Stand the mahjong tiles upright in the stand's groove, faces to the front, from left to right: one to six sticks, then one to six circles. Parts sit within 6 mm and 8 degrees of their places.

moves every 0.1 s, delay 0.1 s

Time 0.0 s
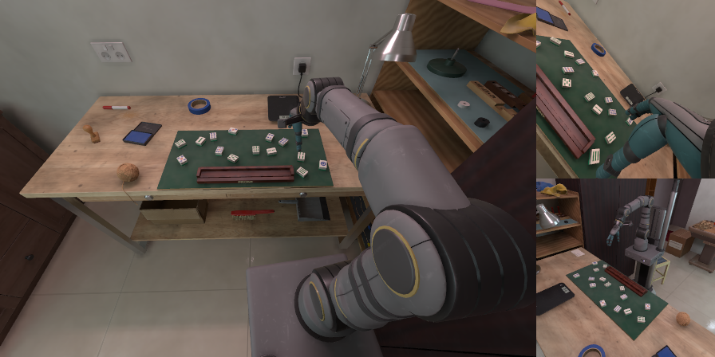C552 R519602368500600500486500599080t513490603i518589604m503590605e536545265

hold
B500503500
R500500501 B501510499
B503519497
B505529495
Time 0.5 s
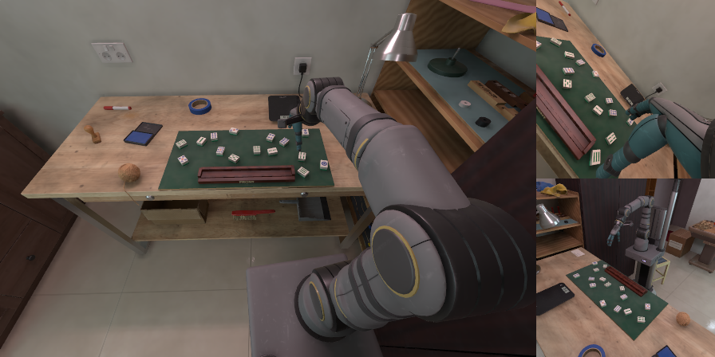C552 R519602368500600500486500599080t513490603i518589604m503590605e536545265

B506539494
R499500500 B507548493
B508555491
B509560490
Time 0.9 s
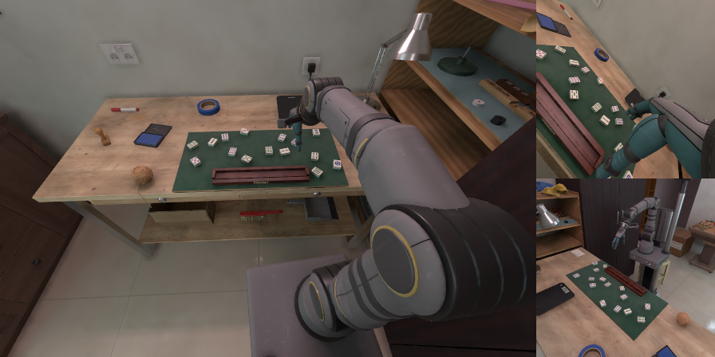C552 R519602368500600500486500599080t513490603i518589604m503590605e539545266

B509565490
B510569489
B510571489
B511572489
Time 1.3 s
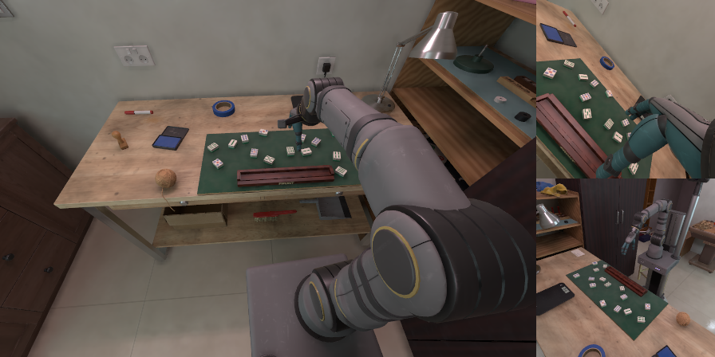C552 R519602368500600500486500599080t513490603i518589604m503590605e540545265

B510571489
B510568489
B509564490
B509559491
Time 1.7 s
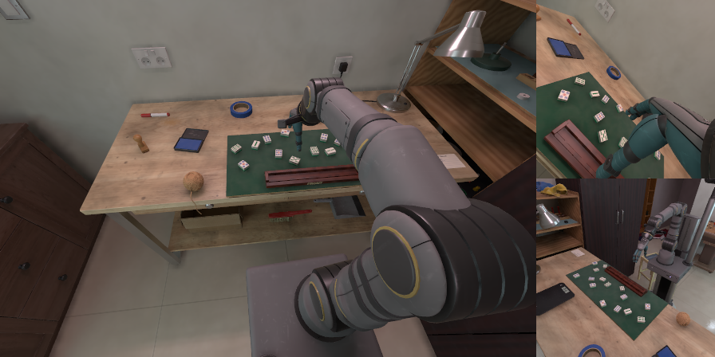C552 R519602368500600500486500599080t513490603i518589604m503590605e540545265

B508552492
B507544493
B505536494
B504527495
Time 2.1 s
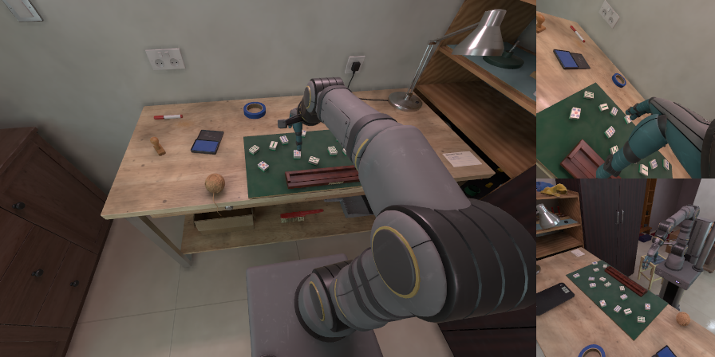C552 R519602368500600500486500599080t513490603i518589604m503590605e539545265

B502517497
B501508499
hold
hold
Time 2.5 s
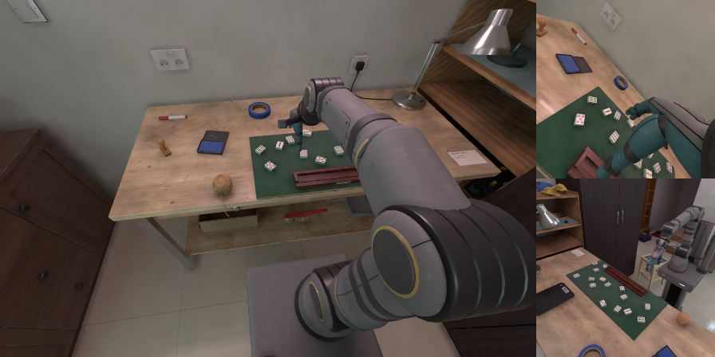C552 R519602368500600500486500599080t513490603i518589604m503590605e537545265

R500500501
hold
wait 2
R499506511496509505500t500502501i500498501m500497500
R498514523491519509500t500508501i500492501m500492500
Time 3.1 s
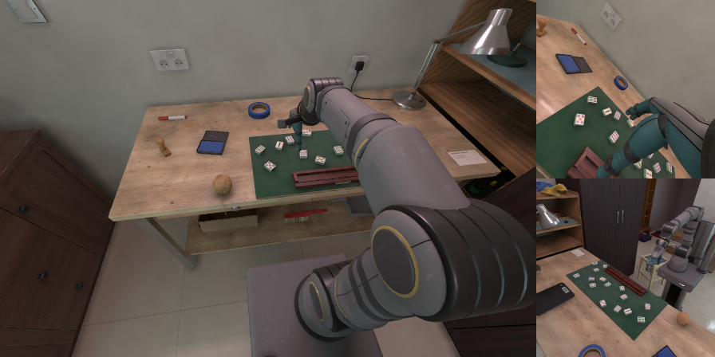C552 R519602368500600500486500599080t513490603i518589604m503590605e536545265

R496524537487533514500t500511501i500489501m500488500
R495531547484543516500t500512500i500488500m500488500
R494536552485552515500t500511500i500489500m500488500
R493538554487556512500t500512500i500489500m500488500
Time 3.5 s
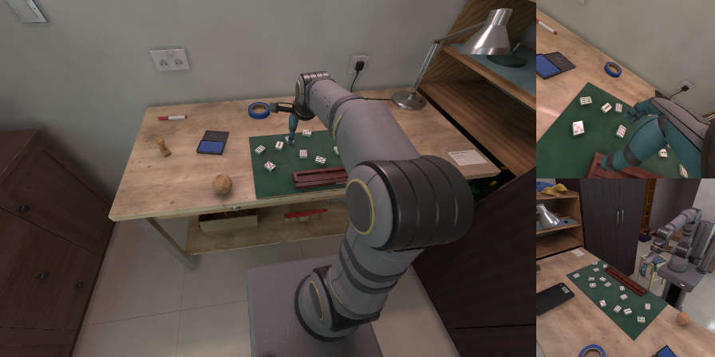C552 R517609379483598488520515597061t513502604i518576605m503576605e533546279

R492540553491559507500t500506500i500497500m500498500
R491541550495561502500t501519498i500489499m500494499
R490542545501562497500t500503500i500497500m500496500
R490543540508561492500t500511498i500492499m500494499
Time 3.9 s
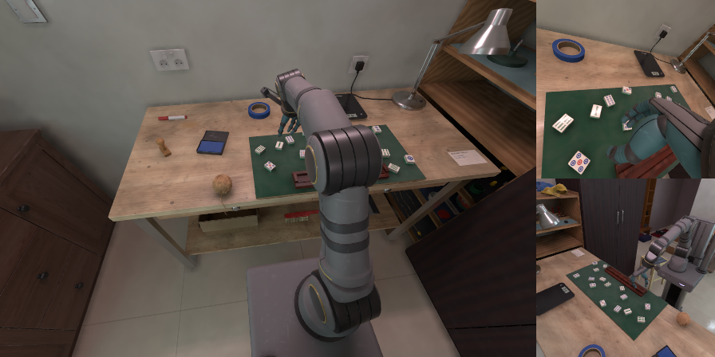C552 R514622396468595494573528562037t513517604i518565605m503568605e525555301

R490543533516559488500t499496500i500501500m500498500
R489543526523556485500
R490541516529549484500t500494501
R491537508531540484500
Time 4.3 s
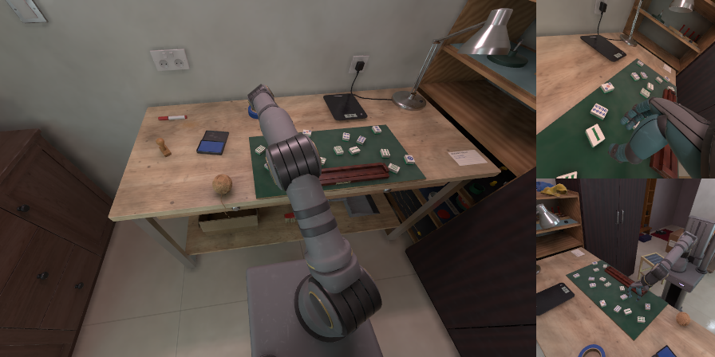C552 R511636407487596525599512507036t512516604i518564605m503565605e511572315

R494529502528529487500
R496521499523520491500
R499512498515511495500
hold
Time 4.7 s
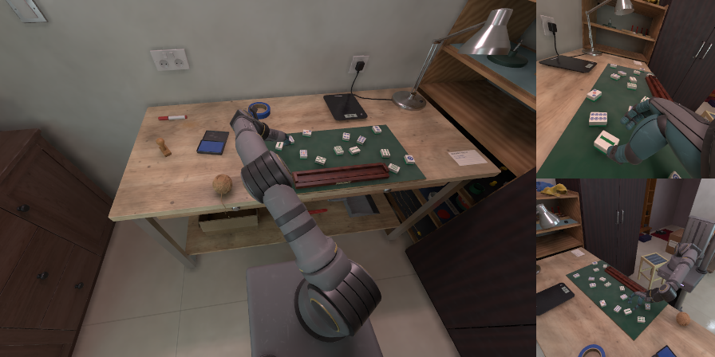C552 R510646409512584552597500476038t513513604i518565605m503565605e499585316

hold
hold
R501500500
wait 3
R502500500
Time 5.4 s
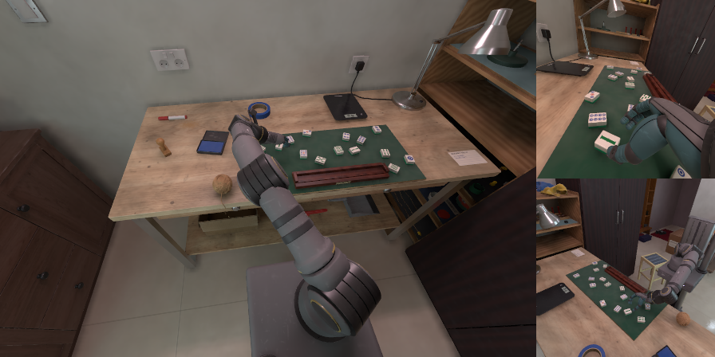C552 R510646409515582556597500474038t513513604i518565605m503565605e497586315

hold
hold
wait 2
R502507504
R502514507499501500500t500502500i500499500m500498500
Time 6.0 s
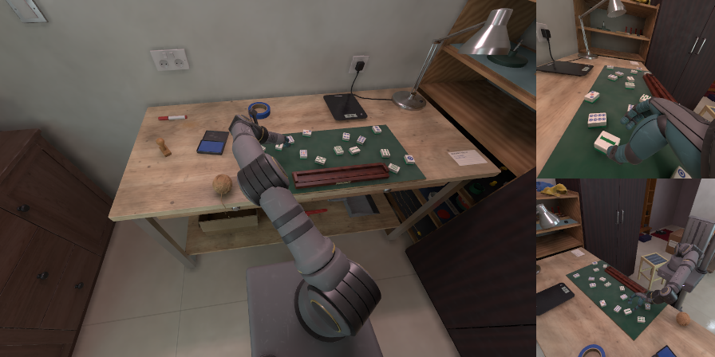C552 R510647409515582556597500474038t513513604i518565605m503565605e497586315

R503521509t500505500i500498500m500499500
R503522507t500503500m500499500
R502518505500500500500t500507500i500493500m500494500
R501512502t500510500i500489500m500489500
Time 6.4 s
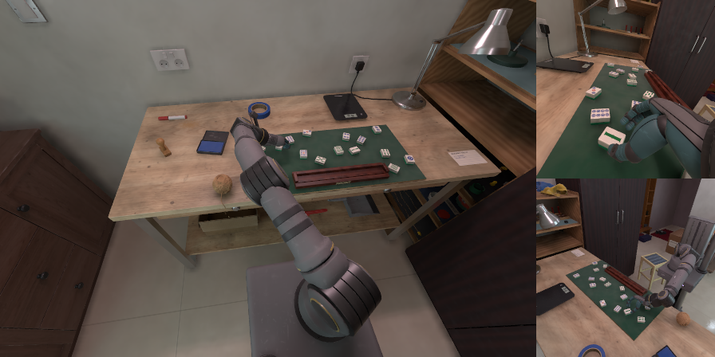C552 R511652411516582555596500473034t513517604i518563605m504564605e498591318

Rt500504499i500498500m500499500
Rt500508498i500496499m500499500
R501497500t501514496i500494498m500498499
R502492500499501502500t500512497
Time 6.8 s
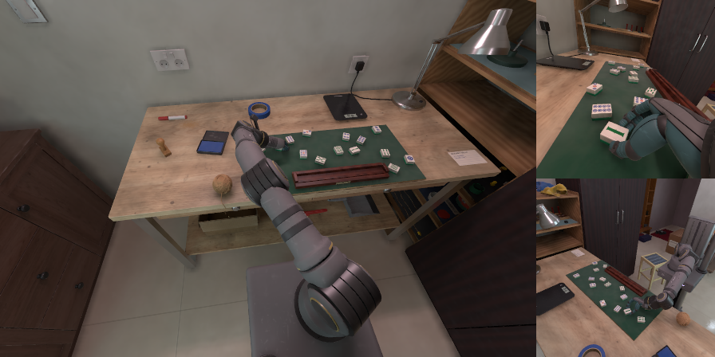C552 R511655412516582555596500473025t513521604i518558605m503559605e498594319

R504487496495508510500t500513497i499492498m500495499
R507485491489517521500t501512497i499491498m500495498
R512483485484526535500
R516481478480532545500
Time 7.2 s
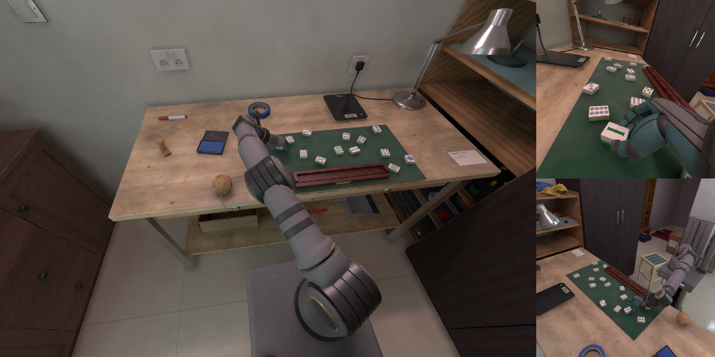C552 R511652410512586550594506466023t513523604i518558605m503559605e501592321

R519478472480534553500
R521478467481535556500
R522478463483537557500
R522479460485540556500
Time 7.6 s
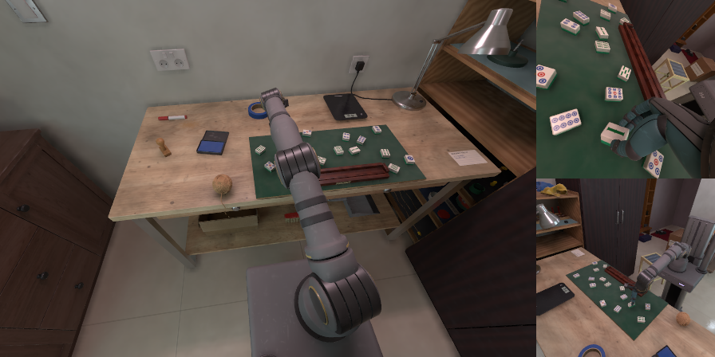C552 R516647402479592532562538432023t513523604i518558605m503559605e518585326

R521481458487544553500
R520484456489548549500
R518488456492552544500
R517492456493556540500
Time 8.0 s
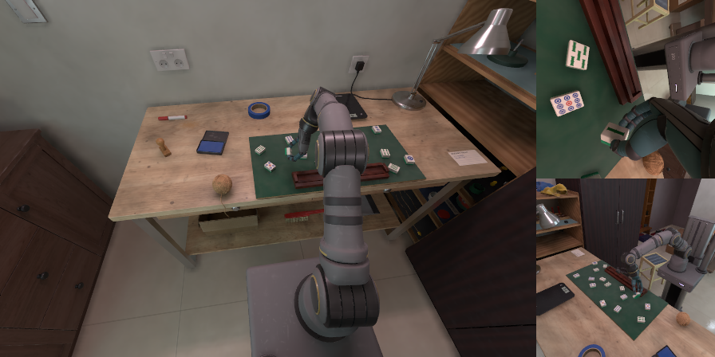C552 R521640389444574539498545411023t513523604i518558605m503559605e536571319

R515497458494560535500
R514501460494561531500
R512506463494559526500
R510510467494554522500
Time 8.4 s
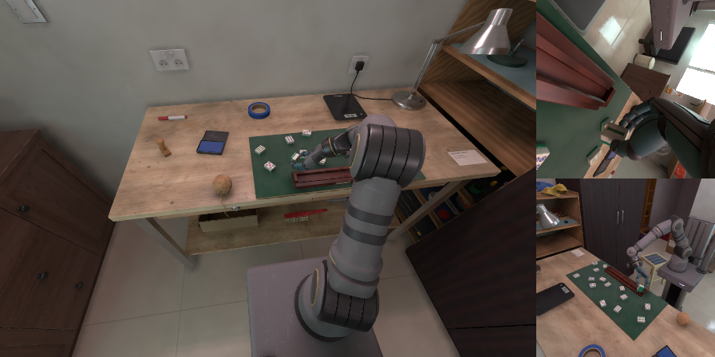C552 R526638377452554570430524433023t513522604i518558605m503559605e544557304

R508513474493544516500
R506512481494532511500
R504509489495518506500
R502504495497509503500
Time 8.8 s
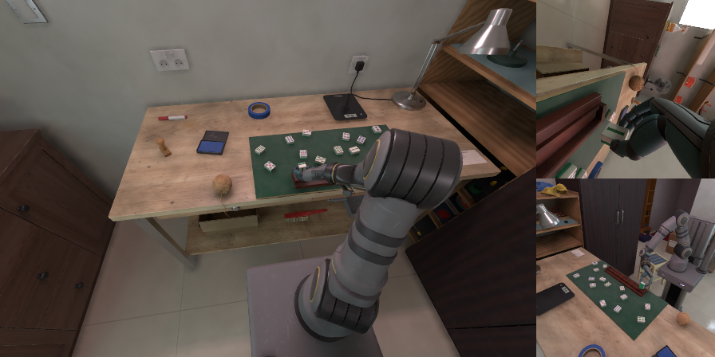C552 R530641368483552584402503478023t513522604i518558605m503559605e544551294

Rt500508498i500494498m500497499
hold
hold
hold
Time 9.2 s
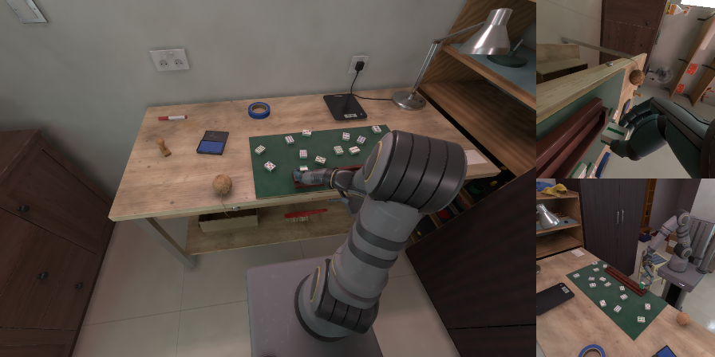C552 R531642367489554584401500486023t513522604i518558605m503559605e543551292

hold
R500500501
R499499501
R499499502501500500500
R499499501
hold
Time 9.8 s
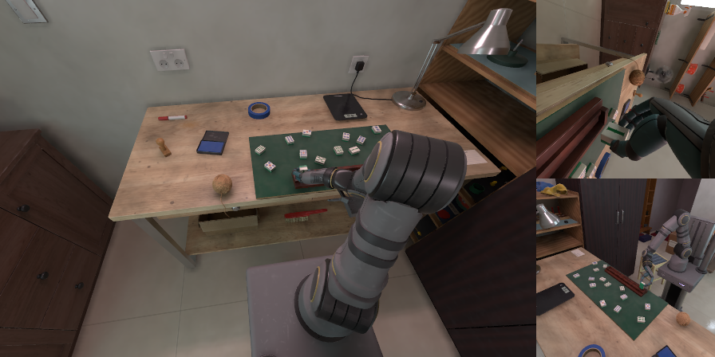C552 R531642367489554584401500486023t513522604i518558605m503559605e543550292

hold
hold
R501503499500500501500
R502506498500499502500
R502509498
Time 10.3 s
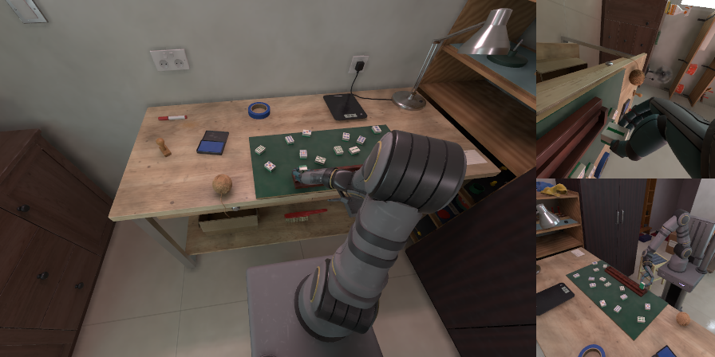C552 R531643367488553584401500486023t513522604i518558605m503559605e543551293

R501510500
R500509502
R498508504
R497507504499500500500
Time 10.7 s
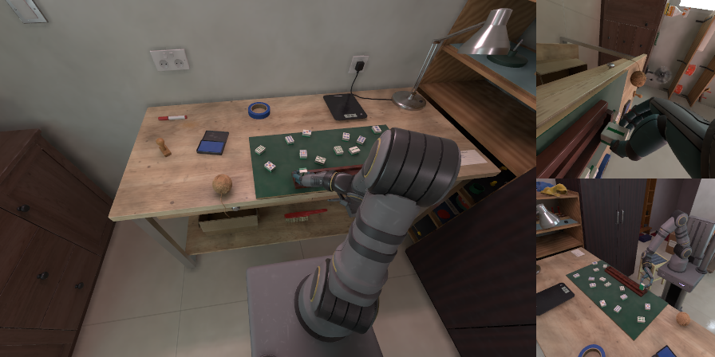C552 R531646367487553584401499485023t513522604i518558605m503559605e545552295

R497507503t500506499i500496499
R498507502496500500500t500502500i500499500m500499500
R499506502495500499500t501500500i500501500m500501500
Rt500499500i500502500m500502500
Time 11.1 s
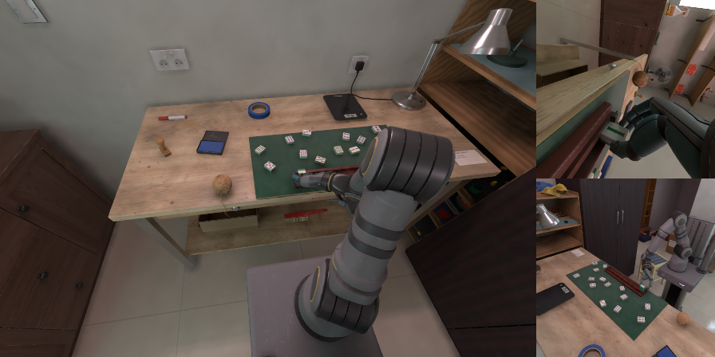C552 R530648368487555583401498485025t512521604i518558605m503559605e545553298

Rt500499500i500502500m500502500
R501500500499500500500t500498500i500503500m500503500
Rt500497500
Ri500501500
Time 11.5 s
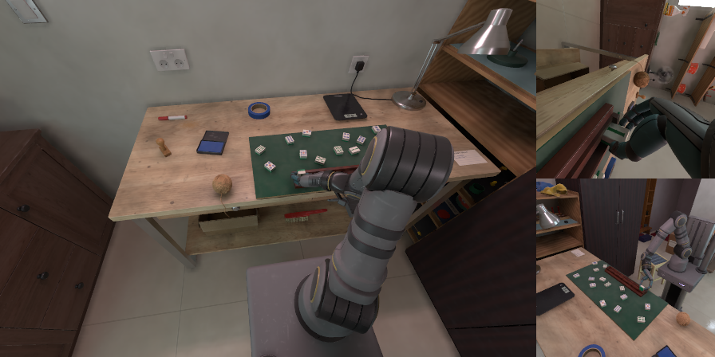C552 R530649368487557581401499485029t513519604i518561605m503562605e545553298

Rt500497500i500501500
hold
R500498499
R500492494i500501500
R502486489501499499500t500498500i500503500m500502500
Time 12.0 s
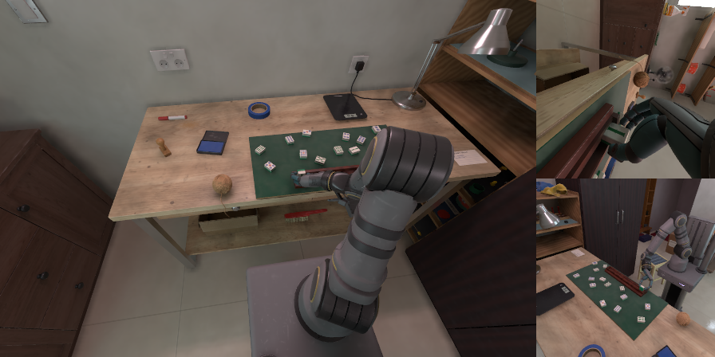C552 R530649368487557581401499485033t513516604i518562605m503563605e545553298

R507486489509492492500
R513489492520484485500t500498500
R519493495531475477500
R524495497538469472500
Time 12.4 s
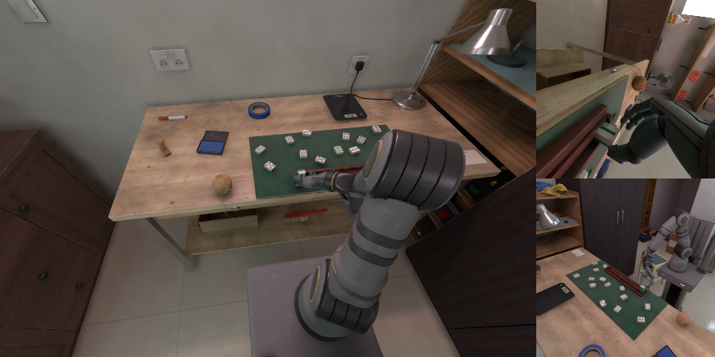C552 R532644365485551585402507479037t512514604i518565605m503564605e544551293

R527496499541466470500
R530496500543465469500
R532496502544465469500
R533495503546465470500
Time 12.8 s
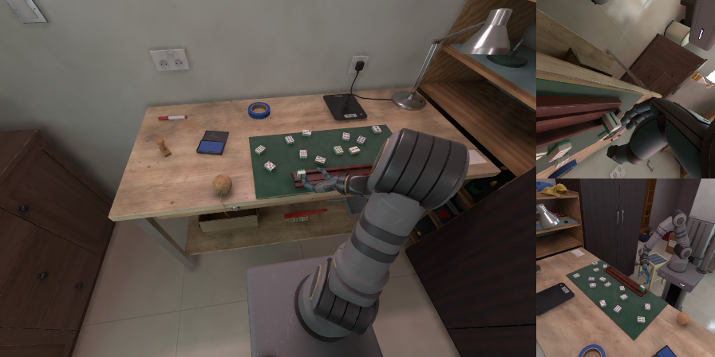C552 R539642364464520591423549459038t512514604i518565605m503565605e548553296

R533495506546465471500
R533495507547465471500
R534495510547465472500
R534495511547465472500
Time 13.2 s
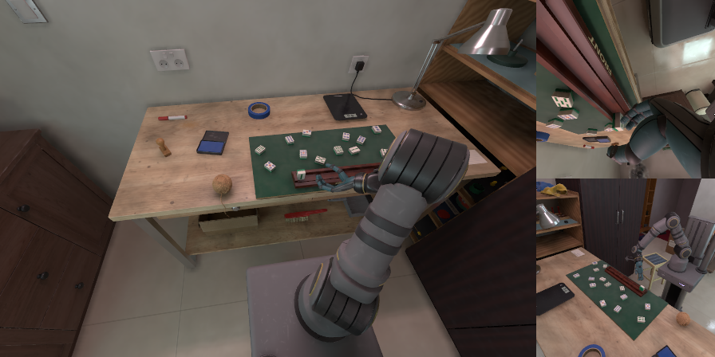C552 R549639365433493574461588472038t512514604i518565605m503565605e554557300

R534496513547465472500
R533496515548465472500
R532497517548465473500
R531497518548465473500
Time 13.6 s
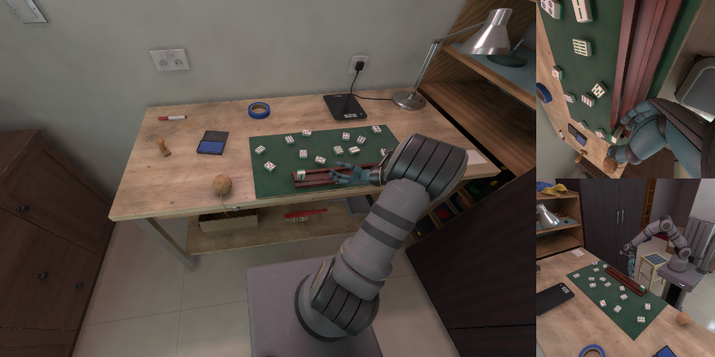C552 R559638368407489536494599514038t512514604i518565605m503565605e561564305

R530498519548465473500
R528499521548465472500
R526501523548465472500
R524502525547465471500
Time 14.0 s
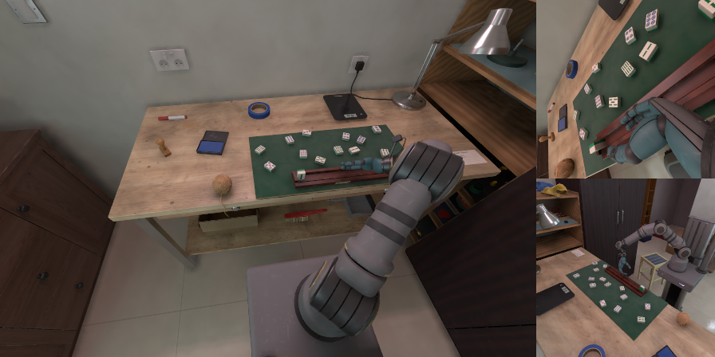C552 R568638372401511495505577564038t512514604i518565605m503565605e567572309

R522504526547465471500
R520506528546465470500
R517509528543467471500
R514510527538470473500
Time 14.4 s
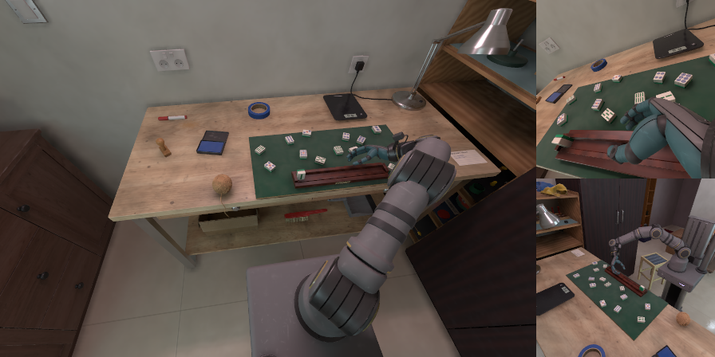C552 R576640380417550474491534594038t512514604i518565605m503565605e572580312

R510509522530476478500
R506507517522482484500
R503505510513489490500
hold
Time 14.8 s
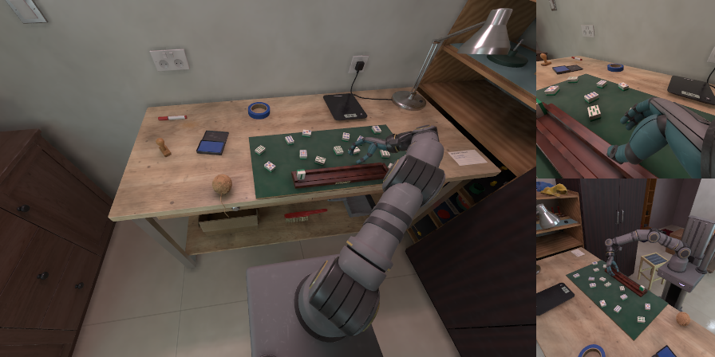C552 R581644387442578477468504595038t512514604i518565605m503565605e573587315

hold
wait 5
R500500499
hold
hold
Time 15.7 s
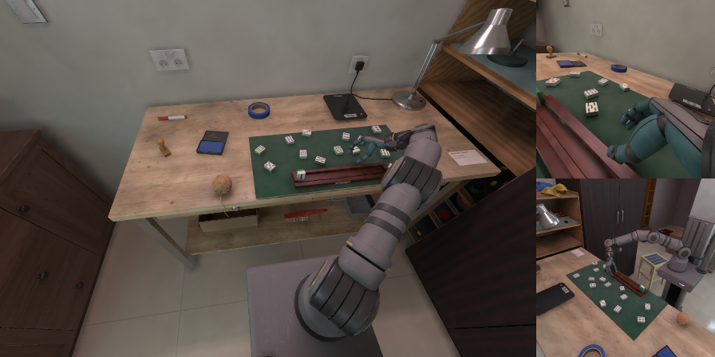C552 R581645389446582479463500593038t512514604i518565605m503565605e573587316

hold
B501499500
B508494500
B519484500
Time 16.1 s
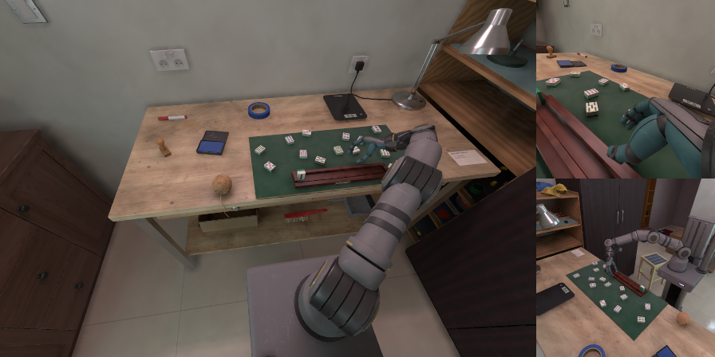C552 R582645389446582479463500593038t512514604i518565605m503565605e573587315

B531474500
B538469500
B537470500
B530476500
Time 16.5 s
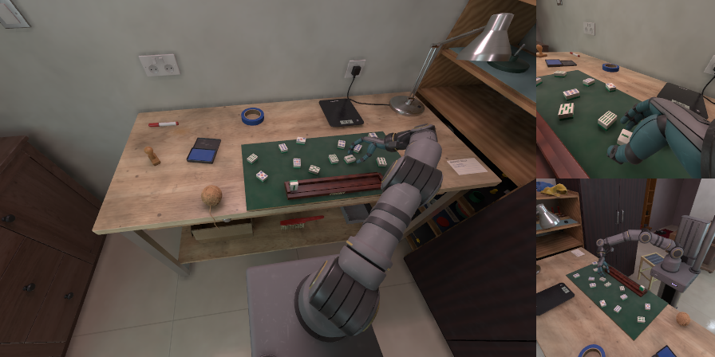C552 R581645388446582479463500593038t512514604i518565605m503565605e571587313

R499498499 B517486500
hold
hold
hold
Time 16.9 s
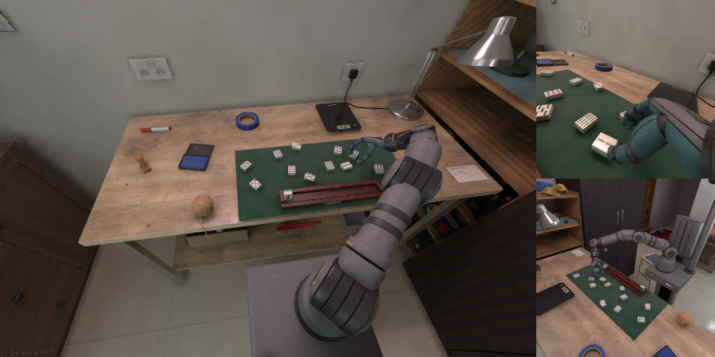C552 R581645388446582479463500593038t512514604i518565605m503565605e572587315

hold
hold
hold
R498506498
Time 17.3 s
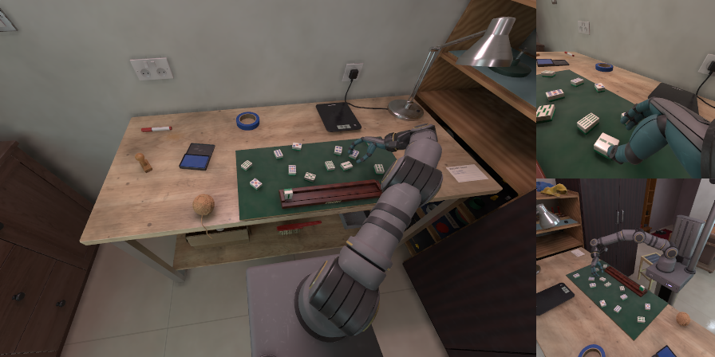C552 R581645389446582479463500593038t512514604i518565605m503565605e573587315

R496512497500501500500
R494516497
R494516497t500501500i500498500m501499500
R494517498t501505500
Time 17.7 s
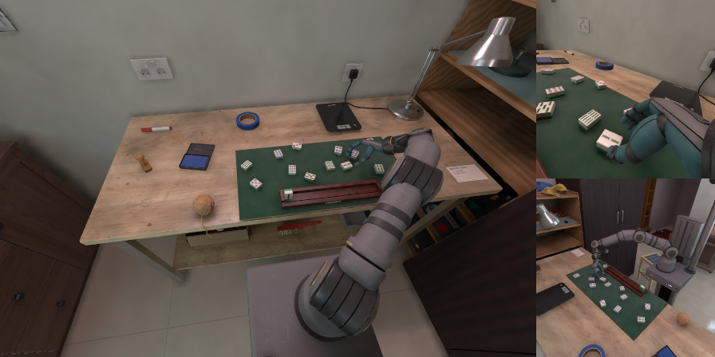C552 R580649388446582479464500593038t512514604i518565605m503565605e573587315

R495519498t500503500m500498500
R496516499t500507500i500494500m500493500
R498512499t500510500i500489500m500489500
R499506500t500502500i500499500m500501500
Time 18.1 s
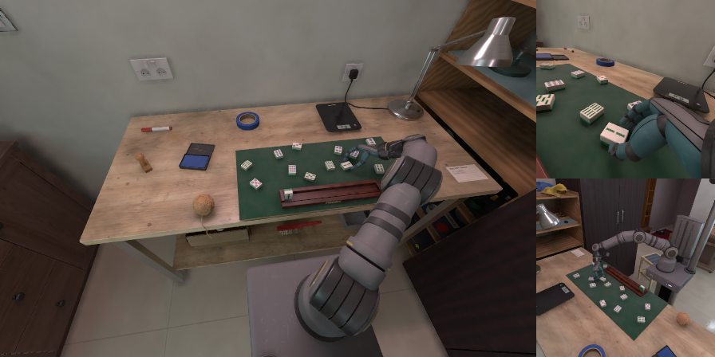C552 R579654387446582479464500593028t513519604i518561605m504560605e573587316

R499502500t500506498i499499499m500500499
R499497500t501511497i499496499m500499499
R499490499502499499500t501512497i499493499m500496499
R496483496510495495500t501511497i500492498m500495499
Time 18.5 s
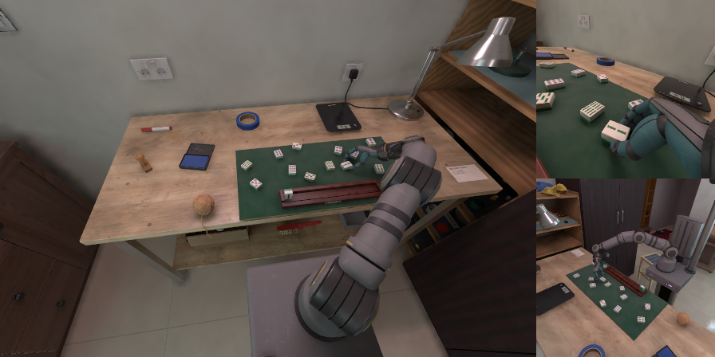C552 R579655387446582479464500593024t513523604i517559605m504560605e573588316

R492479490521490491500i500491498
R488476485533486487500t500511497m500495499
R485477480542484485500
R483479478547484485500
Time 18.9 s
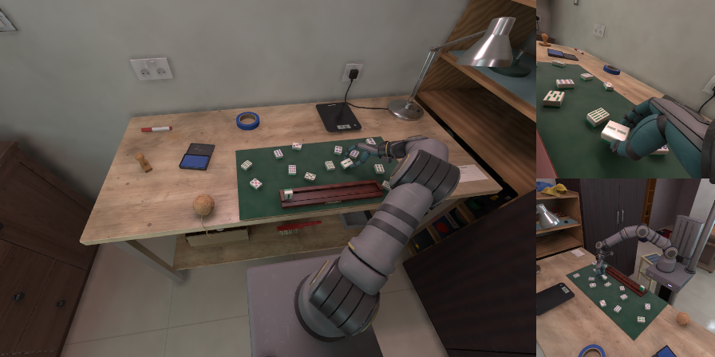C552 R576649385456590495454482587023t513523604i518558605m503559605e572578311

R483483476550485484500
R482487475550487484500
R482490475548489483500
R484492480538492486500
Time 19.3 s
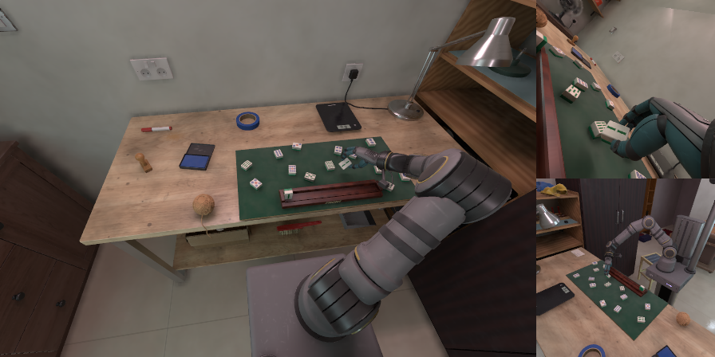C552 R571643378469587539436450558023t512522604i518558605m503559605e573566297

R488495485527494488500
R491497490518496491500
R493499491514497492500
R491503491511496494500e517506479
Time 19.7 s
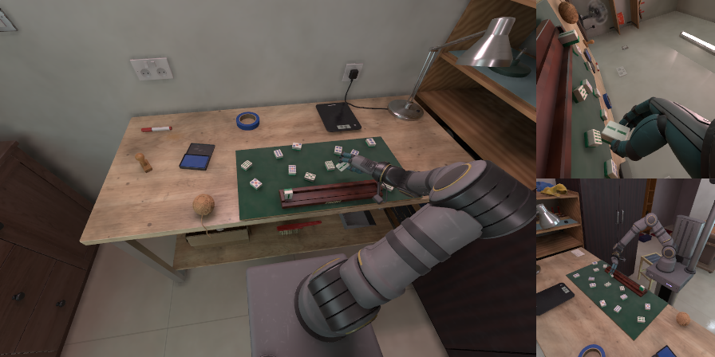C552 R568641374476574563426445537023t512522604i518558605m503559605e574563290

R489503489511496493500e540522453
R488499487513495490500e554540429
R486492482516493482500e546542420
R479488473517488471500e525530426
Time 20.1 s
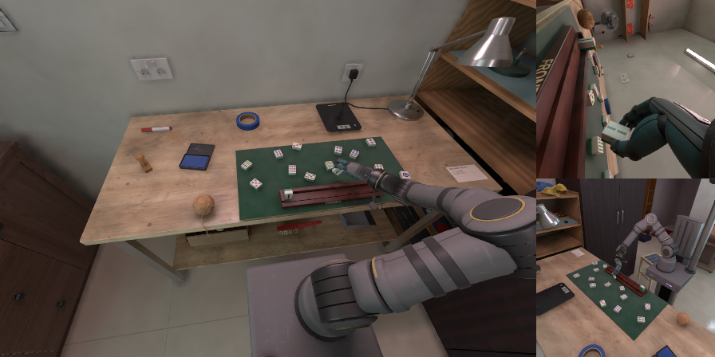C552 R564643370479568571419447527023t512522604i518558605m503559605e583568279

R472491466516482463500e506513441
R469496464514477460500e495500457
R472501468513477465500e494500469
R479504476512480474500e500509476
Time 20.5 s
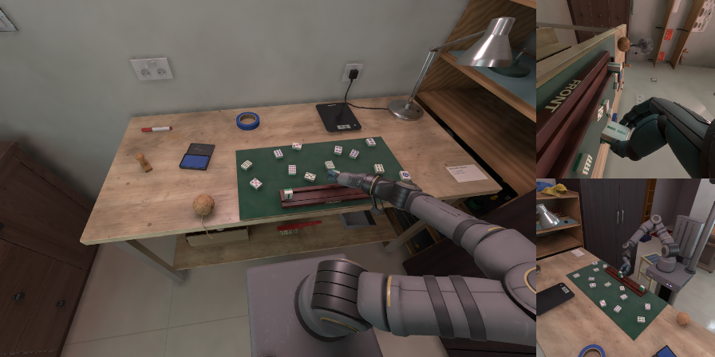C552 R556640360489560579402480502023t512522604i518558605m503559605e589575258

R487505484511486484500e504515481
R493503492507492492500e505513489
Re503507495
R499500500
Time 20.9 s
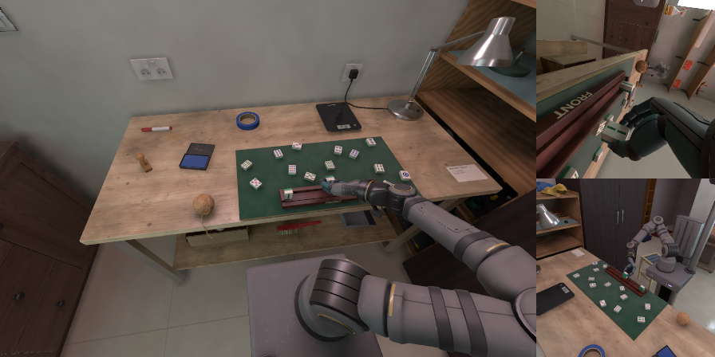C552 R551641355488553584401499486023t512522604i518558605m503559605e589579251

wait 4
R500500501
hold
hold
B499504500
R500500501500500499500 B497515500
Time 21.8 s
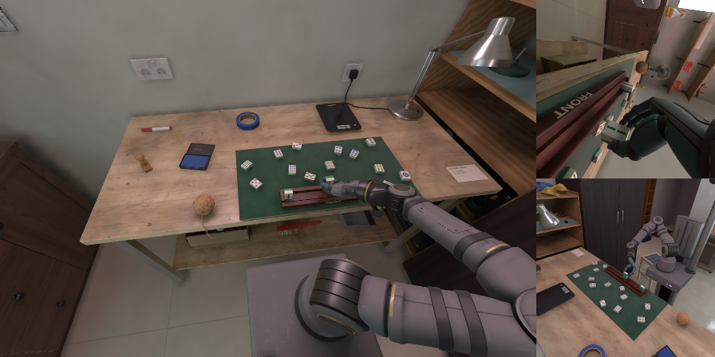C552 R551641355487553584401499486023t512522604i518558605m503559605e589579251

B495531500
B493543500
B493546500
B494538500
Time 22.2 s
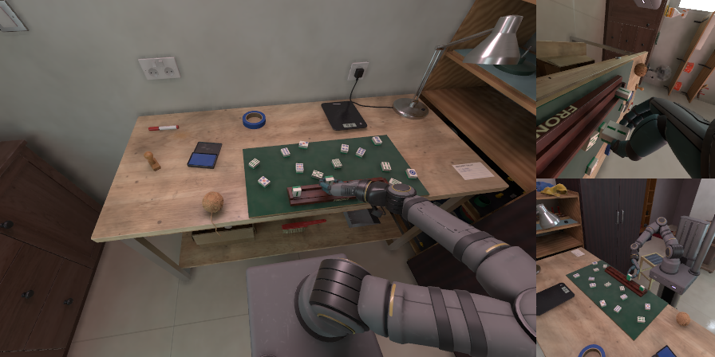C552 R551641355488553584401500485023t512522604i518558605m503559605e589579251

B496523500
hold
hold
hold
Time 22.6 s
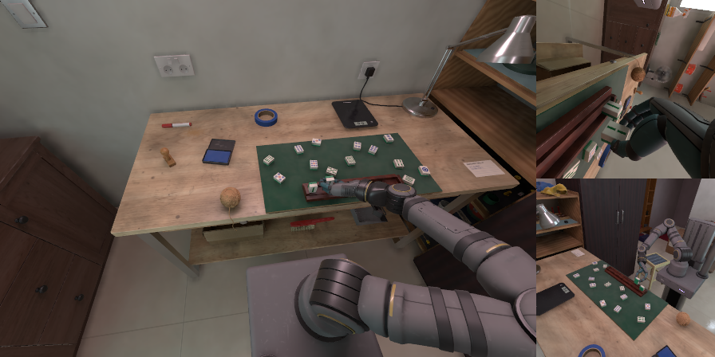C552 R552641355488553584401501486023t512522604i518558605m503559605e590579252

hold
hold
hold
hold
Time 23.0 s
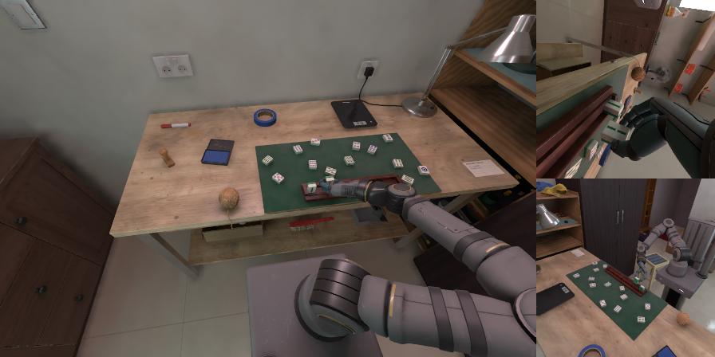C552 R551641355488553584401500486023t512522604i518558605m503559605e589579251

R502506501500498502500
R503512500500496503500
R503516500500495503500e511519505
R501515501e510519503
R500511503e508516503
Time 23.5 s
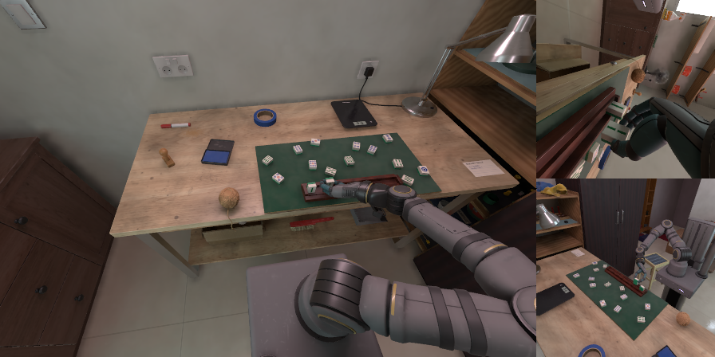C552 R552644355484553584402498482023t512522604i518558605m503559605e591582252

R499508505499500500500e506512503
R499507504e505510503
R499507503498500500500t500508499i500494499e504508502
R500506502497500499500t500503500i500498500m500499500e502503505
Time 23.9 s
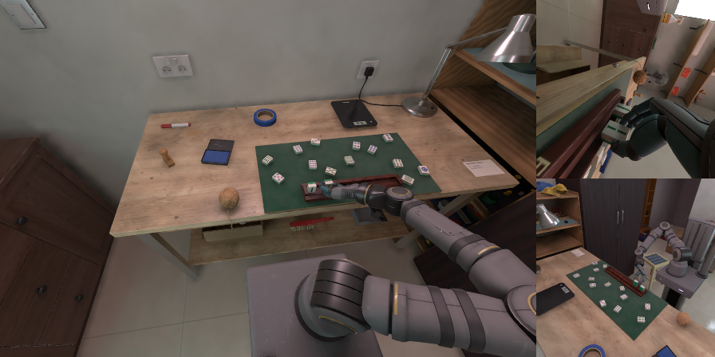C552 R552647356482553583402497481023t512522604i518558605m503559605e594587253

R500505502495500499500t500499500i500501500m500501500e501499505
Ri500502500m500502500e500498505
R500501501497498500500t500499500i500502500m500502500
R502500499499489500500t500498500i500502500m500503500e505509507
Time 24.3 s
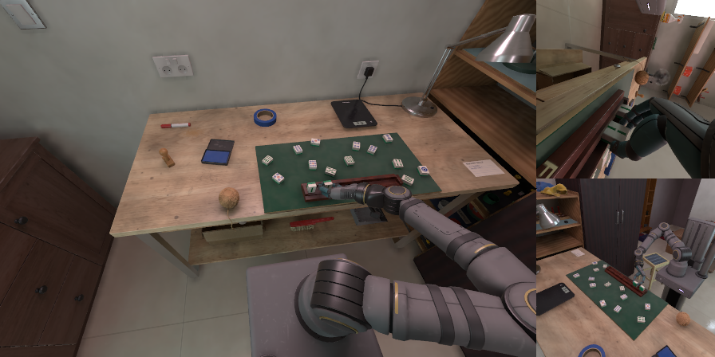C552 R552649356483556581402497481026t512521604i518560605m503560605e594587255

R504500497499479500500t500497500i500503500e510521513
R504501495500468500500i500501500e514534522
R502503494500464500500t500497500i500501500e514541528
R491504494499472500500e510536523
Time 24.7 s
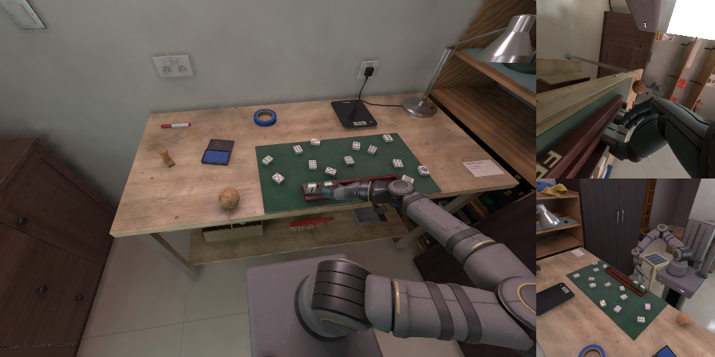C552 R552649355468557576407497463031t512518604i518562605m503563605e597593258

R481504495499484499500e506528512
R477502496t501499500e503518502
R481501497e501508500
R489501499
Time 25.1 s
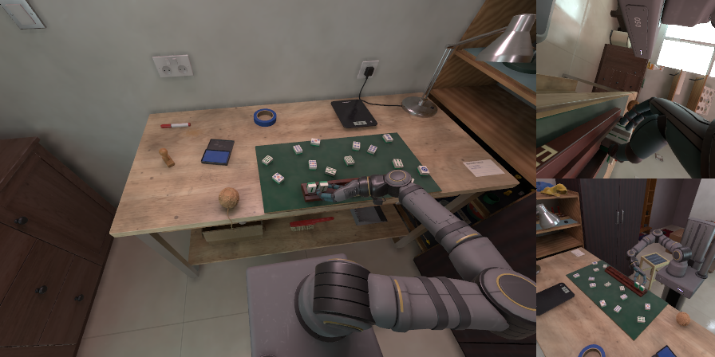C552 R547650353451557566419497442034t512516604i518562605m503563605e599603263

hold
hold
hold
hold
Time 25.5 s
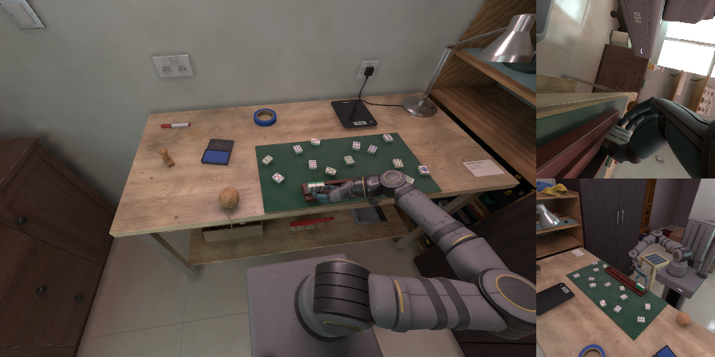C552 R545650352451558566419498442034t513515604i518562605m503563605e599603263

R502494499
R507488498499502502500t500499500i500502500m500502500
R516482499492511509500
R527480502484523517500i500502500
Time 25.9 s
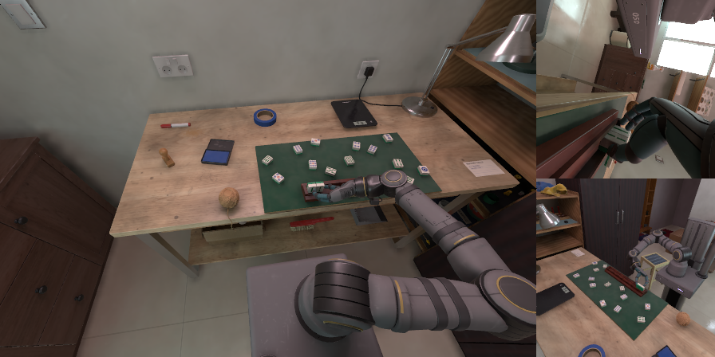C552 R545648352451558566419497442035t513515604i518563605m503563605e599603263

R540481506475535525500t500499500
R551482509470542530500
R560486511467546533500
R567489512466547534500
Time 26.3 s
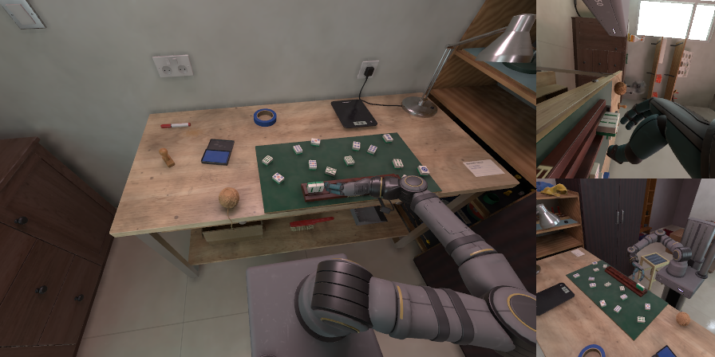C552 R556642353459562566409467474038t513514604i518565605m503565605e598602255

R571494512467547534500
R574497513467547533500
R576501513468546533500
R577503514468546533500
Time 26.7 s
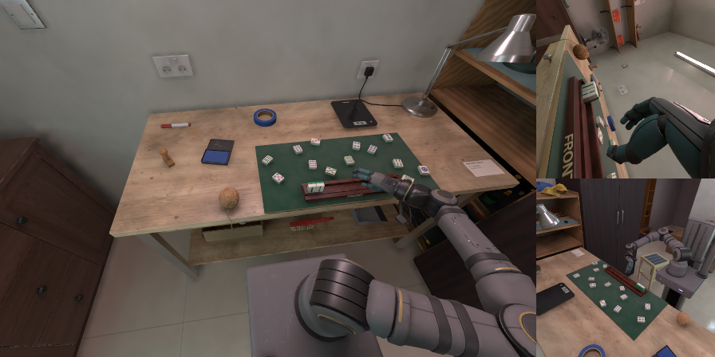C552 R579640357467573560431438537038t513514604i518565605m503565605e596599249

R578506514468546532500
R577508514468546532500
R576510513467546532500
R573512513468545532500
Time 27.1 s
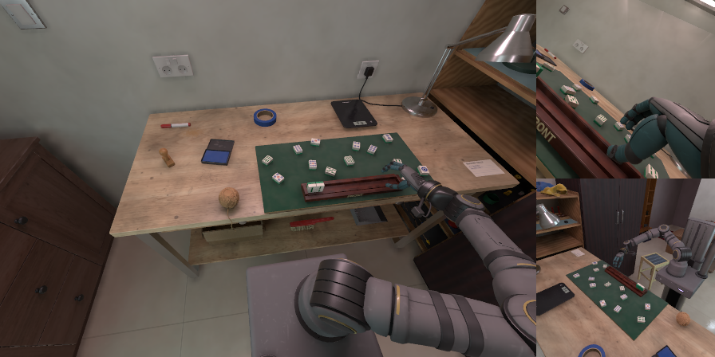C552 R604642361466581548485445582038t513514604i518565605m503565605e595591252

R567512512469543529500
R558511512472539526500
R544507509478531520500
R530504507484523514500
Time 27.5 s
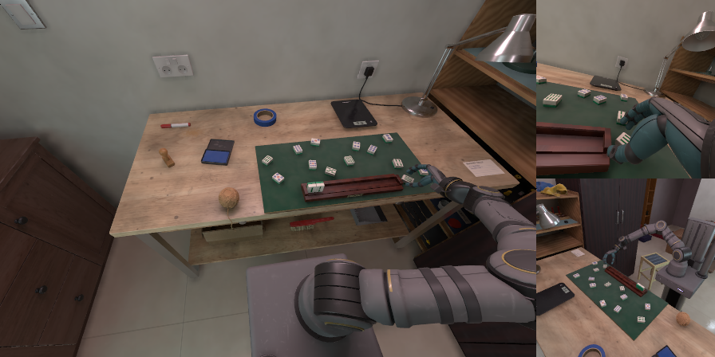C552 R626646364457582537541481589038t513514604i518565605m503565605e593581268

R517502504491514508500
hold
R502501502498502501500
hold
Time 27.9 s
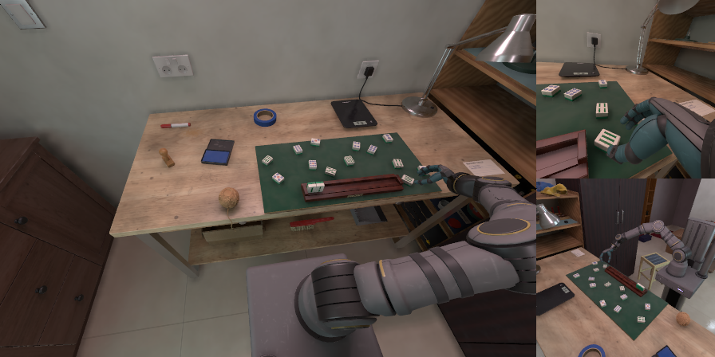C552 R634647365454581535560499580038t513514604i518565605m503565605e591578276

R499500501
hold
R497503502
R494509504
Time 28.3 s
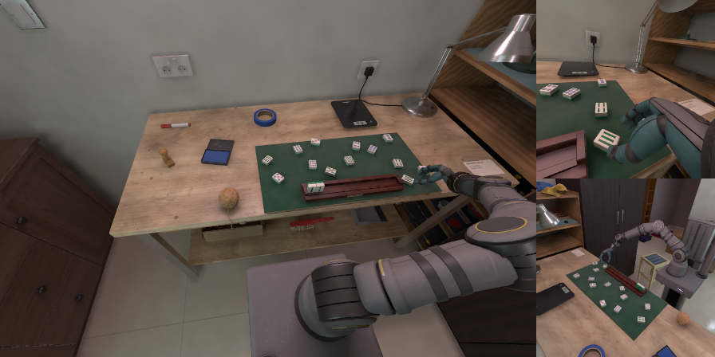C552 R634648365454582535560500580038t513514604i518565605m503565605e591578277

R491515506t500503500i500499500m500499500
R491520506500500499500t500507499i500496499m500497499
R494519505t500505500i500495500m500495500
R497515503t500508500i500491500m500490500
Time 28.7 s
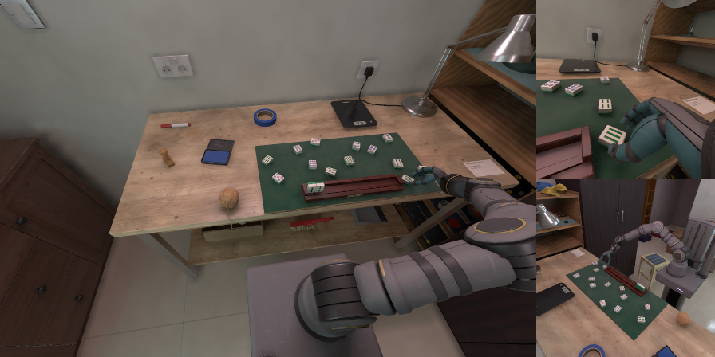C552 R632652367454582535560500580032t513518604i518562605m503563605e591580277

Rt500500501i500500501m501500500
R499504501t500506499i500497499m500499499
R499499500t501511497i500495498m500498498
R499493500t501513497i499493498m500496499
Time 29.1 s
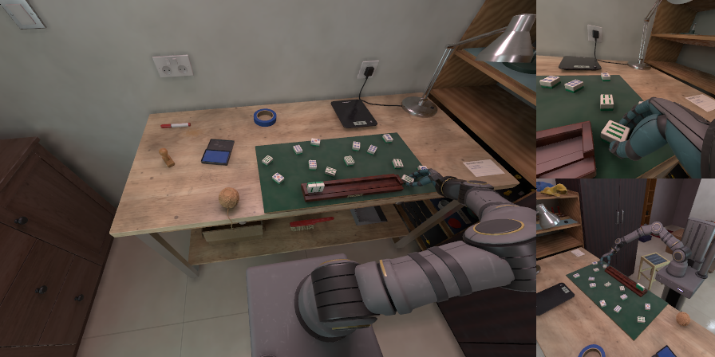C552 R631655367455582535560500580025t513521604i518559605m504560605e592582278

R497481502502496497500t501512497i499492498m500496499
R493466505505490491500
R484450508510481482500m500495499
R473436510515473474500
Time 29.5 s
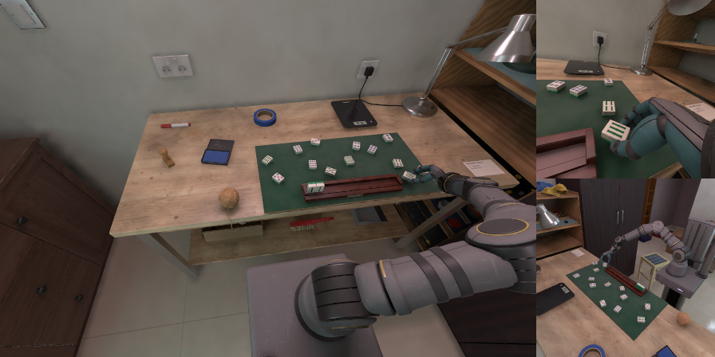C552 R630649368457583534555494583023t513523604i517559605m503559605e591579277

R459432510519467468500
R447435509521463464500
R437445507522461462500
R428457504523460461500
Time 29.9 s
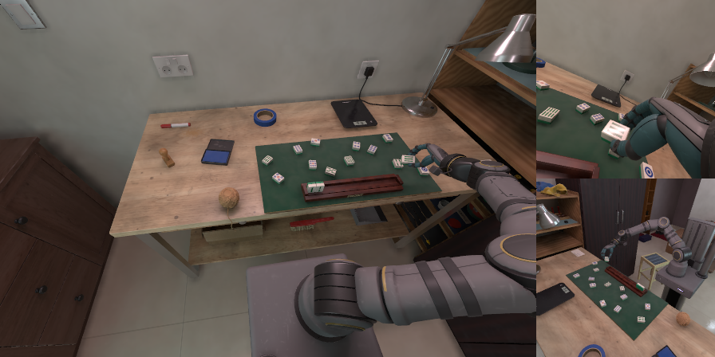C552 R618628371474588540515463592023t513522604i517558605m503559605e588573268

R423472499524459460500
R419485495524458460500
R419499490524458460500
R420512487524458460500
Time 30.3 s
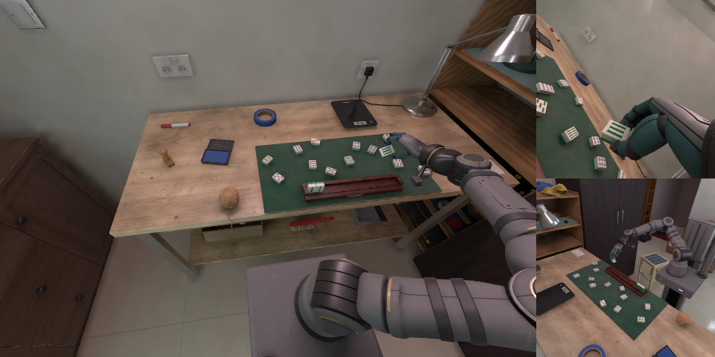C552 R594619371492583554456448573023t513522604i517558605m503559605e588575257

R424525482524458460500
R430537477524457460500
R440545473523459462500
R452550470521462465500
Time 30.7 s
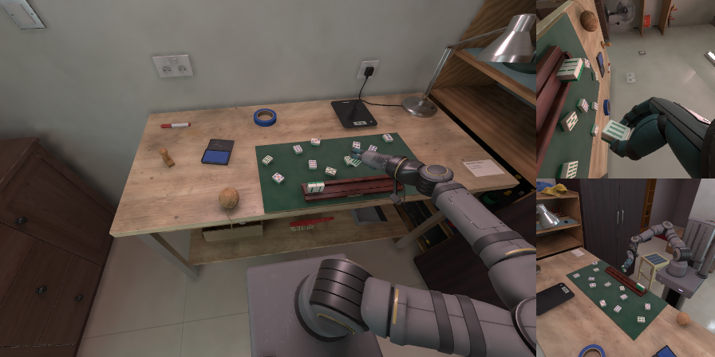C552 R570627366497568573411466529023t513522604i517558605m503559605e592585250

R466547472517468470500
R478539477513475477500t500512497i500492499
R488526485508484485500
R494514492504491492500
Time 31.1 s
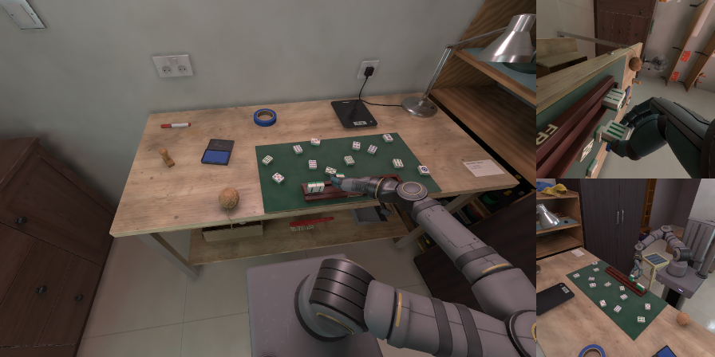C552 R559641357490555583401495491023t513522604i517558605m503559605e594594247

R498506497
hold
hold
hold
R501505501
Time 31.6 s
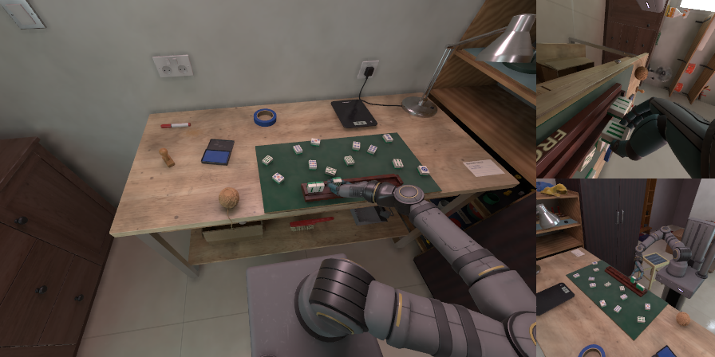C552 R558643356488553584401500486023t513522604i517558605m503559605e595596247

R502509502500500501500
R502511504
R501509505
R499508504
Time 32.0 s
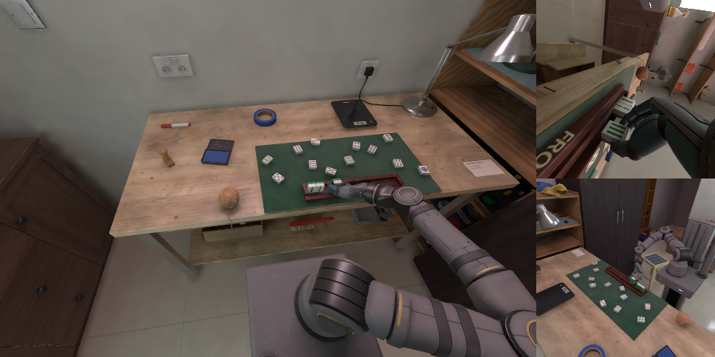C552 R559646356488553584401499486023t513522604i517558605m503559605e595597247

R499507503499500500500t500509498i500494499m500497499
R499506502497500499500t500503500i500498500m500499500
R500505502495500499500t500499500i500501500m500501500
Rt500499500i500501500m500501500
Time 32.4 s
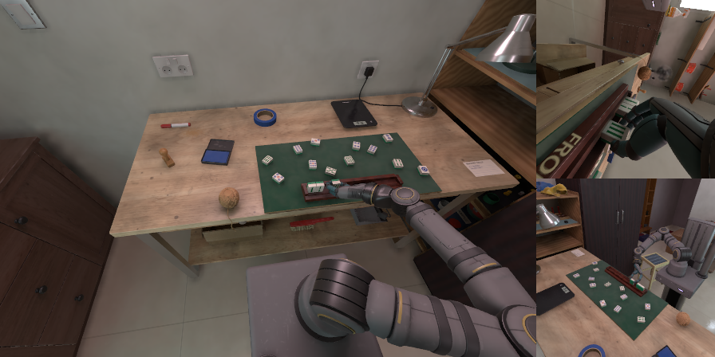C552 R558648357488554583401499486025t512521605i518558606m503559605e596598249

R500502501497499500500t500499500i500502500m500502500
R502501499499490500500t500498500i500503500m500503500
R504501497499479500500t500497500i500504500m500503500
R504501495500468500500t500496500i500502500
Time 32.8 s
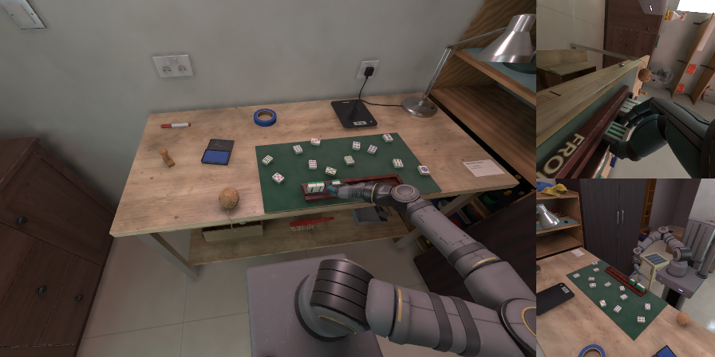C552 R559649357484557580402499481029t512519605i518561606m503562605e596597251

R502502494500463500500i500501500e510521535
R491503494500471500500e507518527
R480503495e504513514
R477502496e501504505
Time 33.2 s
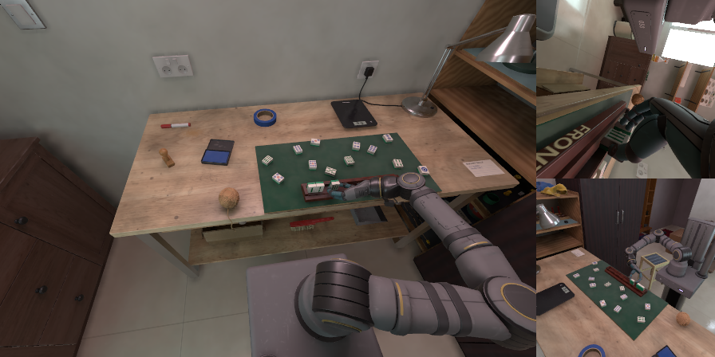C552 R557650354457557570415499448034t512516605i518563606m503563605e599603260

R480501497t501500500
hold
hold
hold
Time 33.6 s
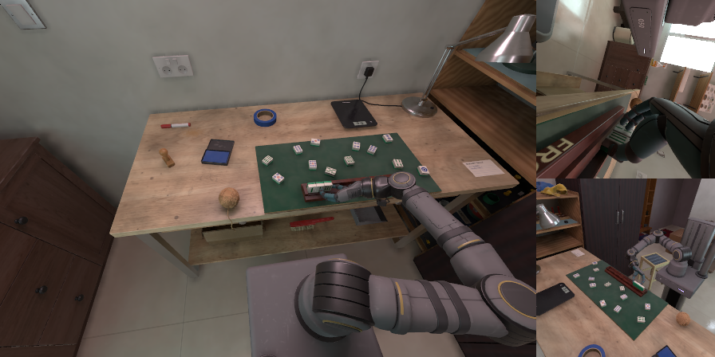C552 R552650353455557569416499445035t513515605i518563606m503563605e599604261

hold
R502494499
R506488498499502501500t500498500i500502500m500502500
R509480499496514504500
R512476502492529510500
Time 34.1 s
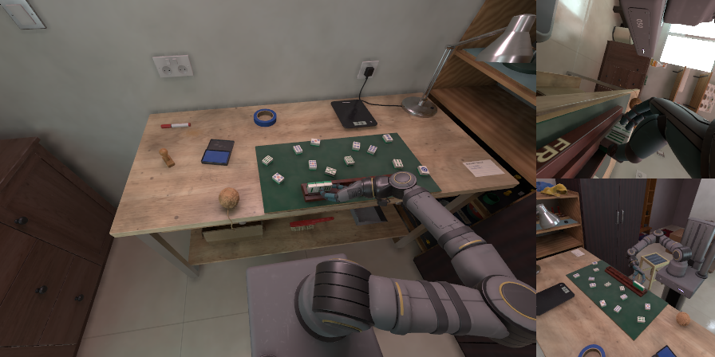C552 R552649353455557569416499446035t513515605i518563606m503564605e599603260

R517474507489544517500
R524474510488552523500
R532477514489555529500
R538482516490555534500
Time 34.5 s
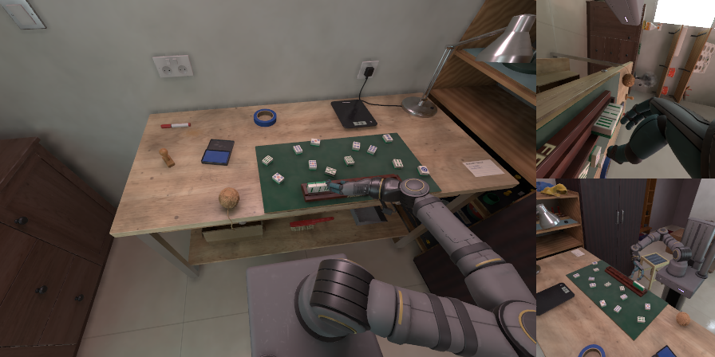C552 R558641355476560577403482483038t513514605i518565606m503565605e596600249

R543487518491553539500
R547492520492551542500
R550496521492549544500
R552500522491547546500
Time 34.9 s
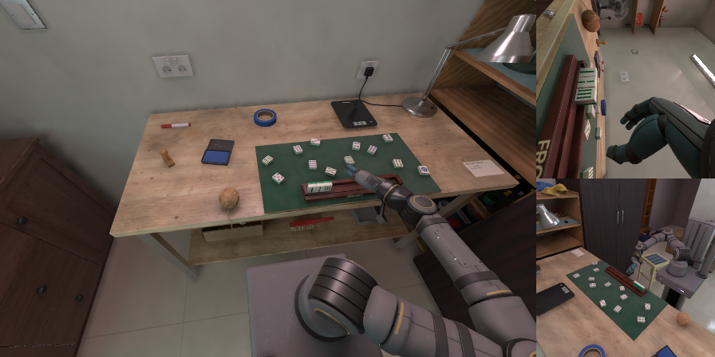C552 R571636360498564577426447542038t513514605i518565606m503565605e592603238

R553503523490546547500
R554506523489545548500
R555508524488545547500e511509522
R555509524488546546500
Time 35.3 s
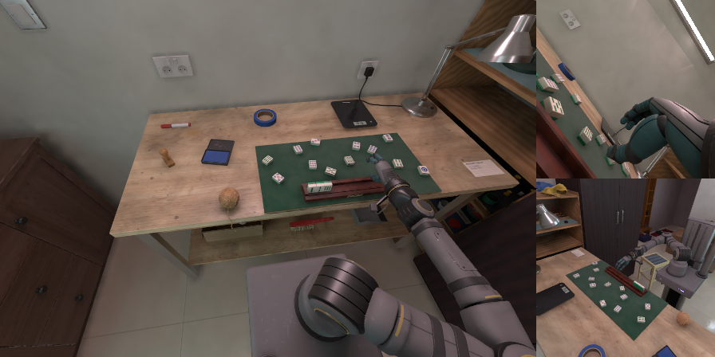C552 R589636367501572569490431572038t513514605i518565606m503565605e593609239

R555511524488547544500
R555514524488549542500
R553515524490551539500
R551516523492553536500e511508560
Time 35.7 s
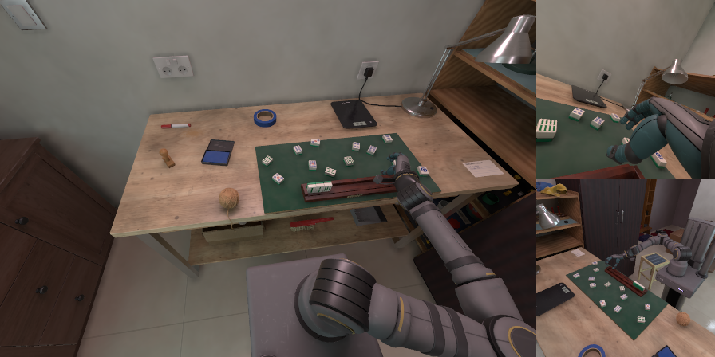C552 R606641374495580560559454567038t513514605i518565606m503565605e597611249

R546515521496553531500e506511561
R540515519498550526500e502512559
R530511515500541519500
R520510511501531513500
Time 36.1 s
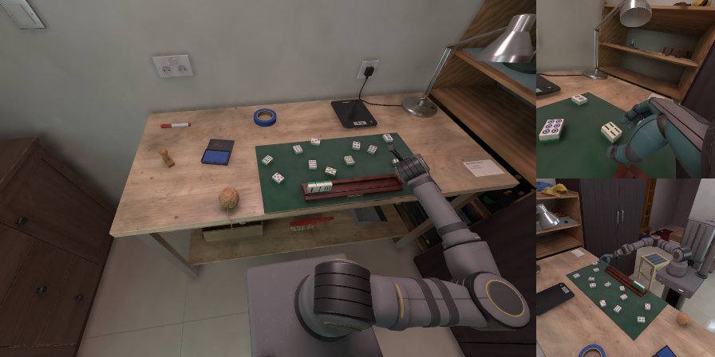C552 R622646380497582557597488522038t513513605i518565606m503565605e600613267

R511505507501519507500
hold
hold
hold
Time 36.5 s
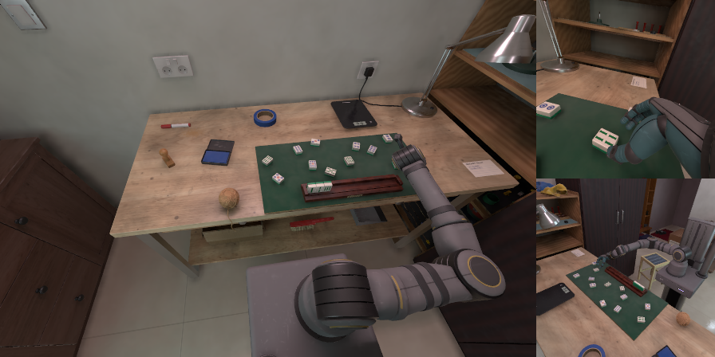C552 R628648383503582557600500495038t513513605i518565606m503565605e599614277

hold
hold
R499506506
R499512511t500501500i500499500
R499518512t500506500i500496500m500498500
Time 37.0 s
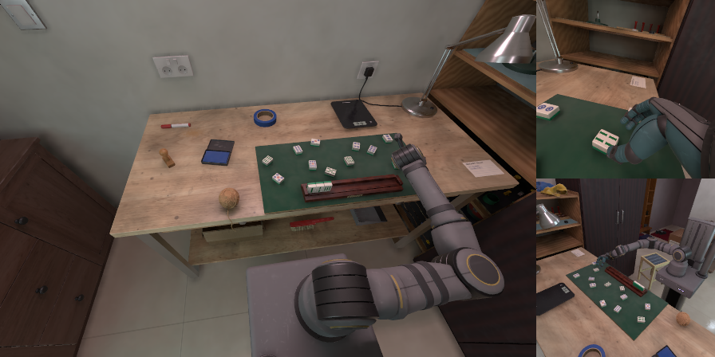C552 R628648383504582557600500494038t513513605i518565606m503565605e599614278

R499520510t500503500i500497500
R499517506t500507500i500493500m500493500
R500512503i500494500m500489500
R500506501501500500500i500494500m500492500
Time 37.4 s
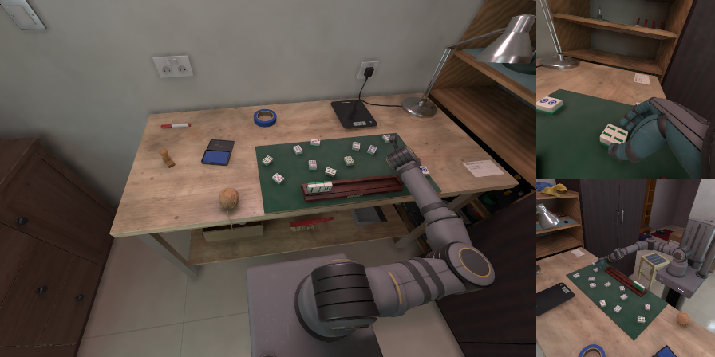C552 R628654386503582557600500494031t513518605i518561606m503562605e598616281

Rt500500499i500498500m501500500
R499497501t500506499i500496499m500500499
R498491500500498498500t500512497i500493498m500498499e501499497
R496483499500489491500t501515496i500491497m500496498e503495486
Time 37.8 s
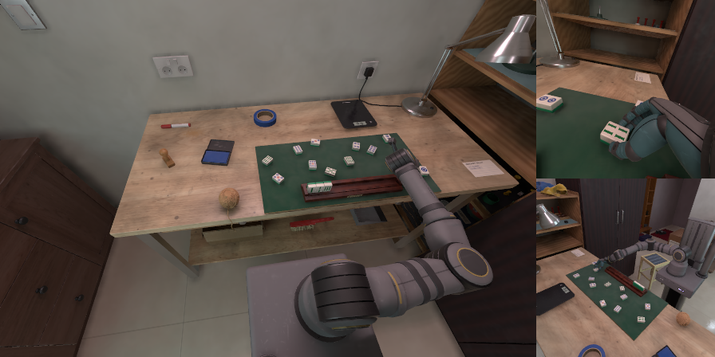C552 R628655387503582558600500494025t513520604i518557606m504558605e598617281

R492476496501478482500e504494473
R484471492501466472500t502514497i499490498m500495499e505489459
R476469488500457464500m500495499
R467473485498453458500
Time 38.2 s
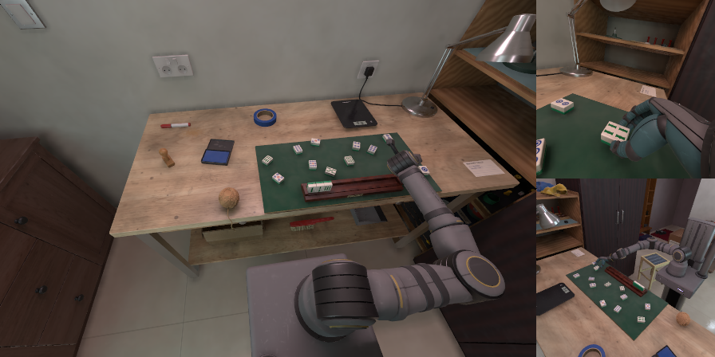C552 R626649386505580559598484513023t513521604i518557605m503558605e599615274

R461476482497452454500e497484447
R455482480497452452500e493488451
R452487478497453451500e491493454
R449492477497454451500e489495458
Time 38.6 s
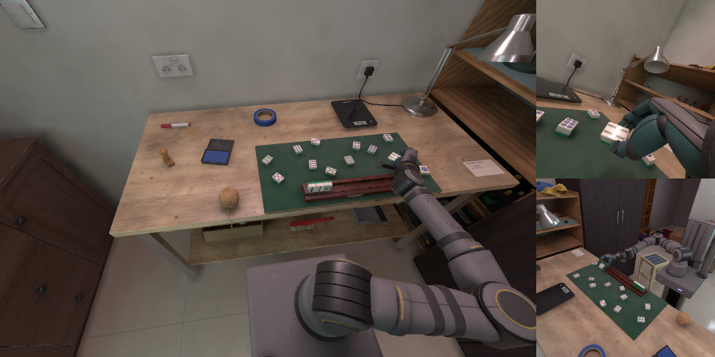C552 R615640381513577562561444557023t513521604i517557606m503557605e599609258

R447495476497455451500e489498463
R446499475497455451500e489503468
R446502474498454451500e489505472
R446506474500453451500e491510477
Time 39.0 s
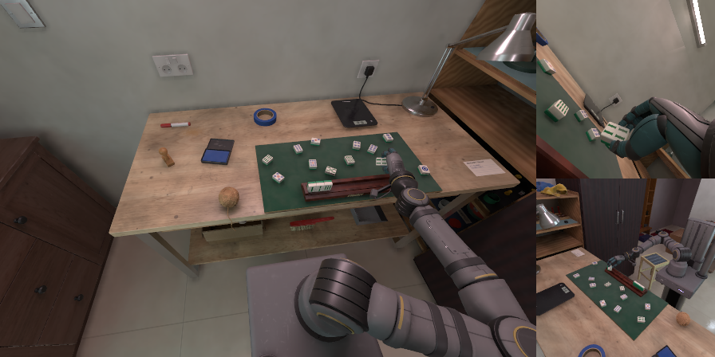C552 R599637373521570568491432573023t513521604i517557606m503557605e596608245

R447508474501452452500e493510484
R449510475502451454500
R452511476502450456500
R457511478503451461500
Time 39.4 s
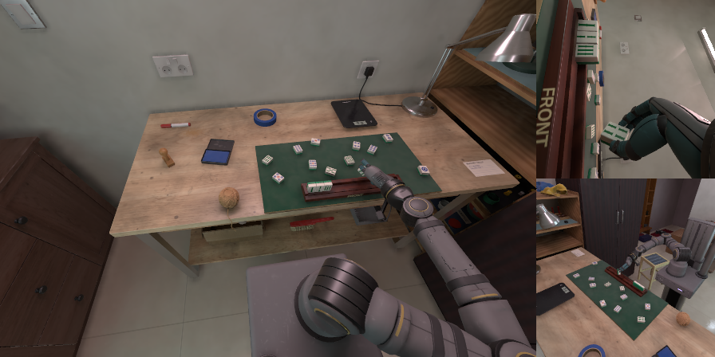C552 R581638365517559579425456549023t513521604i517557606m503557605e593610239

R463511481503454466500
R472509486502462475500
R482507491502471482500
R490504496501482490500
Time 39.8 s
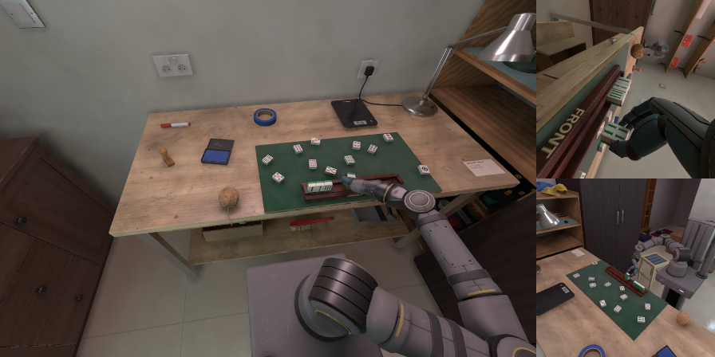C552 R568642358497553585400491502023t513521604i517557606m503557605e595611242

R495502499
hold
hold
hold
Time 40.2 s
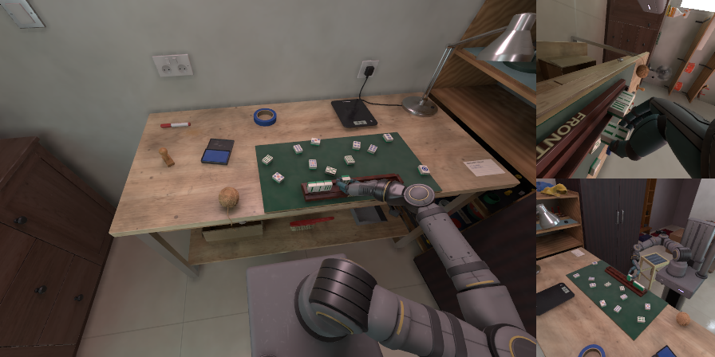C552 R565643357488552584401500486023t513521604i517557606m503557605e596612245

R501501500499501500500
R501502498498501501500
R501505498
R500508499
R500509503
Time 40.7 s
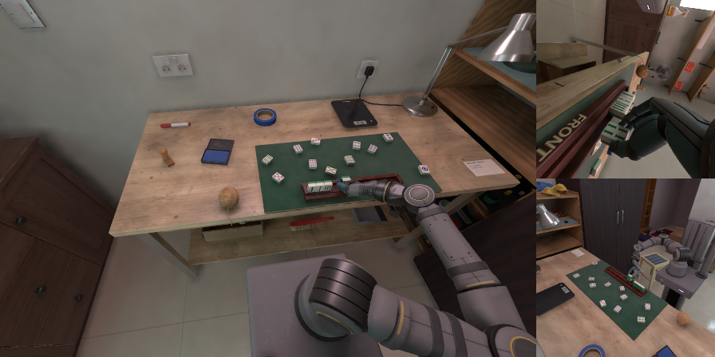C552 R565643356489553584401499487023t513521604i517557606m503557605e596611244

R499508505
R499507505
R499506503499500500500t500510498i500493498m500497499
R500506502497500499500t500503499i500497499m500499499
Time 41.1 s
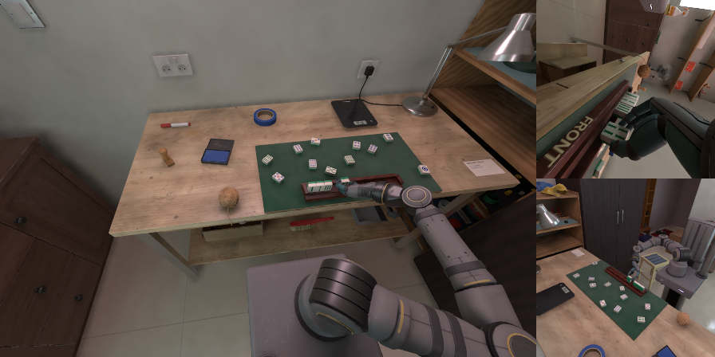C552 R565646357488554584401499487023t513521604i517557606m503557605e596612245

R500505501495500499500t500499500i500501500m500501500
R500503501495500499500t500499500i500501500m500501500
R500502500497498499500t500499500i500502500m500502500
R502500499499489500500t500498500i500503500m500503500
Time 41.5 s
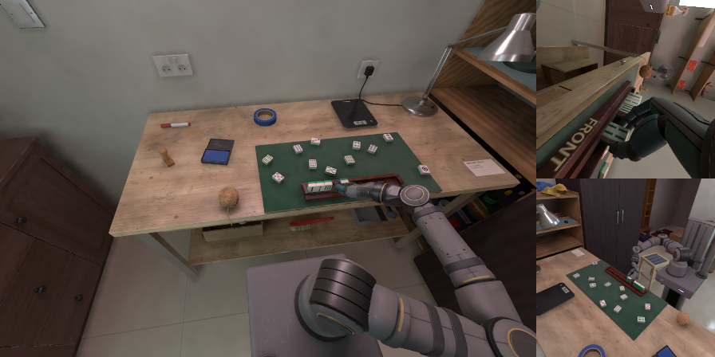C552 R565648357489557581401499487026t513519605i518558606m503558605e596611247

R504500497499479500500t500495500i500507500m500505500
R504502496500468500500t500496500i500505500
R501503495500464500500t500498500m500502500
R490503495500472500500
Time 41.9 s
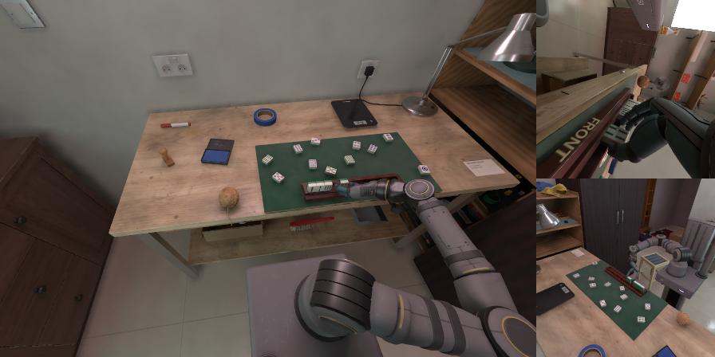C552 R566648356475558577405499469035t513515605i518564606m503563605e598613252

R480502496500484500500i500499500
R477502497
R481502498500498500500
R489501499t500501500
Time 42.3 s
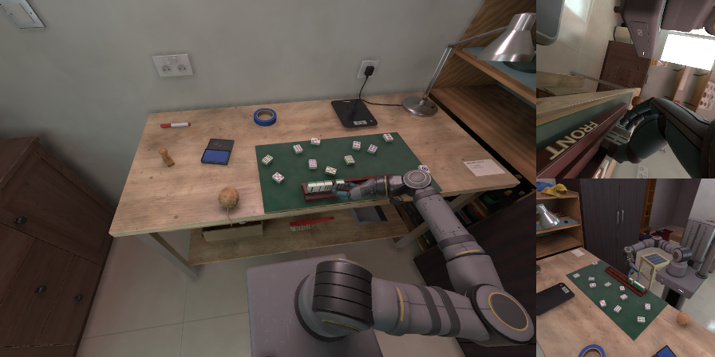C552 R561649354456558569415500447036t513515605i518563606m503563605e599614260

hold
hold
hold
R502494499
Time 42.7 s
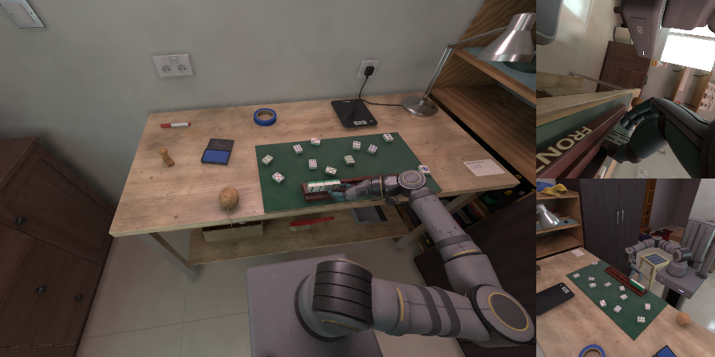C552 R558649354456558569416499446035t512515605i518563606m503563605e599614260

R505488498498501501500
R506479501489508505500
R504473506478517511500
R502470512467526516500
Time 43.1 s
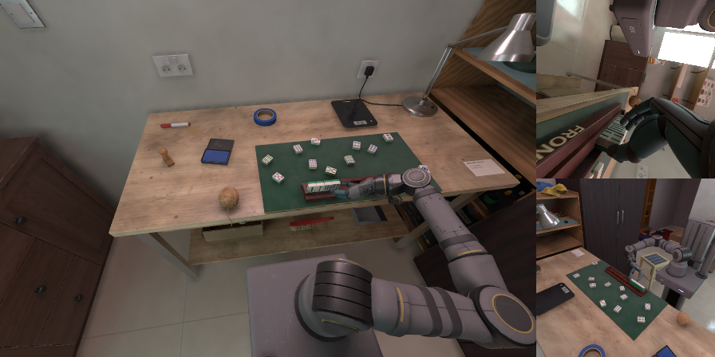C552 R560645354457561567414494450035t513515605i518563606m503563605e599613259

R502470516460532520500
R503473520456536521500
R503478523455538522500
R504484525456540521500
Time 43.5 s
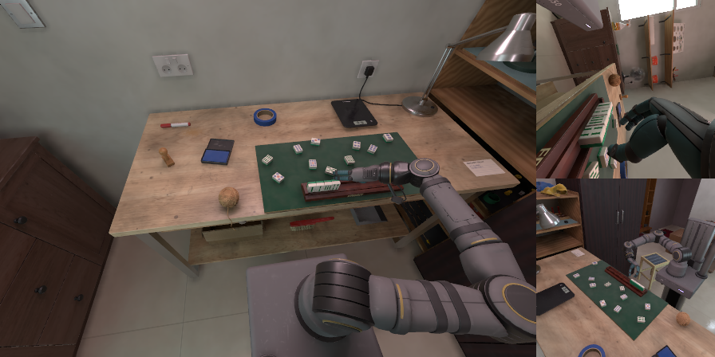C552 R561637358464579550408462492035t513515605i518563606m503563605e599603261

R505490525457541521500
R505496525459543520500
R505501525460545520500
R505507524462547520500
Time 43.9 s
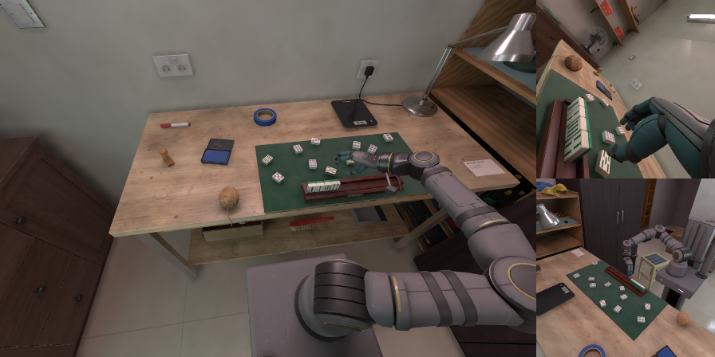C552 R562634365462589526429454553035t513515605i518563606m503563605e597591265

R505511523465549519500
R506517521468551519500
R505521519471553518500
R505525515475552517500
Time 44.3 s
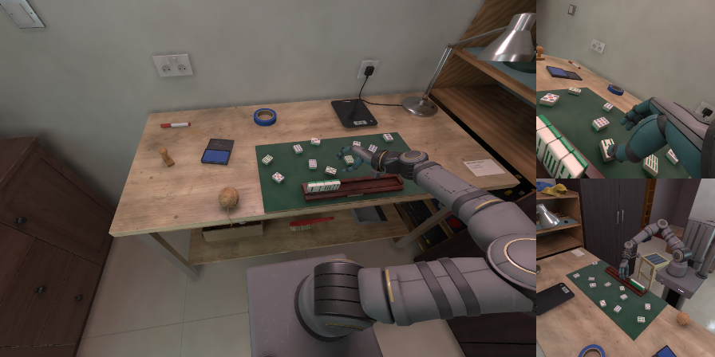C552 R563637372453587513479474594035t513515605i518563606m503563605e591578269

R504525512480549514500
R503522508486540511500
R502517505491530507500
R501510502495517504500
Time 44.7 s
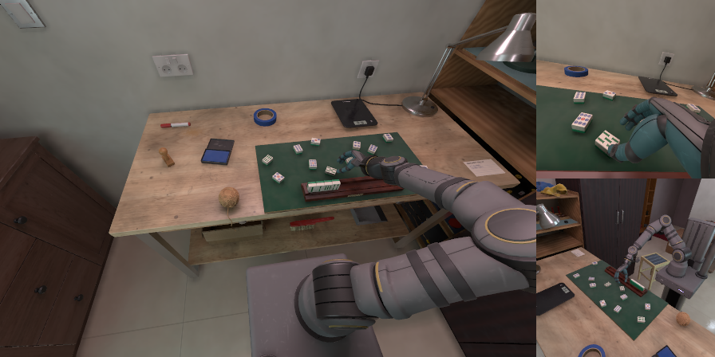C552 R565645376448583521532496595035t513515605i518563606m503563605e583567274

R500505501
hold
hold
hold
R495506502
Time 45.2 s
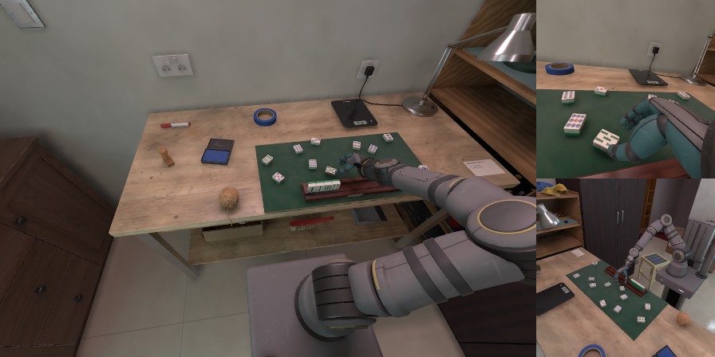C552 R565647376448582524542500591035t513515605i518563606m503563605e581565277

R491513504t500501500i500498499
R490519504t500502500m500498500
R492521504500501500500t500503500i500496500m500497500
R495518502t500508500i500496500m500492500
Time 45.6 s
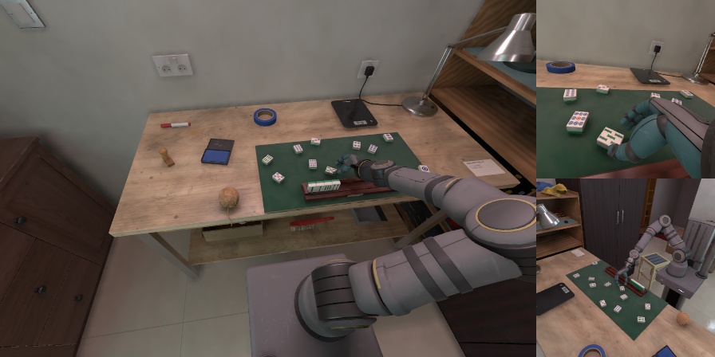C552 R563650377448582524541500591033t513516605i518561605m503563605e582567278

R497512501t500505500i500496500m500495500
R499506501t500505500i500495500m500495500
Rt500503499i500498499m500499499
R500497501t500508498i500495499m500497499
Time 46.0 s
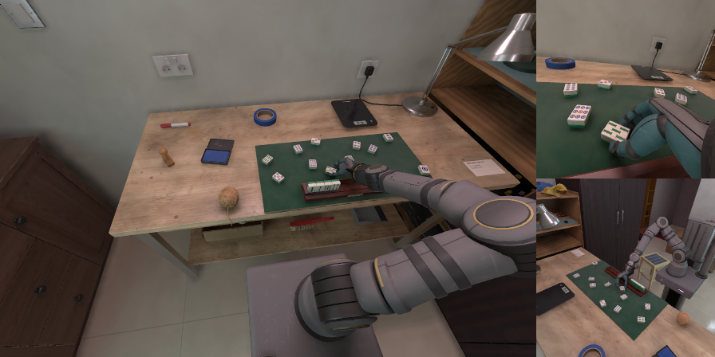C552 R561655378448582524542500591025t513520605i518558606m503558606e585570280

R500491500500498498500t501514496i500492498m500496498
R500480499505491492500
R500472496512483483500t501514497i500491498m500495499
R501466492520472474500
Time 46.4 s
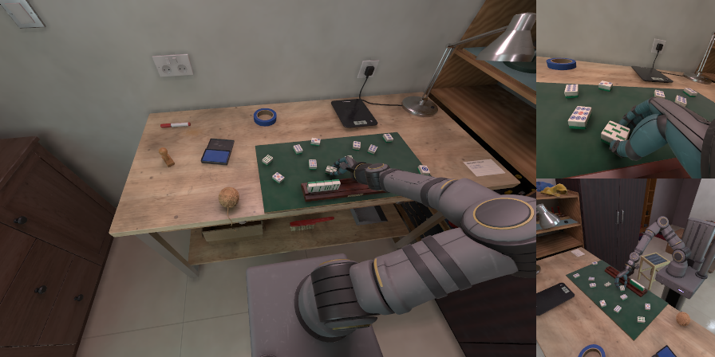C552 R562652378449583524540498592023t513522604i518558605m503558605e583569279

R503464488525465467500
R505467485528460462500t501514496
R507473482529459460500
R509482479530458460500
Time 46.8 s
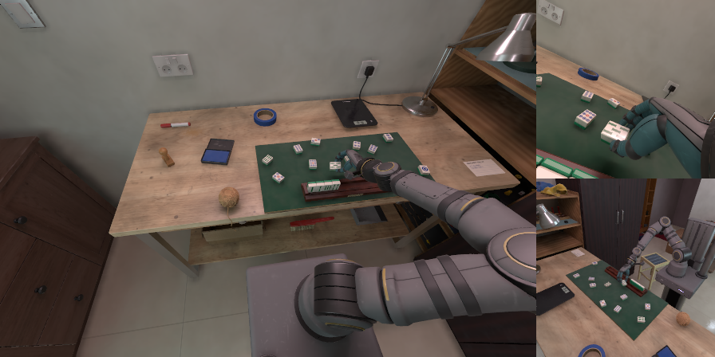C552 R563642374469590531501468595023t513522605i518557605m503558606e588573267

R510490478530458460500
R511497476530458460500
R511503476530459460500
R512508476530459460500
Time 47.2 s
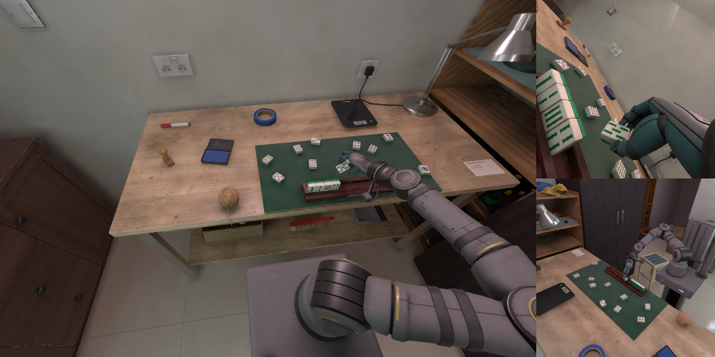C552 R566637368490585551442453567023t513522604i518557605m503558606e595592252

R512512477529459461500
R511514480527461463500
R509515483524465466500
R506513488519472472500
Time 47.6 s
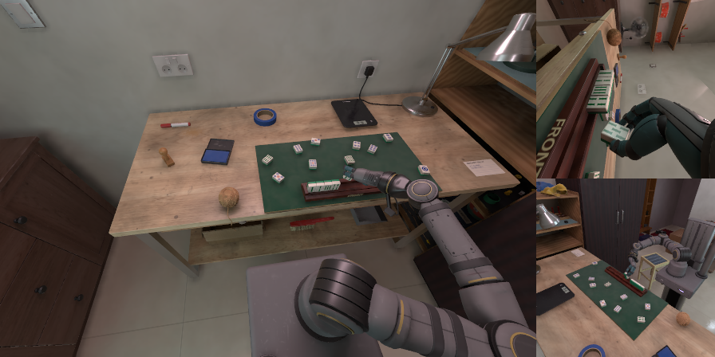C552 R570639361495567574405473518023t513522604i518557605m503558606e596613246

R504510492514479480500
R502506496508487488500
hold
hold
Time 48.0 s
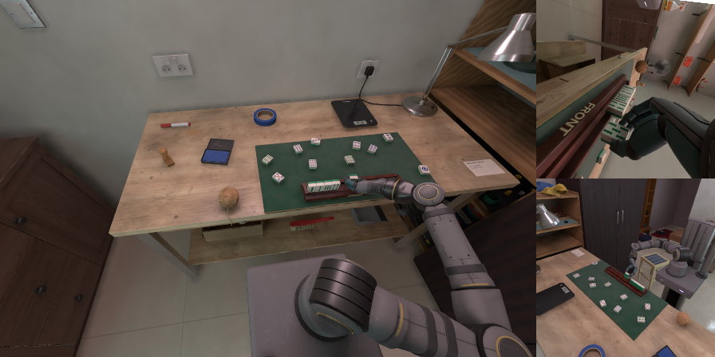C552 R572643358489554584401498488023t513522604i518557605m503558606e596619246

hold
hold
R500504500501500501500
R501509500502500501500
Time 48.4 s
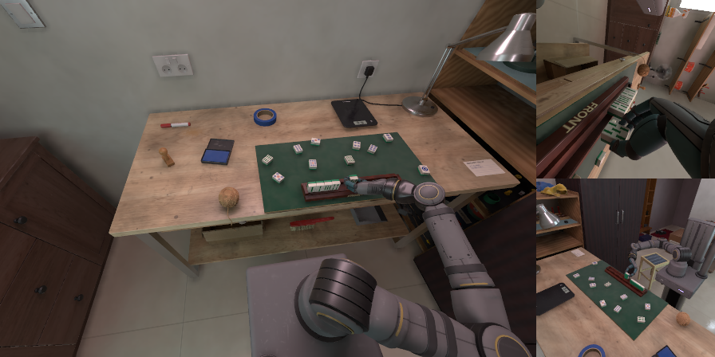C552 R572643358489553584401500486023t513522604i518557605m503558606e596619246

R501510502
R500509504m501494498
R499507505
R499507504499500500500t501510497i499493498m500496498
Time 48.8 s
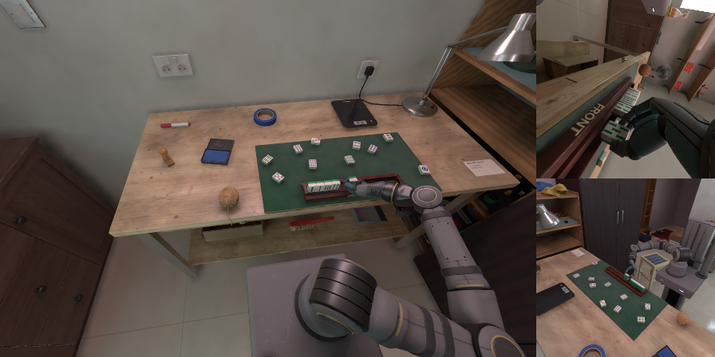C552 R572646358488552585401499486023t513522604i518557605m504558606e595622246

R500506502497500500500t500503499i500498499m500499499
R500505501495500499500t500499500i500501500m499501500
R500503501495500499500i500502500m500502500
R500502501497498499500t500499500i500502500m500502500
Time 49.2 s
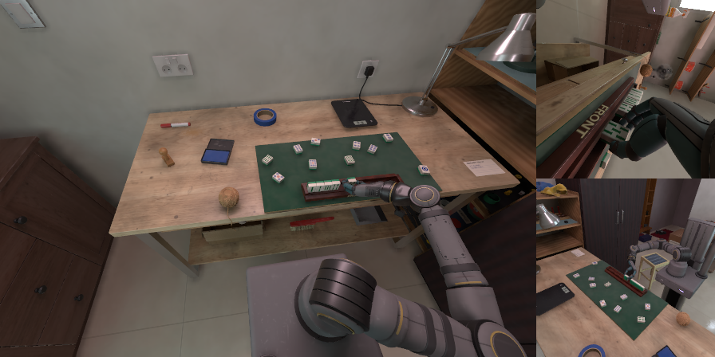C552 R572648359488554583401499486026t513520604i518558605m503559605e596621247

R502501499499489500500t500498500i500502500m500503500
R504500497499478500500t500495500i500504500m500504500
R504501496500468500500
R501502495500464500500t500497500
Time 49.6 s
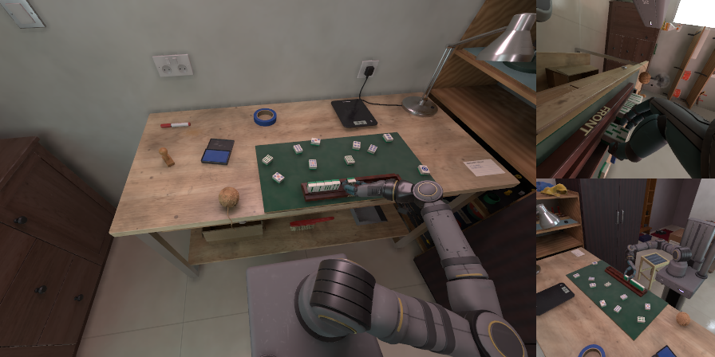C552 R573648358477556580404499473032t513517605i518562605m503563605e597621251

R490503495500472500500t500499500
R479502496
R477502497
R481501498500498500500
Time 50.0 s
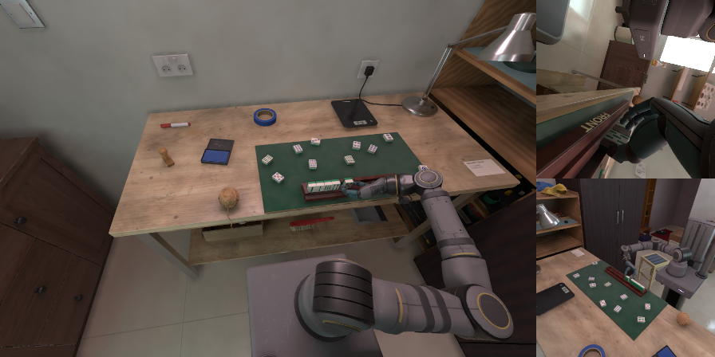C552 R569649356455556570416499446035t513515605i518563605m503564605e599621262

R489501499
hold
hold
Rt500501500
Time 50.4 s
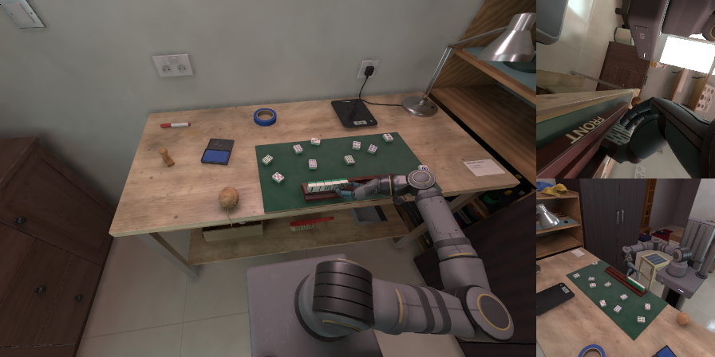C552 R565649355455556569416499446036t513514605i518563605m503564605e599621261

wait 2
R502494499t500502500
R504486498498501500500t500501500i500502500m500501500
R501469501492504501500t500500499
R494453506485508503500t500499500m500501500
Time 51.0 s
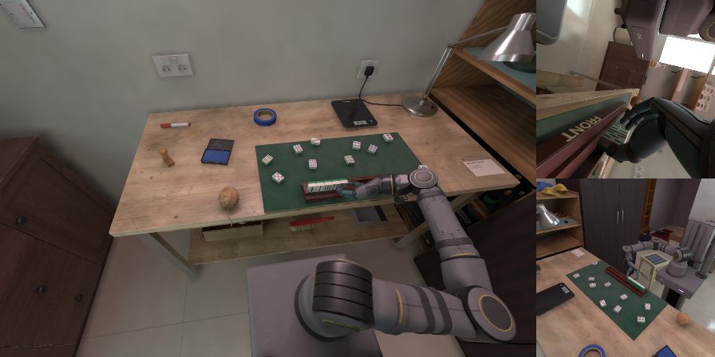C552 R566647355455557569416499446036t513515605i518564605m503564605e599621261

R483440514475513507500
R472434521468516510500t500499500
R460438529461518514500
R450447536458518517500
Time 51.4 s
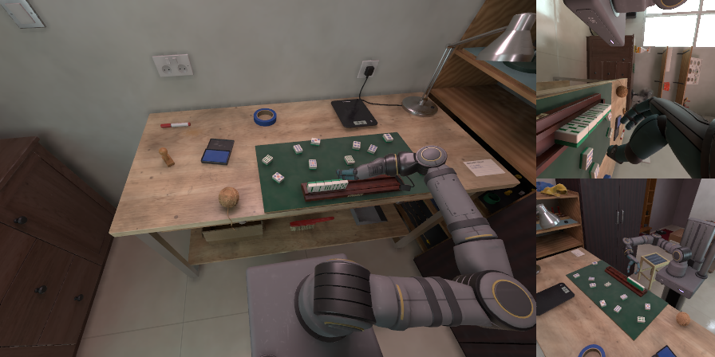C552 R561629359459571557410480461038t513514604i518565605m503565605e600609265

R442462543456517517500
R436476548456516515500
R432491550456516509500
R431504551457515503500
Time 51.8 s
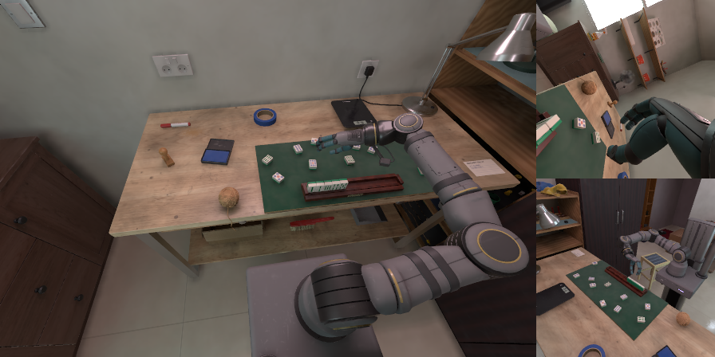C552 R542617371454585526412453495038t513514604i518565605m503565605e596596283

R431517550459515497500
R433528549461516492500
R437539546462517489500
R442548542463518487500
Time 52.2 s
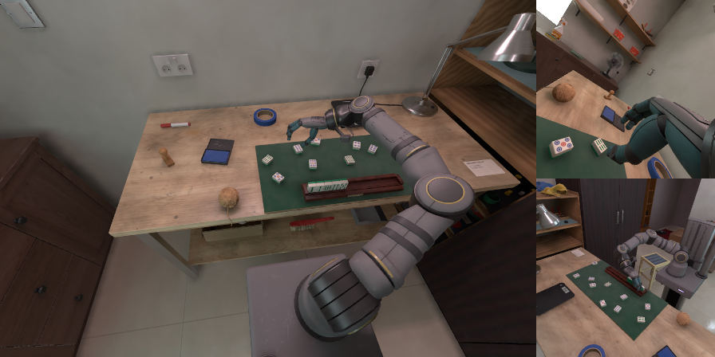C552 R521623385458590492413462530038t513514604i518565605m503565605e583589305

R451554536465518488500
R461556529468518490500
R473550521475515493500
R484540513481512496500
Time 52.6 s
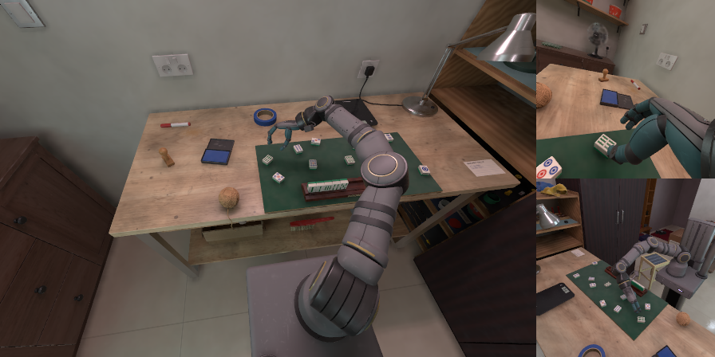C552 R505639396465586464418490556038t513514604i518565605m503565605e564592323

R492525507489507498500
hold
hold
hold
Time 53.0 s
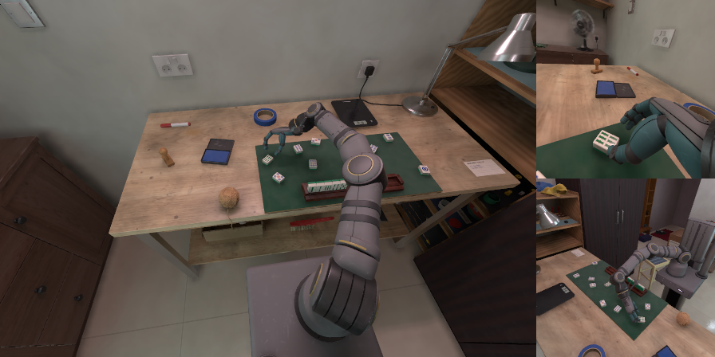C552 R502647398463582456423500564038t513514604i518565605m503565605e557598328

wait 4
R501499499
hold
hold
hold
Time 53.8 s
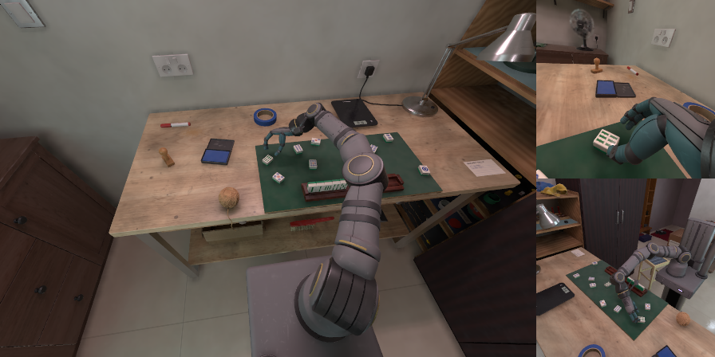C552 R502647398464582456423500564038t513514604i518565605m503565605e557598328

R498506496
R496513493t500501500i500498500m500498500
R495519491t500504500i499497500
R495521493t500502500i500498500m500498500e507507499
R497517495t500507500i500494500m500493500e506508500
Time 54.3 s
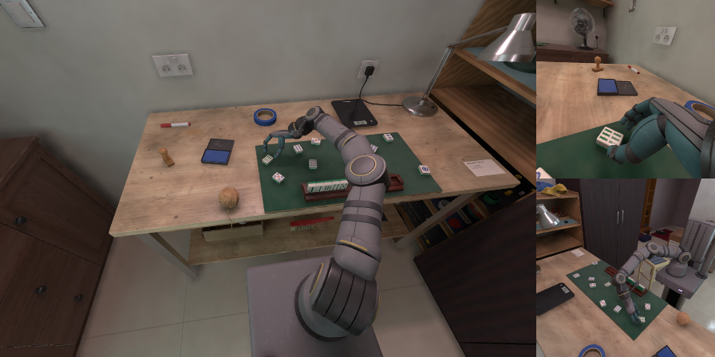C552 R501650396464582456423500564036t513515604i518564605m503563605e558598327

R498511498t500510500i500489500m500489500
R499506499t500504500i500497500m500499500
R500502500t500508499i500496499m500499499
R500497500t501513497i499493498m500497498
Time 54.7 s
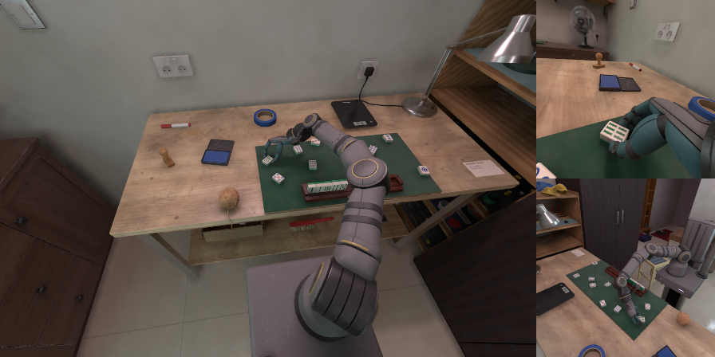C552 R500655395463582456423500564024t513520605i518558606m503557606e560601327

R501489499
R504473498505498501500t501513497i499491498m500494499
R510456494512495502500i500490498
R521440488520492502500t501513496
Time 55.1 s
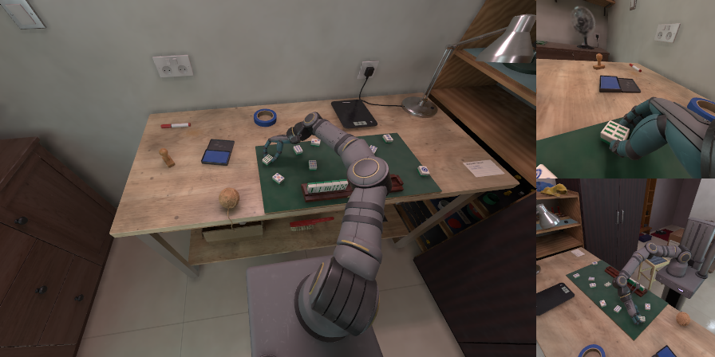C552 R501652395464582457423499563023t513522604i517558605m503558605e561599327

R533430482527489503500
R547431475532488502500
R558438469535487501500e551474441
R568452464537487499500
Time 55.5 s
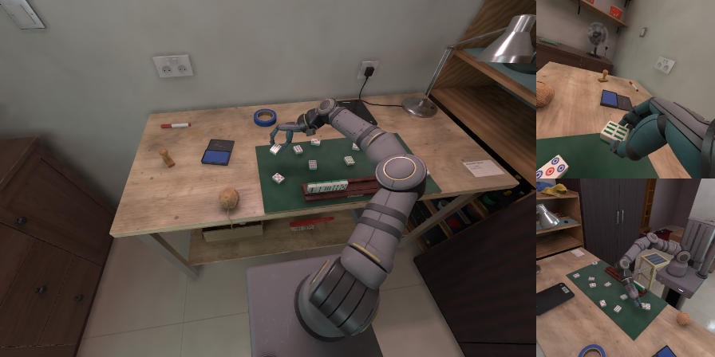C552 R510633391465590476417481553023t513521604i518557606m503557606e572587316

R574465460538488497500
R579479458539488495500
R581492457540489493500
R581505458540490490500
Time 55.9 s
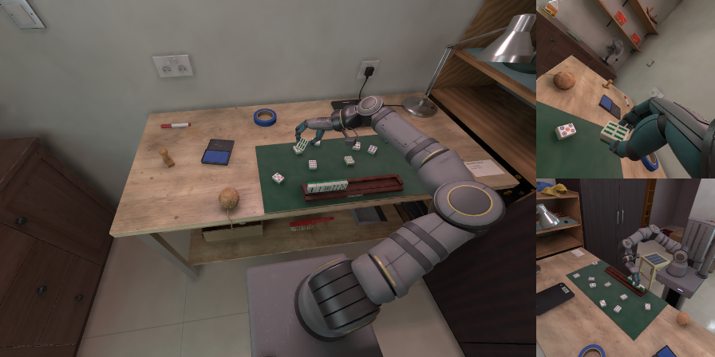C552 R532619380468594511411466529023t513521604i518557606m503557606e588584294

R580516459540491488500
R576529460540491485500
R572540462541492483500
R561548467539492481500e503561440
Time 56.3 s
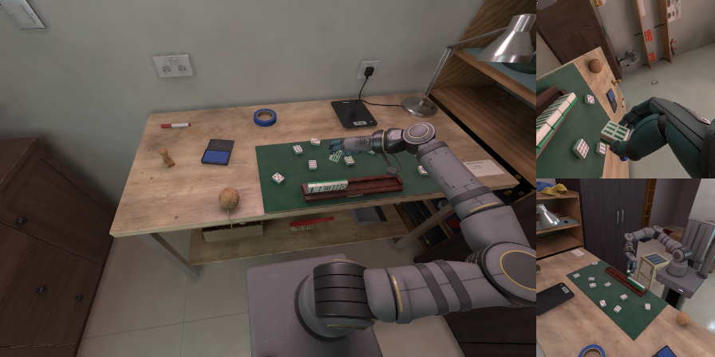C552 R558623368475584549405469505023t513521604i518557606m503557606e598594269

R550551473536494480500
R534546482529495482500
R521537489521497486500
R510523495512498491500
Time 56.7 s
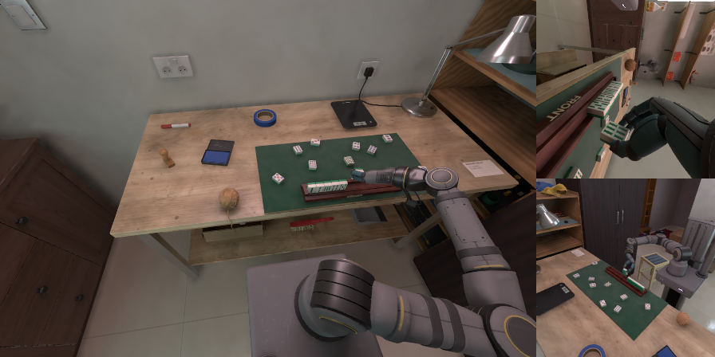C552 R577638360486561578401491489023t513521604i518557606m503557606e598613251

hold
hold
hold
R500500500
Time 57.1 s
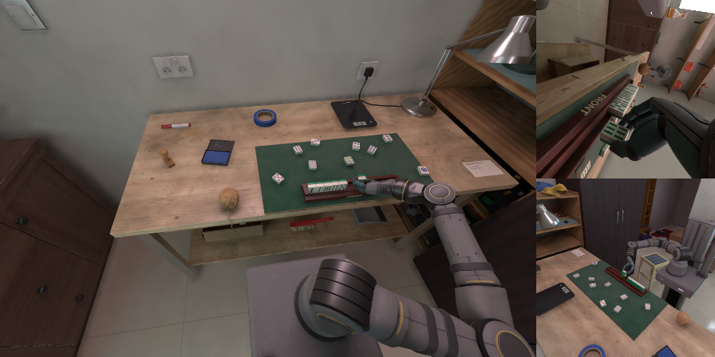C552 R579644358489553584401500486023t513521604i518557606m503557606e596618248

hold
R500502501
R500507501500499499500
R500510502
R500510504t500513496
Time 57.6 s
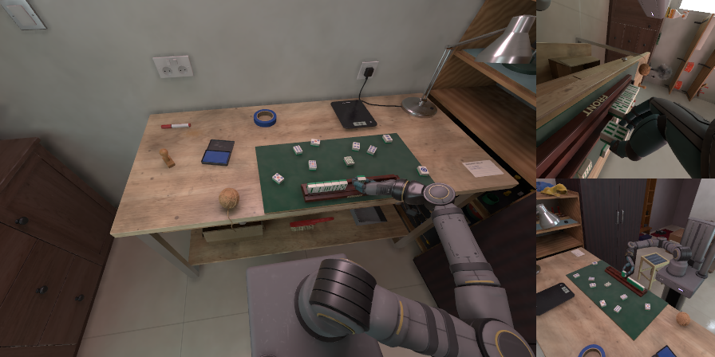C552 R579645358488553584401500486023t513521604i518557606m503557606e596619248

R499508505
R499507504
R499507502498500500500t500507499i500496499m500497499
R500506501496500499500t501500500i500501500m500499500
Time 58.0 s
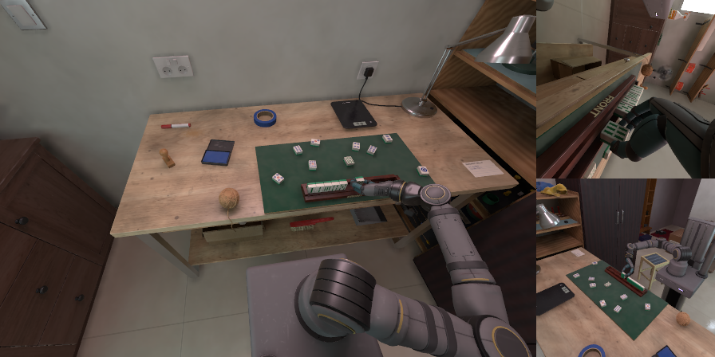C552 R579648359488553584401501486023t512521604i518557606m503557606e596620249

R500504501495500499500t500499500m500501500
Rt500499500i500502500m500502500
R501501500498494500500t500499500i500502500m500503500
R503501498499484500500t500498500i500503500m500503500
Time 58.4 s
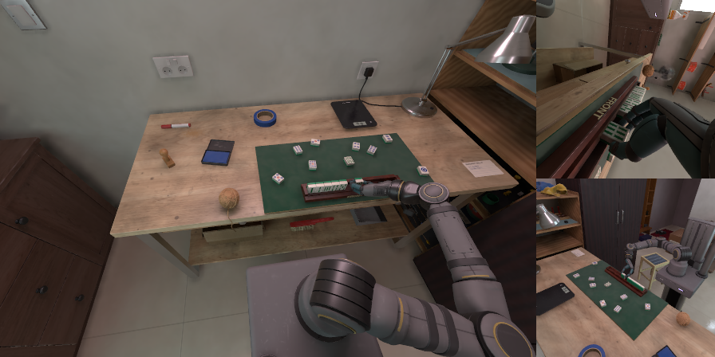C552 R579649359489557582401501485027t513519604i518559606m503559606e597618250

R504501497500473500500t500496500i500504500m500504500
R504502496500464500500t500497500
R496503495500467500500
R484503495500478500500
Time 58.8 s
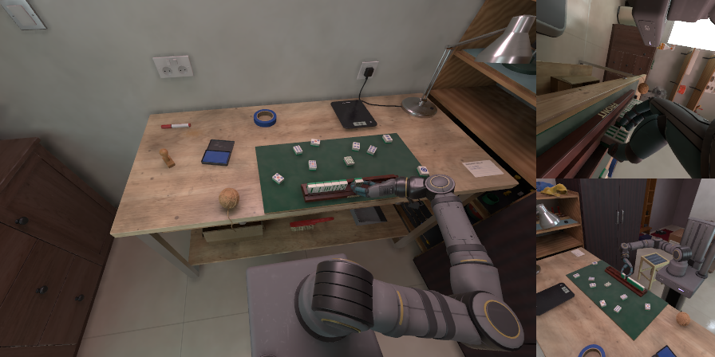C552 R580650358465557575410501457034t513516604i518563606m503563606e599619258

R477503496500489500500
R478502497
R485501498
hold
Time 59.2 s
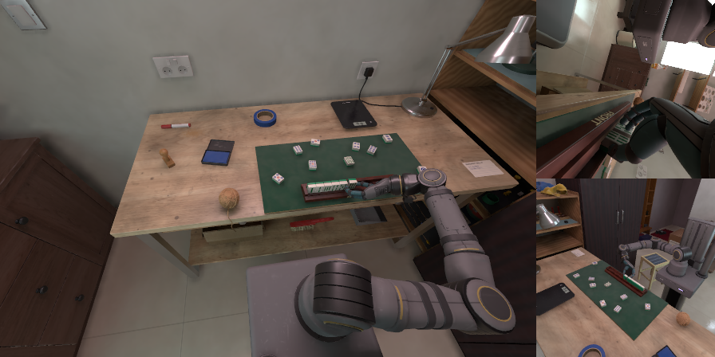C552 R573651356455557569417501445035t513516604i518563606m503563606e599619264

hold
hold
R499500501
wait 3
R499500501
hold
hold
R502495500
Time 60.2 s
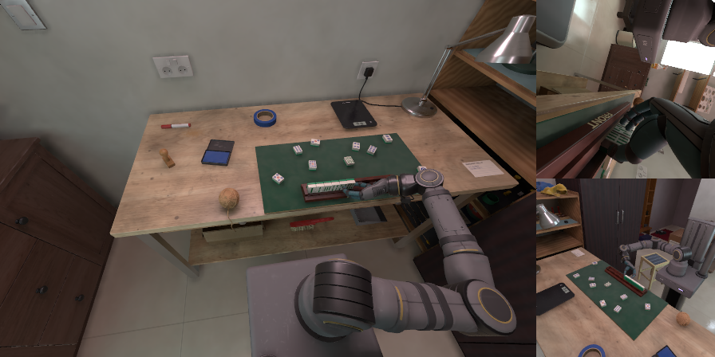C552 R572651356455557569417501445035t513515604i518563606m503563606e599619263

R505489498499502502500t500499501i500502500m501502500
R509484500496511511500
R512483502492522521500t500499500e496514481
R515484505487534531500
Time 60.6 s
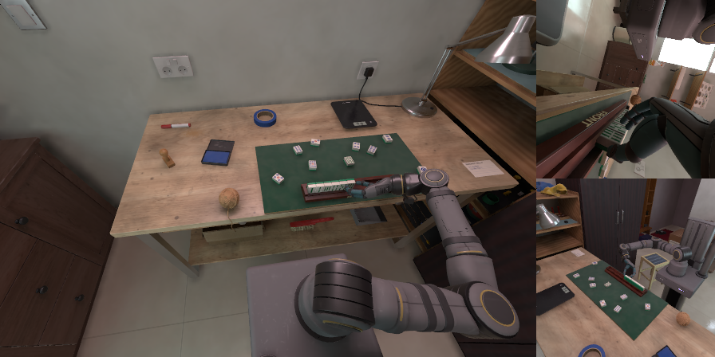C552 R574647356456556570414495450038t513514605i518565606m504565606e599619262

R518484507483541538500m500500499
R520485509480546540500
R522487511479548540500
R524490512478549538500
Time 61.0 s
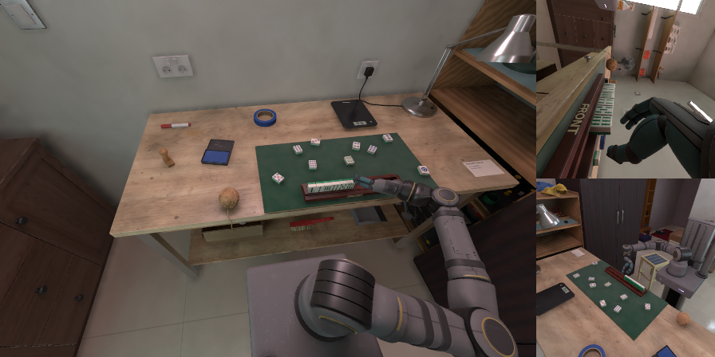C552 R580642358468555577411454496038t513514605i518565606m504565605e597624252

R525492513479550537500
R527494513481551536500
R527496513483552535500
R529498514486553534500
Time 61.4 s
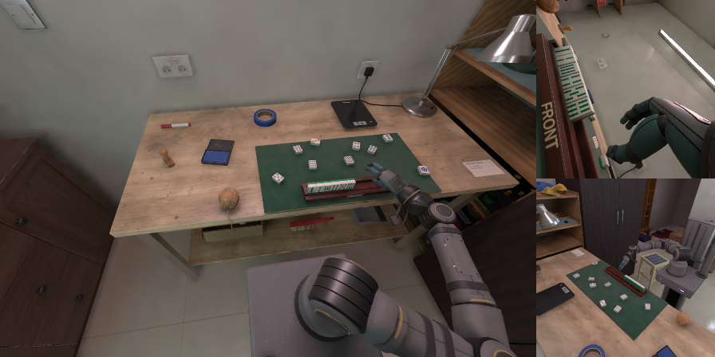C552 R589639363487564576451429551038t513514605i518565606m504565605e593622240

R529501514489553534500
R529503514493553534500
R530505514496553535500e509500518
R529506514498552537500e512513529
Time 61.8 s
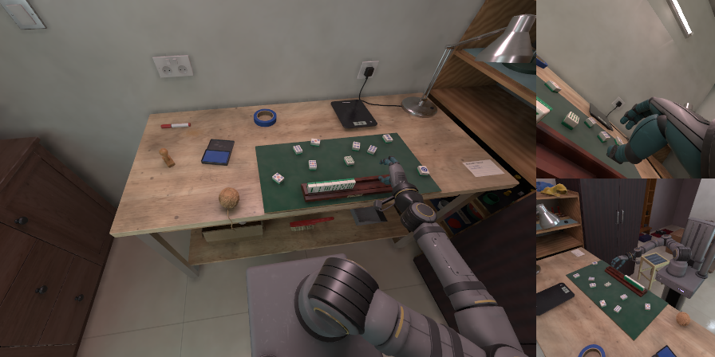C552 R599640367504571570517430570038t513514605i518565606m504565605e592614237

R529507514500552539500
R529509514500551541500
R528509514499549542500e513518555
R526509513498546541500e510513558
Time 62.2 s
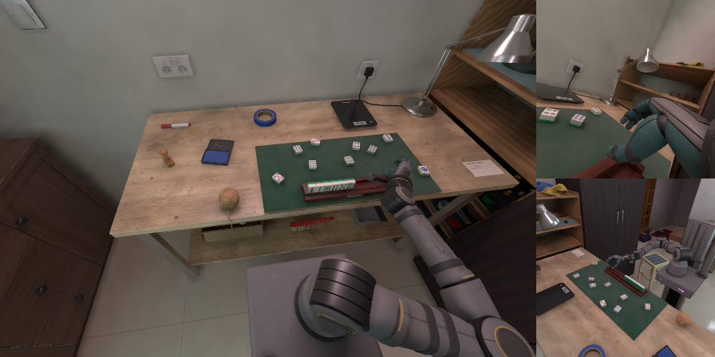C552 R609642371510575566578453542038t513514605i518565606m504565605e596618248

R522508512496541539500e507508555
R516507510496533531500e503505549
R511505508496524523500e501502537
R506503505497514514500e500499523
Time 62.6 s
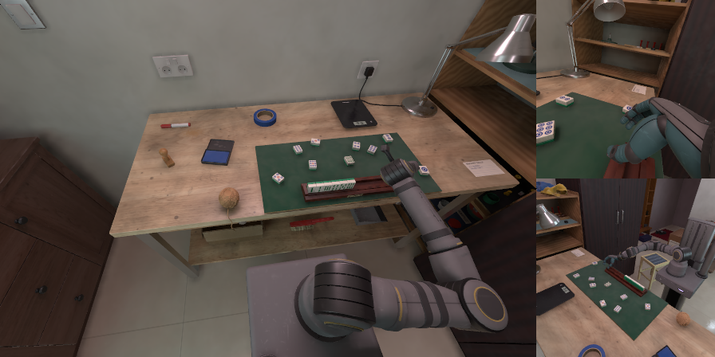C552 R616645374505580559600491502038t513514605i518565606m504565605e599622265

hold
hold
hold
hold
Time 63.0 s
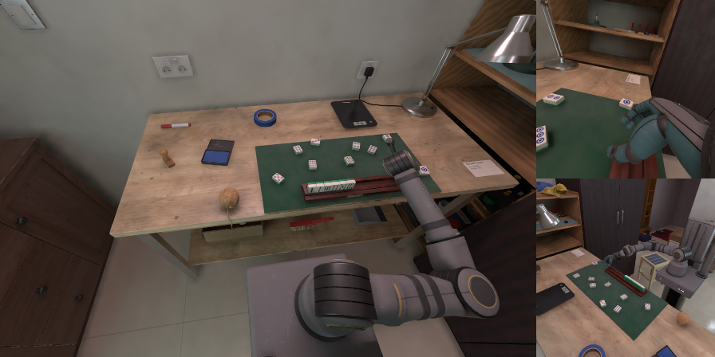C552 R617646375503582557600501494038t513514605i518565606m504565605e599622270

B500499500
B499491500
B497476500
B495460500
B493449500
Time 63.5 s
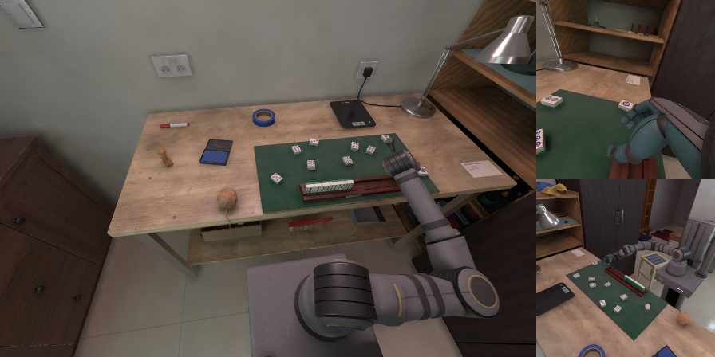C552 R618645375504582557600500494038t513514605i518565606m504565605e600621271

B493446499
B494450499
B495461500
B497476500
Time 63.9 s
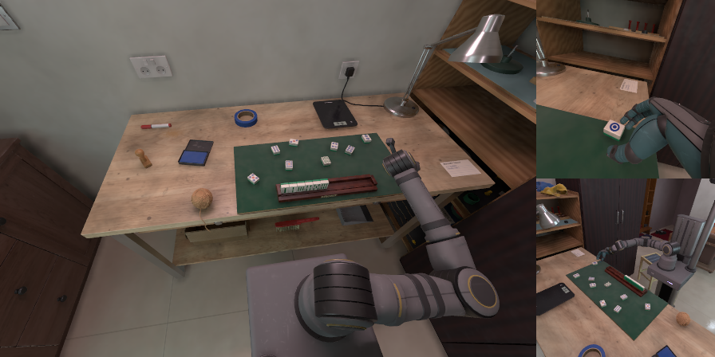C552 R617646375503582557600500494038t513514605i518565606m504565605e598622271

hold
hold
hold
hold
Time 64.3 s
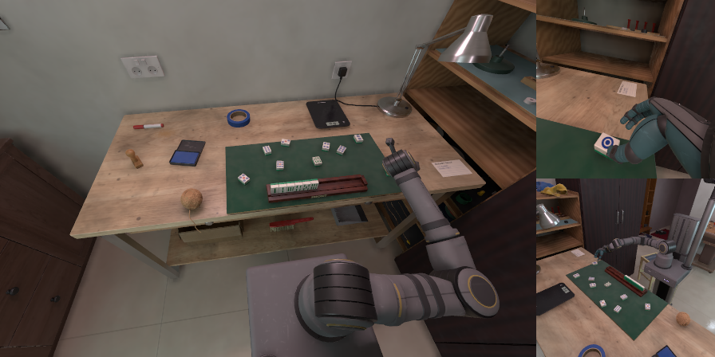C552 R617645375503582557600500494038t513514605i518565606m504565605e599622270

hold
hold
hold
R500510504
R500521507500501500500t500502500i500498500m500498501
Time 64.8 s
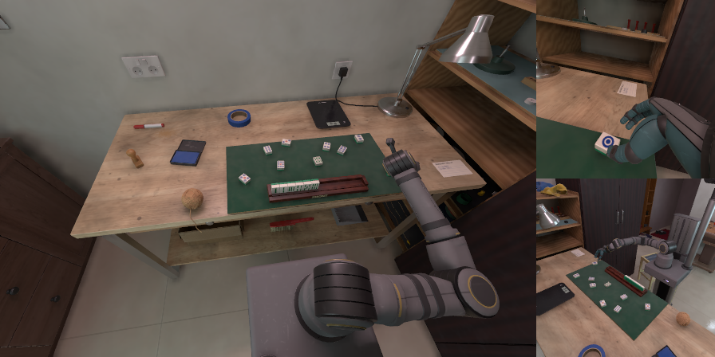C552 R618646375503582557600500494038t513514605i518565606m504565605e599622271

R500527509t500504499i500496499m500499500e499503506
R500526508t500502500i500497500m500498500e500498505
R500519505t500506500i500493500m500494500e501495502
R500513503t500510500i500490500m500489500e501496501
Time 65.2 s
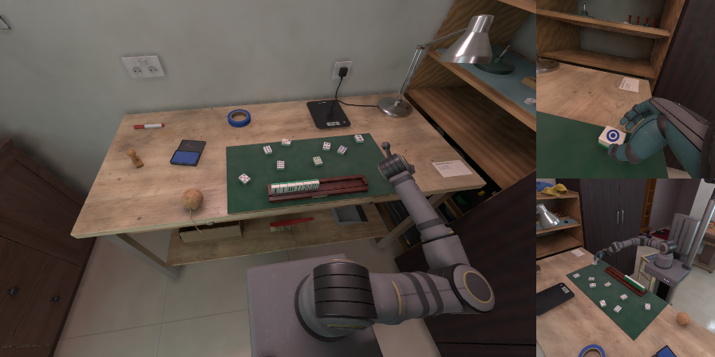C552 R618653377504582557600500493033t513516604i518562605m504564605e599623272

Rt500503500i500497500m500499500e500500501
R500502501t500507498i499496498m500499499
R500497501t501512496i499493497m500499498
R499491500500498498500t501512497m500497499
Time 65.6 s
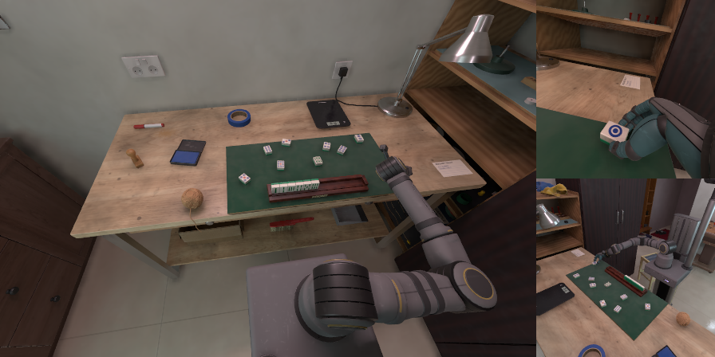C552 R618655378504582557600500493025t513520604i518558605m504559605e599622273

R496482499501489491500t501512497i500491498m500496499
R491476497502478483500
R483471495501466472500e501486462
R475470493501457464500e498484454
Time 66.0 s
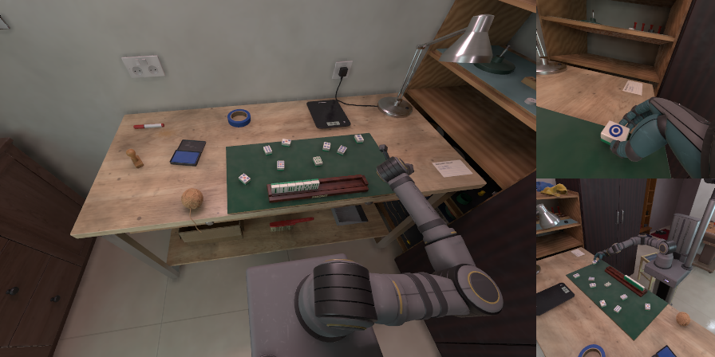C552 R617651377505581558600493502023t513522604i518557605m504558605e599619269

R467472491500453457500e495483452
R461476489499452454500
R455482487498452452500
R451487486497453452500e489484461
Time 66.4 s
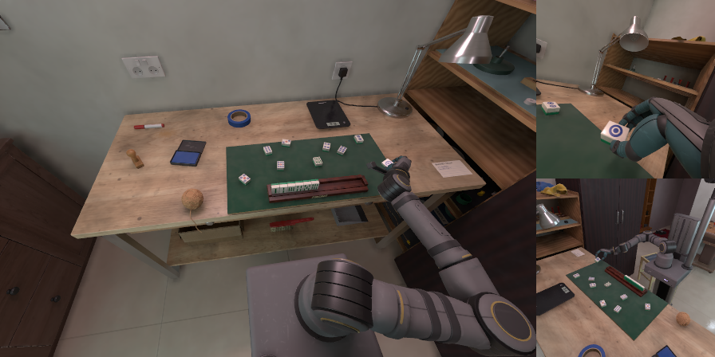C552 R608642375510578562575453546023t513522604i518557605m504558605e599614255

R448492485497454451500
R446495485498455450500
R446499485499455450500
R445502484499455450500
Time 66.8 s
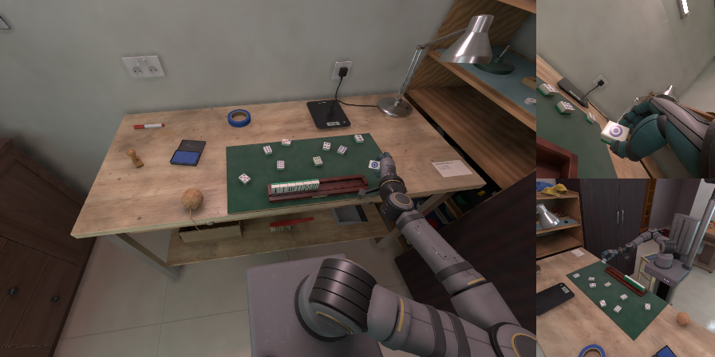C552 R593638370518571568510430571023t513522604i518557605m504558605e595609243

R446506484500454451500
R447508484500453452500
R449510485501452453500
R452511485502451455500e505506511
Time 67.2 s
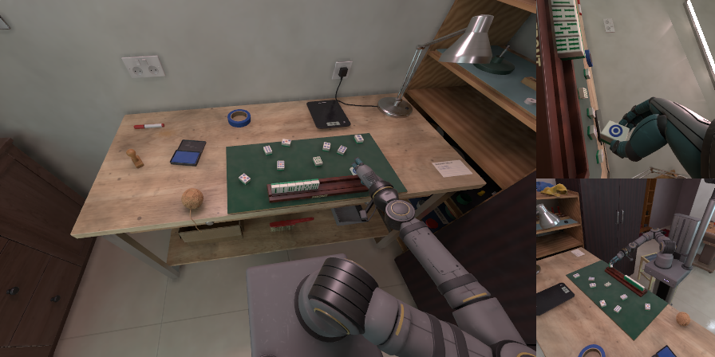C552 R575638365518561577439445557023t513522604i518557605m504558605e593610238

R457511487503451460500
R463511489503454465500
R473509493502462474500
R481506495501472481500
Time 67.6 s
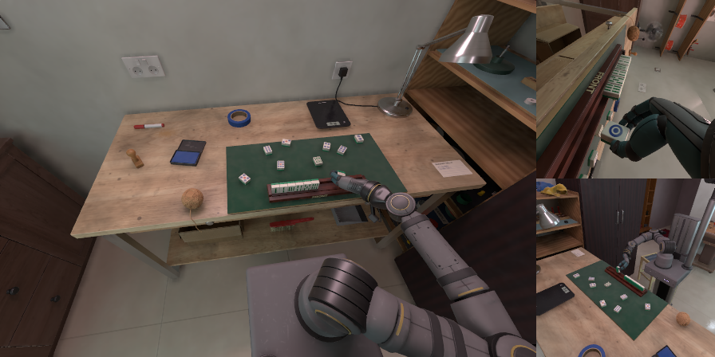C552 R560642361501553585402483512023t513522604i518557605m504558605e595612242

R490503498500483490500
R495501499
R498501500500497499500
R499500501
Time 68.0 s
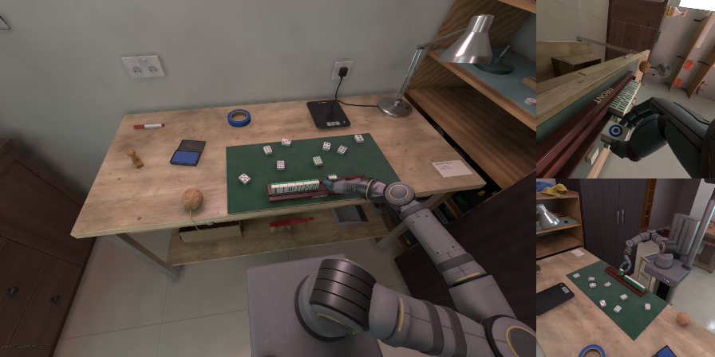C552 R554643359489553584401500487023t513522604i518557605m504558605e597612248

hold
hold
R500505501499500499500
R500509501499500498500
R500511503
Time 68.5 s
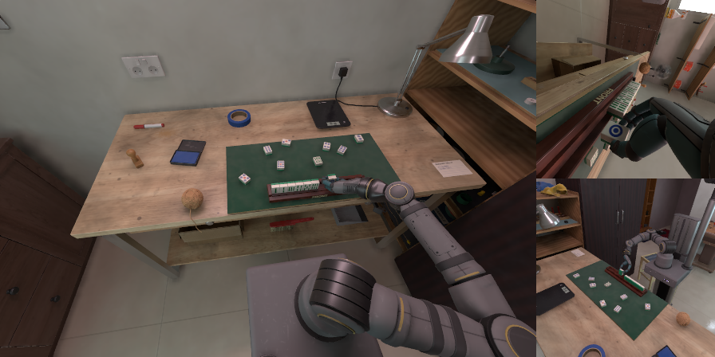C552 R554644359488553584401500486023t513522604i518557605m504558605e597612248

R500509505
R500508505499500499500
R500507503498500500500t500509498i500494499m500497499
R500506502496500500500t500503500i500498500m500499500
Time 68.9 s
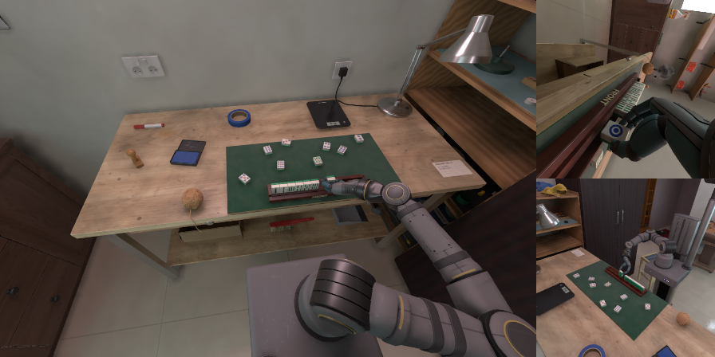C552 R554647360489554583401501486023t513522604i518557605m504558605e597612250

R500505501495500499500t500499500i500501500m500501500
Rt500499500i500501500
R500502501498498499500t500498500i500502500m500502500
R501501499499489500500t500498500i500502500m500503500
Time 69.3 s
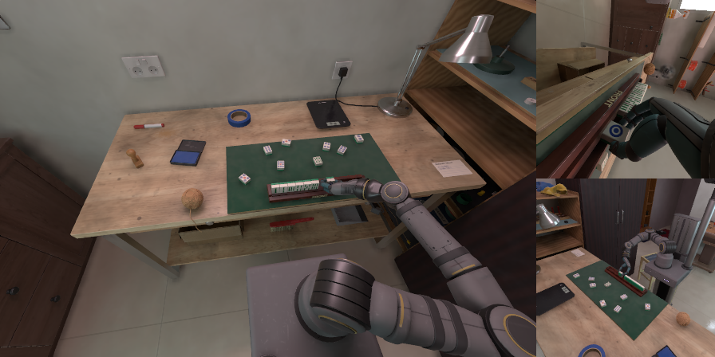C552 R554649360489558581401502486026t513520604i518559605m504559605e598610251

R504501498499479500500t500498500i500503500
R504501496499468500500i500502500
R501502494500464500500t500498500i500502500m500501500
R490503494500471500500t500498500m500501500
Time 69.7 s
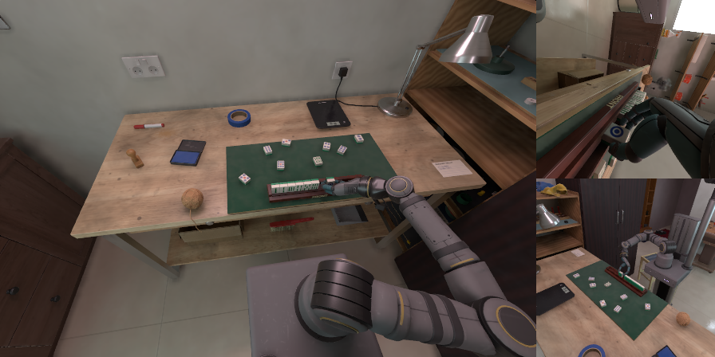C552 R555649359475559577405502468031t513518604i518561605m504562605e599614256

R480503495
R477502496
R481501497
R489501499
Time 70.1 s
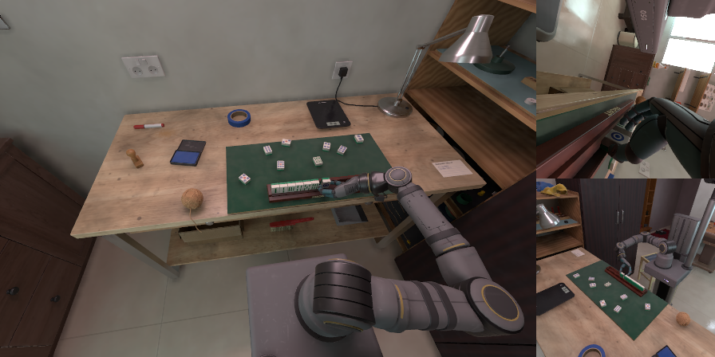C552 R550650357457558569416502446034t512516604i518563605m504563605e600616263

hold
hold
Rt501500500
hold
Rt501501500
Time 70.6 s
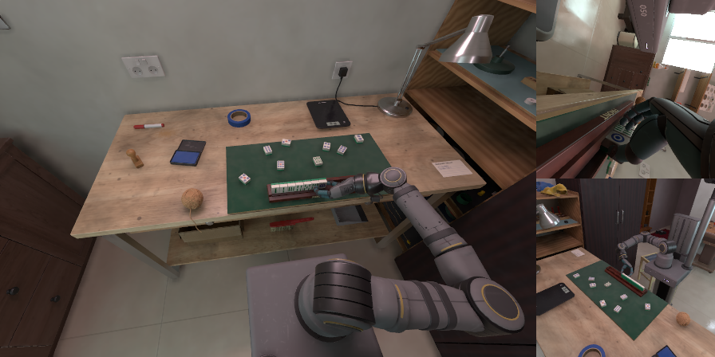C552 R547650357457559569416502445035t513514604i518563605m504563605e600616263

R501497500
R504491498t501502501
R507484500498506506500t501500501i500502500m500502500
R508479504494516515500t500499500
R511476511491527526500
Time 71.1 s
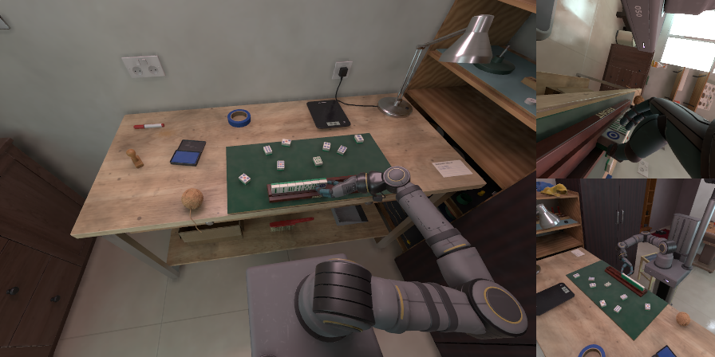C552 R549647356457558569415499448036t514515605i518564605m504564605e600615262

R515475518488536535500
R520477525486541540500t499499500
R524480531485544542500
R527485535485545543500
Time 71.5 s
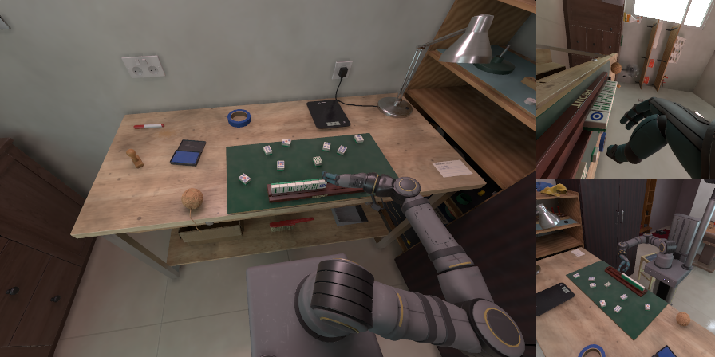C552 R554639362465553577409461486038t513514605i518564605m504565605e598620255

R531489539485545543500
R533494542485544542500
R535498546485544542500
R536502548485544541500
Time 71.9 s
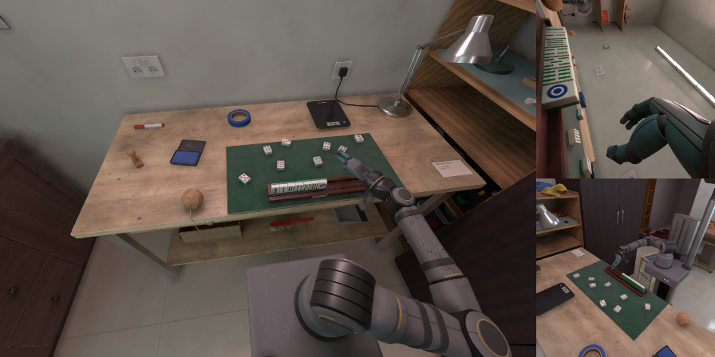C552 R564636375479554581443426535038t513513605i518564605m504565605e596627251

R537505549485544541500
R538507549485544540500
R538510550485544540500e505498552
R538512550485544540500e507479560
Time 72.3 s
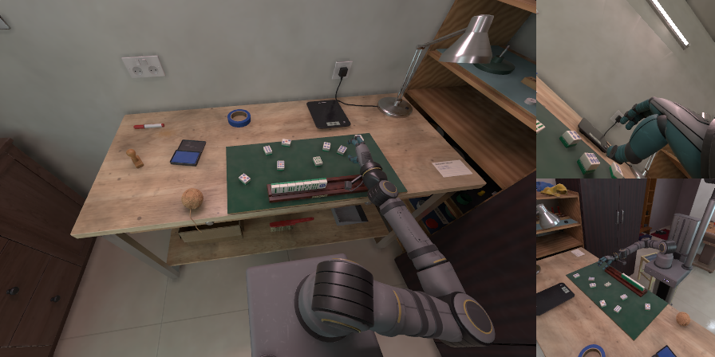C552 R576637391491562578504422562038t513513605i518564605m504565605e597630259

R538512550485544540500e503473568
R537511549486545540500
R536512548485545540500
R533513545485544539500
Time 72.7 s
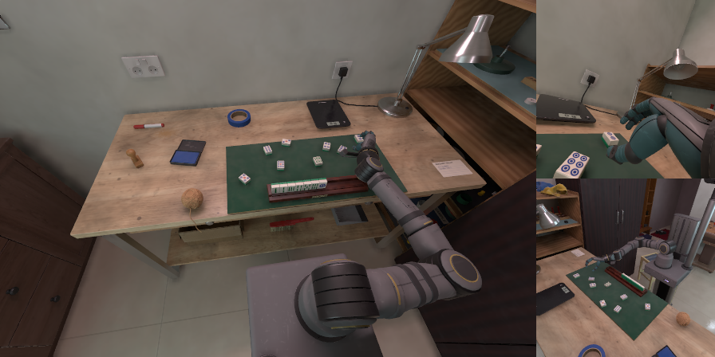C552 R589642406497572569565449556038t513513605i518564605m504565605e598624279

R528513540486541537500
R521511531488534532500e468492560
R514508522491526525500e471494546
R508505514494517516500
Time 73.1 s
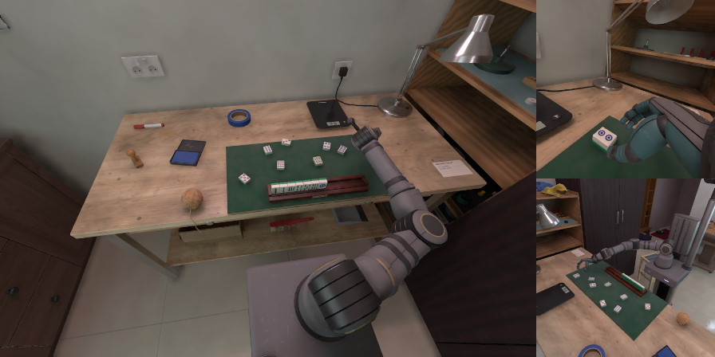C552 R599647418494580559596489525038t513513605i518564605m504565605e590620302

hold
R501500503499504503500
hold
hold
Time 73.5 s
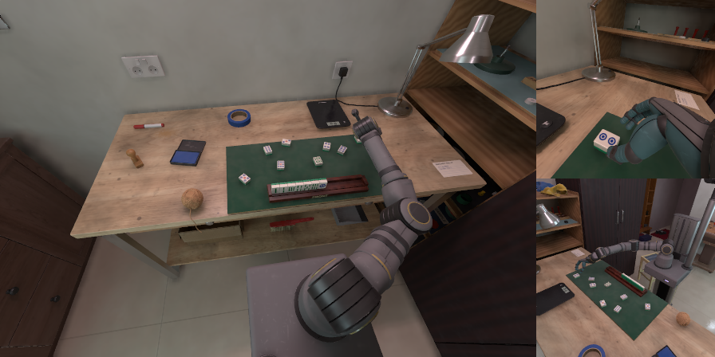C552 R600648420492582557599500514038t513513605i518564605m504565605e584619310

hold
R500500501
R500501501
R499506505
R498513508t500501500
R498519510t500505500i499497500m500499500
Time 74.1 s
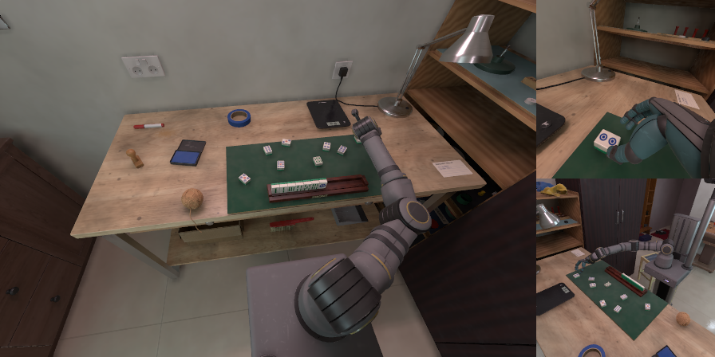C552 R600649421492582557599500514038t513513605i518564605m504565605e584619310

R499521508t500503500i500498500m500498500
R499517505t500507500i500493500m500493500
R499511502t500510500i500490500m500488500
R500506501t500505499i500497500m500499500
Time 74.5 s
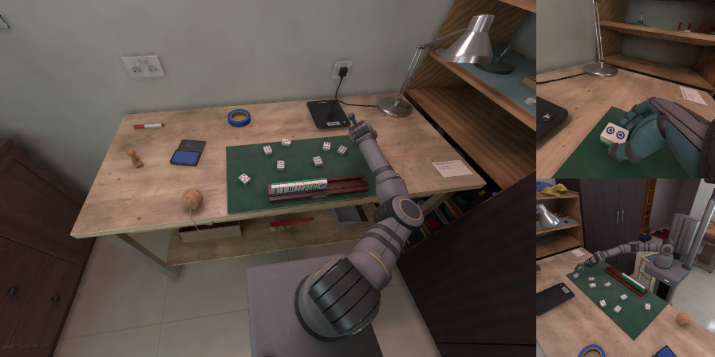C552 R600655423492582557599500514028t513519605i518560605m504560605e581621312

R500502500t501509497i500495498m500500499
R500498500t501514496i499493497m500499498
R499491500500499498500m500497499
R497484499501491490500t500512497i499492498
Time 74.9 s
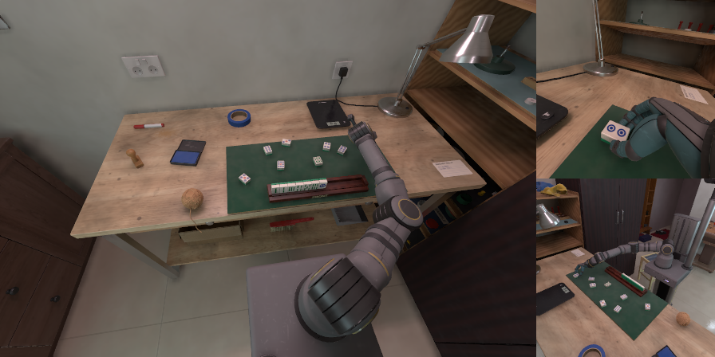C552 R600655423492582557599500514023t513522604i518558605m504559605e581621312

R492477497502481480500i500491498e516497482
R486473492504470469500m500496499e525499469
R479470486505463461500
R473470478506458456500
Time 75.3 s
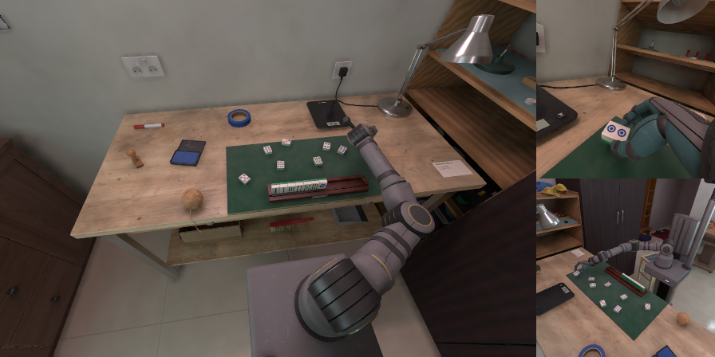C552 R597648422498581558591477535023t512522604i518558605m504559605e585620308

R469473472506456455500e530486446
R467477465506455454500e526487443
R465481460506455454500e521487442
R464485454506455454500e516489441
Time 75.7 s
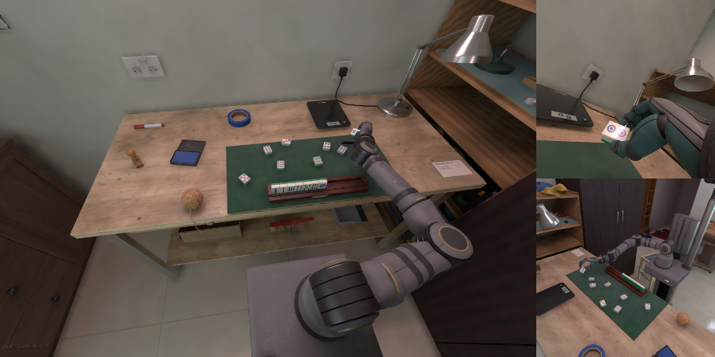C552 R588639414509575566543438565023t512522604i518558605m504559605e595616292

R464489450505455454500
R465494447505455454500
R466497445505455455500
R468503443505456455500
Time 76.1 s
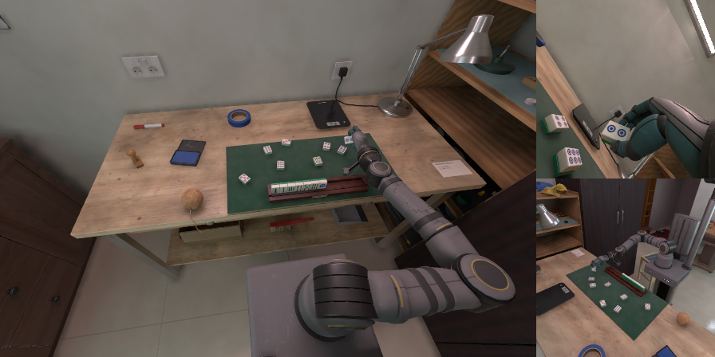C552 R577635398510565575473429565023t512522604i518558605m504559605e600613273

R471506441506456455500
R474511440506456455500e495504459
R477514440506457456500e494500466
R482517443505459458500e494495474
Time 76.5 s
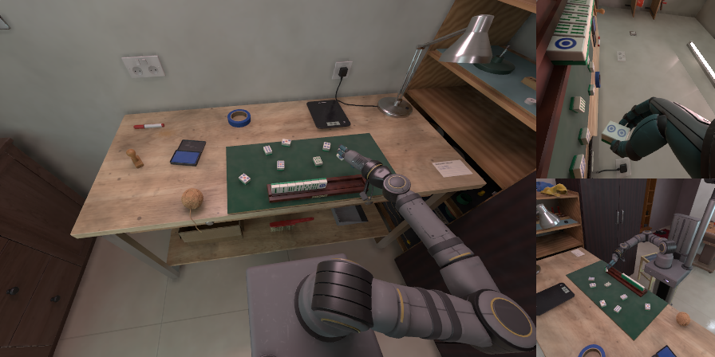C552 R567636379502556583418454533023t512522604i518558605m504559605e599614257

R486518449504462462500e495495479
R491516459503469469500e497493486
R494513471502477477500
R498508483
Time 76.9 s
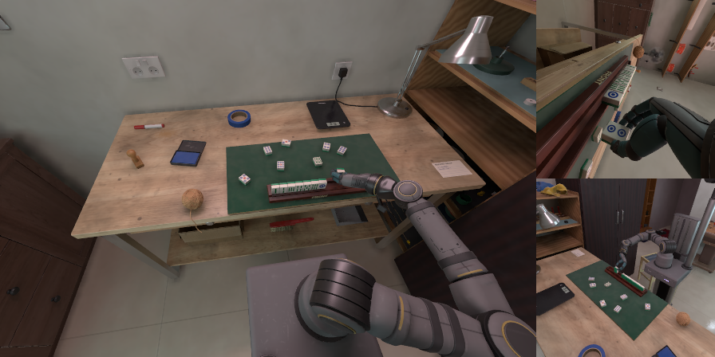C552 R562642363491553584400492495023t512522604i518558605m504559605e597613249

R499503493
R500501498500498498500
hold
Rt502511497
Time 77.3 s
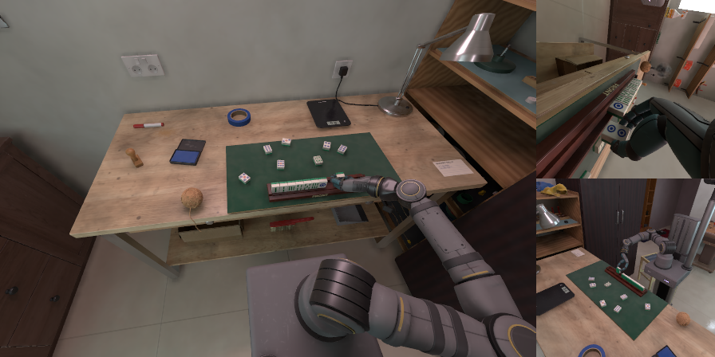C552 R561642360489553584401500487023t512522604i518558605m504559605e597610248

hold
R500503501
R500508501501499501500
R500511502
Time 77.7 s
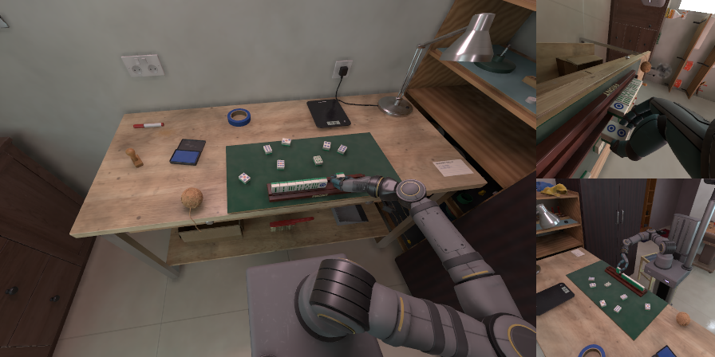C552 R561643360489553584401500486023t513522604i518558605m504559605e597610248

R500510504
R500508505500500501500
R499507504
R499507503498500500500t500506499i500496499m500498499
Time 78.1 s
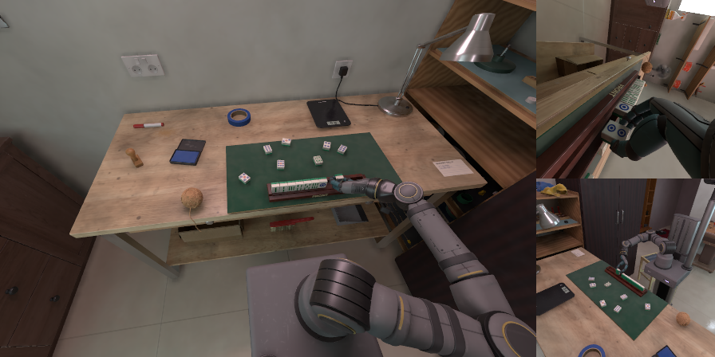C552 R561646361487552584401499486023t513522604i518558605m504559605e597613249

R499506502495500499500t499500500i500499500m500499500
R500504502495500499500t500499500i500501500m500501500
Rt500499500i500502500m500502500
R501501500498495500500t500498500i500502500m500503500
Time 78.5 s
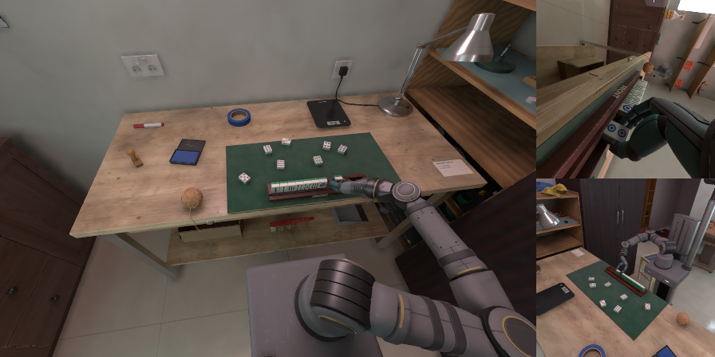C552 R561648361488556582401499486026t513520604i518559605m504560605e598612251

R503501498499484500500t500497500i500503500m500503500
R504501496499473500500i500502500
R504502495500464500500t500497500
R496502495500467500500i500501500
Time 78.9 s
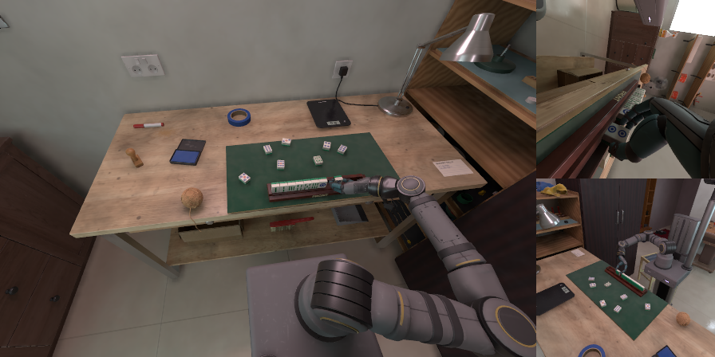C552 R562648360473557578405499468031t513518604i518562605m504563605e599613255

R484502495500478500500t500498500
R476502496
R477502497
R485501498500499500500
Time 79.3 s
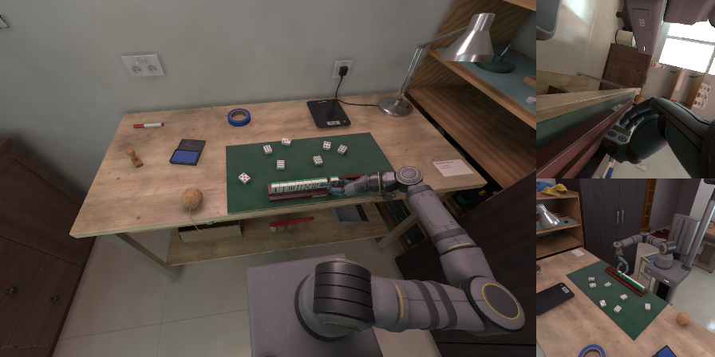C552 R557649358455557569416499446034t513515604i518563605m504563605e600615264

hold
R497500500
hold
hold
Rt500502500
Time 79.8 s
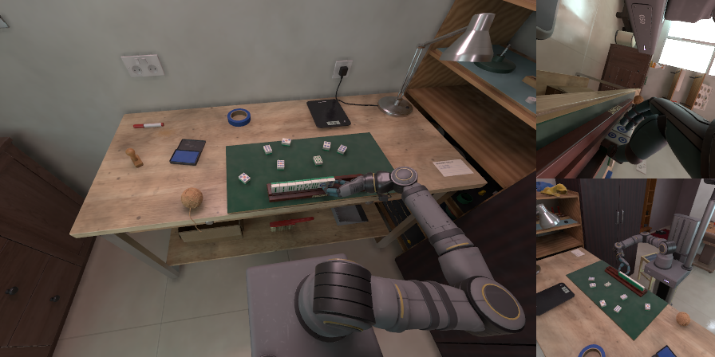C552 R554649358455556569416499446035t513514604i518563605m504563605e600615263

R500499500
R502494499
R504487499499502499500t500501500i500502500m500502500
R501474503492512497500
R496462509484524495500t500499500
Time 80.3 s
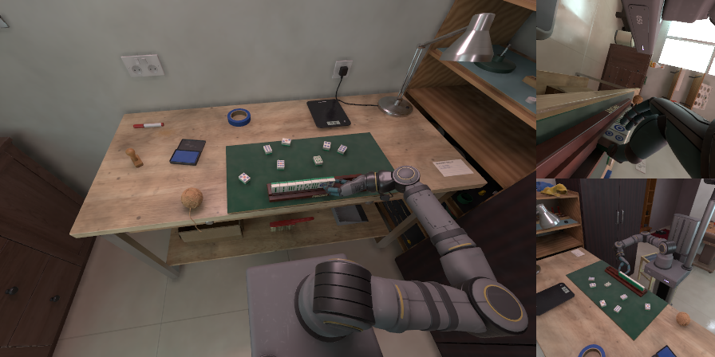C552 R555647357456557569415499447036t513515604i518564605m503564605e600615263

R488455520475535497500
R482454529468543501500
R477460540463545507500t500499500
R474467548459546512500
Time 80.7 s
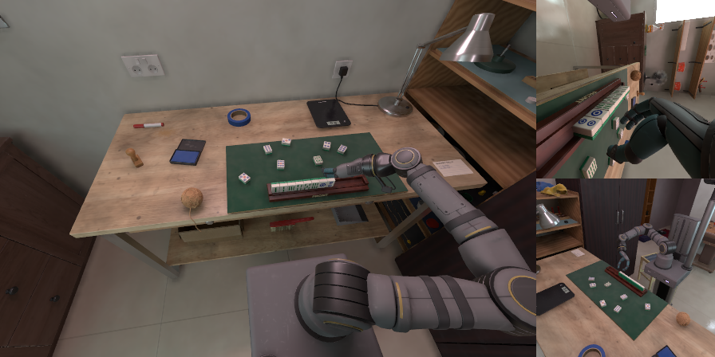C552 R552634363483577562402492483037t513514604i518564605m503565605e598597263

R472476555458545517500
R472484560458545519500
R471494564459545519500
R470502567461546519500
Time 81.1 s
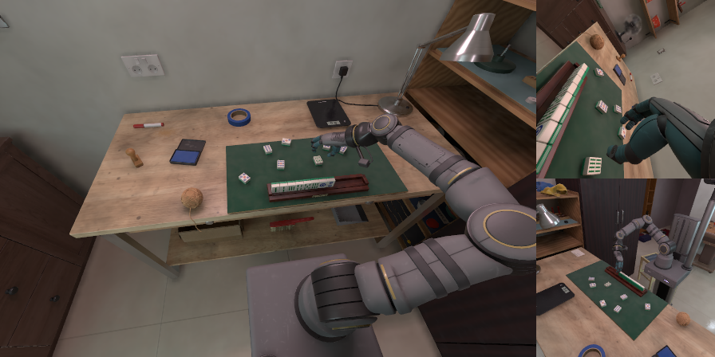C552 R544627379490596525410481539038t513514604i518565605m503565605e589576281

R470511567464548518500
R470518567468550517500
R472527563474552517500
R473533559481553518500
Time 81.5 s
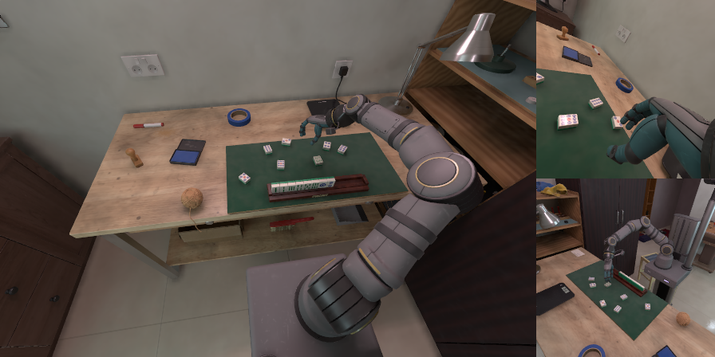C552 R534631399475597494447492584038t513514604i518565605m503565605e574572303

R478538550488552520500
R483539540494549521500
R489534527499540519500
R494527516501530515500
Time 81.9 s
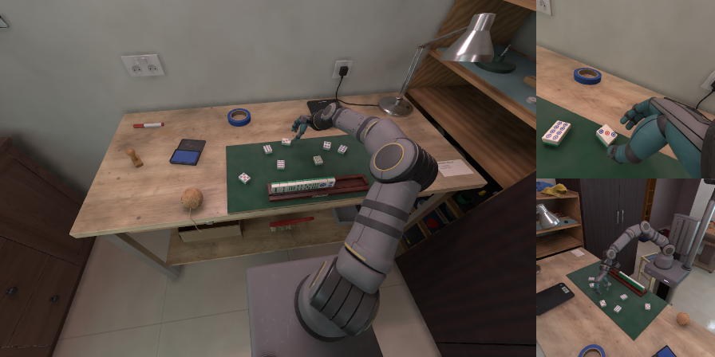C552 R526641415452588501501500600038t513514604i518565605m503565605e562575315

R498518507501518509500
hold
hold
hold
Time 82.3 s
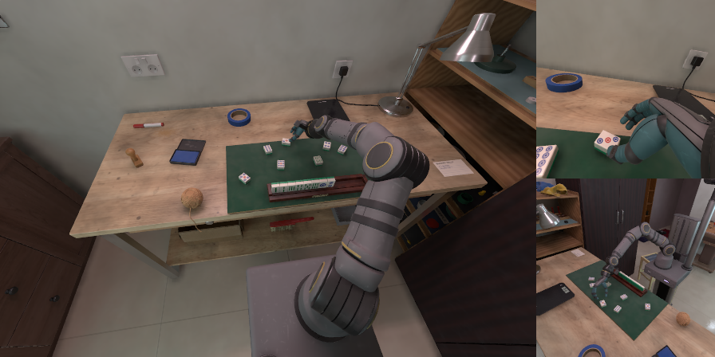C552 R524646419444582513522500598038t513514604i518565605m503565605e560576317

hold
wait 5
R497507500500500501500
R493513501t500502500i500499500m500499500
R491519501t500504500i499498500
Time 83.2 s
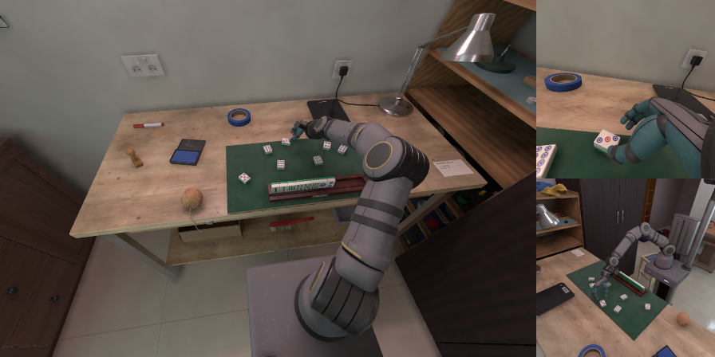C552 R524647419444582513522500598038t513514604i518565605m503565605e560576317

R492521502t500502500m500498500
R495518501t500507500i500494500m500493500
R497512500t500510500i500489500m500489500
R499506500t500504499i500498500m500499500
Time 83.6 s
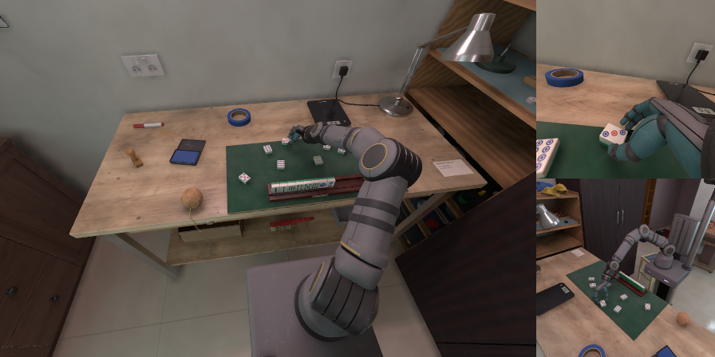C552 R522653419444582513522500598032t513517604i517562605m504562605e559579320

R500501500t500508498i500496499m500500499
R500497500t501513496i500494498m500498498
R501490500501499499500i500493498
R504481499507493493500i500492498m500496499
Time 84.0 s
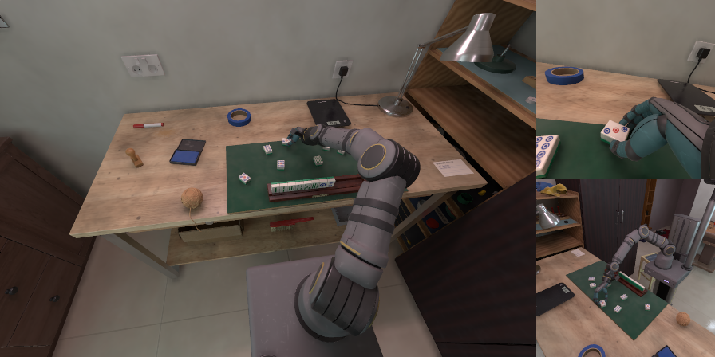C552 R521654419444582513522500598024t513522604i518558605m503559605e559580320

R508474496514485485500
R516468489521475477500
R523465481526469471500
R531465472529466468500
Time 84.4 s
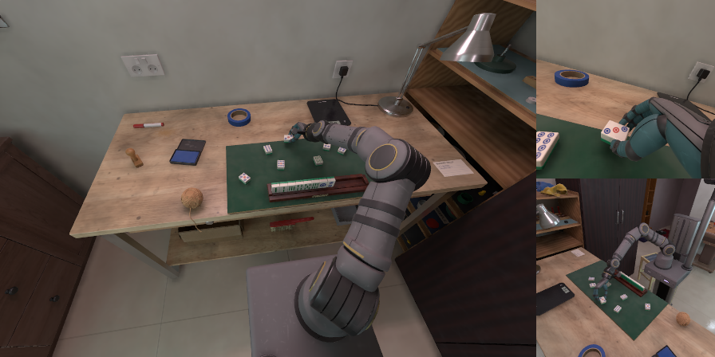C552 R524648418453587516508486599023t513522604i518558605m503559605e563577316

R536468465531465467500
R540474457531465467500
R543479452530465468500
R545485447529466469500
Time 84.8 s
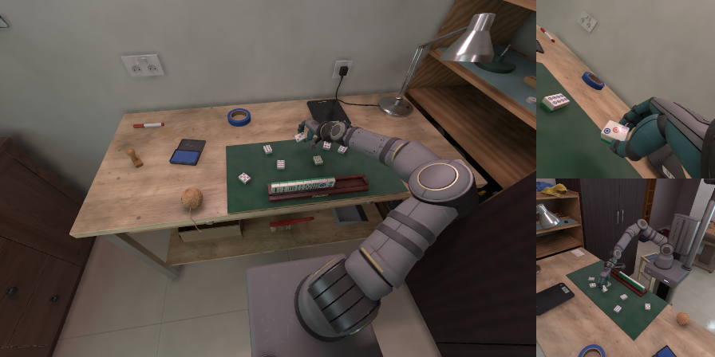C552 R535638408477592532462461584023t513522604i518558605m503559605e580579302

R546490445529467469500
R545497442528468470500e537570429
R543503440528469471500e524574431
R541509439527469471500
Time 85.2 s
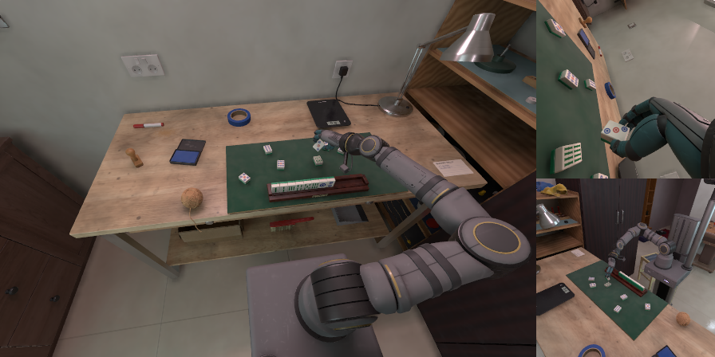C552 R550634392492583555422460549023t513522604i518558605m503559605e597595280

R539515439526469471500
R534519442524471473500
R528521447522474476500
R520520458517479481500e489527465
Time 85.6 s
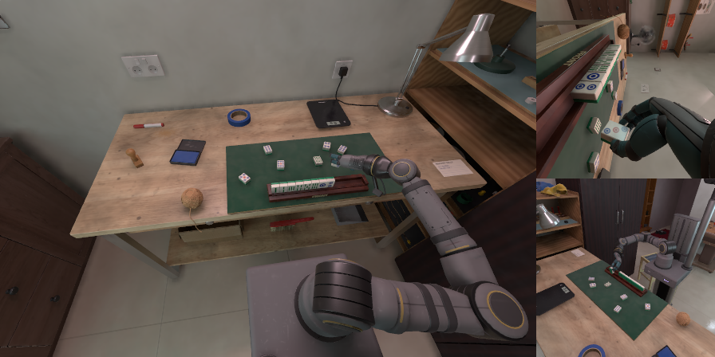C552 R563638373494565576402480509023t513522604i518558605m503559605e599617260

R513516469512484486500e492511474
R506511482506490492500
R502506491503495496500
hold
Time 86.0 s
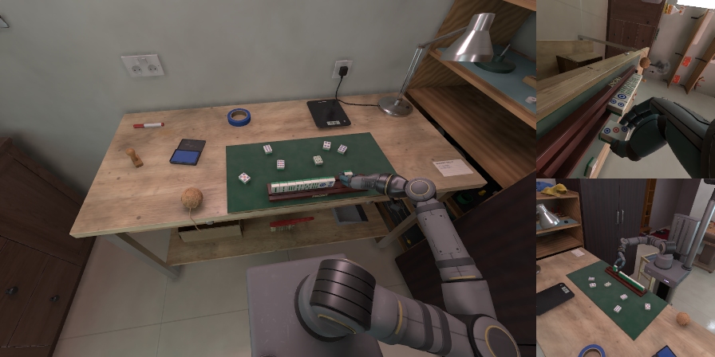C552 R569642361489553584401499488023t513522604i518558605m503559605e596623250

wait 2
R500500501
hold
R500502502499500500500
R499506502497500499500
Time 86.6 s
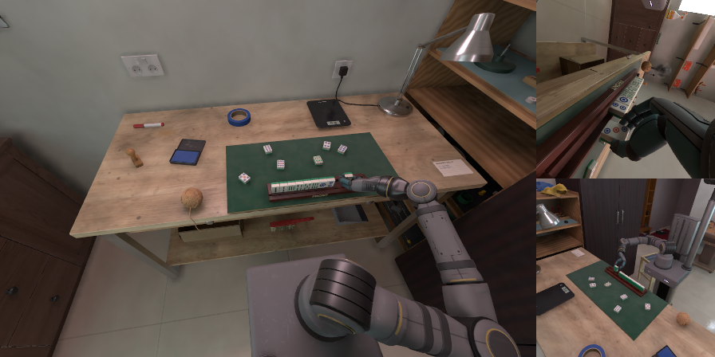C552 R569643361488552584401500486023t513522604i518558605m503559605e596624249

R499509504496500499500
R499509505
R499508506
R500507504499500500500
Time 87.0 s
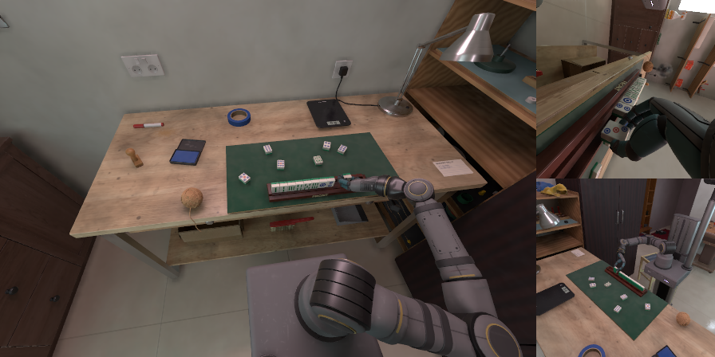C552 R568645362489555582401500486023t513522604i518558605m503559605e596623250

R499506503498500500500t500505499i499496499m500498500
R500506502496500499500t500499500i500500501m500499500
R500504501495500499500i500501500m500501500
R500503501t500499500i500502500m500502500
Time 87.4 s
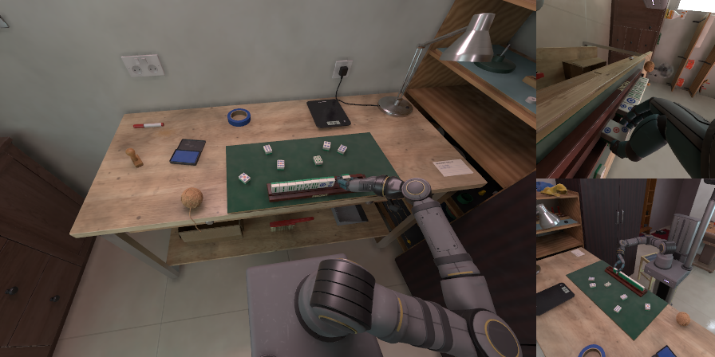C552 R568647362489558581401500486025t513521604i518559606m503559605e597623252

R501501500498494500500t500498500i500502500m500503500
R503501498499484500500i500502500m500503500
R504501496500473500500t500498500m500501500
R504502494500464500500t500497500i500501500
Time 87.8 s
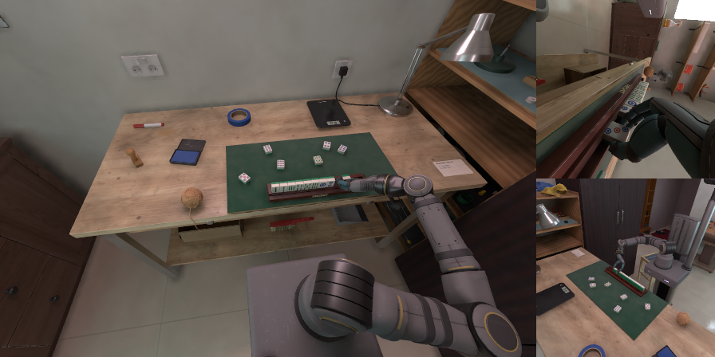C552 R569648362482560578403500477030t513519604i518561605m503562605e598622254

R496502494500467501500i500501500m500501500
R483502494500477501500i500501500m500501500
R476502496t500498501i500501500
R477502497
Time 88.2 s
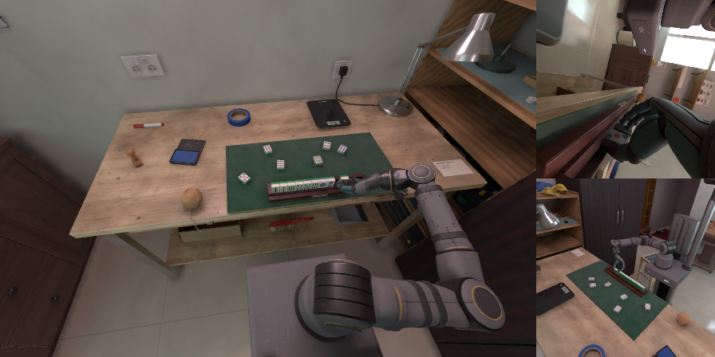C552 R566649359457559568415500447033t513516604i518562605m503563605e599623265

R484501498
hold
hold
hold
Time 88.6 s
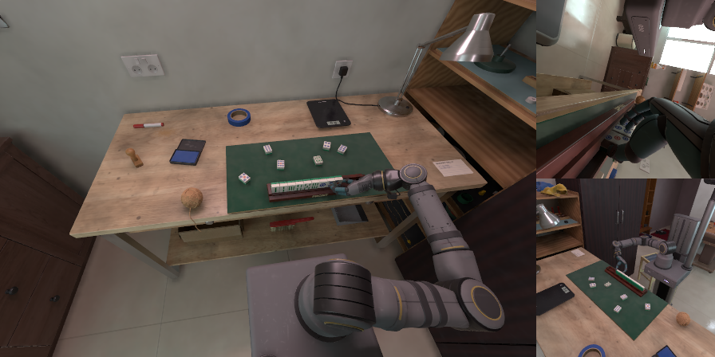C552 R561649358456559567416500445036t513514605i518563605m503563605e599623265

Rt500502499
hold
R500499501t500503499
R503494500
R505488499499502501500t500501500i500502500m500502500
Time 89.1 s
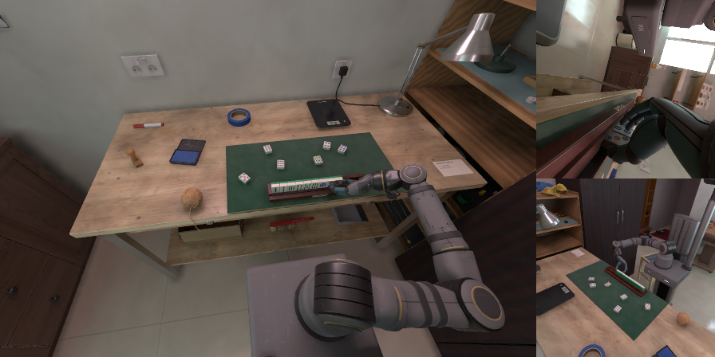C552 R561649358456559567416500446036t513514604i518563605m503563605e599623265

R505482501494511509500e499502492
R502478504488522518500t499499500
R500477509482533528500
R498477514477540533500t500499500
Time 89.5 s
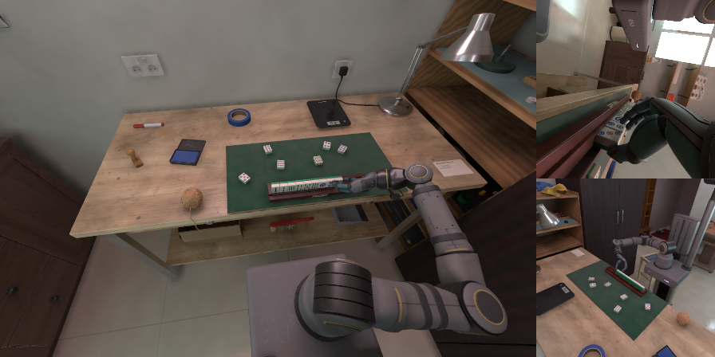C552 R562645359458560568412491454037t513515604i518564605m503565605e599623263

R498479517475544537500
R498482520474545538500
R499486521474545538500
R499489523475545538500t500499500
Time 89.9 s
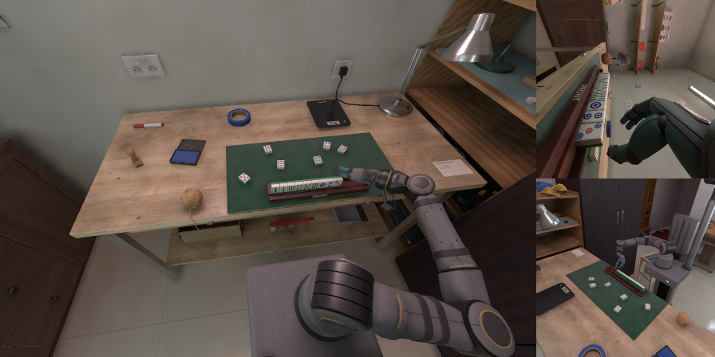C552 R562638363467564569413450504037t513514604i518565605m503565605e597624254

R499492525476546538500
R498495526477546538500
R498498528477546539500
R499501529478546539500
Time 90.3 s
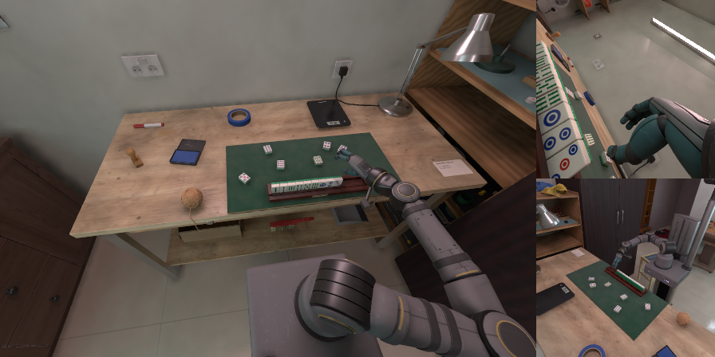C552 R562635371473570565456430557038t513514604i518565605m503565605e597614250

R499503532479547539500e500441543
R499506534480547538500e497450554
R499509535480548537500e494463564
R498511537481549536500
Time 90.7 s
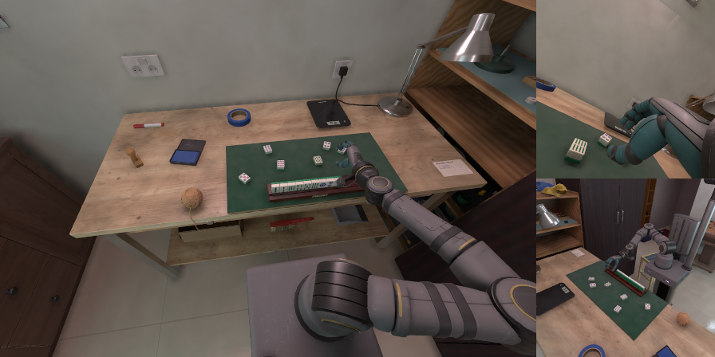C552 R561635381472574562522442579038t513514604i518565605m503565605e598596261

R498512539482552534500
R496514541483554532500e480501586
R494516541485557527500e470509591
R492518539487558521500e458515592
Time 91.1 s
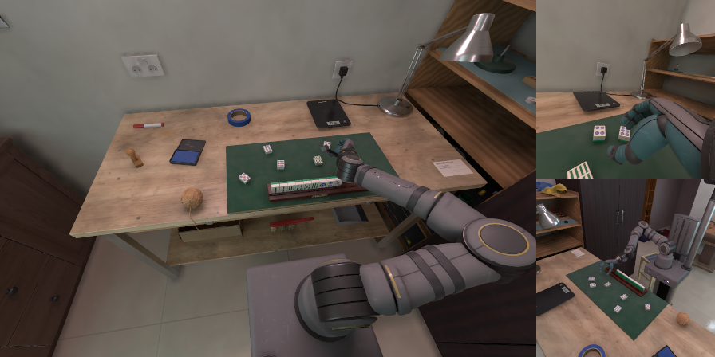C552 R562639393477576561579478558038t513514604i518565605m503565605e594590285

R491518534490557514500e447519588
R491516529493553508500e441521577
R492512521495543503500
R493509514497532500500
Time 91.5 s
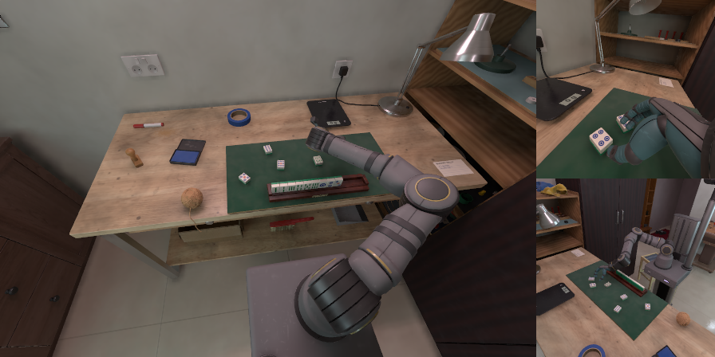C552 R561645405499581559600501500038t513514604i518565605m503565605e580595312

R496504507498519499500
R498502503
hold
hold
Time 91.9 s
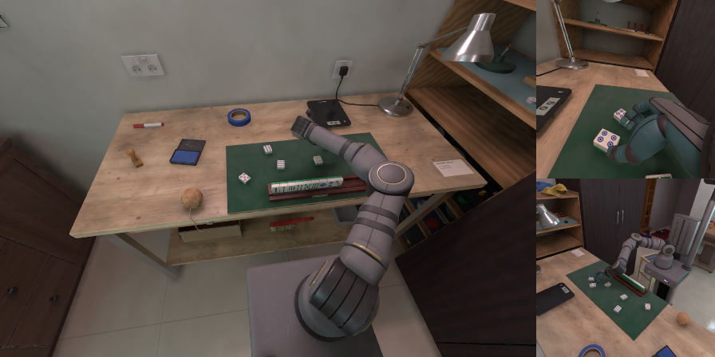C552 R560647408515582555596501472038t513514604i518565605m503565605e569599322

hold
R501505505501500499500
R501511508t500502500i500499500m500498500
R502518510t500504500i500497500m500499500
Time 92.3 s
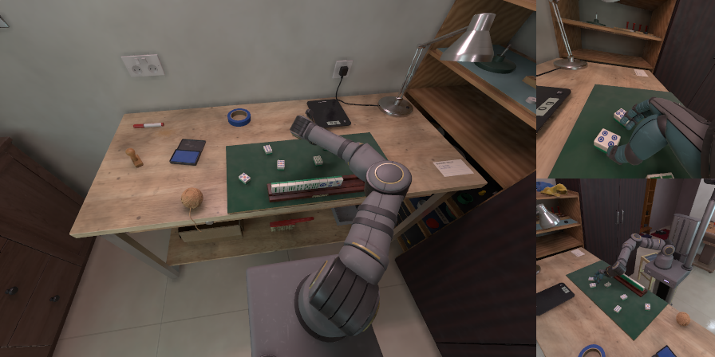C552 R560648409516582555596500471038t513514604i518565605m503565605e568599323

R502520508t500502500i500498500m500498500
R502517505t500506500i500493500m500493500
R501511502t500510500i500490500m500488500
R500506501t500503500i500497500m500499500
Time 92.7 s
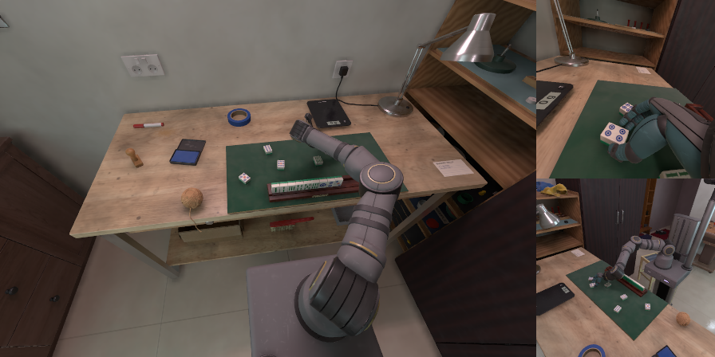C552 R561654411517582555596500471029t513518604i518560605m503560605e566602324

R500501500t500507498i499496498m500500499
R500497500t501512497i499493498m500499499
R500491499499498499500m500498499
R502487495497488496500t501512497i500491498m500496499
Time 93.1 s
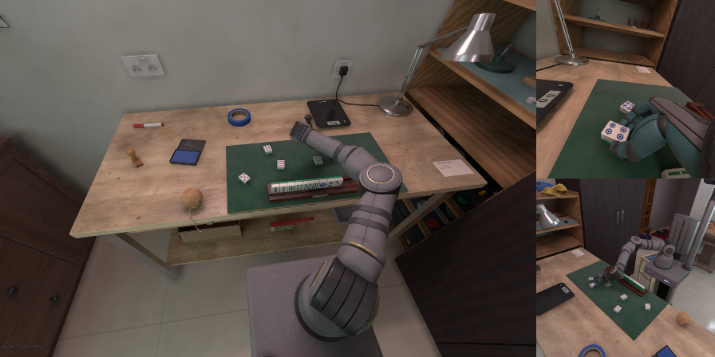C552 R561654411517582555596500472024t513522604i517558605m503559605e566603324

R504486489493475491500i500490498e526483480
R507485482489461485500e538474466
R509484477487450480500e542467455
R509483474487445476500e541462446
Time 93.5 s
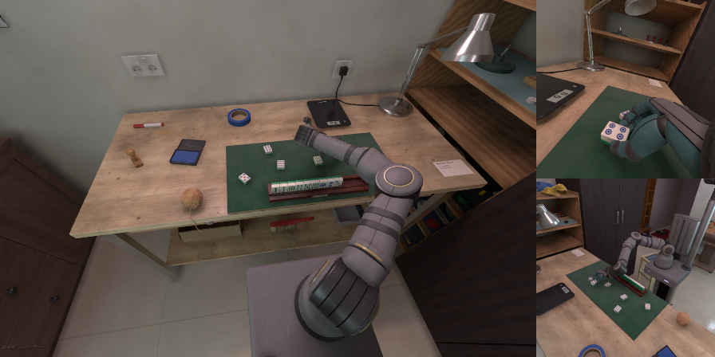C552 R562650408510584553599488500023t513522604i518557606m503558605e573598319

R509485472487442474500e535461440
R508485471489442472500e528462437
R507486471491443470500e520464436
R507487470494443468500e514468436
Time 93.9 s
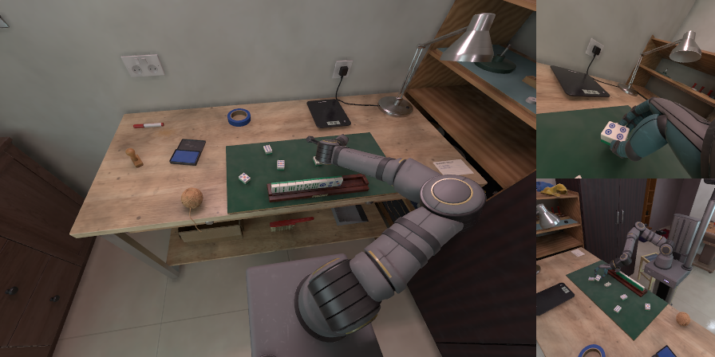C552 R565645399505589545572466560023t513522604i518557606m503558605e585586302

R507488469496444467500e509473437
R508489467499445465500e508483438
R508490466502446464500e509496440
R509492465505447462500e513511440
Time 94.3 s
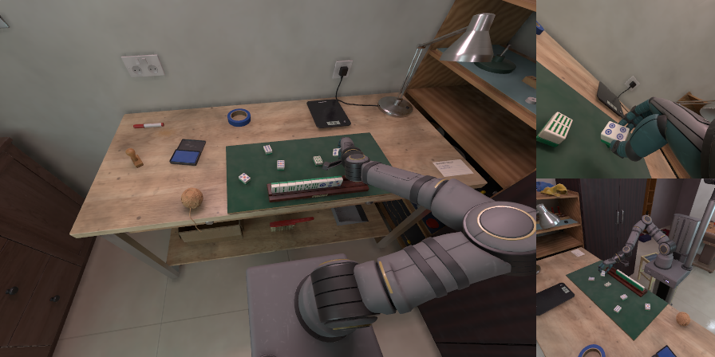C552 R567641389510588546507453588023t513522604i518557606m503558605e589576281

R510493463507448461500e515526441
R511495462510450460500
R512498461513451460500
R513502462515451460500
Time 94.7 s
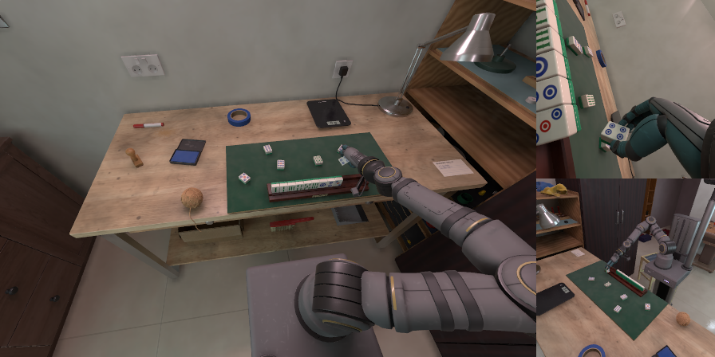C552 R570638377516578561440459568023t513522604i518557606m503558605e593582262

R514506464516451462500e509563464
R514510468516452467500e506557479
R513512474514455472500
R510512482511463480500
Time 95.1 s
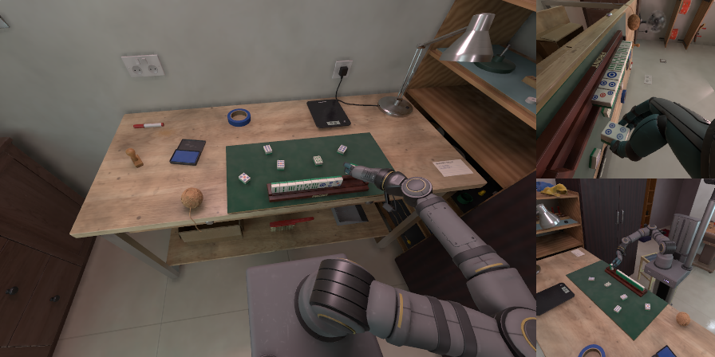C552 R573640366506560580403485518023t513522604i518557606m503558605e596601249

R507510489508472487500
R504506495505483493500
R502503498
hold
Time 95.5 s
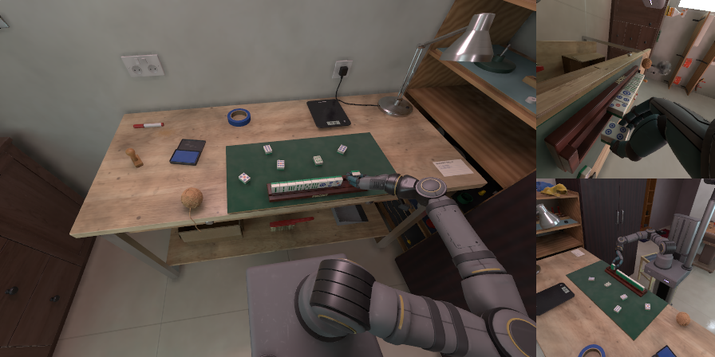C552 R575642362489553584401500487023t513522604i518557606m503558605e597610250

hold
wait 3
R500500502
hold
hold
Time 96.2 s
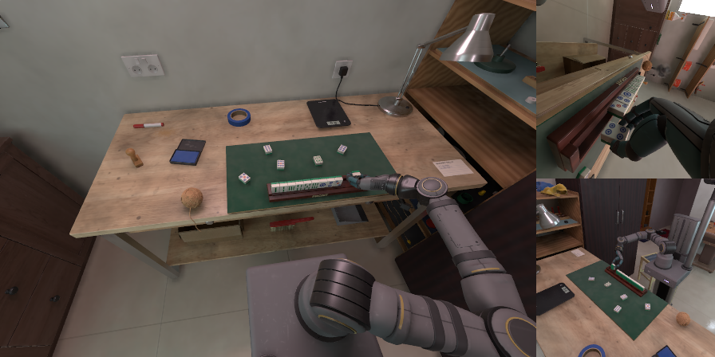C552 R575643362488552584401500486023t513522604i518557606m503558605e598610250

hold
R499499501
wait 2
R500505500498500500500
R500509500497500501500
R500511501
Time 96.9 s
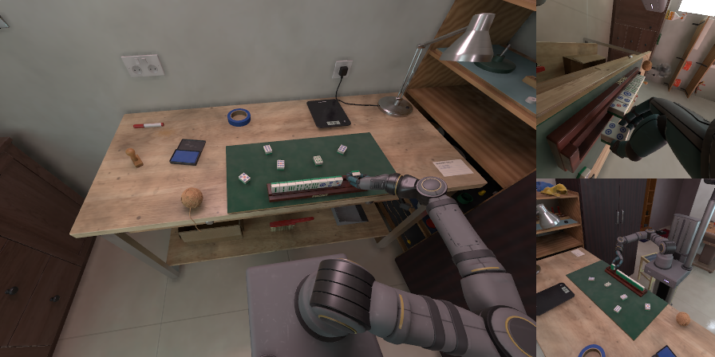C552 R575643362488553584401500486023t513522604i518557606m503558605e598610251

R499509504498500501500
R499507504
R500507503498500500500t500509498i500493498m500497499
R500506502496500499500t500503500i500498500m500499500
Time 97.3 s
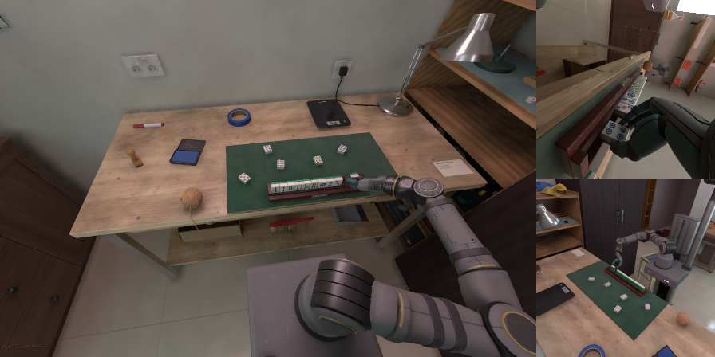C552 R575646363488555583401499486023t513522604i518557606m503558605e598611252

R500505502495500499500t500499500i500501500m500501500
R500503502496500499500t500499500i500501500
R500502501497498500500t500498500i500502500m500502500
R502501499499489500500t500498500i500503500m500503500
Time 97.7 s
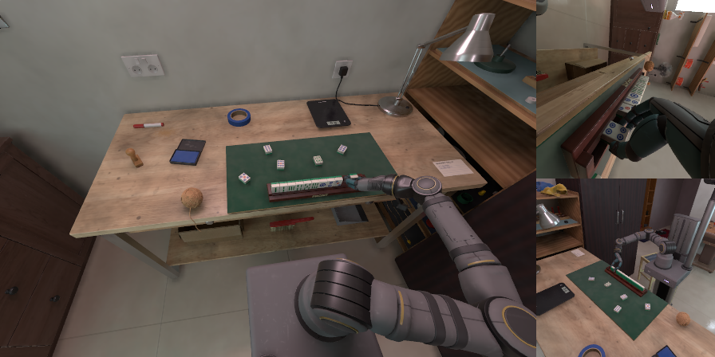C552 R575648363488559580401499486026t513520604i518559606m503559605e598609254

R504501497499478500500t500497500i500503500m500503500
R504501496500468500500i500503500
R501502495500464500500i500503500
R489502495500472500500
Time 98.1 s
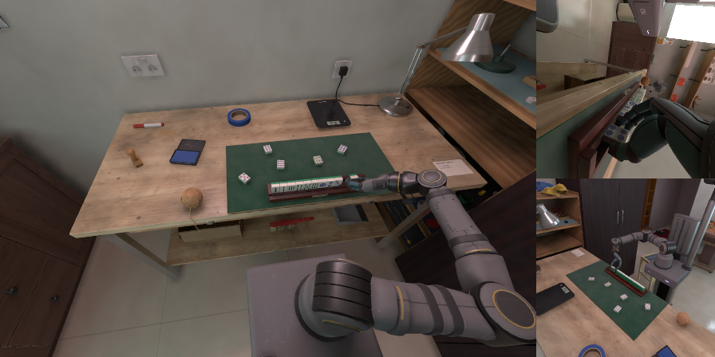C552 R576648362469559575407499463032t512517604i518562606m503562605e599611260

R478502495t500499500m500501500
R476502496
R481501497500498500500
R489501499
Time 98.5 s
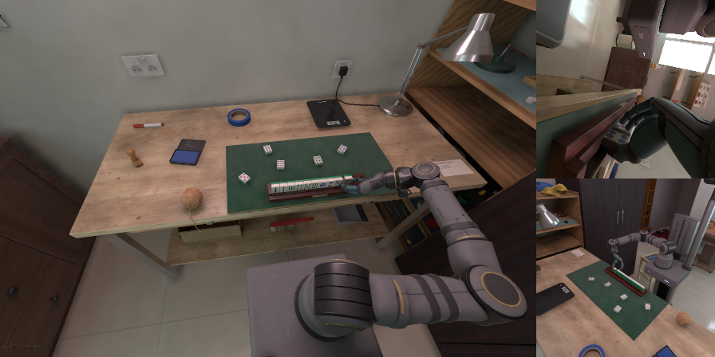C552 R570649360456559567416499446035t512516604i518564606m503563605e600612268

hold
Rt501500500
hold
hold
R502494499
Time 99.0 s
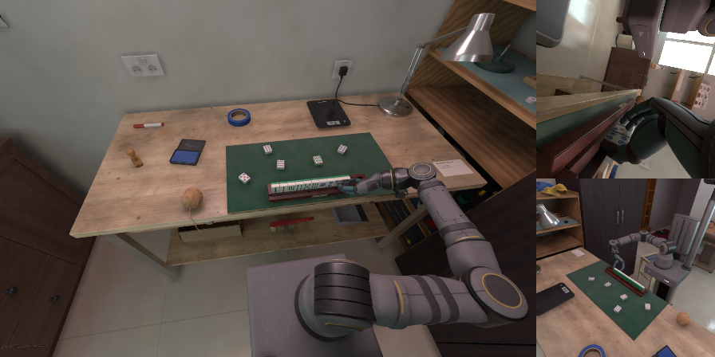C552 R568649359455559567416499445037t513514604i518564606m503563605e600612267

R504486499499502500500t501500500i499501499m500502500
R499471502495510502500
R490457507490520504500t500499500i500501500
R477446512486531508500
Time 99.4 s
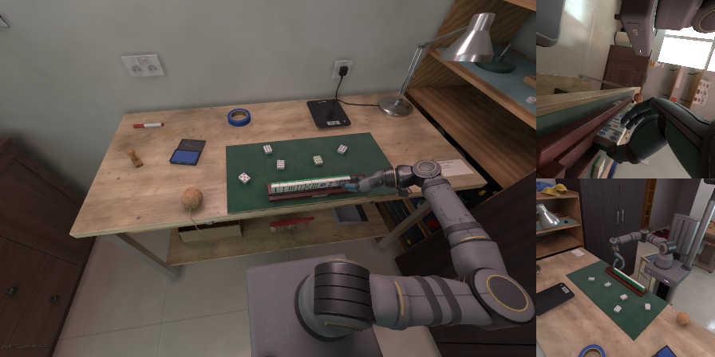C552 R568644359458560568414497450038t513514604i517565605m503565605e600610266

R465441516484539512500
R453444518484543517500t499500500
R444450520484545521500
R436461520485544525500
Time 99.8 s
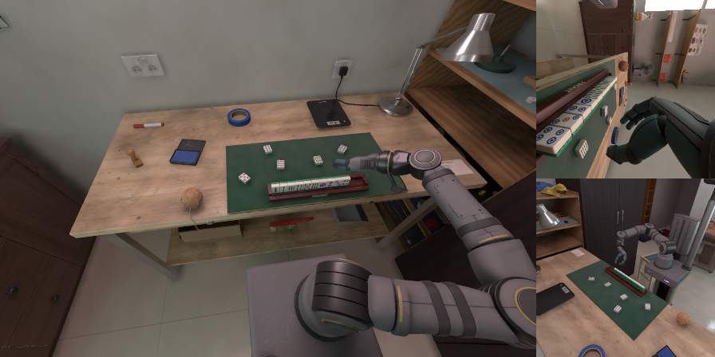C552 R558626365480569570402480491039t513514604i518565605m503565605e598597259

R432471519484543529500
R429482517483542532500
R428490515482541533500
R427500514480540534500
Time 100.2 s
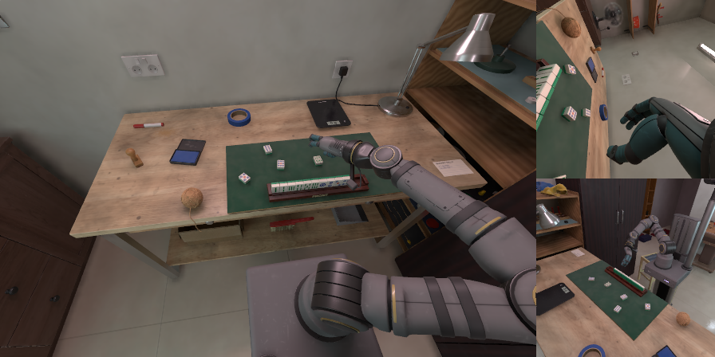C552 R537616370489577563421455542039t513514604i518565605m503565605e591579259

R428508512478539535500
R430515509476538535500
R433521506475538535500e441461551
R436527503475539533500e438470551
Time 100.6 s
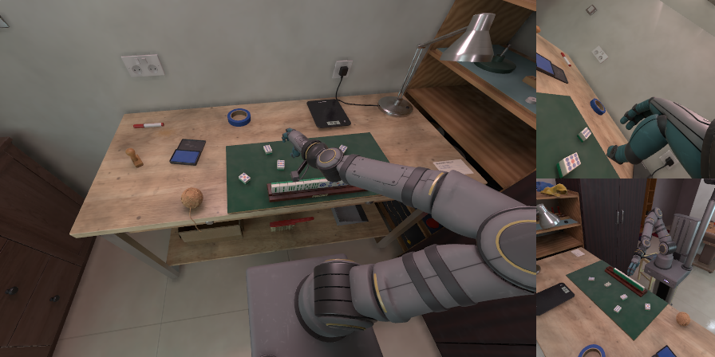C552 R513619373481586547468449580039t513514604i518565605m503565605e576560271

R440532500475539532500e440481550
R445536496477540531500e448494553
R450540491479541530500e460508557
R458544486483540527500e469520561
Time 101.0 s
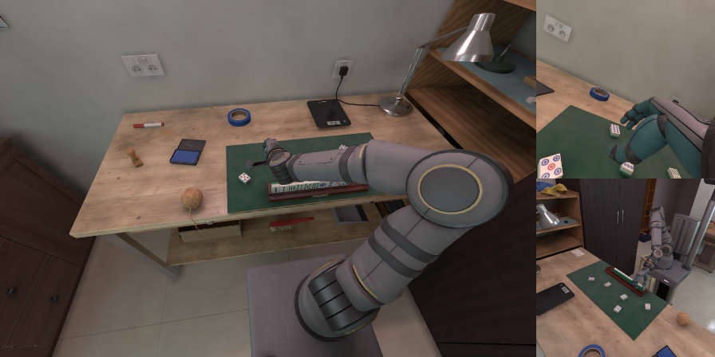C552 R494630373467588534522472593039t513514604i518565605m503565605e558553288

R465546482486538524500
R476541482491531518500
R484532485495523513500
R492519490498513507500
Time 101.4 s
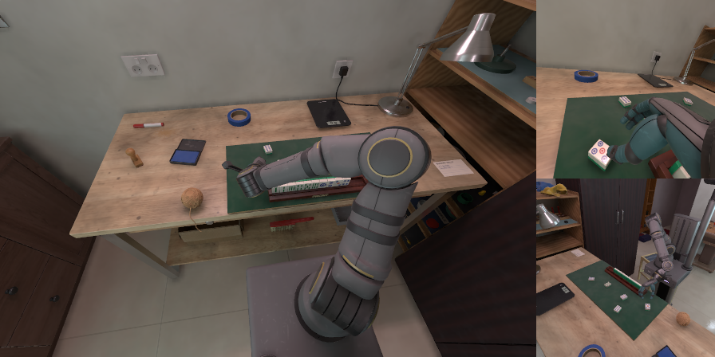C552 R483643368459583537562496578039t513514604i518565605m503565605e549560307

hold
R499502498499502501500
hold
hold
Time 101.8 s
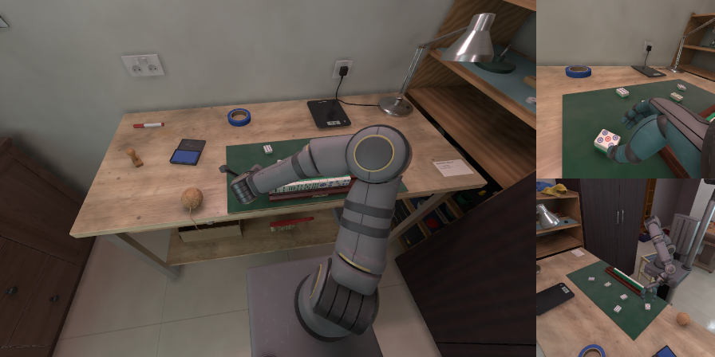C552 R481647366458582539568500573039t513514604i518565605m503565605e545563311

hold
R498506503
R495512506t500502500i500498500m500498500
R494519507t500504500i500497500m500499500
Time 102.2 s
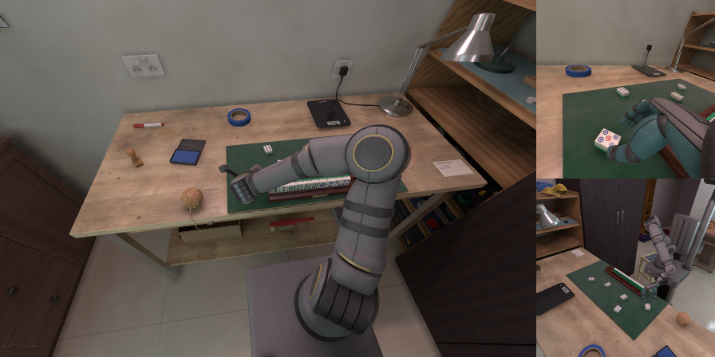C552 R481648366458582539568500573038t513514604i518565605m503565605e545563312

R495520506t500502500m500498500
R497517504t500506500i500493500m500493500
R499511502t500510500m500488500
R500506501i500494500
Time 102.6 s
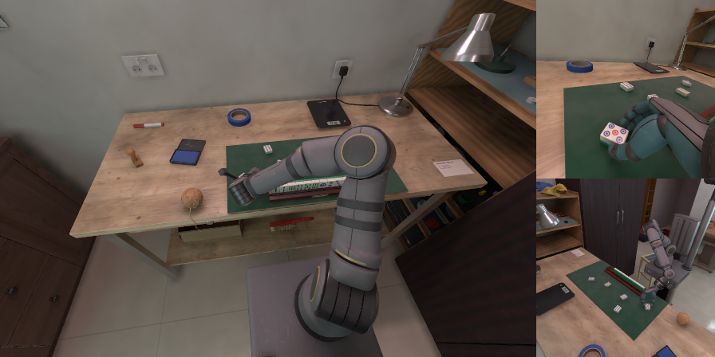C552 R479654368458582539568500573029t513518604i518560606m503560605e543568316

R500502500t500499500i500496500m501500500
R500497500t500504499i500496499m500499499
R501490501500499500500t500510497i499493498m500497498
R505475504500492499500t501515496i499491497m500495498e515484482
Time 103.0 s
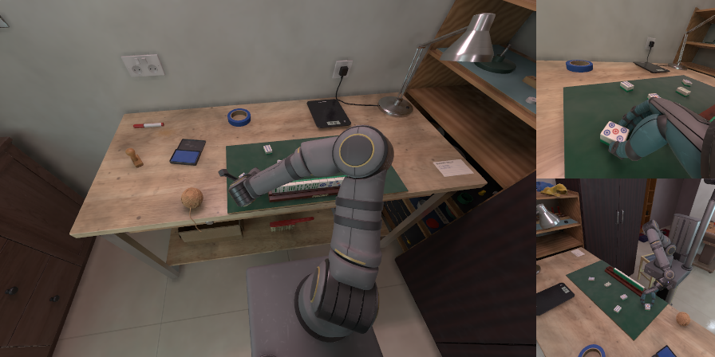C552 R479654368458582539568500573025t513520605i518557606m503557605e542568317

R511460507500484497500e526474466
R522446511503473494500i500491498m500495499e536464446
R533438513508465492500e537462429
R545440512515461488500e541470425
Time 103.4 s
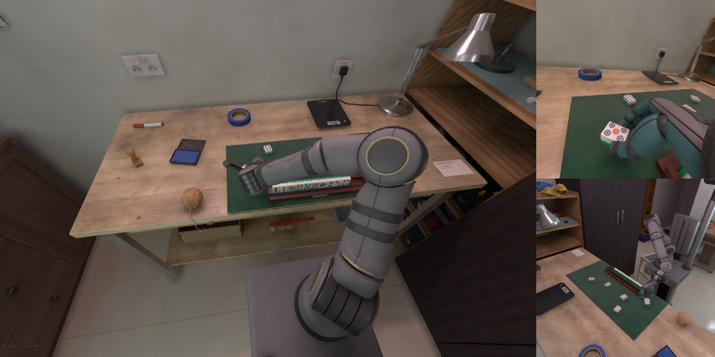C552 R483641370454583532553497584023t513521604i518557605m503557605e549561308

R554447510521460485500e549489432
R563457508526461482500e564512443
R570464507530463480500e576534449
R576472505533465477500
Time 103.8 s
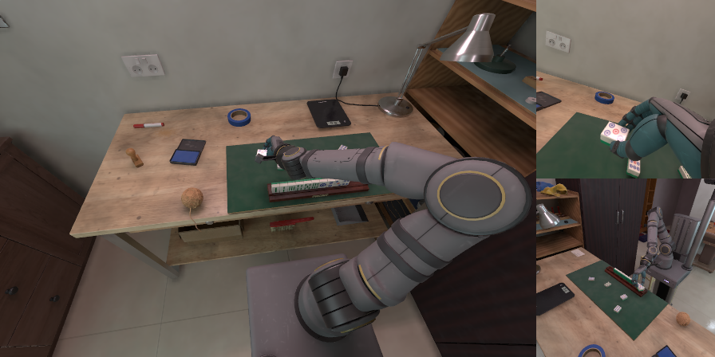C552 R500625374455584530510471595023t513521604i518556606m503557605e564555286

R580479503535467475500
R582488500534470472500
R583496498533472469500
R583506495530474467500
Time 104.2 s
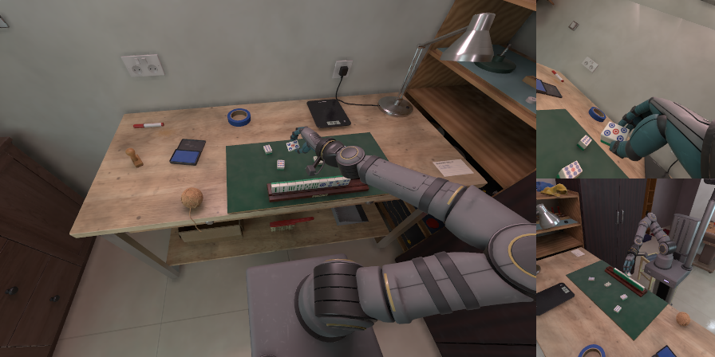C552 R525617375464581547465442573023t513521604i518556606m503557605e587572271

R583513493528475465500
R582521491525476463500
R579527488524476462500e510550481
R574534484523475461500e506543487
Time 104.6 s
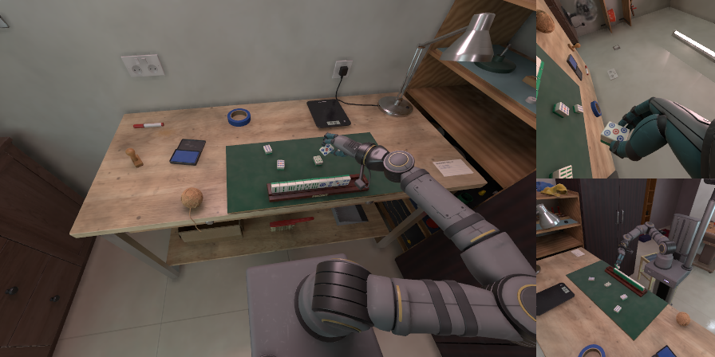C552 R552621374479574564426445539023t513521604i518556606m503557605e597594260

R569539480522475461500
R559543478521475463500
R549544477520477466500
R535539480517480473500
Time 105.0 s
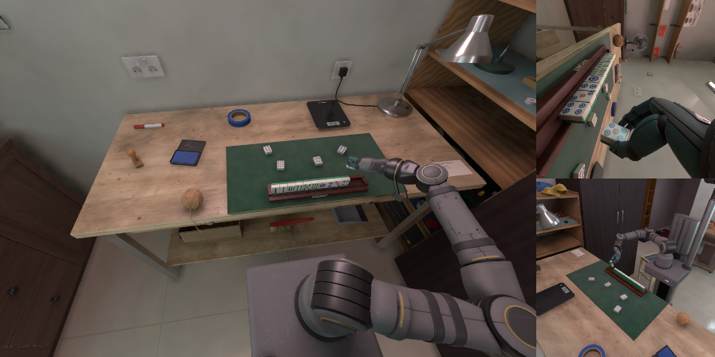C552 R574634368488562577403477504023t513521604i518556606m503557605e599609255

R522530485513485480500
R512518491508491488500
hold
hold
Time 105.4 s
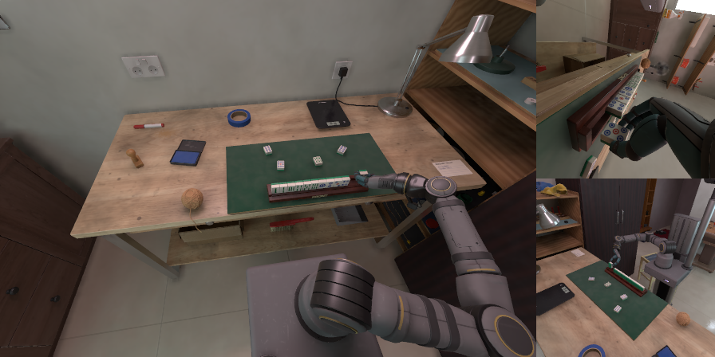C552 R582643363488553584401499486023t513521604i518556606m503557605e598616253

hold
hold
R499504500499500500500
R498509500
R498510501
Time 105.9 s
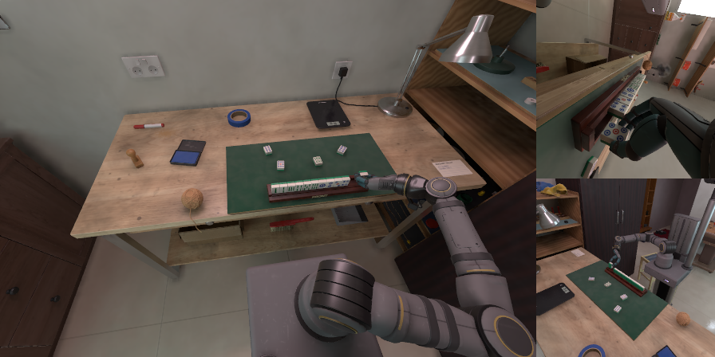C552 R582644363488553584401500486023t513521604i518556606m503557605e598617252

R499509504
R499507504
R499507503499500500500t501511498i499493498m500496499
R499506502497500500500t500504499i500498499m500499499
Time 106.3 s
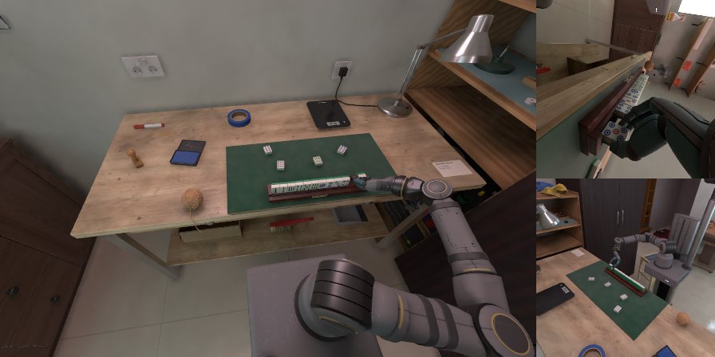C552 R582647363488553584401500486023t513521604i518556606m503557605e598618253

R500505501495500499500t500499500i500501500m500501500
R500503501495500499500t500499500i500501500
R500501501497498500500t500498500i500502500m500502500
R502500499499489500500t500498500i500502500m500503500
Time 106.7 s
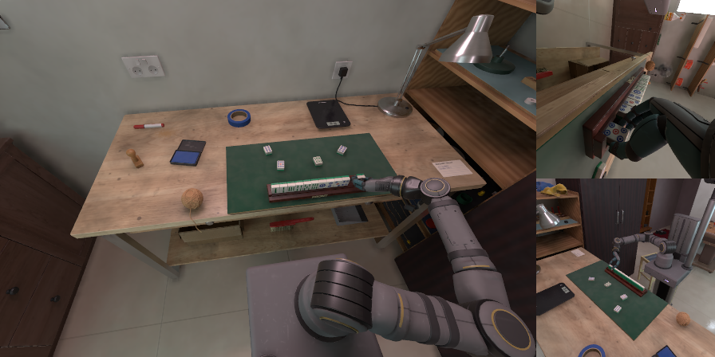C552 R582649363488557581401500486026t513519605i518558606m503558606e598617254

R504500497499478500500t500495500i500506500m500505500
R504502496500468500500t500496500i500505500
R501503495500464500500t500498500i500503500
R490503495500472500500
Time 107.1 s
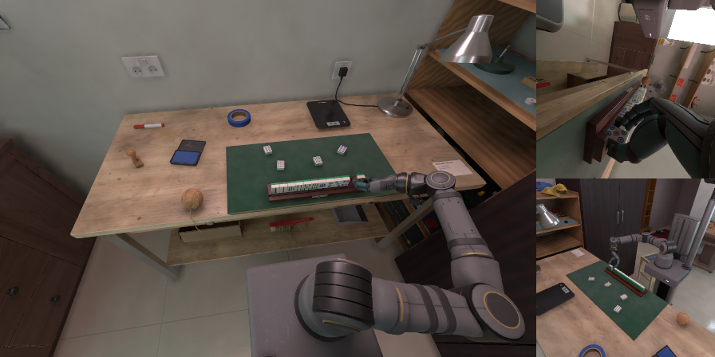C552 R582649362469558576407499463035t512515605i518563606m503563606e599617261

R479502496
R477501497
R481501498500498500500t500501500
R489501499
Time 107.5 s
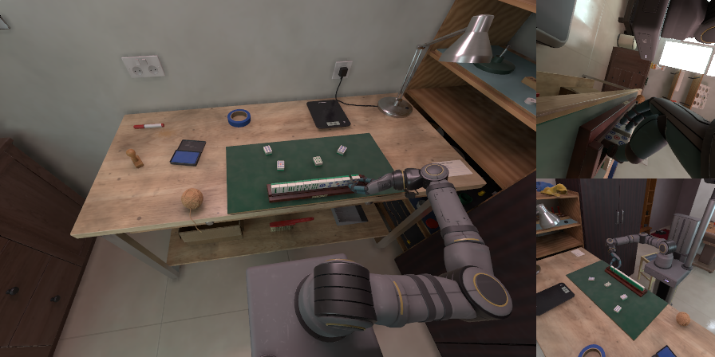C552 R577650360455557569416500446036t512515605i518564606m503563606e600617269

hold
Rt501501500
hold
Rt501503500
hold
R501497500e500502499
R504491498e500501498
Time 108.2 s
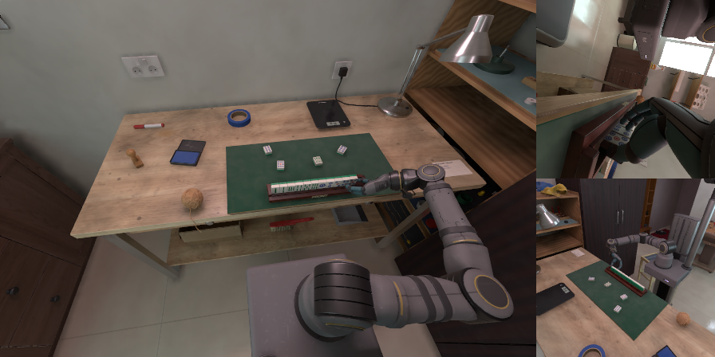C552 R575650360455557568416500445037t513514605i518564606m503563606e599617268

R504484501496507505500t500502500i500501500m501502500e500500494
R502478507491519513500
R499476516485532522500t500499500
R497475524479542530500t500498500
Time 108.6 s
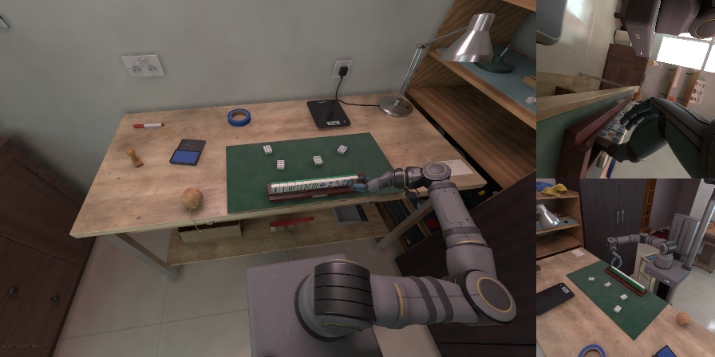C552 R576645360457558569413494451036t513516605i518564606m504565606e600617267

R496477529475547536500
R496480532473549540500
R496484534472548542500
R497488535472548543500
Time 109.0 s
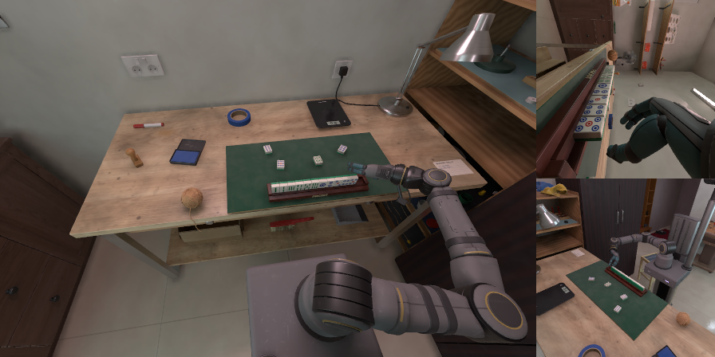C552 R575638369470563571411455503038t513514605i518564606m504565606e599616260

R497492536472547543500
R498495536473548543500
R498498535474549543500
R498501534476550543500
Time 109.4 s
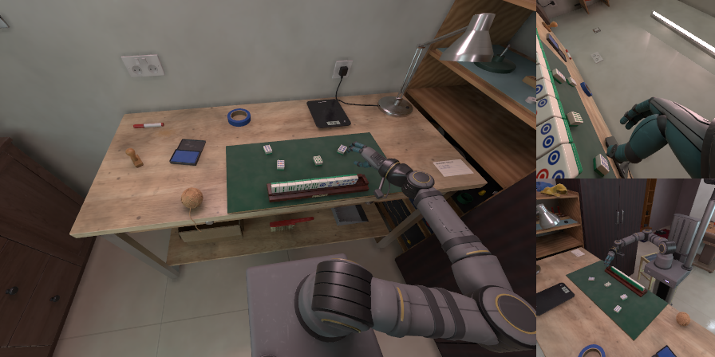C552 R574635380474572564456432559038t513514605i518564606m504565606e599609259

R498505533478551542500
R498507533480553540500e493463543
R498509531481555538500e491473552
R498511529483557536500
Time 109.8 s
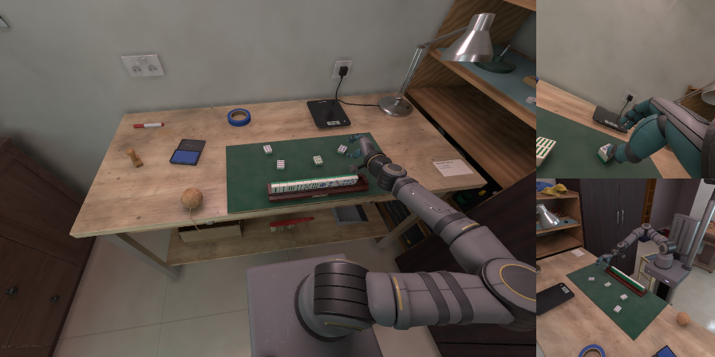C552 R574635391472576559527447580038t513514605i518564606m504565606e598595268

R497513525485559533500
R497514523488561529500
R496514519490564524500e470508579
R495515516492566519500e460515582
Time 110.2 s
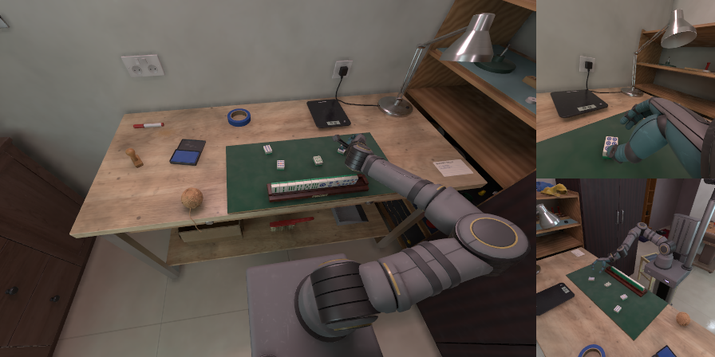C552 R574639400481577561585482549038t513514605i518564606m504565606e594592287

R494515511493565514500e451519580
R494515507494562508500e445522572
R494513503496554503500
R495511500497542499500
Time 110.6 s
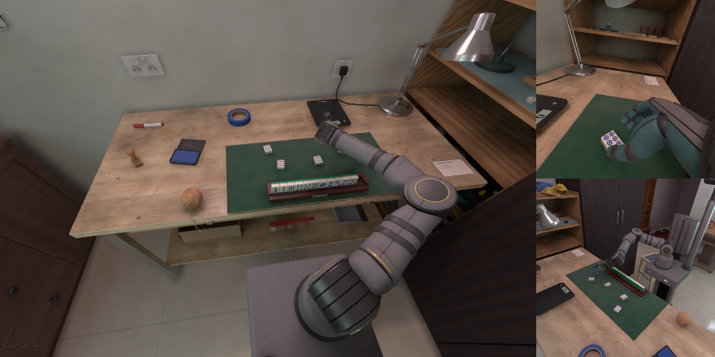C552 R574644404510581558598502481038t513514605i518564606m504565606e581597312

R496507498498528498500e465508527
hold
R500500499499506499500
hold
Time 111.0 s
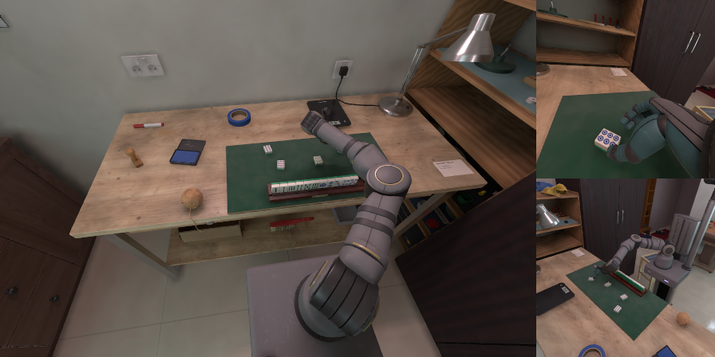C552 R574647403531582548584500445038t513514605i518564606m504565606e568601323

hold
hold
R500500500
hold
hold
R500500499
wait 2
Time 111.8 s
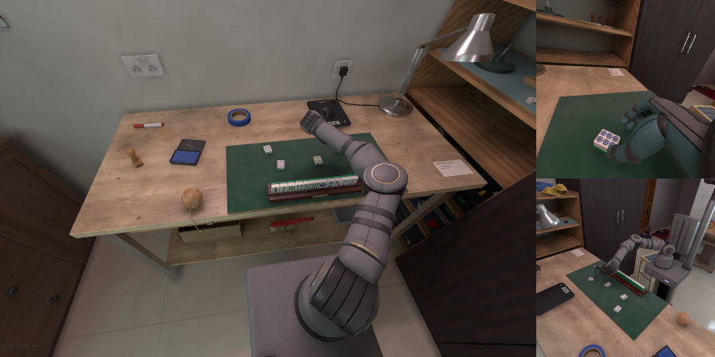C552 R574647403532582547583499444038t513514605i518564606m504565606e567601323

hold
R502505504
R504512507501500500500t500501500i500499500m500499500
R505518508m500498500
R505521507t500503500i500496500m500497500
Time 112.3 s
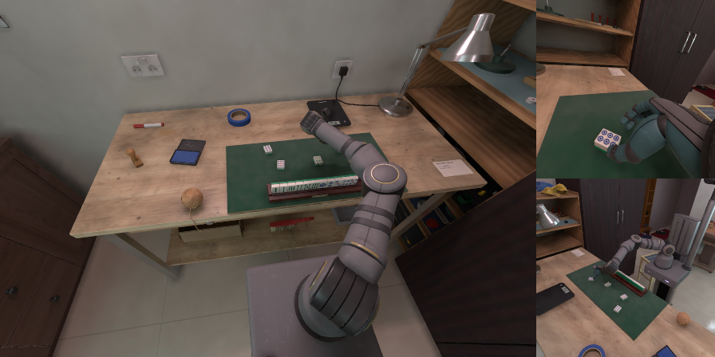C552 R574648404532582547583500444038t513514605i518564606m504565606e567601324

R503517504t500509500i500491500m500492500
R502512502t500507500i500493500
Rt500506499i500496499m500497499
R500502500t500509497i499494498m500498498
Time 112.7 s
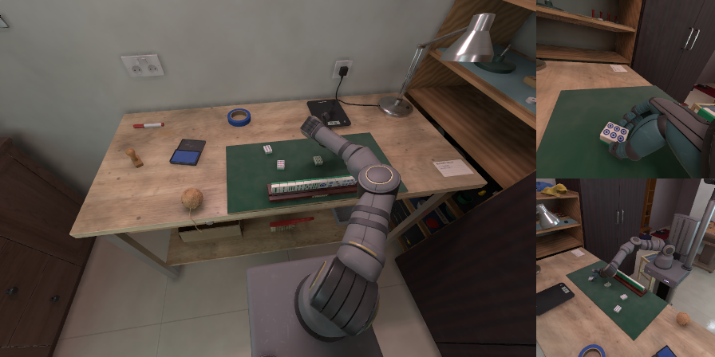C552 R576654406532582548583500444025t513520605i518558606m504559606e566604325

R500497500t500514496i499492497m500497498
R500491500502500501500
R501487497512498503500i500492498m500496499
R501485495524497507500
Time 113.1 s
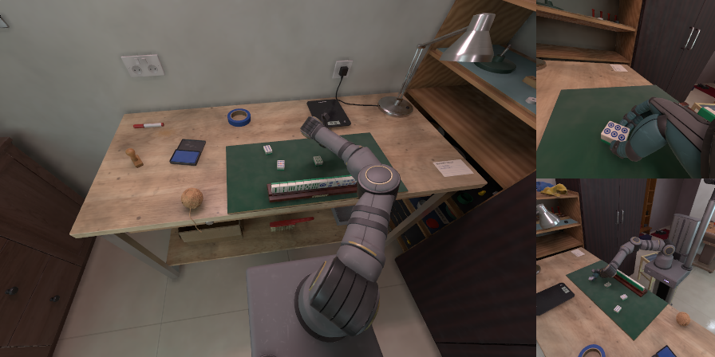C552 R575654406532582548583500444023t512521604i517557605m504558604e566604325

R503485491536497517500t502512497e553495458
R503485489543498527500
R503487487544501539500
R503487487540504547500
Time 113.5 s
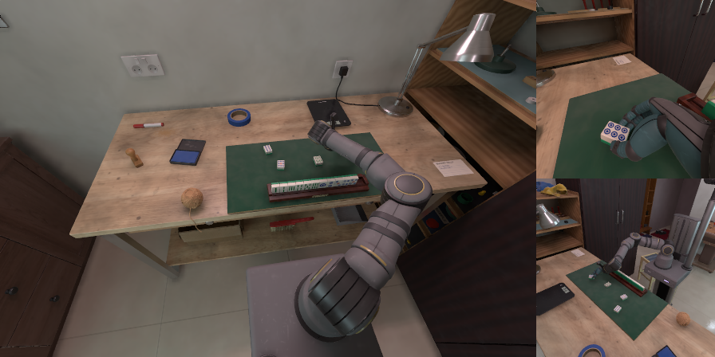C552 R576649405520565573582530451023t513521604i518557605m504558605e580602314

R502489488533507554500
R502490489527510558500e527549445
R502493489520513561500
R502495489513515562500e510541461
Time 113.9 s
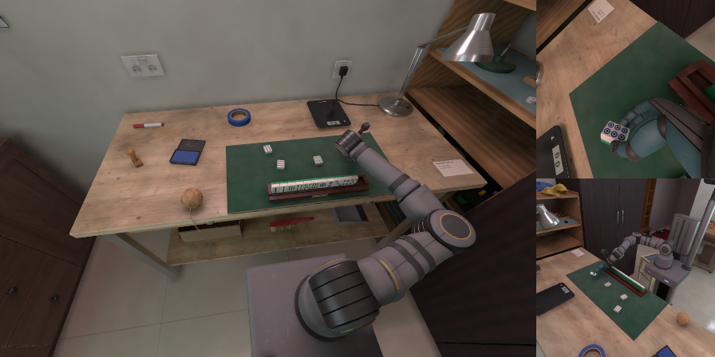C552 R575645401497535593546583470023t513521604i518557605m504558605e594611294

R502497488506517562500e506526469
R501498488500518561500e505511474
R500500488494521561500e503507482
R500501488488522559500e502503487
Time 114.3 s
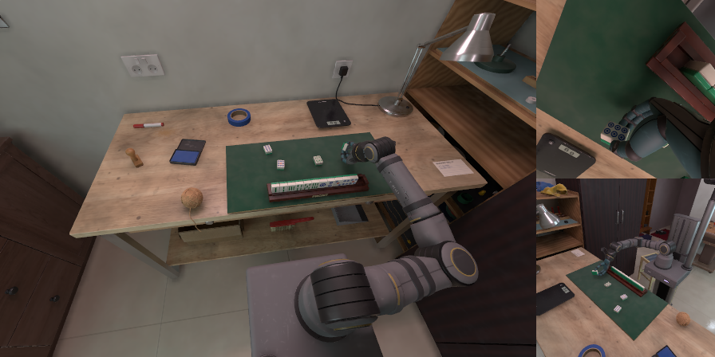C552 R576643397496522597477595478023t513521604i518557605m504558605e597622283

R500503489483522558500e500506494
R500504489479521557500e500504497
R500504491477518553500e499504501
R501504492478515548500e498507504
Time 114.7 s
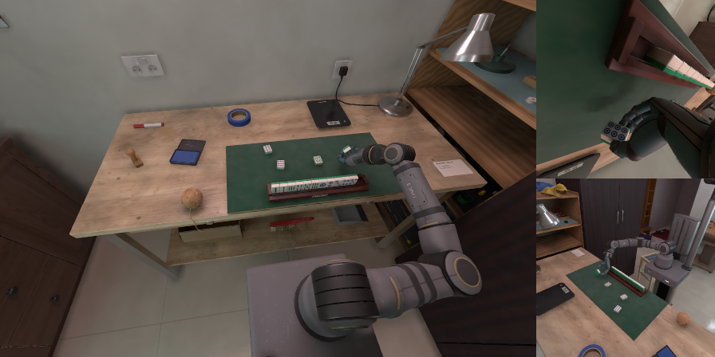C552 R576645393501537593419555479023t513521604i518557605m504558605e598623280

R501503495482510539500
R501503497486507529500
R500502499492503517500
hold
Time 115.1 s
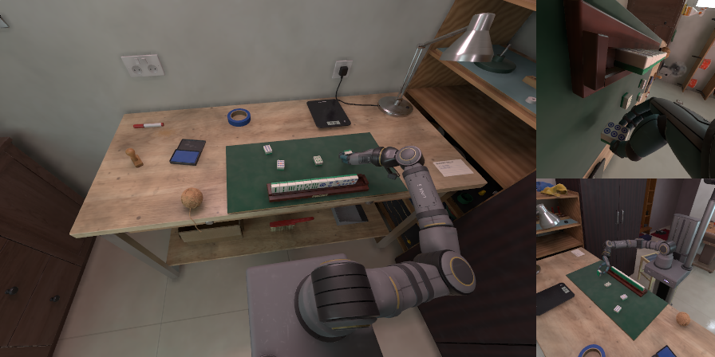C552 R576646391492555583401507485023t513521604i518557605m504558605e597626281

R499500500
hold
hold
R500506500499501500500e501497498
R500512500e502494497
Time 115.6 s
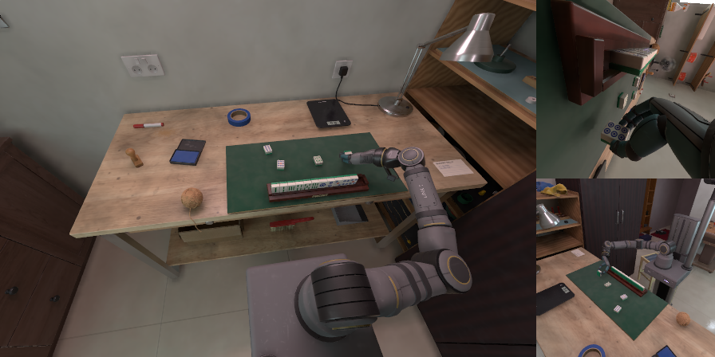C552 R576647391488557581401500486023t513521604i518557605m504558605e596627281

R500514500499502500500
R500513500t501509498i500494499m500498500
R500509500t500503500i500498500m500499500
R500506500t500499500i500501500m500501500
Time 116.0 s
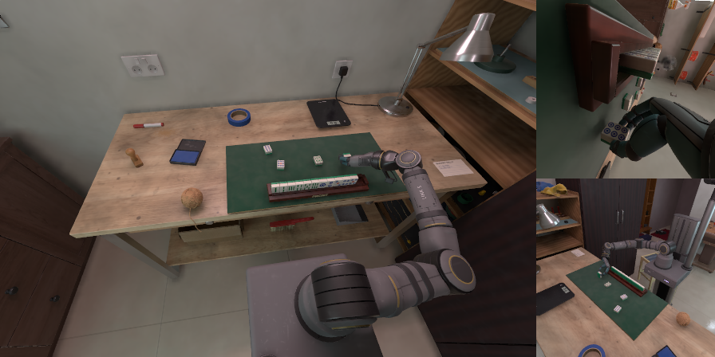C552 R576650391490558581401500487023t513521604i518557605m504558605e597625281

Rt500499500
Rt500498500i500502500m500502500
Rt500498500i500502500m500503500
Rt500496500i500504500m500504500
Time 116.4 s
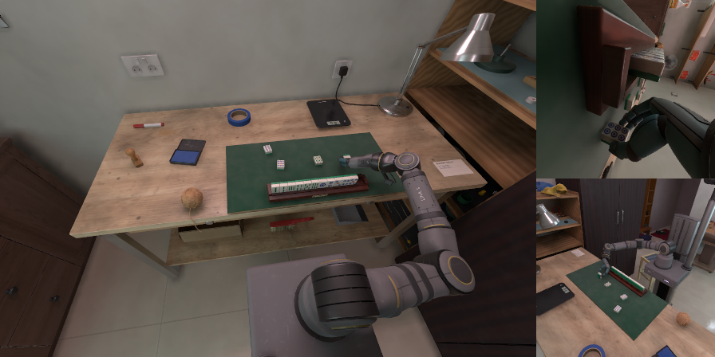C552 R576652391490558581401500488027t513519604i518559605m504560605e597626280

Ri500504500
Rt500497500m500502500
Rt500498500i500502500
R500496497m500501500
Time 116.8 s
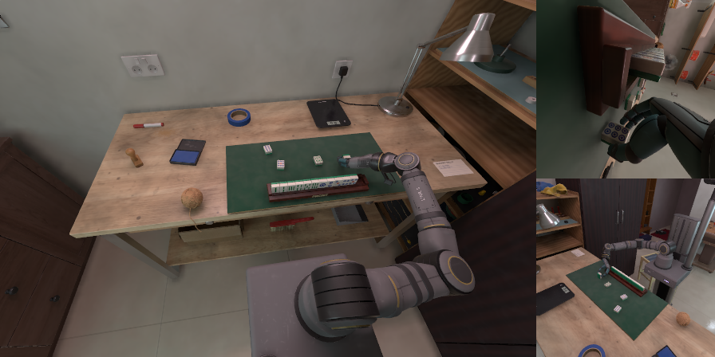C552 R576652391490558581401500488035t513516604i518563605m504563605e597626280

R500489491t500499500
R500481489502498492500t500503500i500498500m500499500
R499478492505496477500t501508499i499495499m500498499
R498477496509493461500t500502500i500499500m499500500
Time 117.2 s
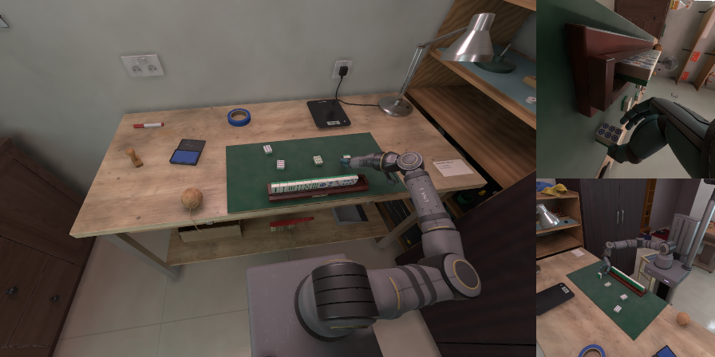C552 R576648388491557582401504487034t513516604i518563605m504564605e598625278

R497478499512490448500t500499500m500499500
R497480500515486441500e502447494
R498483501516482438500e499449493
R498486501516479438500e495451496
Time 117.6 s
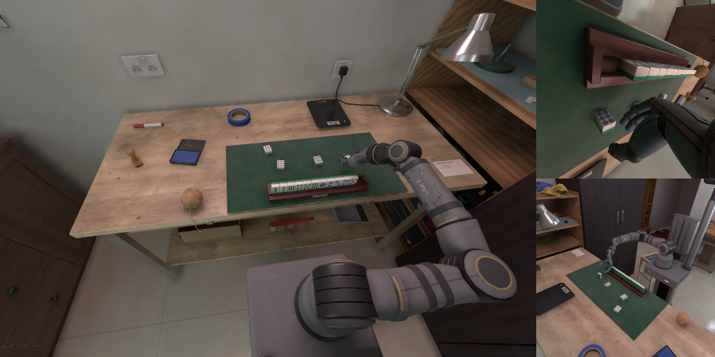C552 R577641388511544589421558481032t513517604i518563605m504562605e600610275

R499488501515476438500e493454496
R500490501513474439500e491459498
R501491501512472440500e491465497
R502493502510470441500e491470498
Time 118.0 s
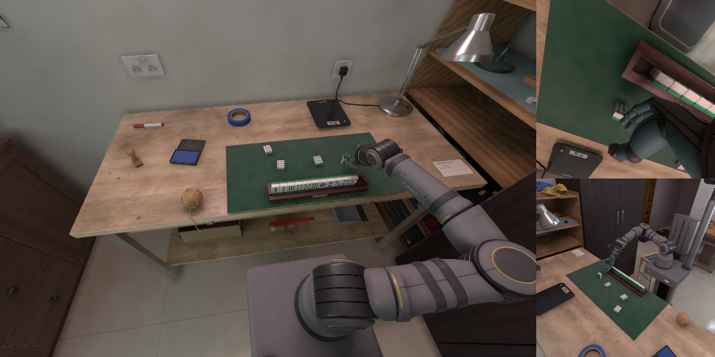C552 R577637388508521597482597481033t513517604i518563605m504562605e598595274

R502494502508468441500e491474498
R502495503506465442500e492478497
R502496504505463443500
R503497504503461444500
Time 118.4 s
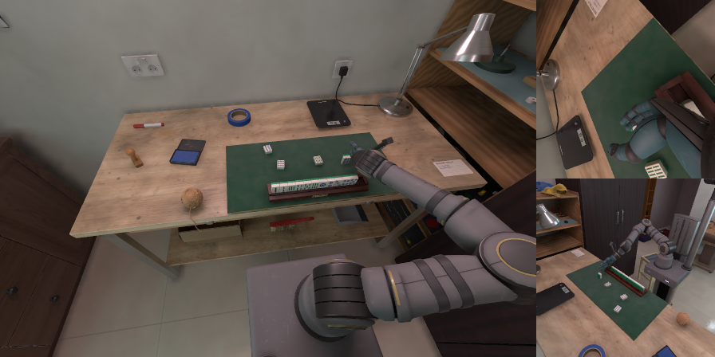C552 R576635389482514597550587497033t513517604i518563605m504562605e595586273

R503498505501460446500
R502498505499458447500
R502499506496457448500
R501501506495455450500
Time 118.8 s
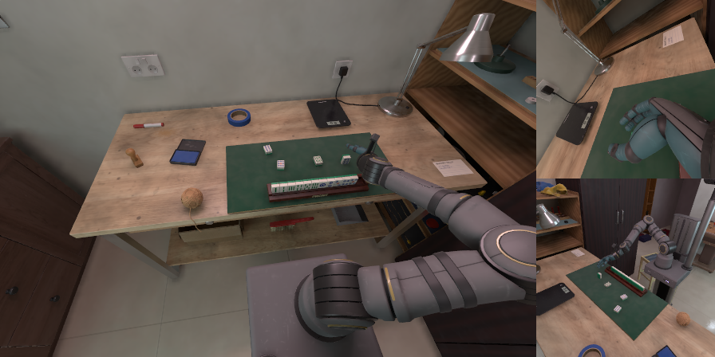C552 R576635390454533583585543530033t513517604i518563605m504562605e591579273

R501502507493453451500
R500503507492452453500
R499504507490451454500
R498505507489451454500
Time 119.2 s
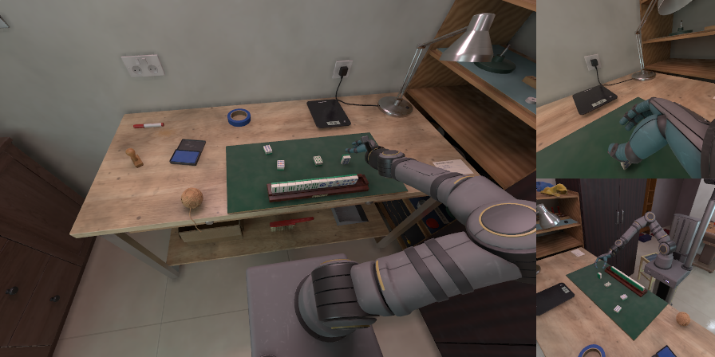C552 R576637391446566551570502571033t513517604i518563605m504562605e584569278

R497506507488451454500
R496507506487454455500
R495507505486458458500
R496506504487465464500
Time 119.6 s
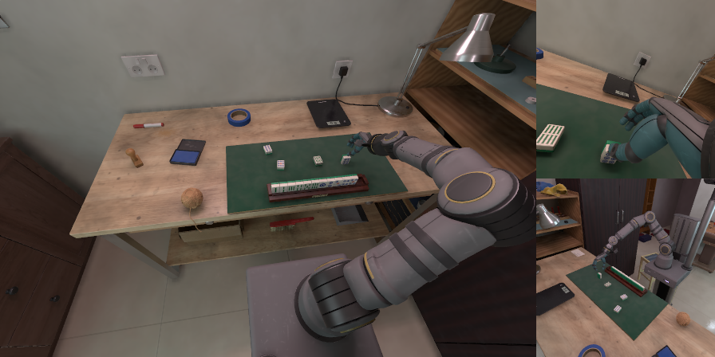C552 R576640392470594516520490598033t513517604i518563605m504562605e576565288

R497505503490474471500
R498503502493483481500
R498501501496491489500
R499500501
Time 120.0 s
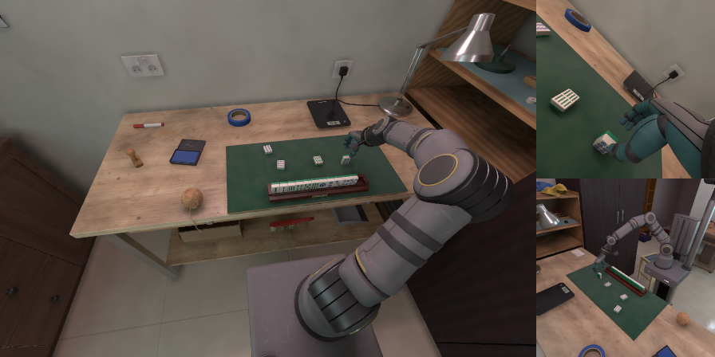C552 R576642392498600500489499599033t513517604i518563605m504562605e570563296

hold
R500500500500500500500
hold
R500500500
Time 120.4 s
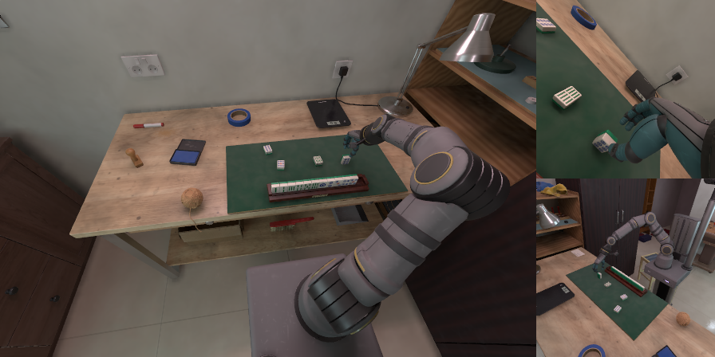C552 R576642392500600499487501599033t513517604i518563605m504562605e569563297

R500501501
R499509501
R499517501501501500500t500501500i500498500m500498500
R499523501t500503500m499500500
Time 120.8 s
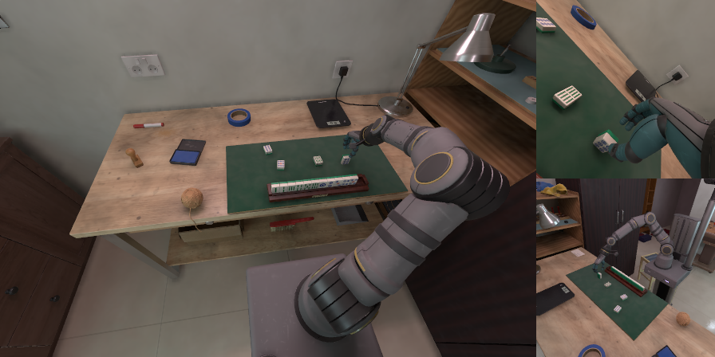C552 R576643392500600500487500599033t513517604i518563605m504562605e569563297

R500523501t500501500m500499500
R500518501t500506500i500495500m500494500
R500512500t500504500m500490500
Ri500495500m500496500
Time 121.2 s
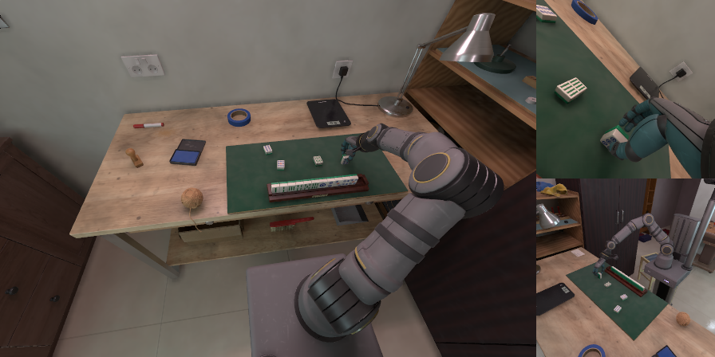C552 R576650393500600500488500599025t513520604i518559605m504558605e570566299

Rt500503500i500495500m500496500
R500496500t500503500i500495500
R501489500t500504500
R504477496501500501500t500501500i500499500m500500499
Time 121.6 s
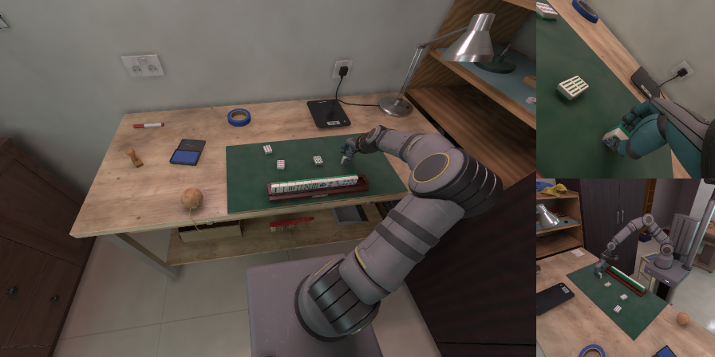C552 R575650393500600500488500599018t513523604i518553606m503554605e571566299

R508469488502499501500t500507498i499496498m500499499
R514470469503499501500t501512497i499493498m500497499
R517479450503499500500t501513496i499492497m500496499
R517489439503499500500i500491498m500495499
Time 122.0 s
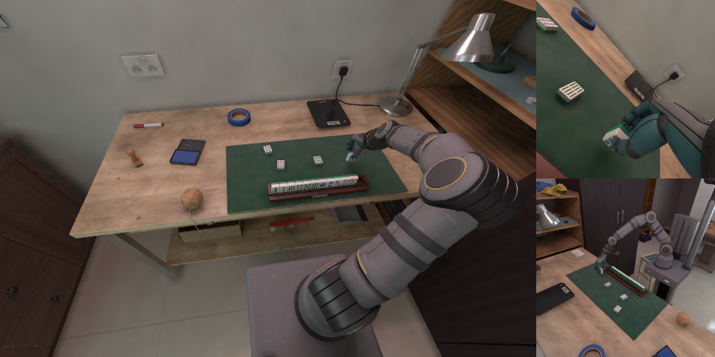C552 R578642387499600503487497599016t513525604i518553605m503554605e571562293

R515497438i500491497
R511500449
R508502462m500495498
R504501478500500501500
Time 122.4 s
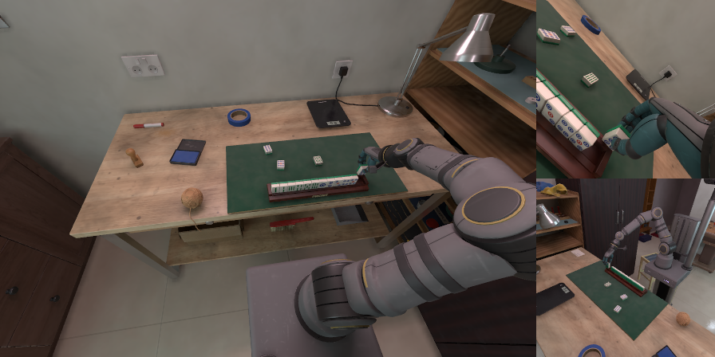C552 R583640369500600505486495599015t513524604i518552605m503553605e571557277

hold
hold
hold
R500500500
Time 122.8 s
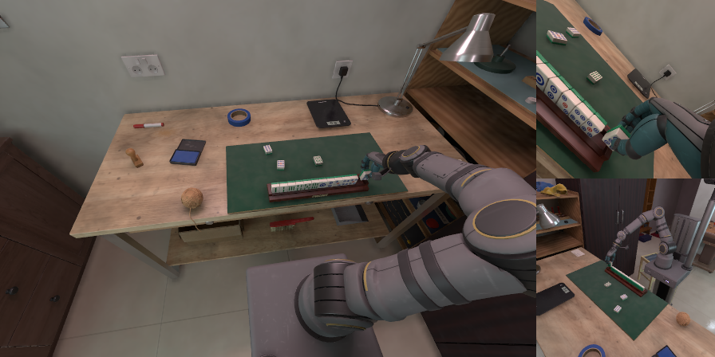C552 R584640365499600505486494599015t513524604i518552605m503553605e571557272

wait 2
R494503500501500497500
R489505499501500495500
R489508499501500495500
R493510500
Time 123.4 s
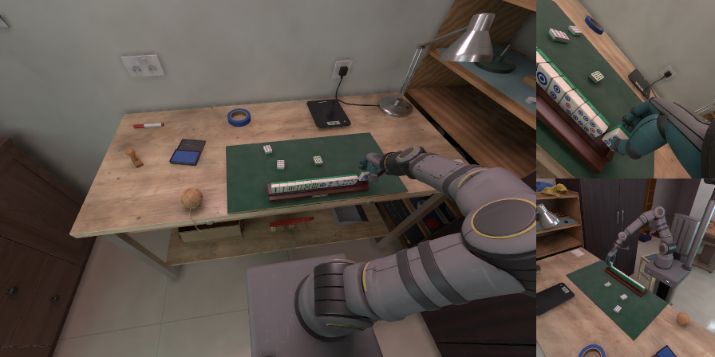C552 R582641365502600506486494599015t513524604i518552605m503553605e570556272

R497509502
R500508505
R500507505
R500507504499500500500t501510497i499494498m500497499
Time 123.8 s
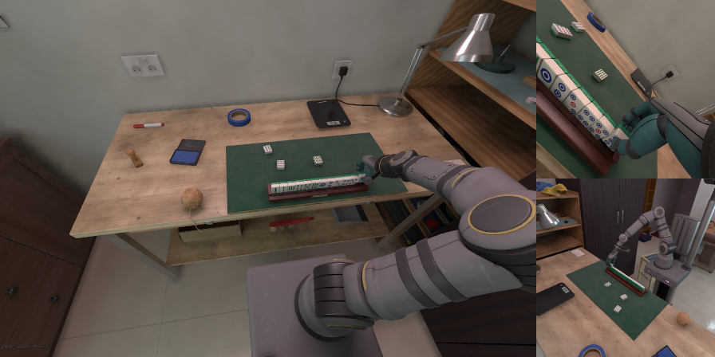C552 R581644365504600507486494599015t513524604i518552605m503553605e570556273

R500507502497500499500t500503500i500498500m500499500
R500506501495500499500t500499500i500501500m500501500
R500503501495500499500t500499500i500501500m500501500
Rt500499500i500502500m500502500
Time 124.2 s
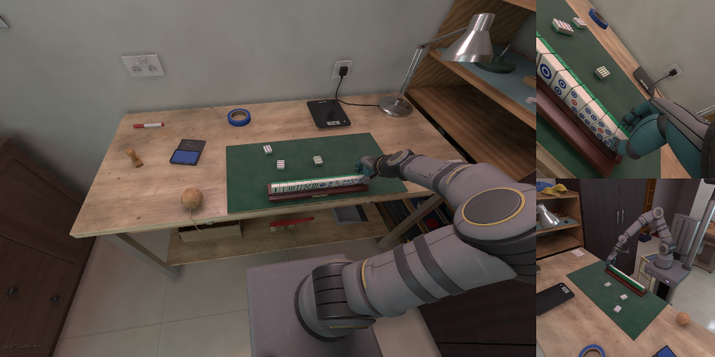C552 R581646366504600503486497599018t513523604i518553605m503553605e570556275

R500500501t500498500i500502500m500503500
Rt500496500i500504500m500504500
Rt500497500i500505500m500504500
R500500500m500503500
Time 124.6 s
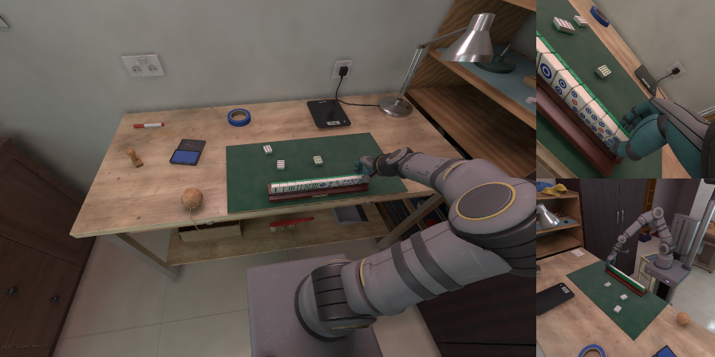C552 R581647366504600501486499599024t513520604i518556605m503557605e569556277

Rm500502500
R500495500i500501500
R500487500
R500475499t500494500i500506500m500506500
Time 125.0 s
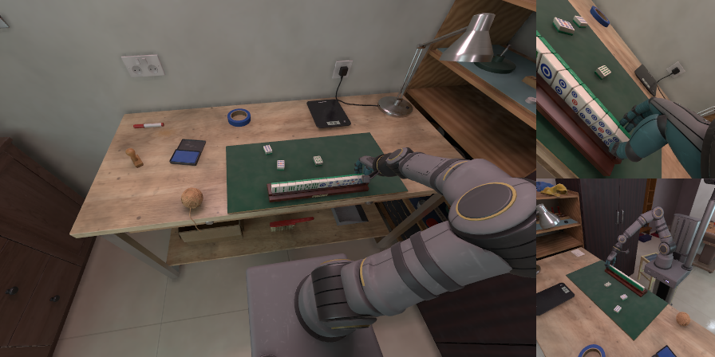C552 R581646366504600501486499599028t512519604i518560605m503560605e569556277

R500463497t500498500i500503500m500503500
R501451492t500495500i500505500m501505500
R503443484i500503500m501504500
R503445479t500494500i500505500m500505500
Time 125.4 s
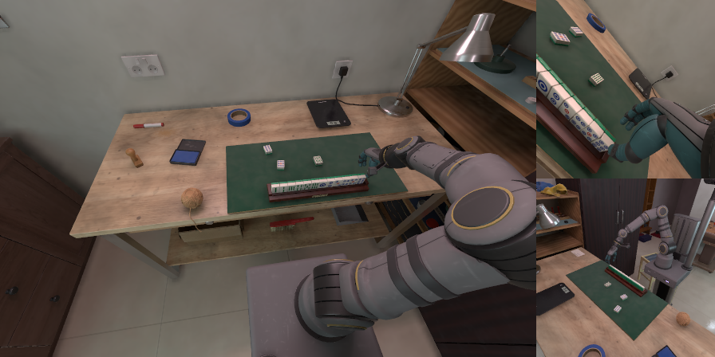C552 R581634364505600502486499599036t512515604i518564605m503564605e564552273

R503456478t500492500i500507500m500507500
R501471483
hold
R500494496
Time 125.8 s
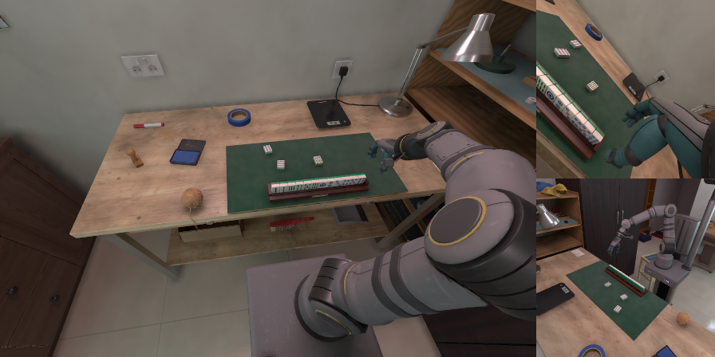C552 R582620358505600502486499599051t512508604i518571605m504571605e552547267

hold
hold
hold
hold
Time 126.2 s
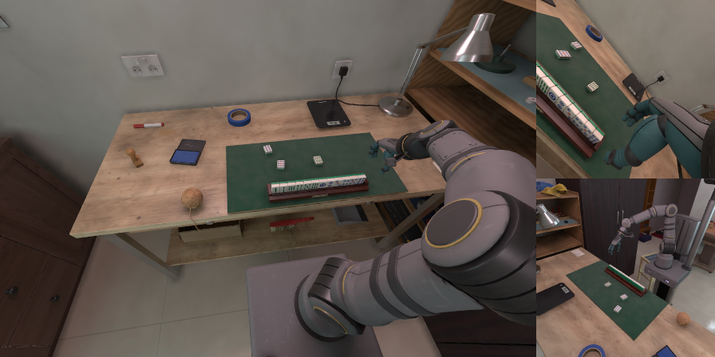C552 R582619357504600501486499599052t512507604i518572605m504572605e550547266

hold
hold
hold
hold
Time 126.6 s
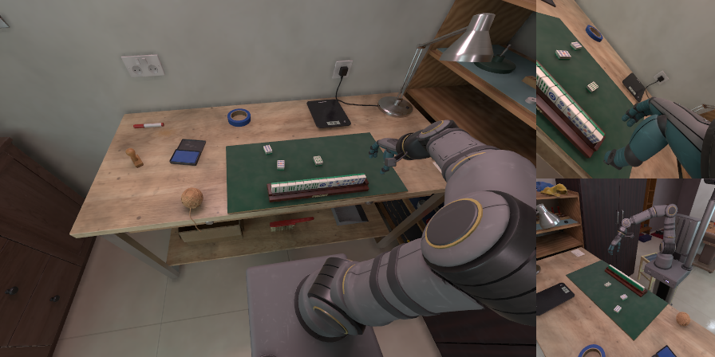C552 R582619357504600501486499599052t512507604i518572605m504572605e550547266

hold
hold
hold
hold
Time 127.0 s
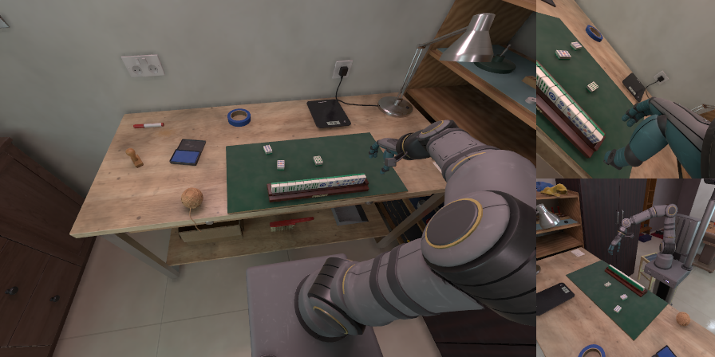C552 R582619357504600501486499599052t512507604i518572605m504572605e550547266

done
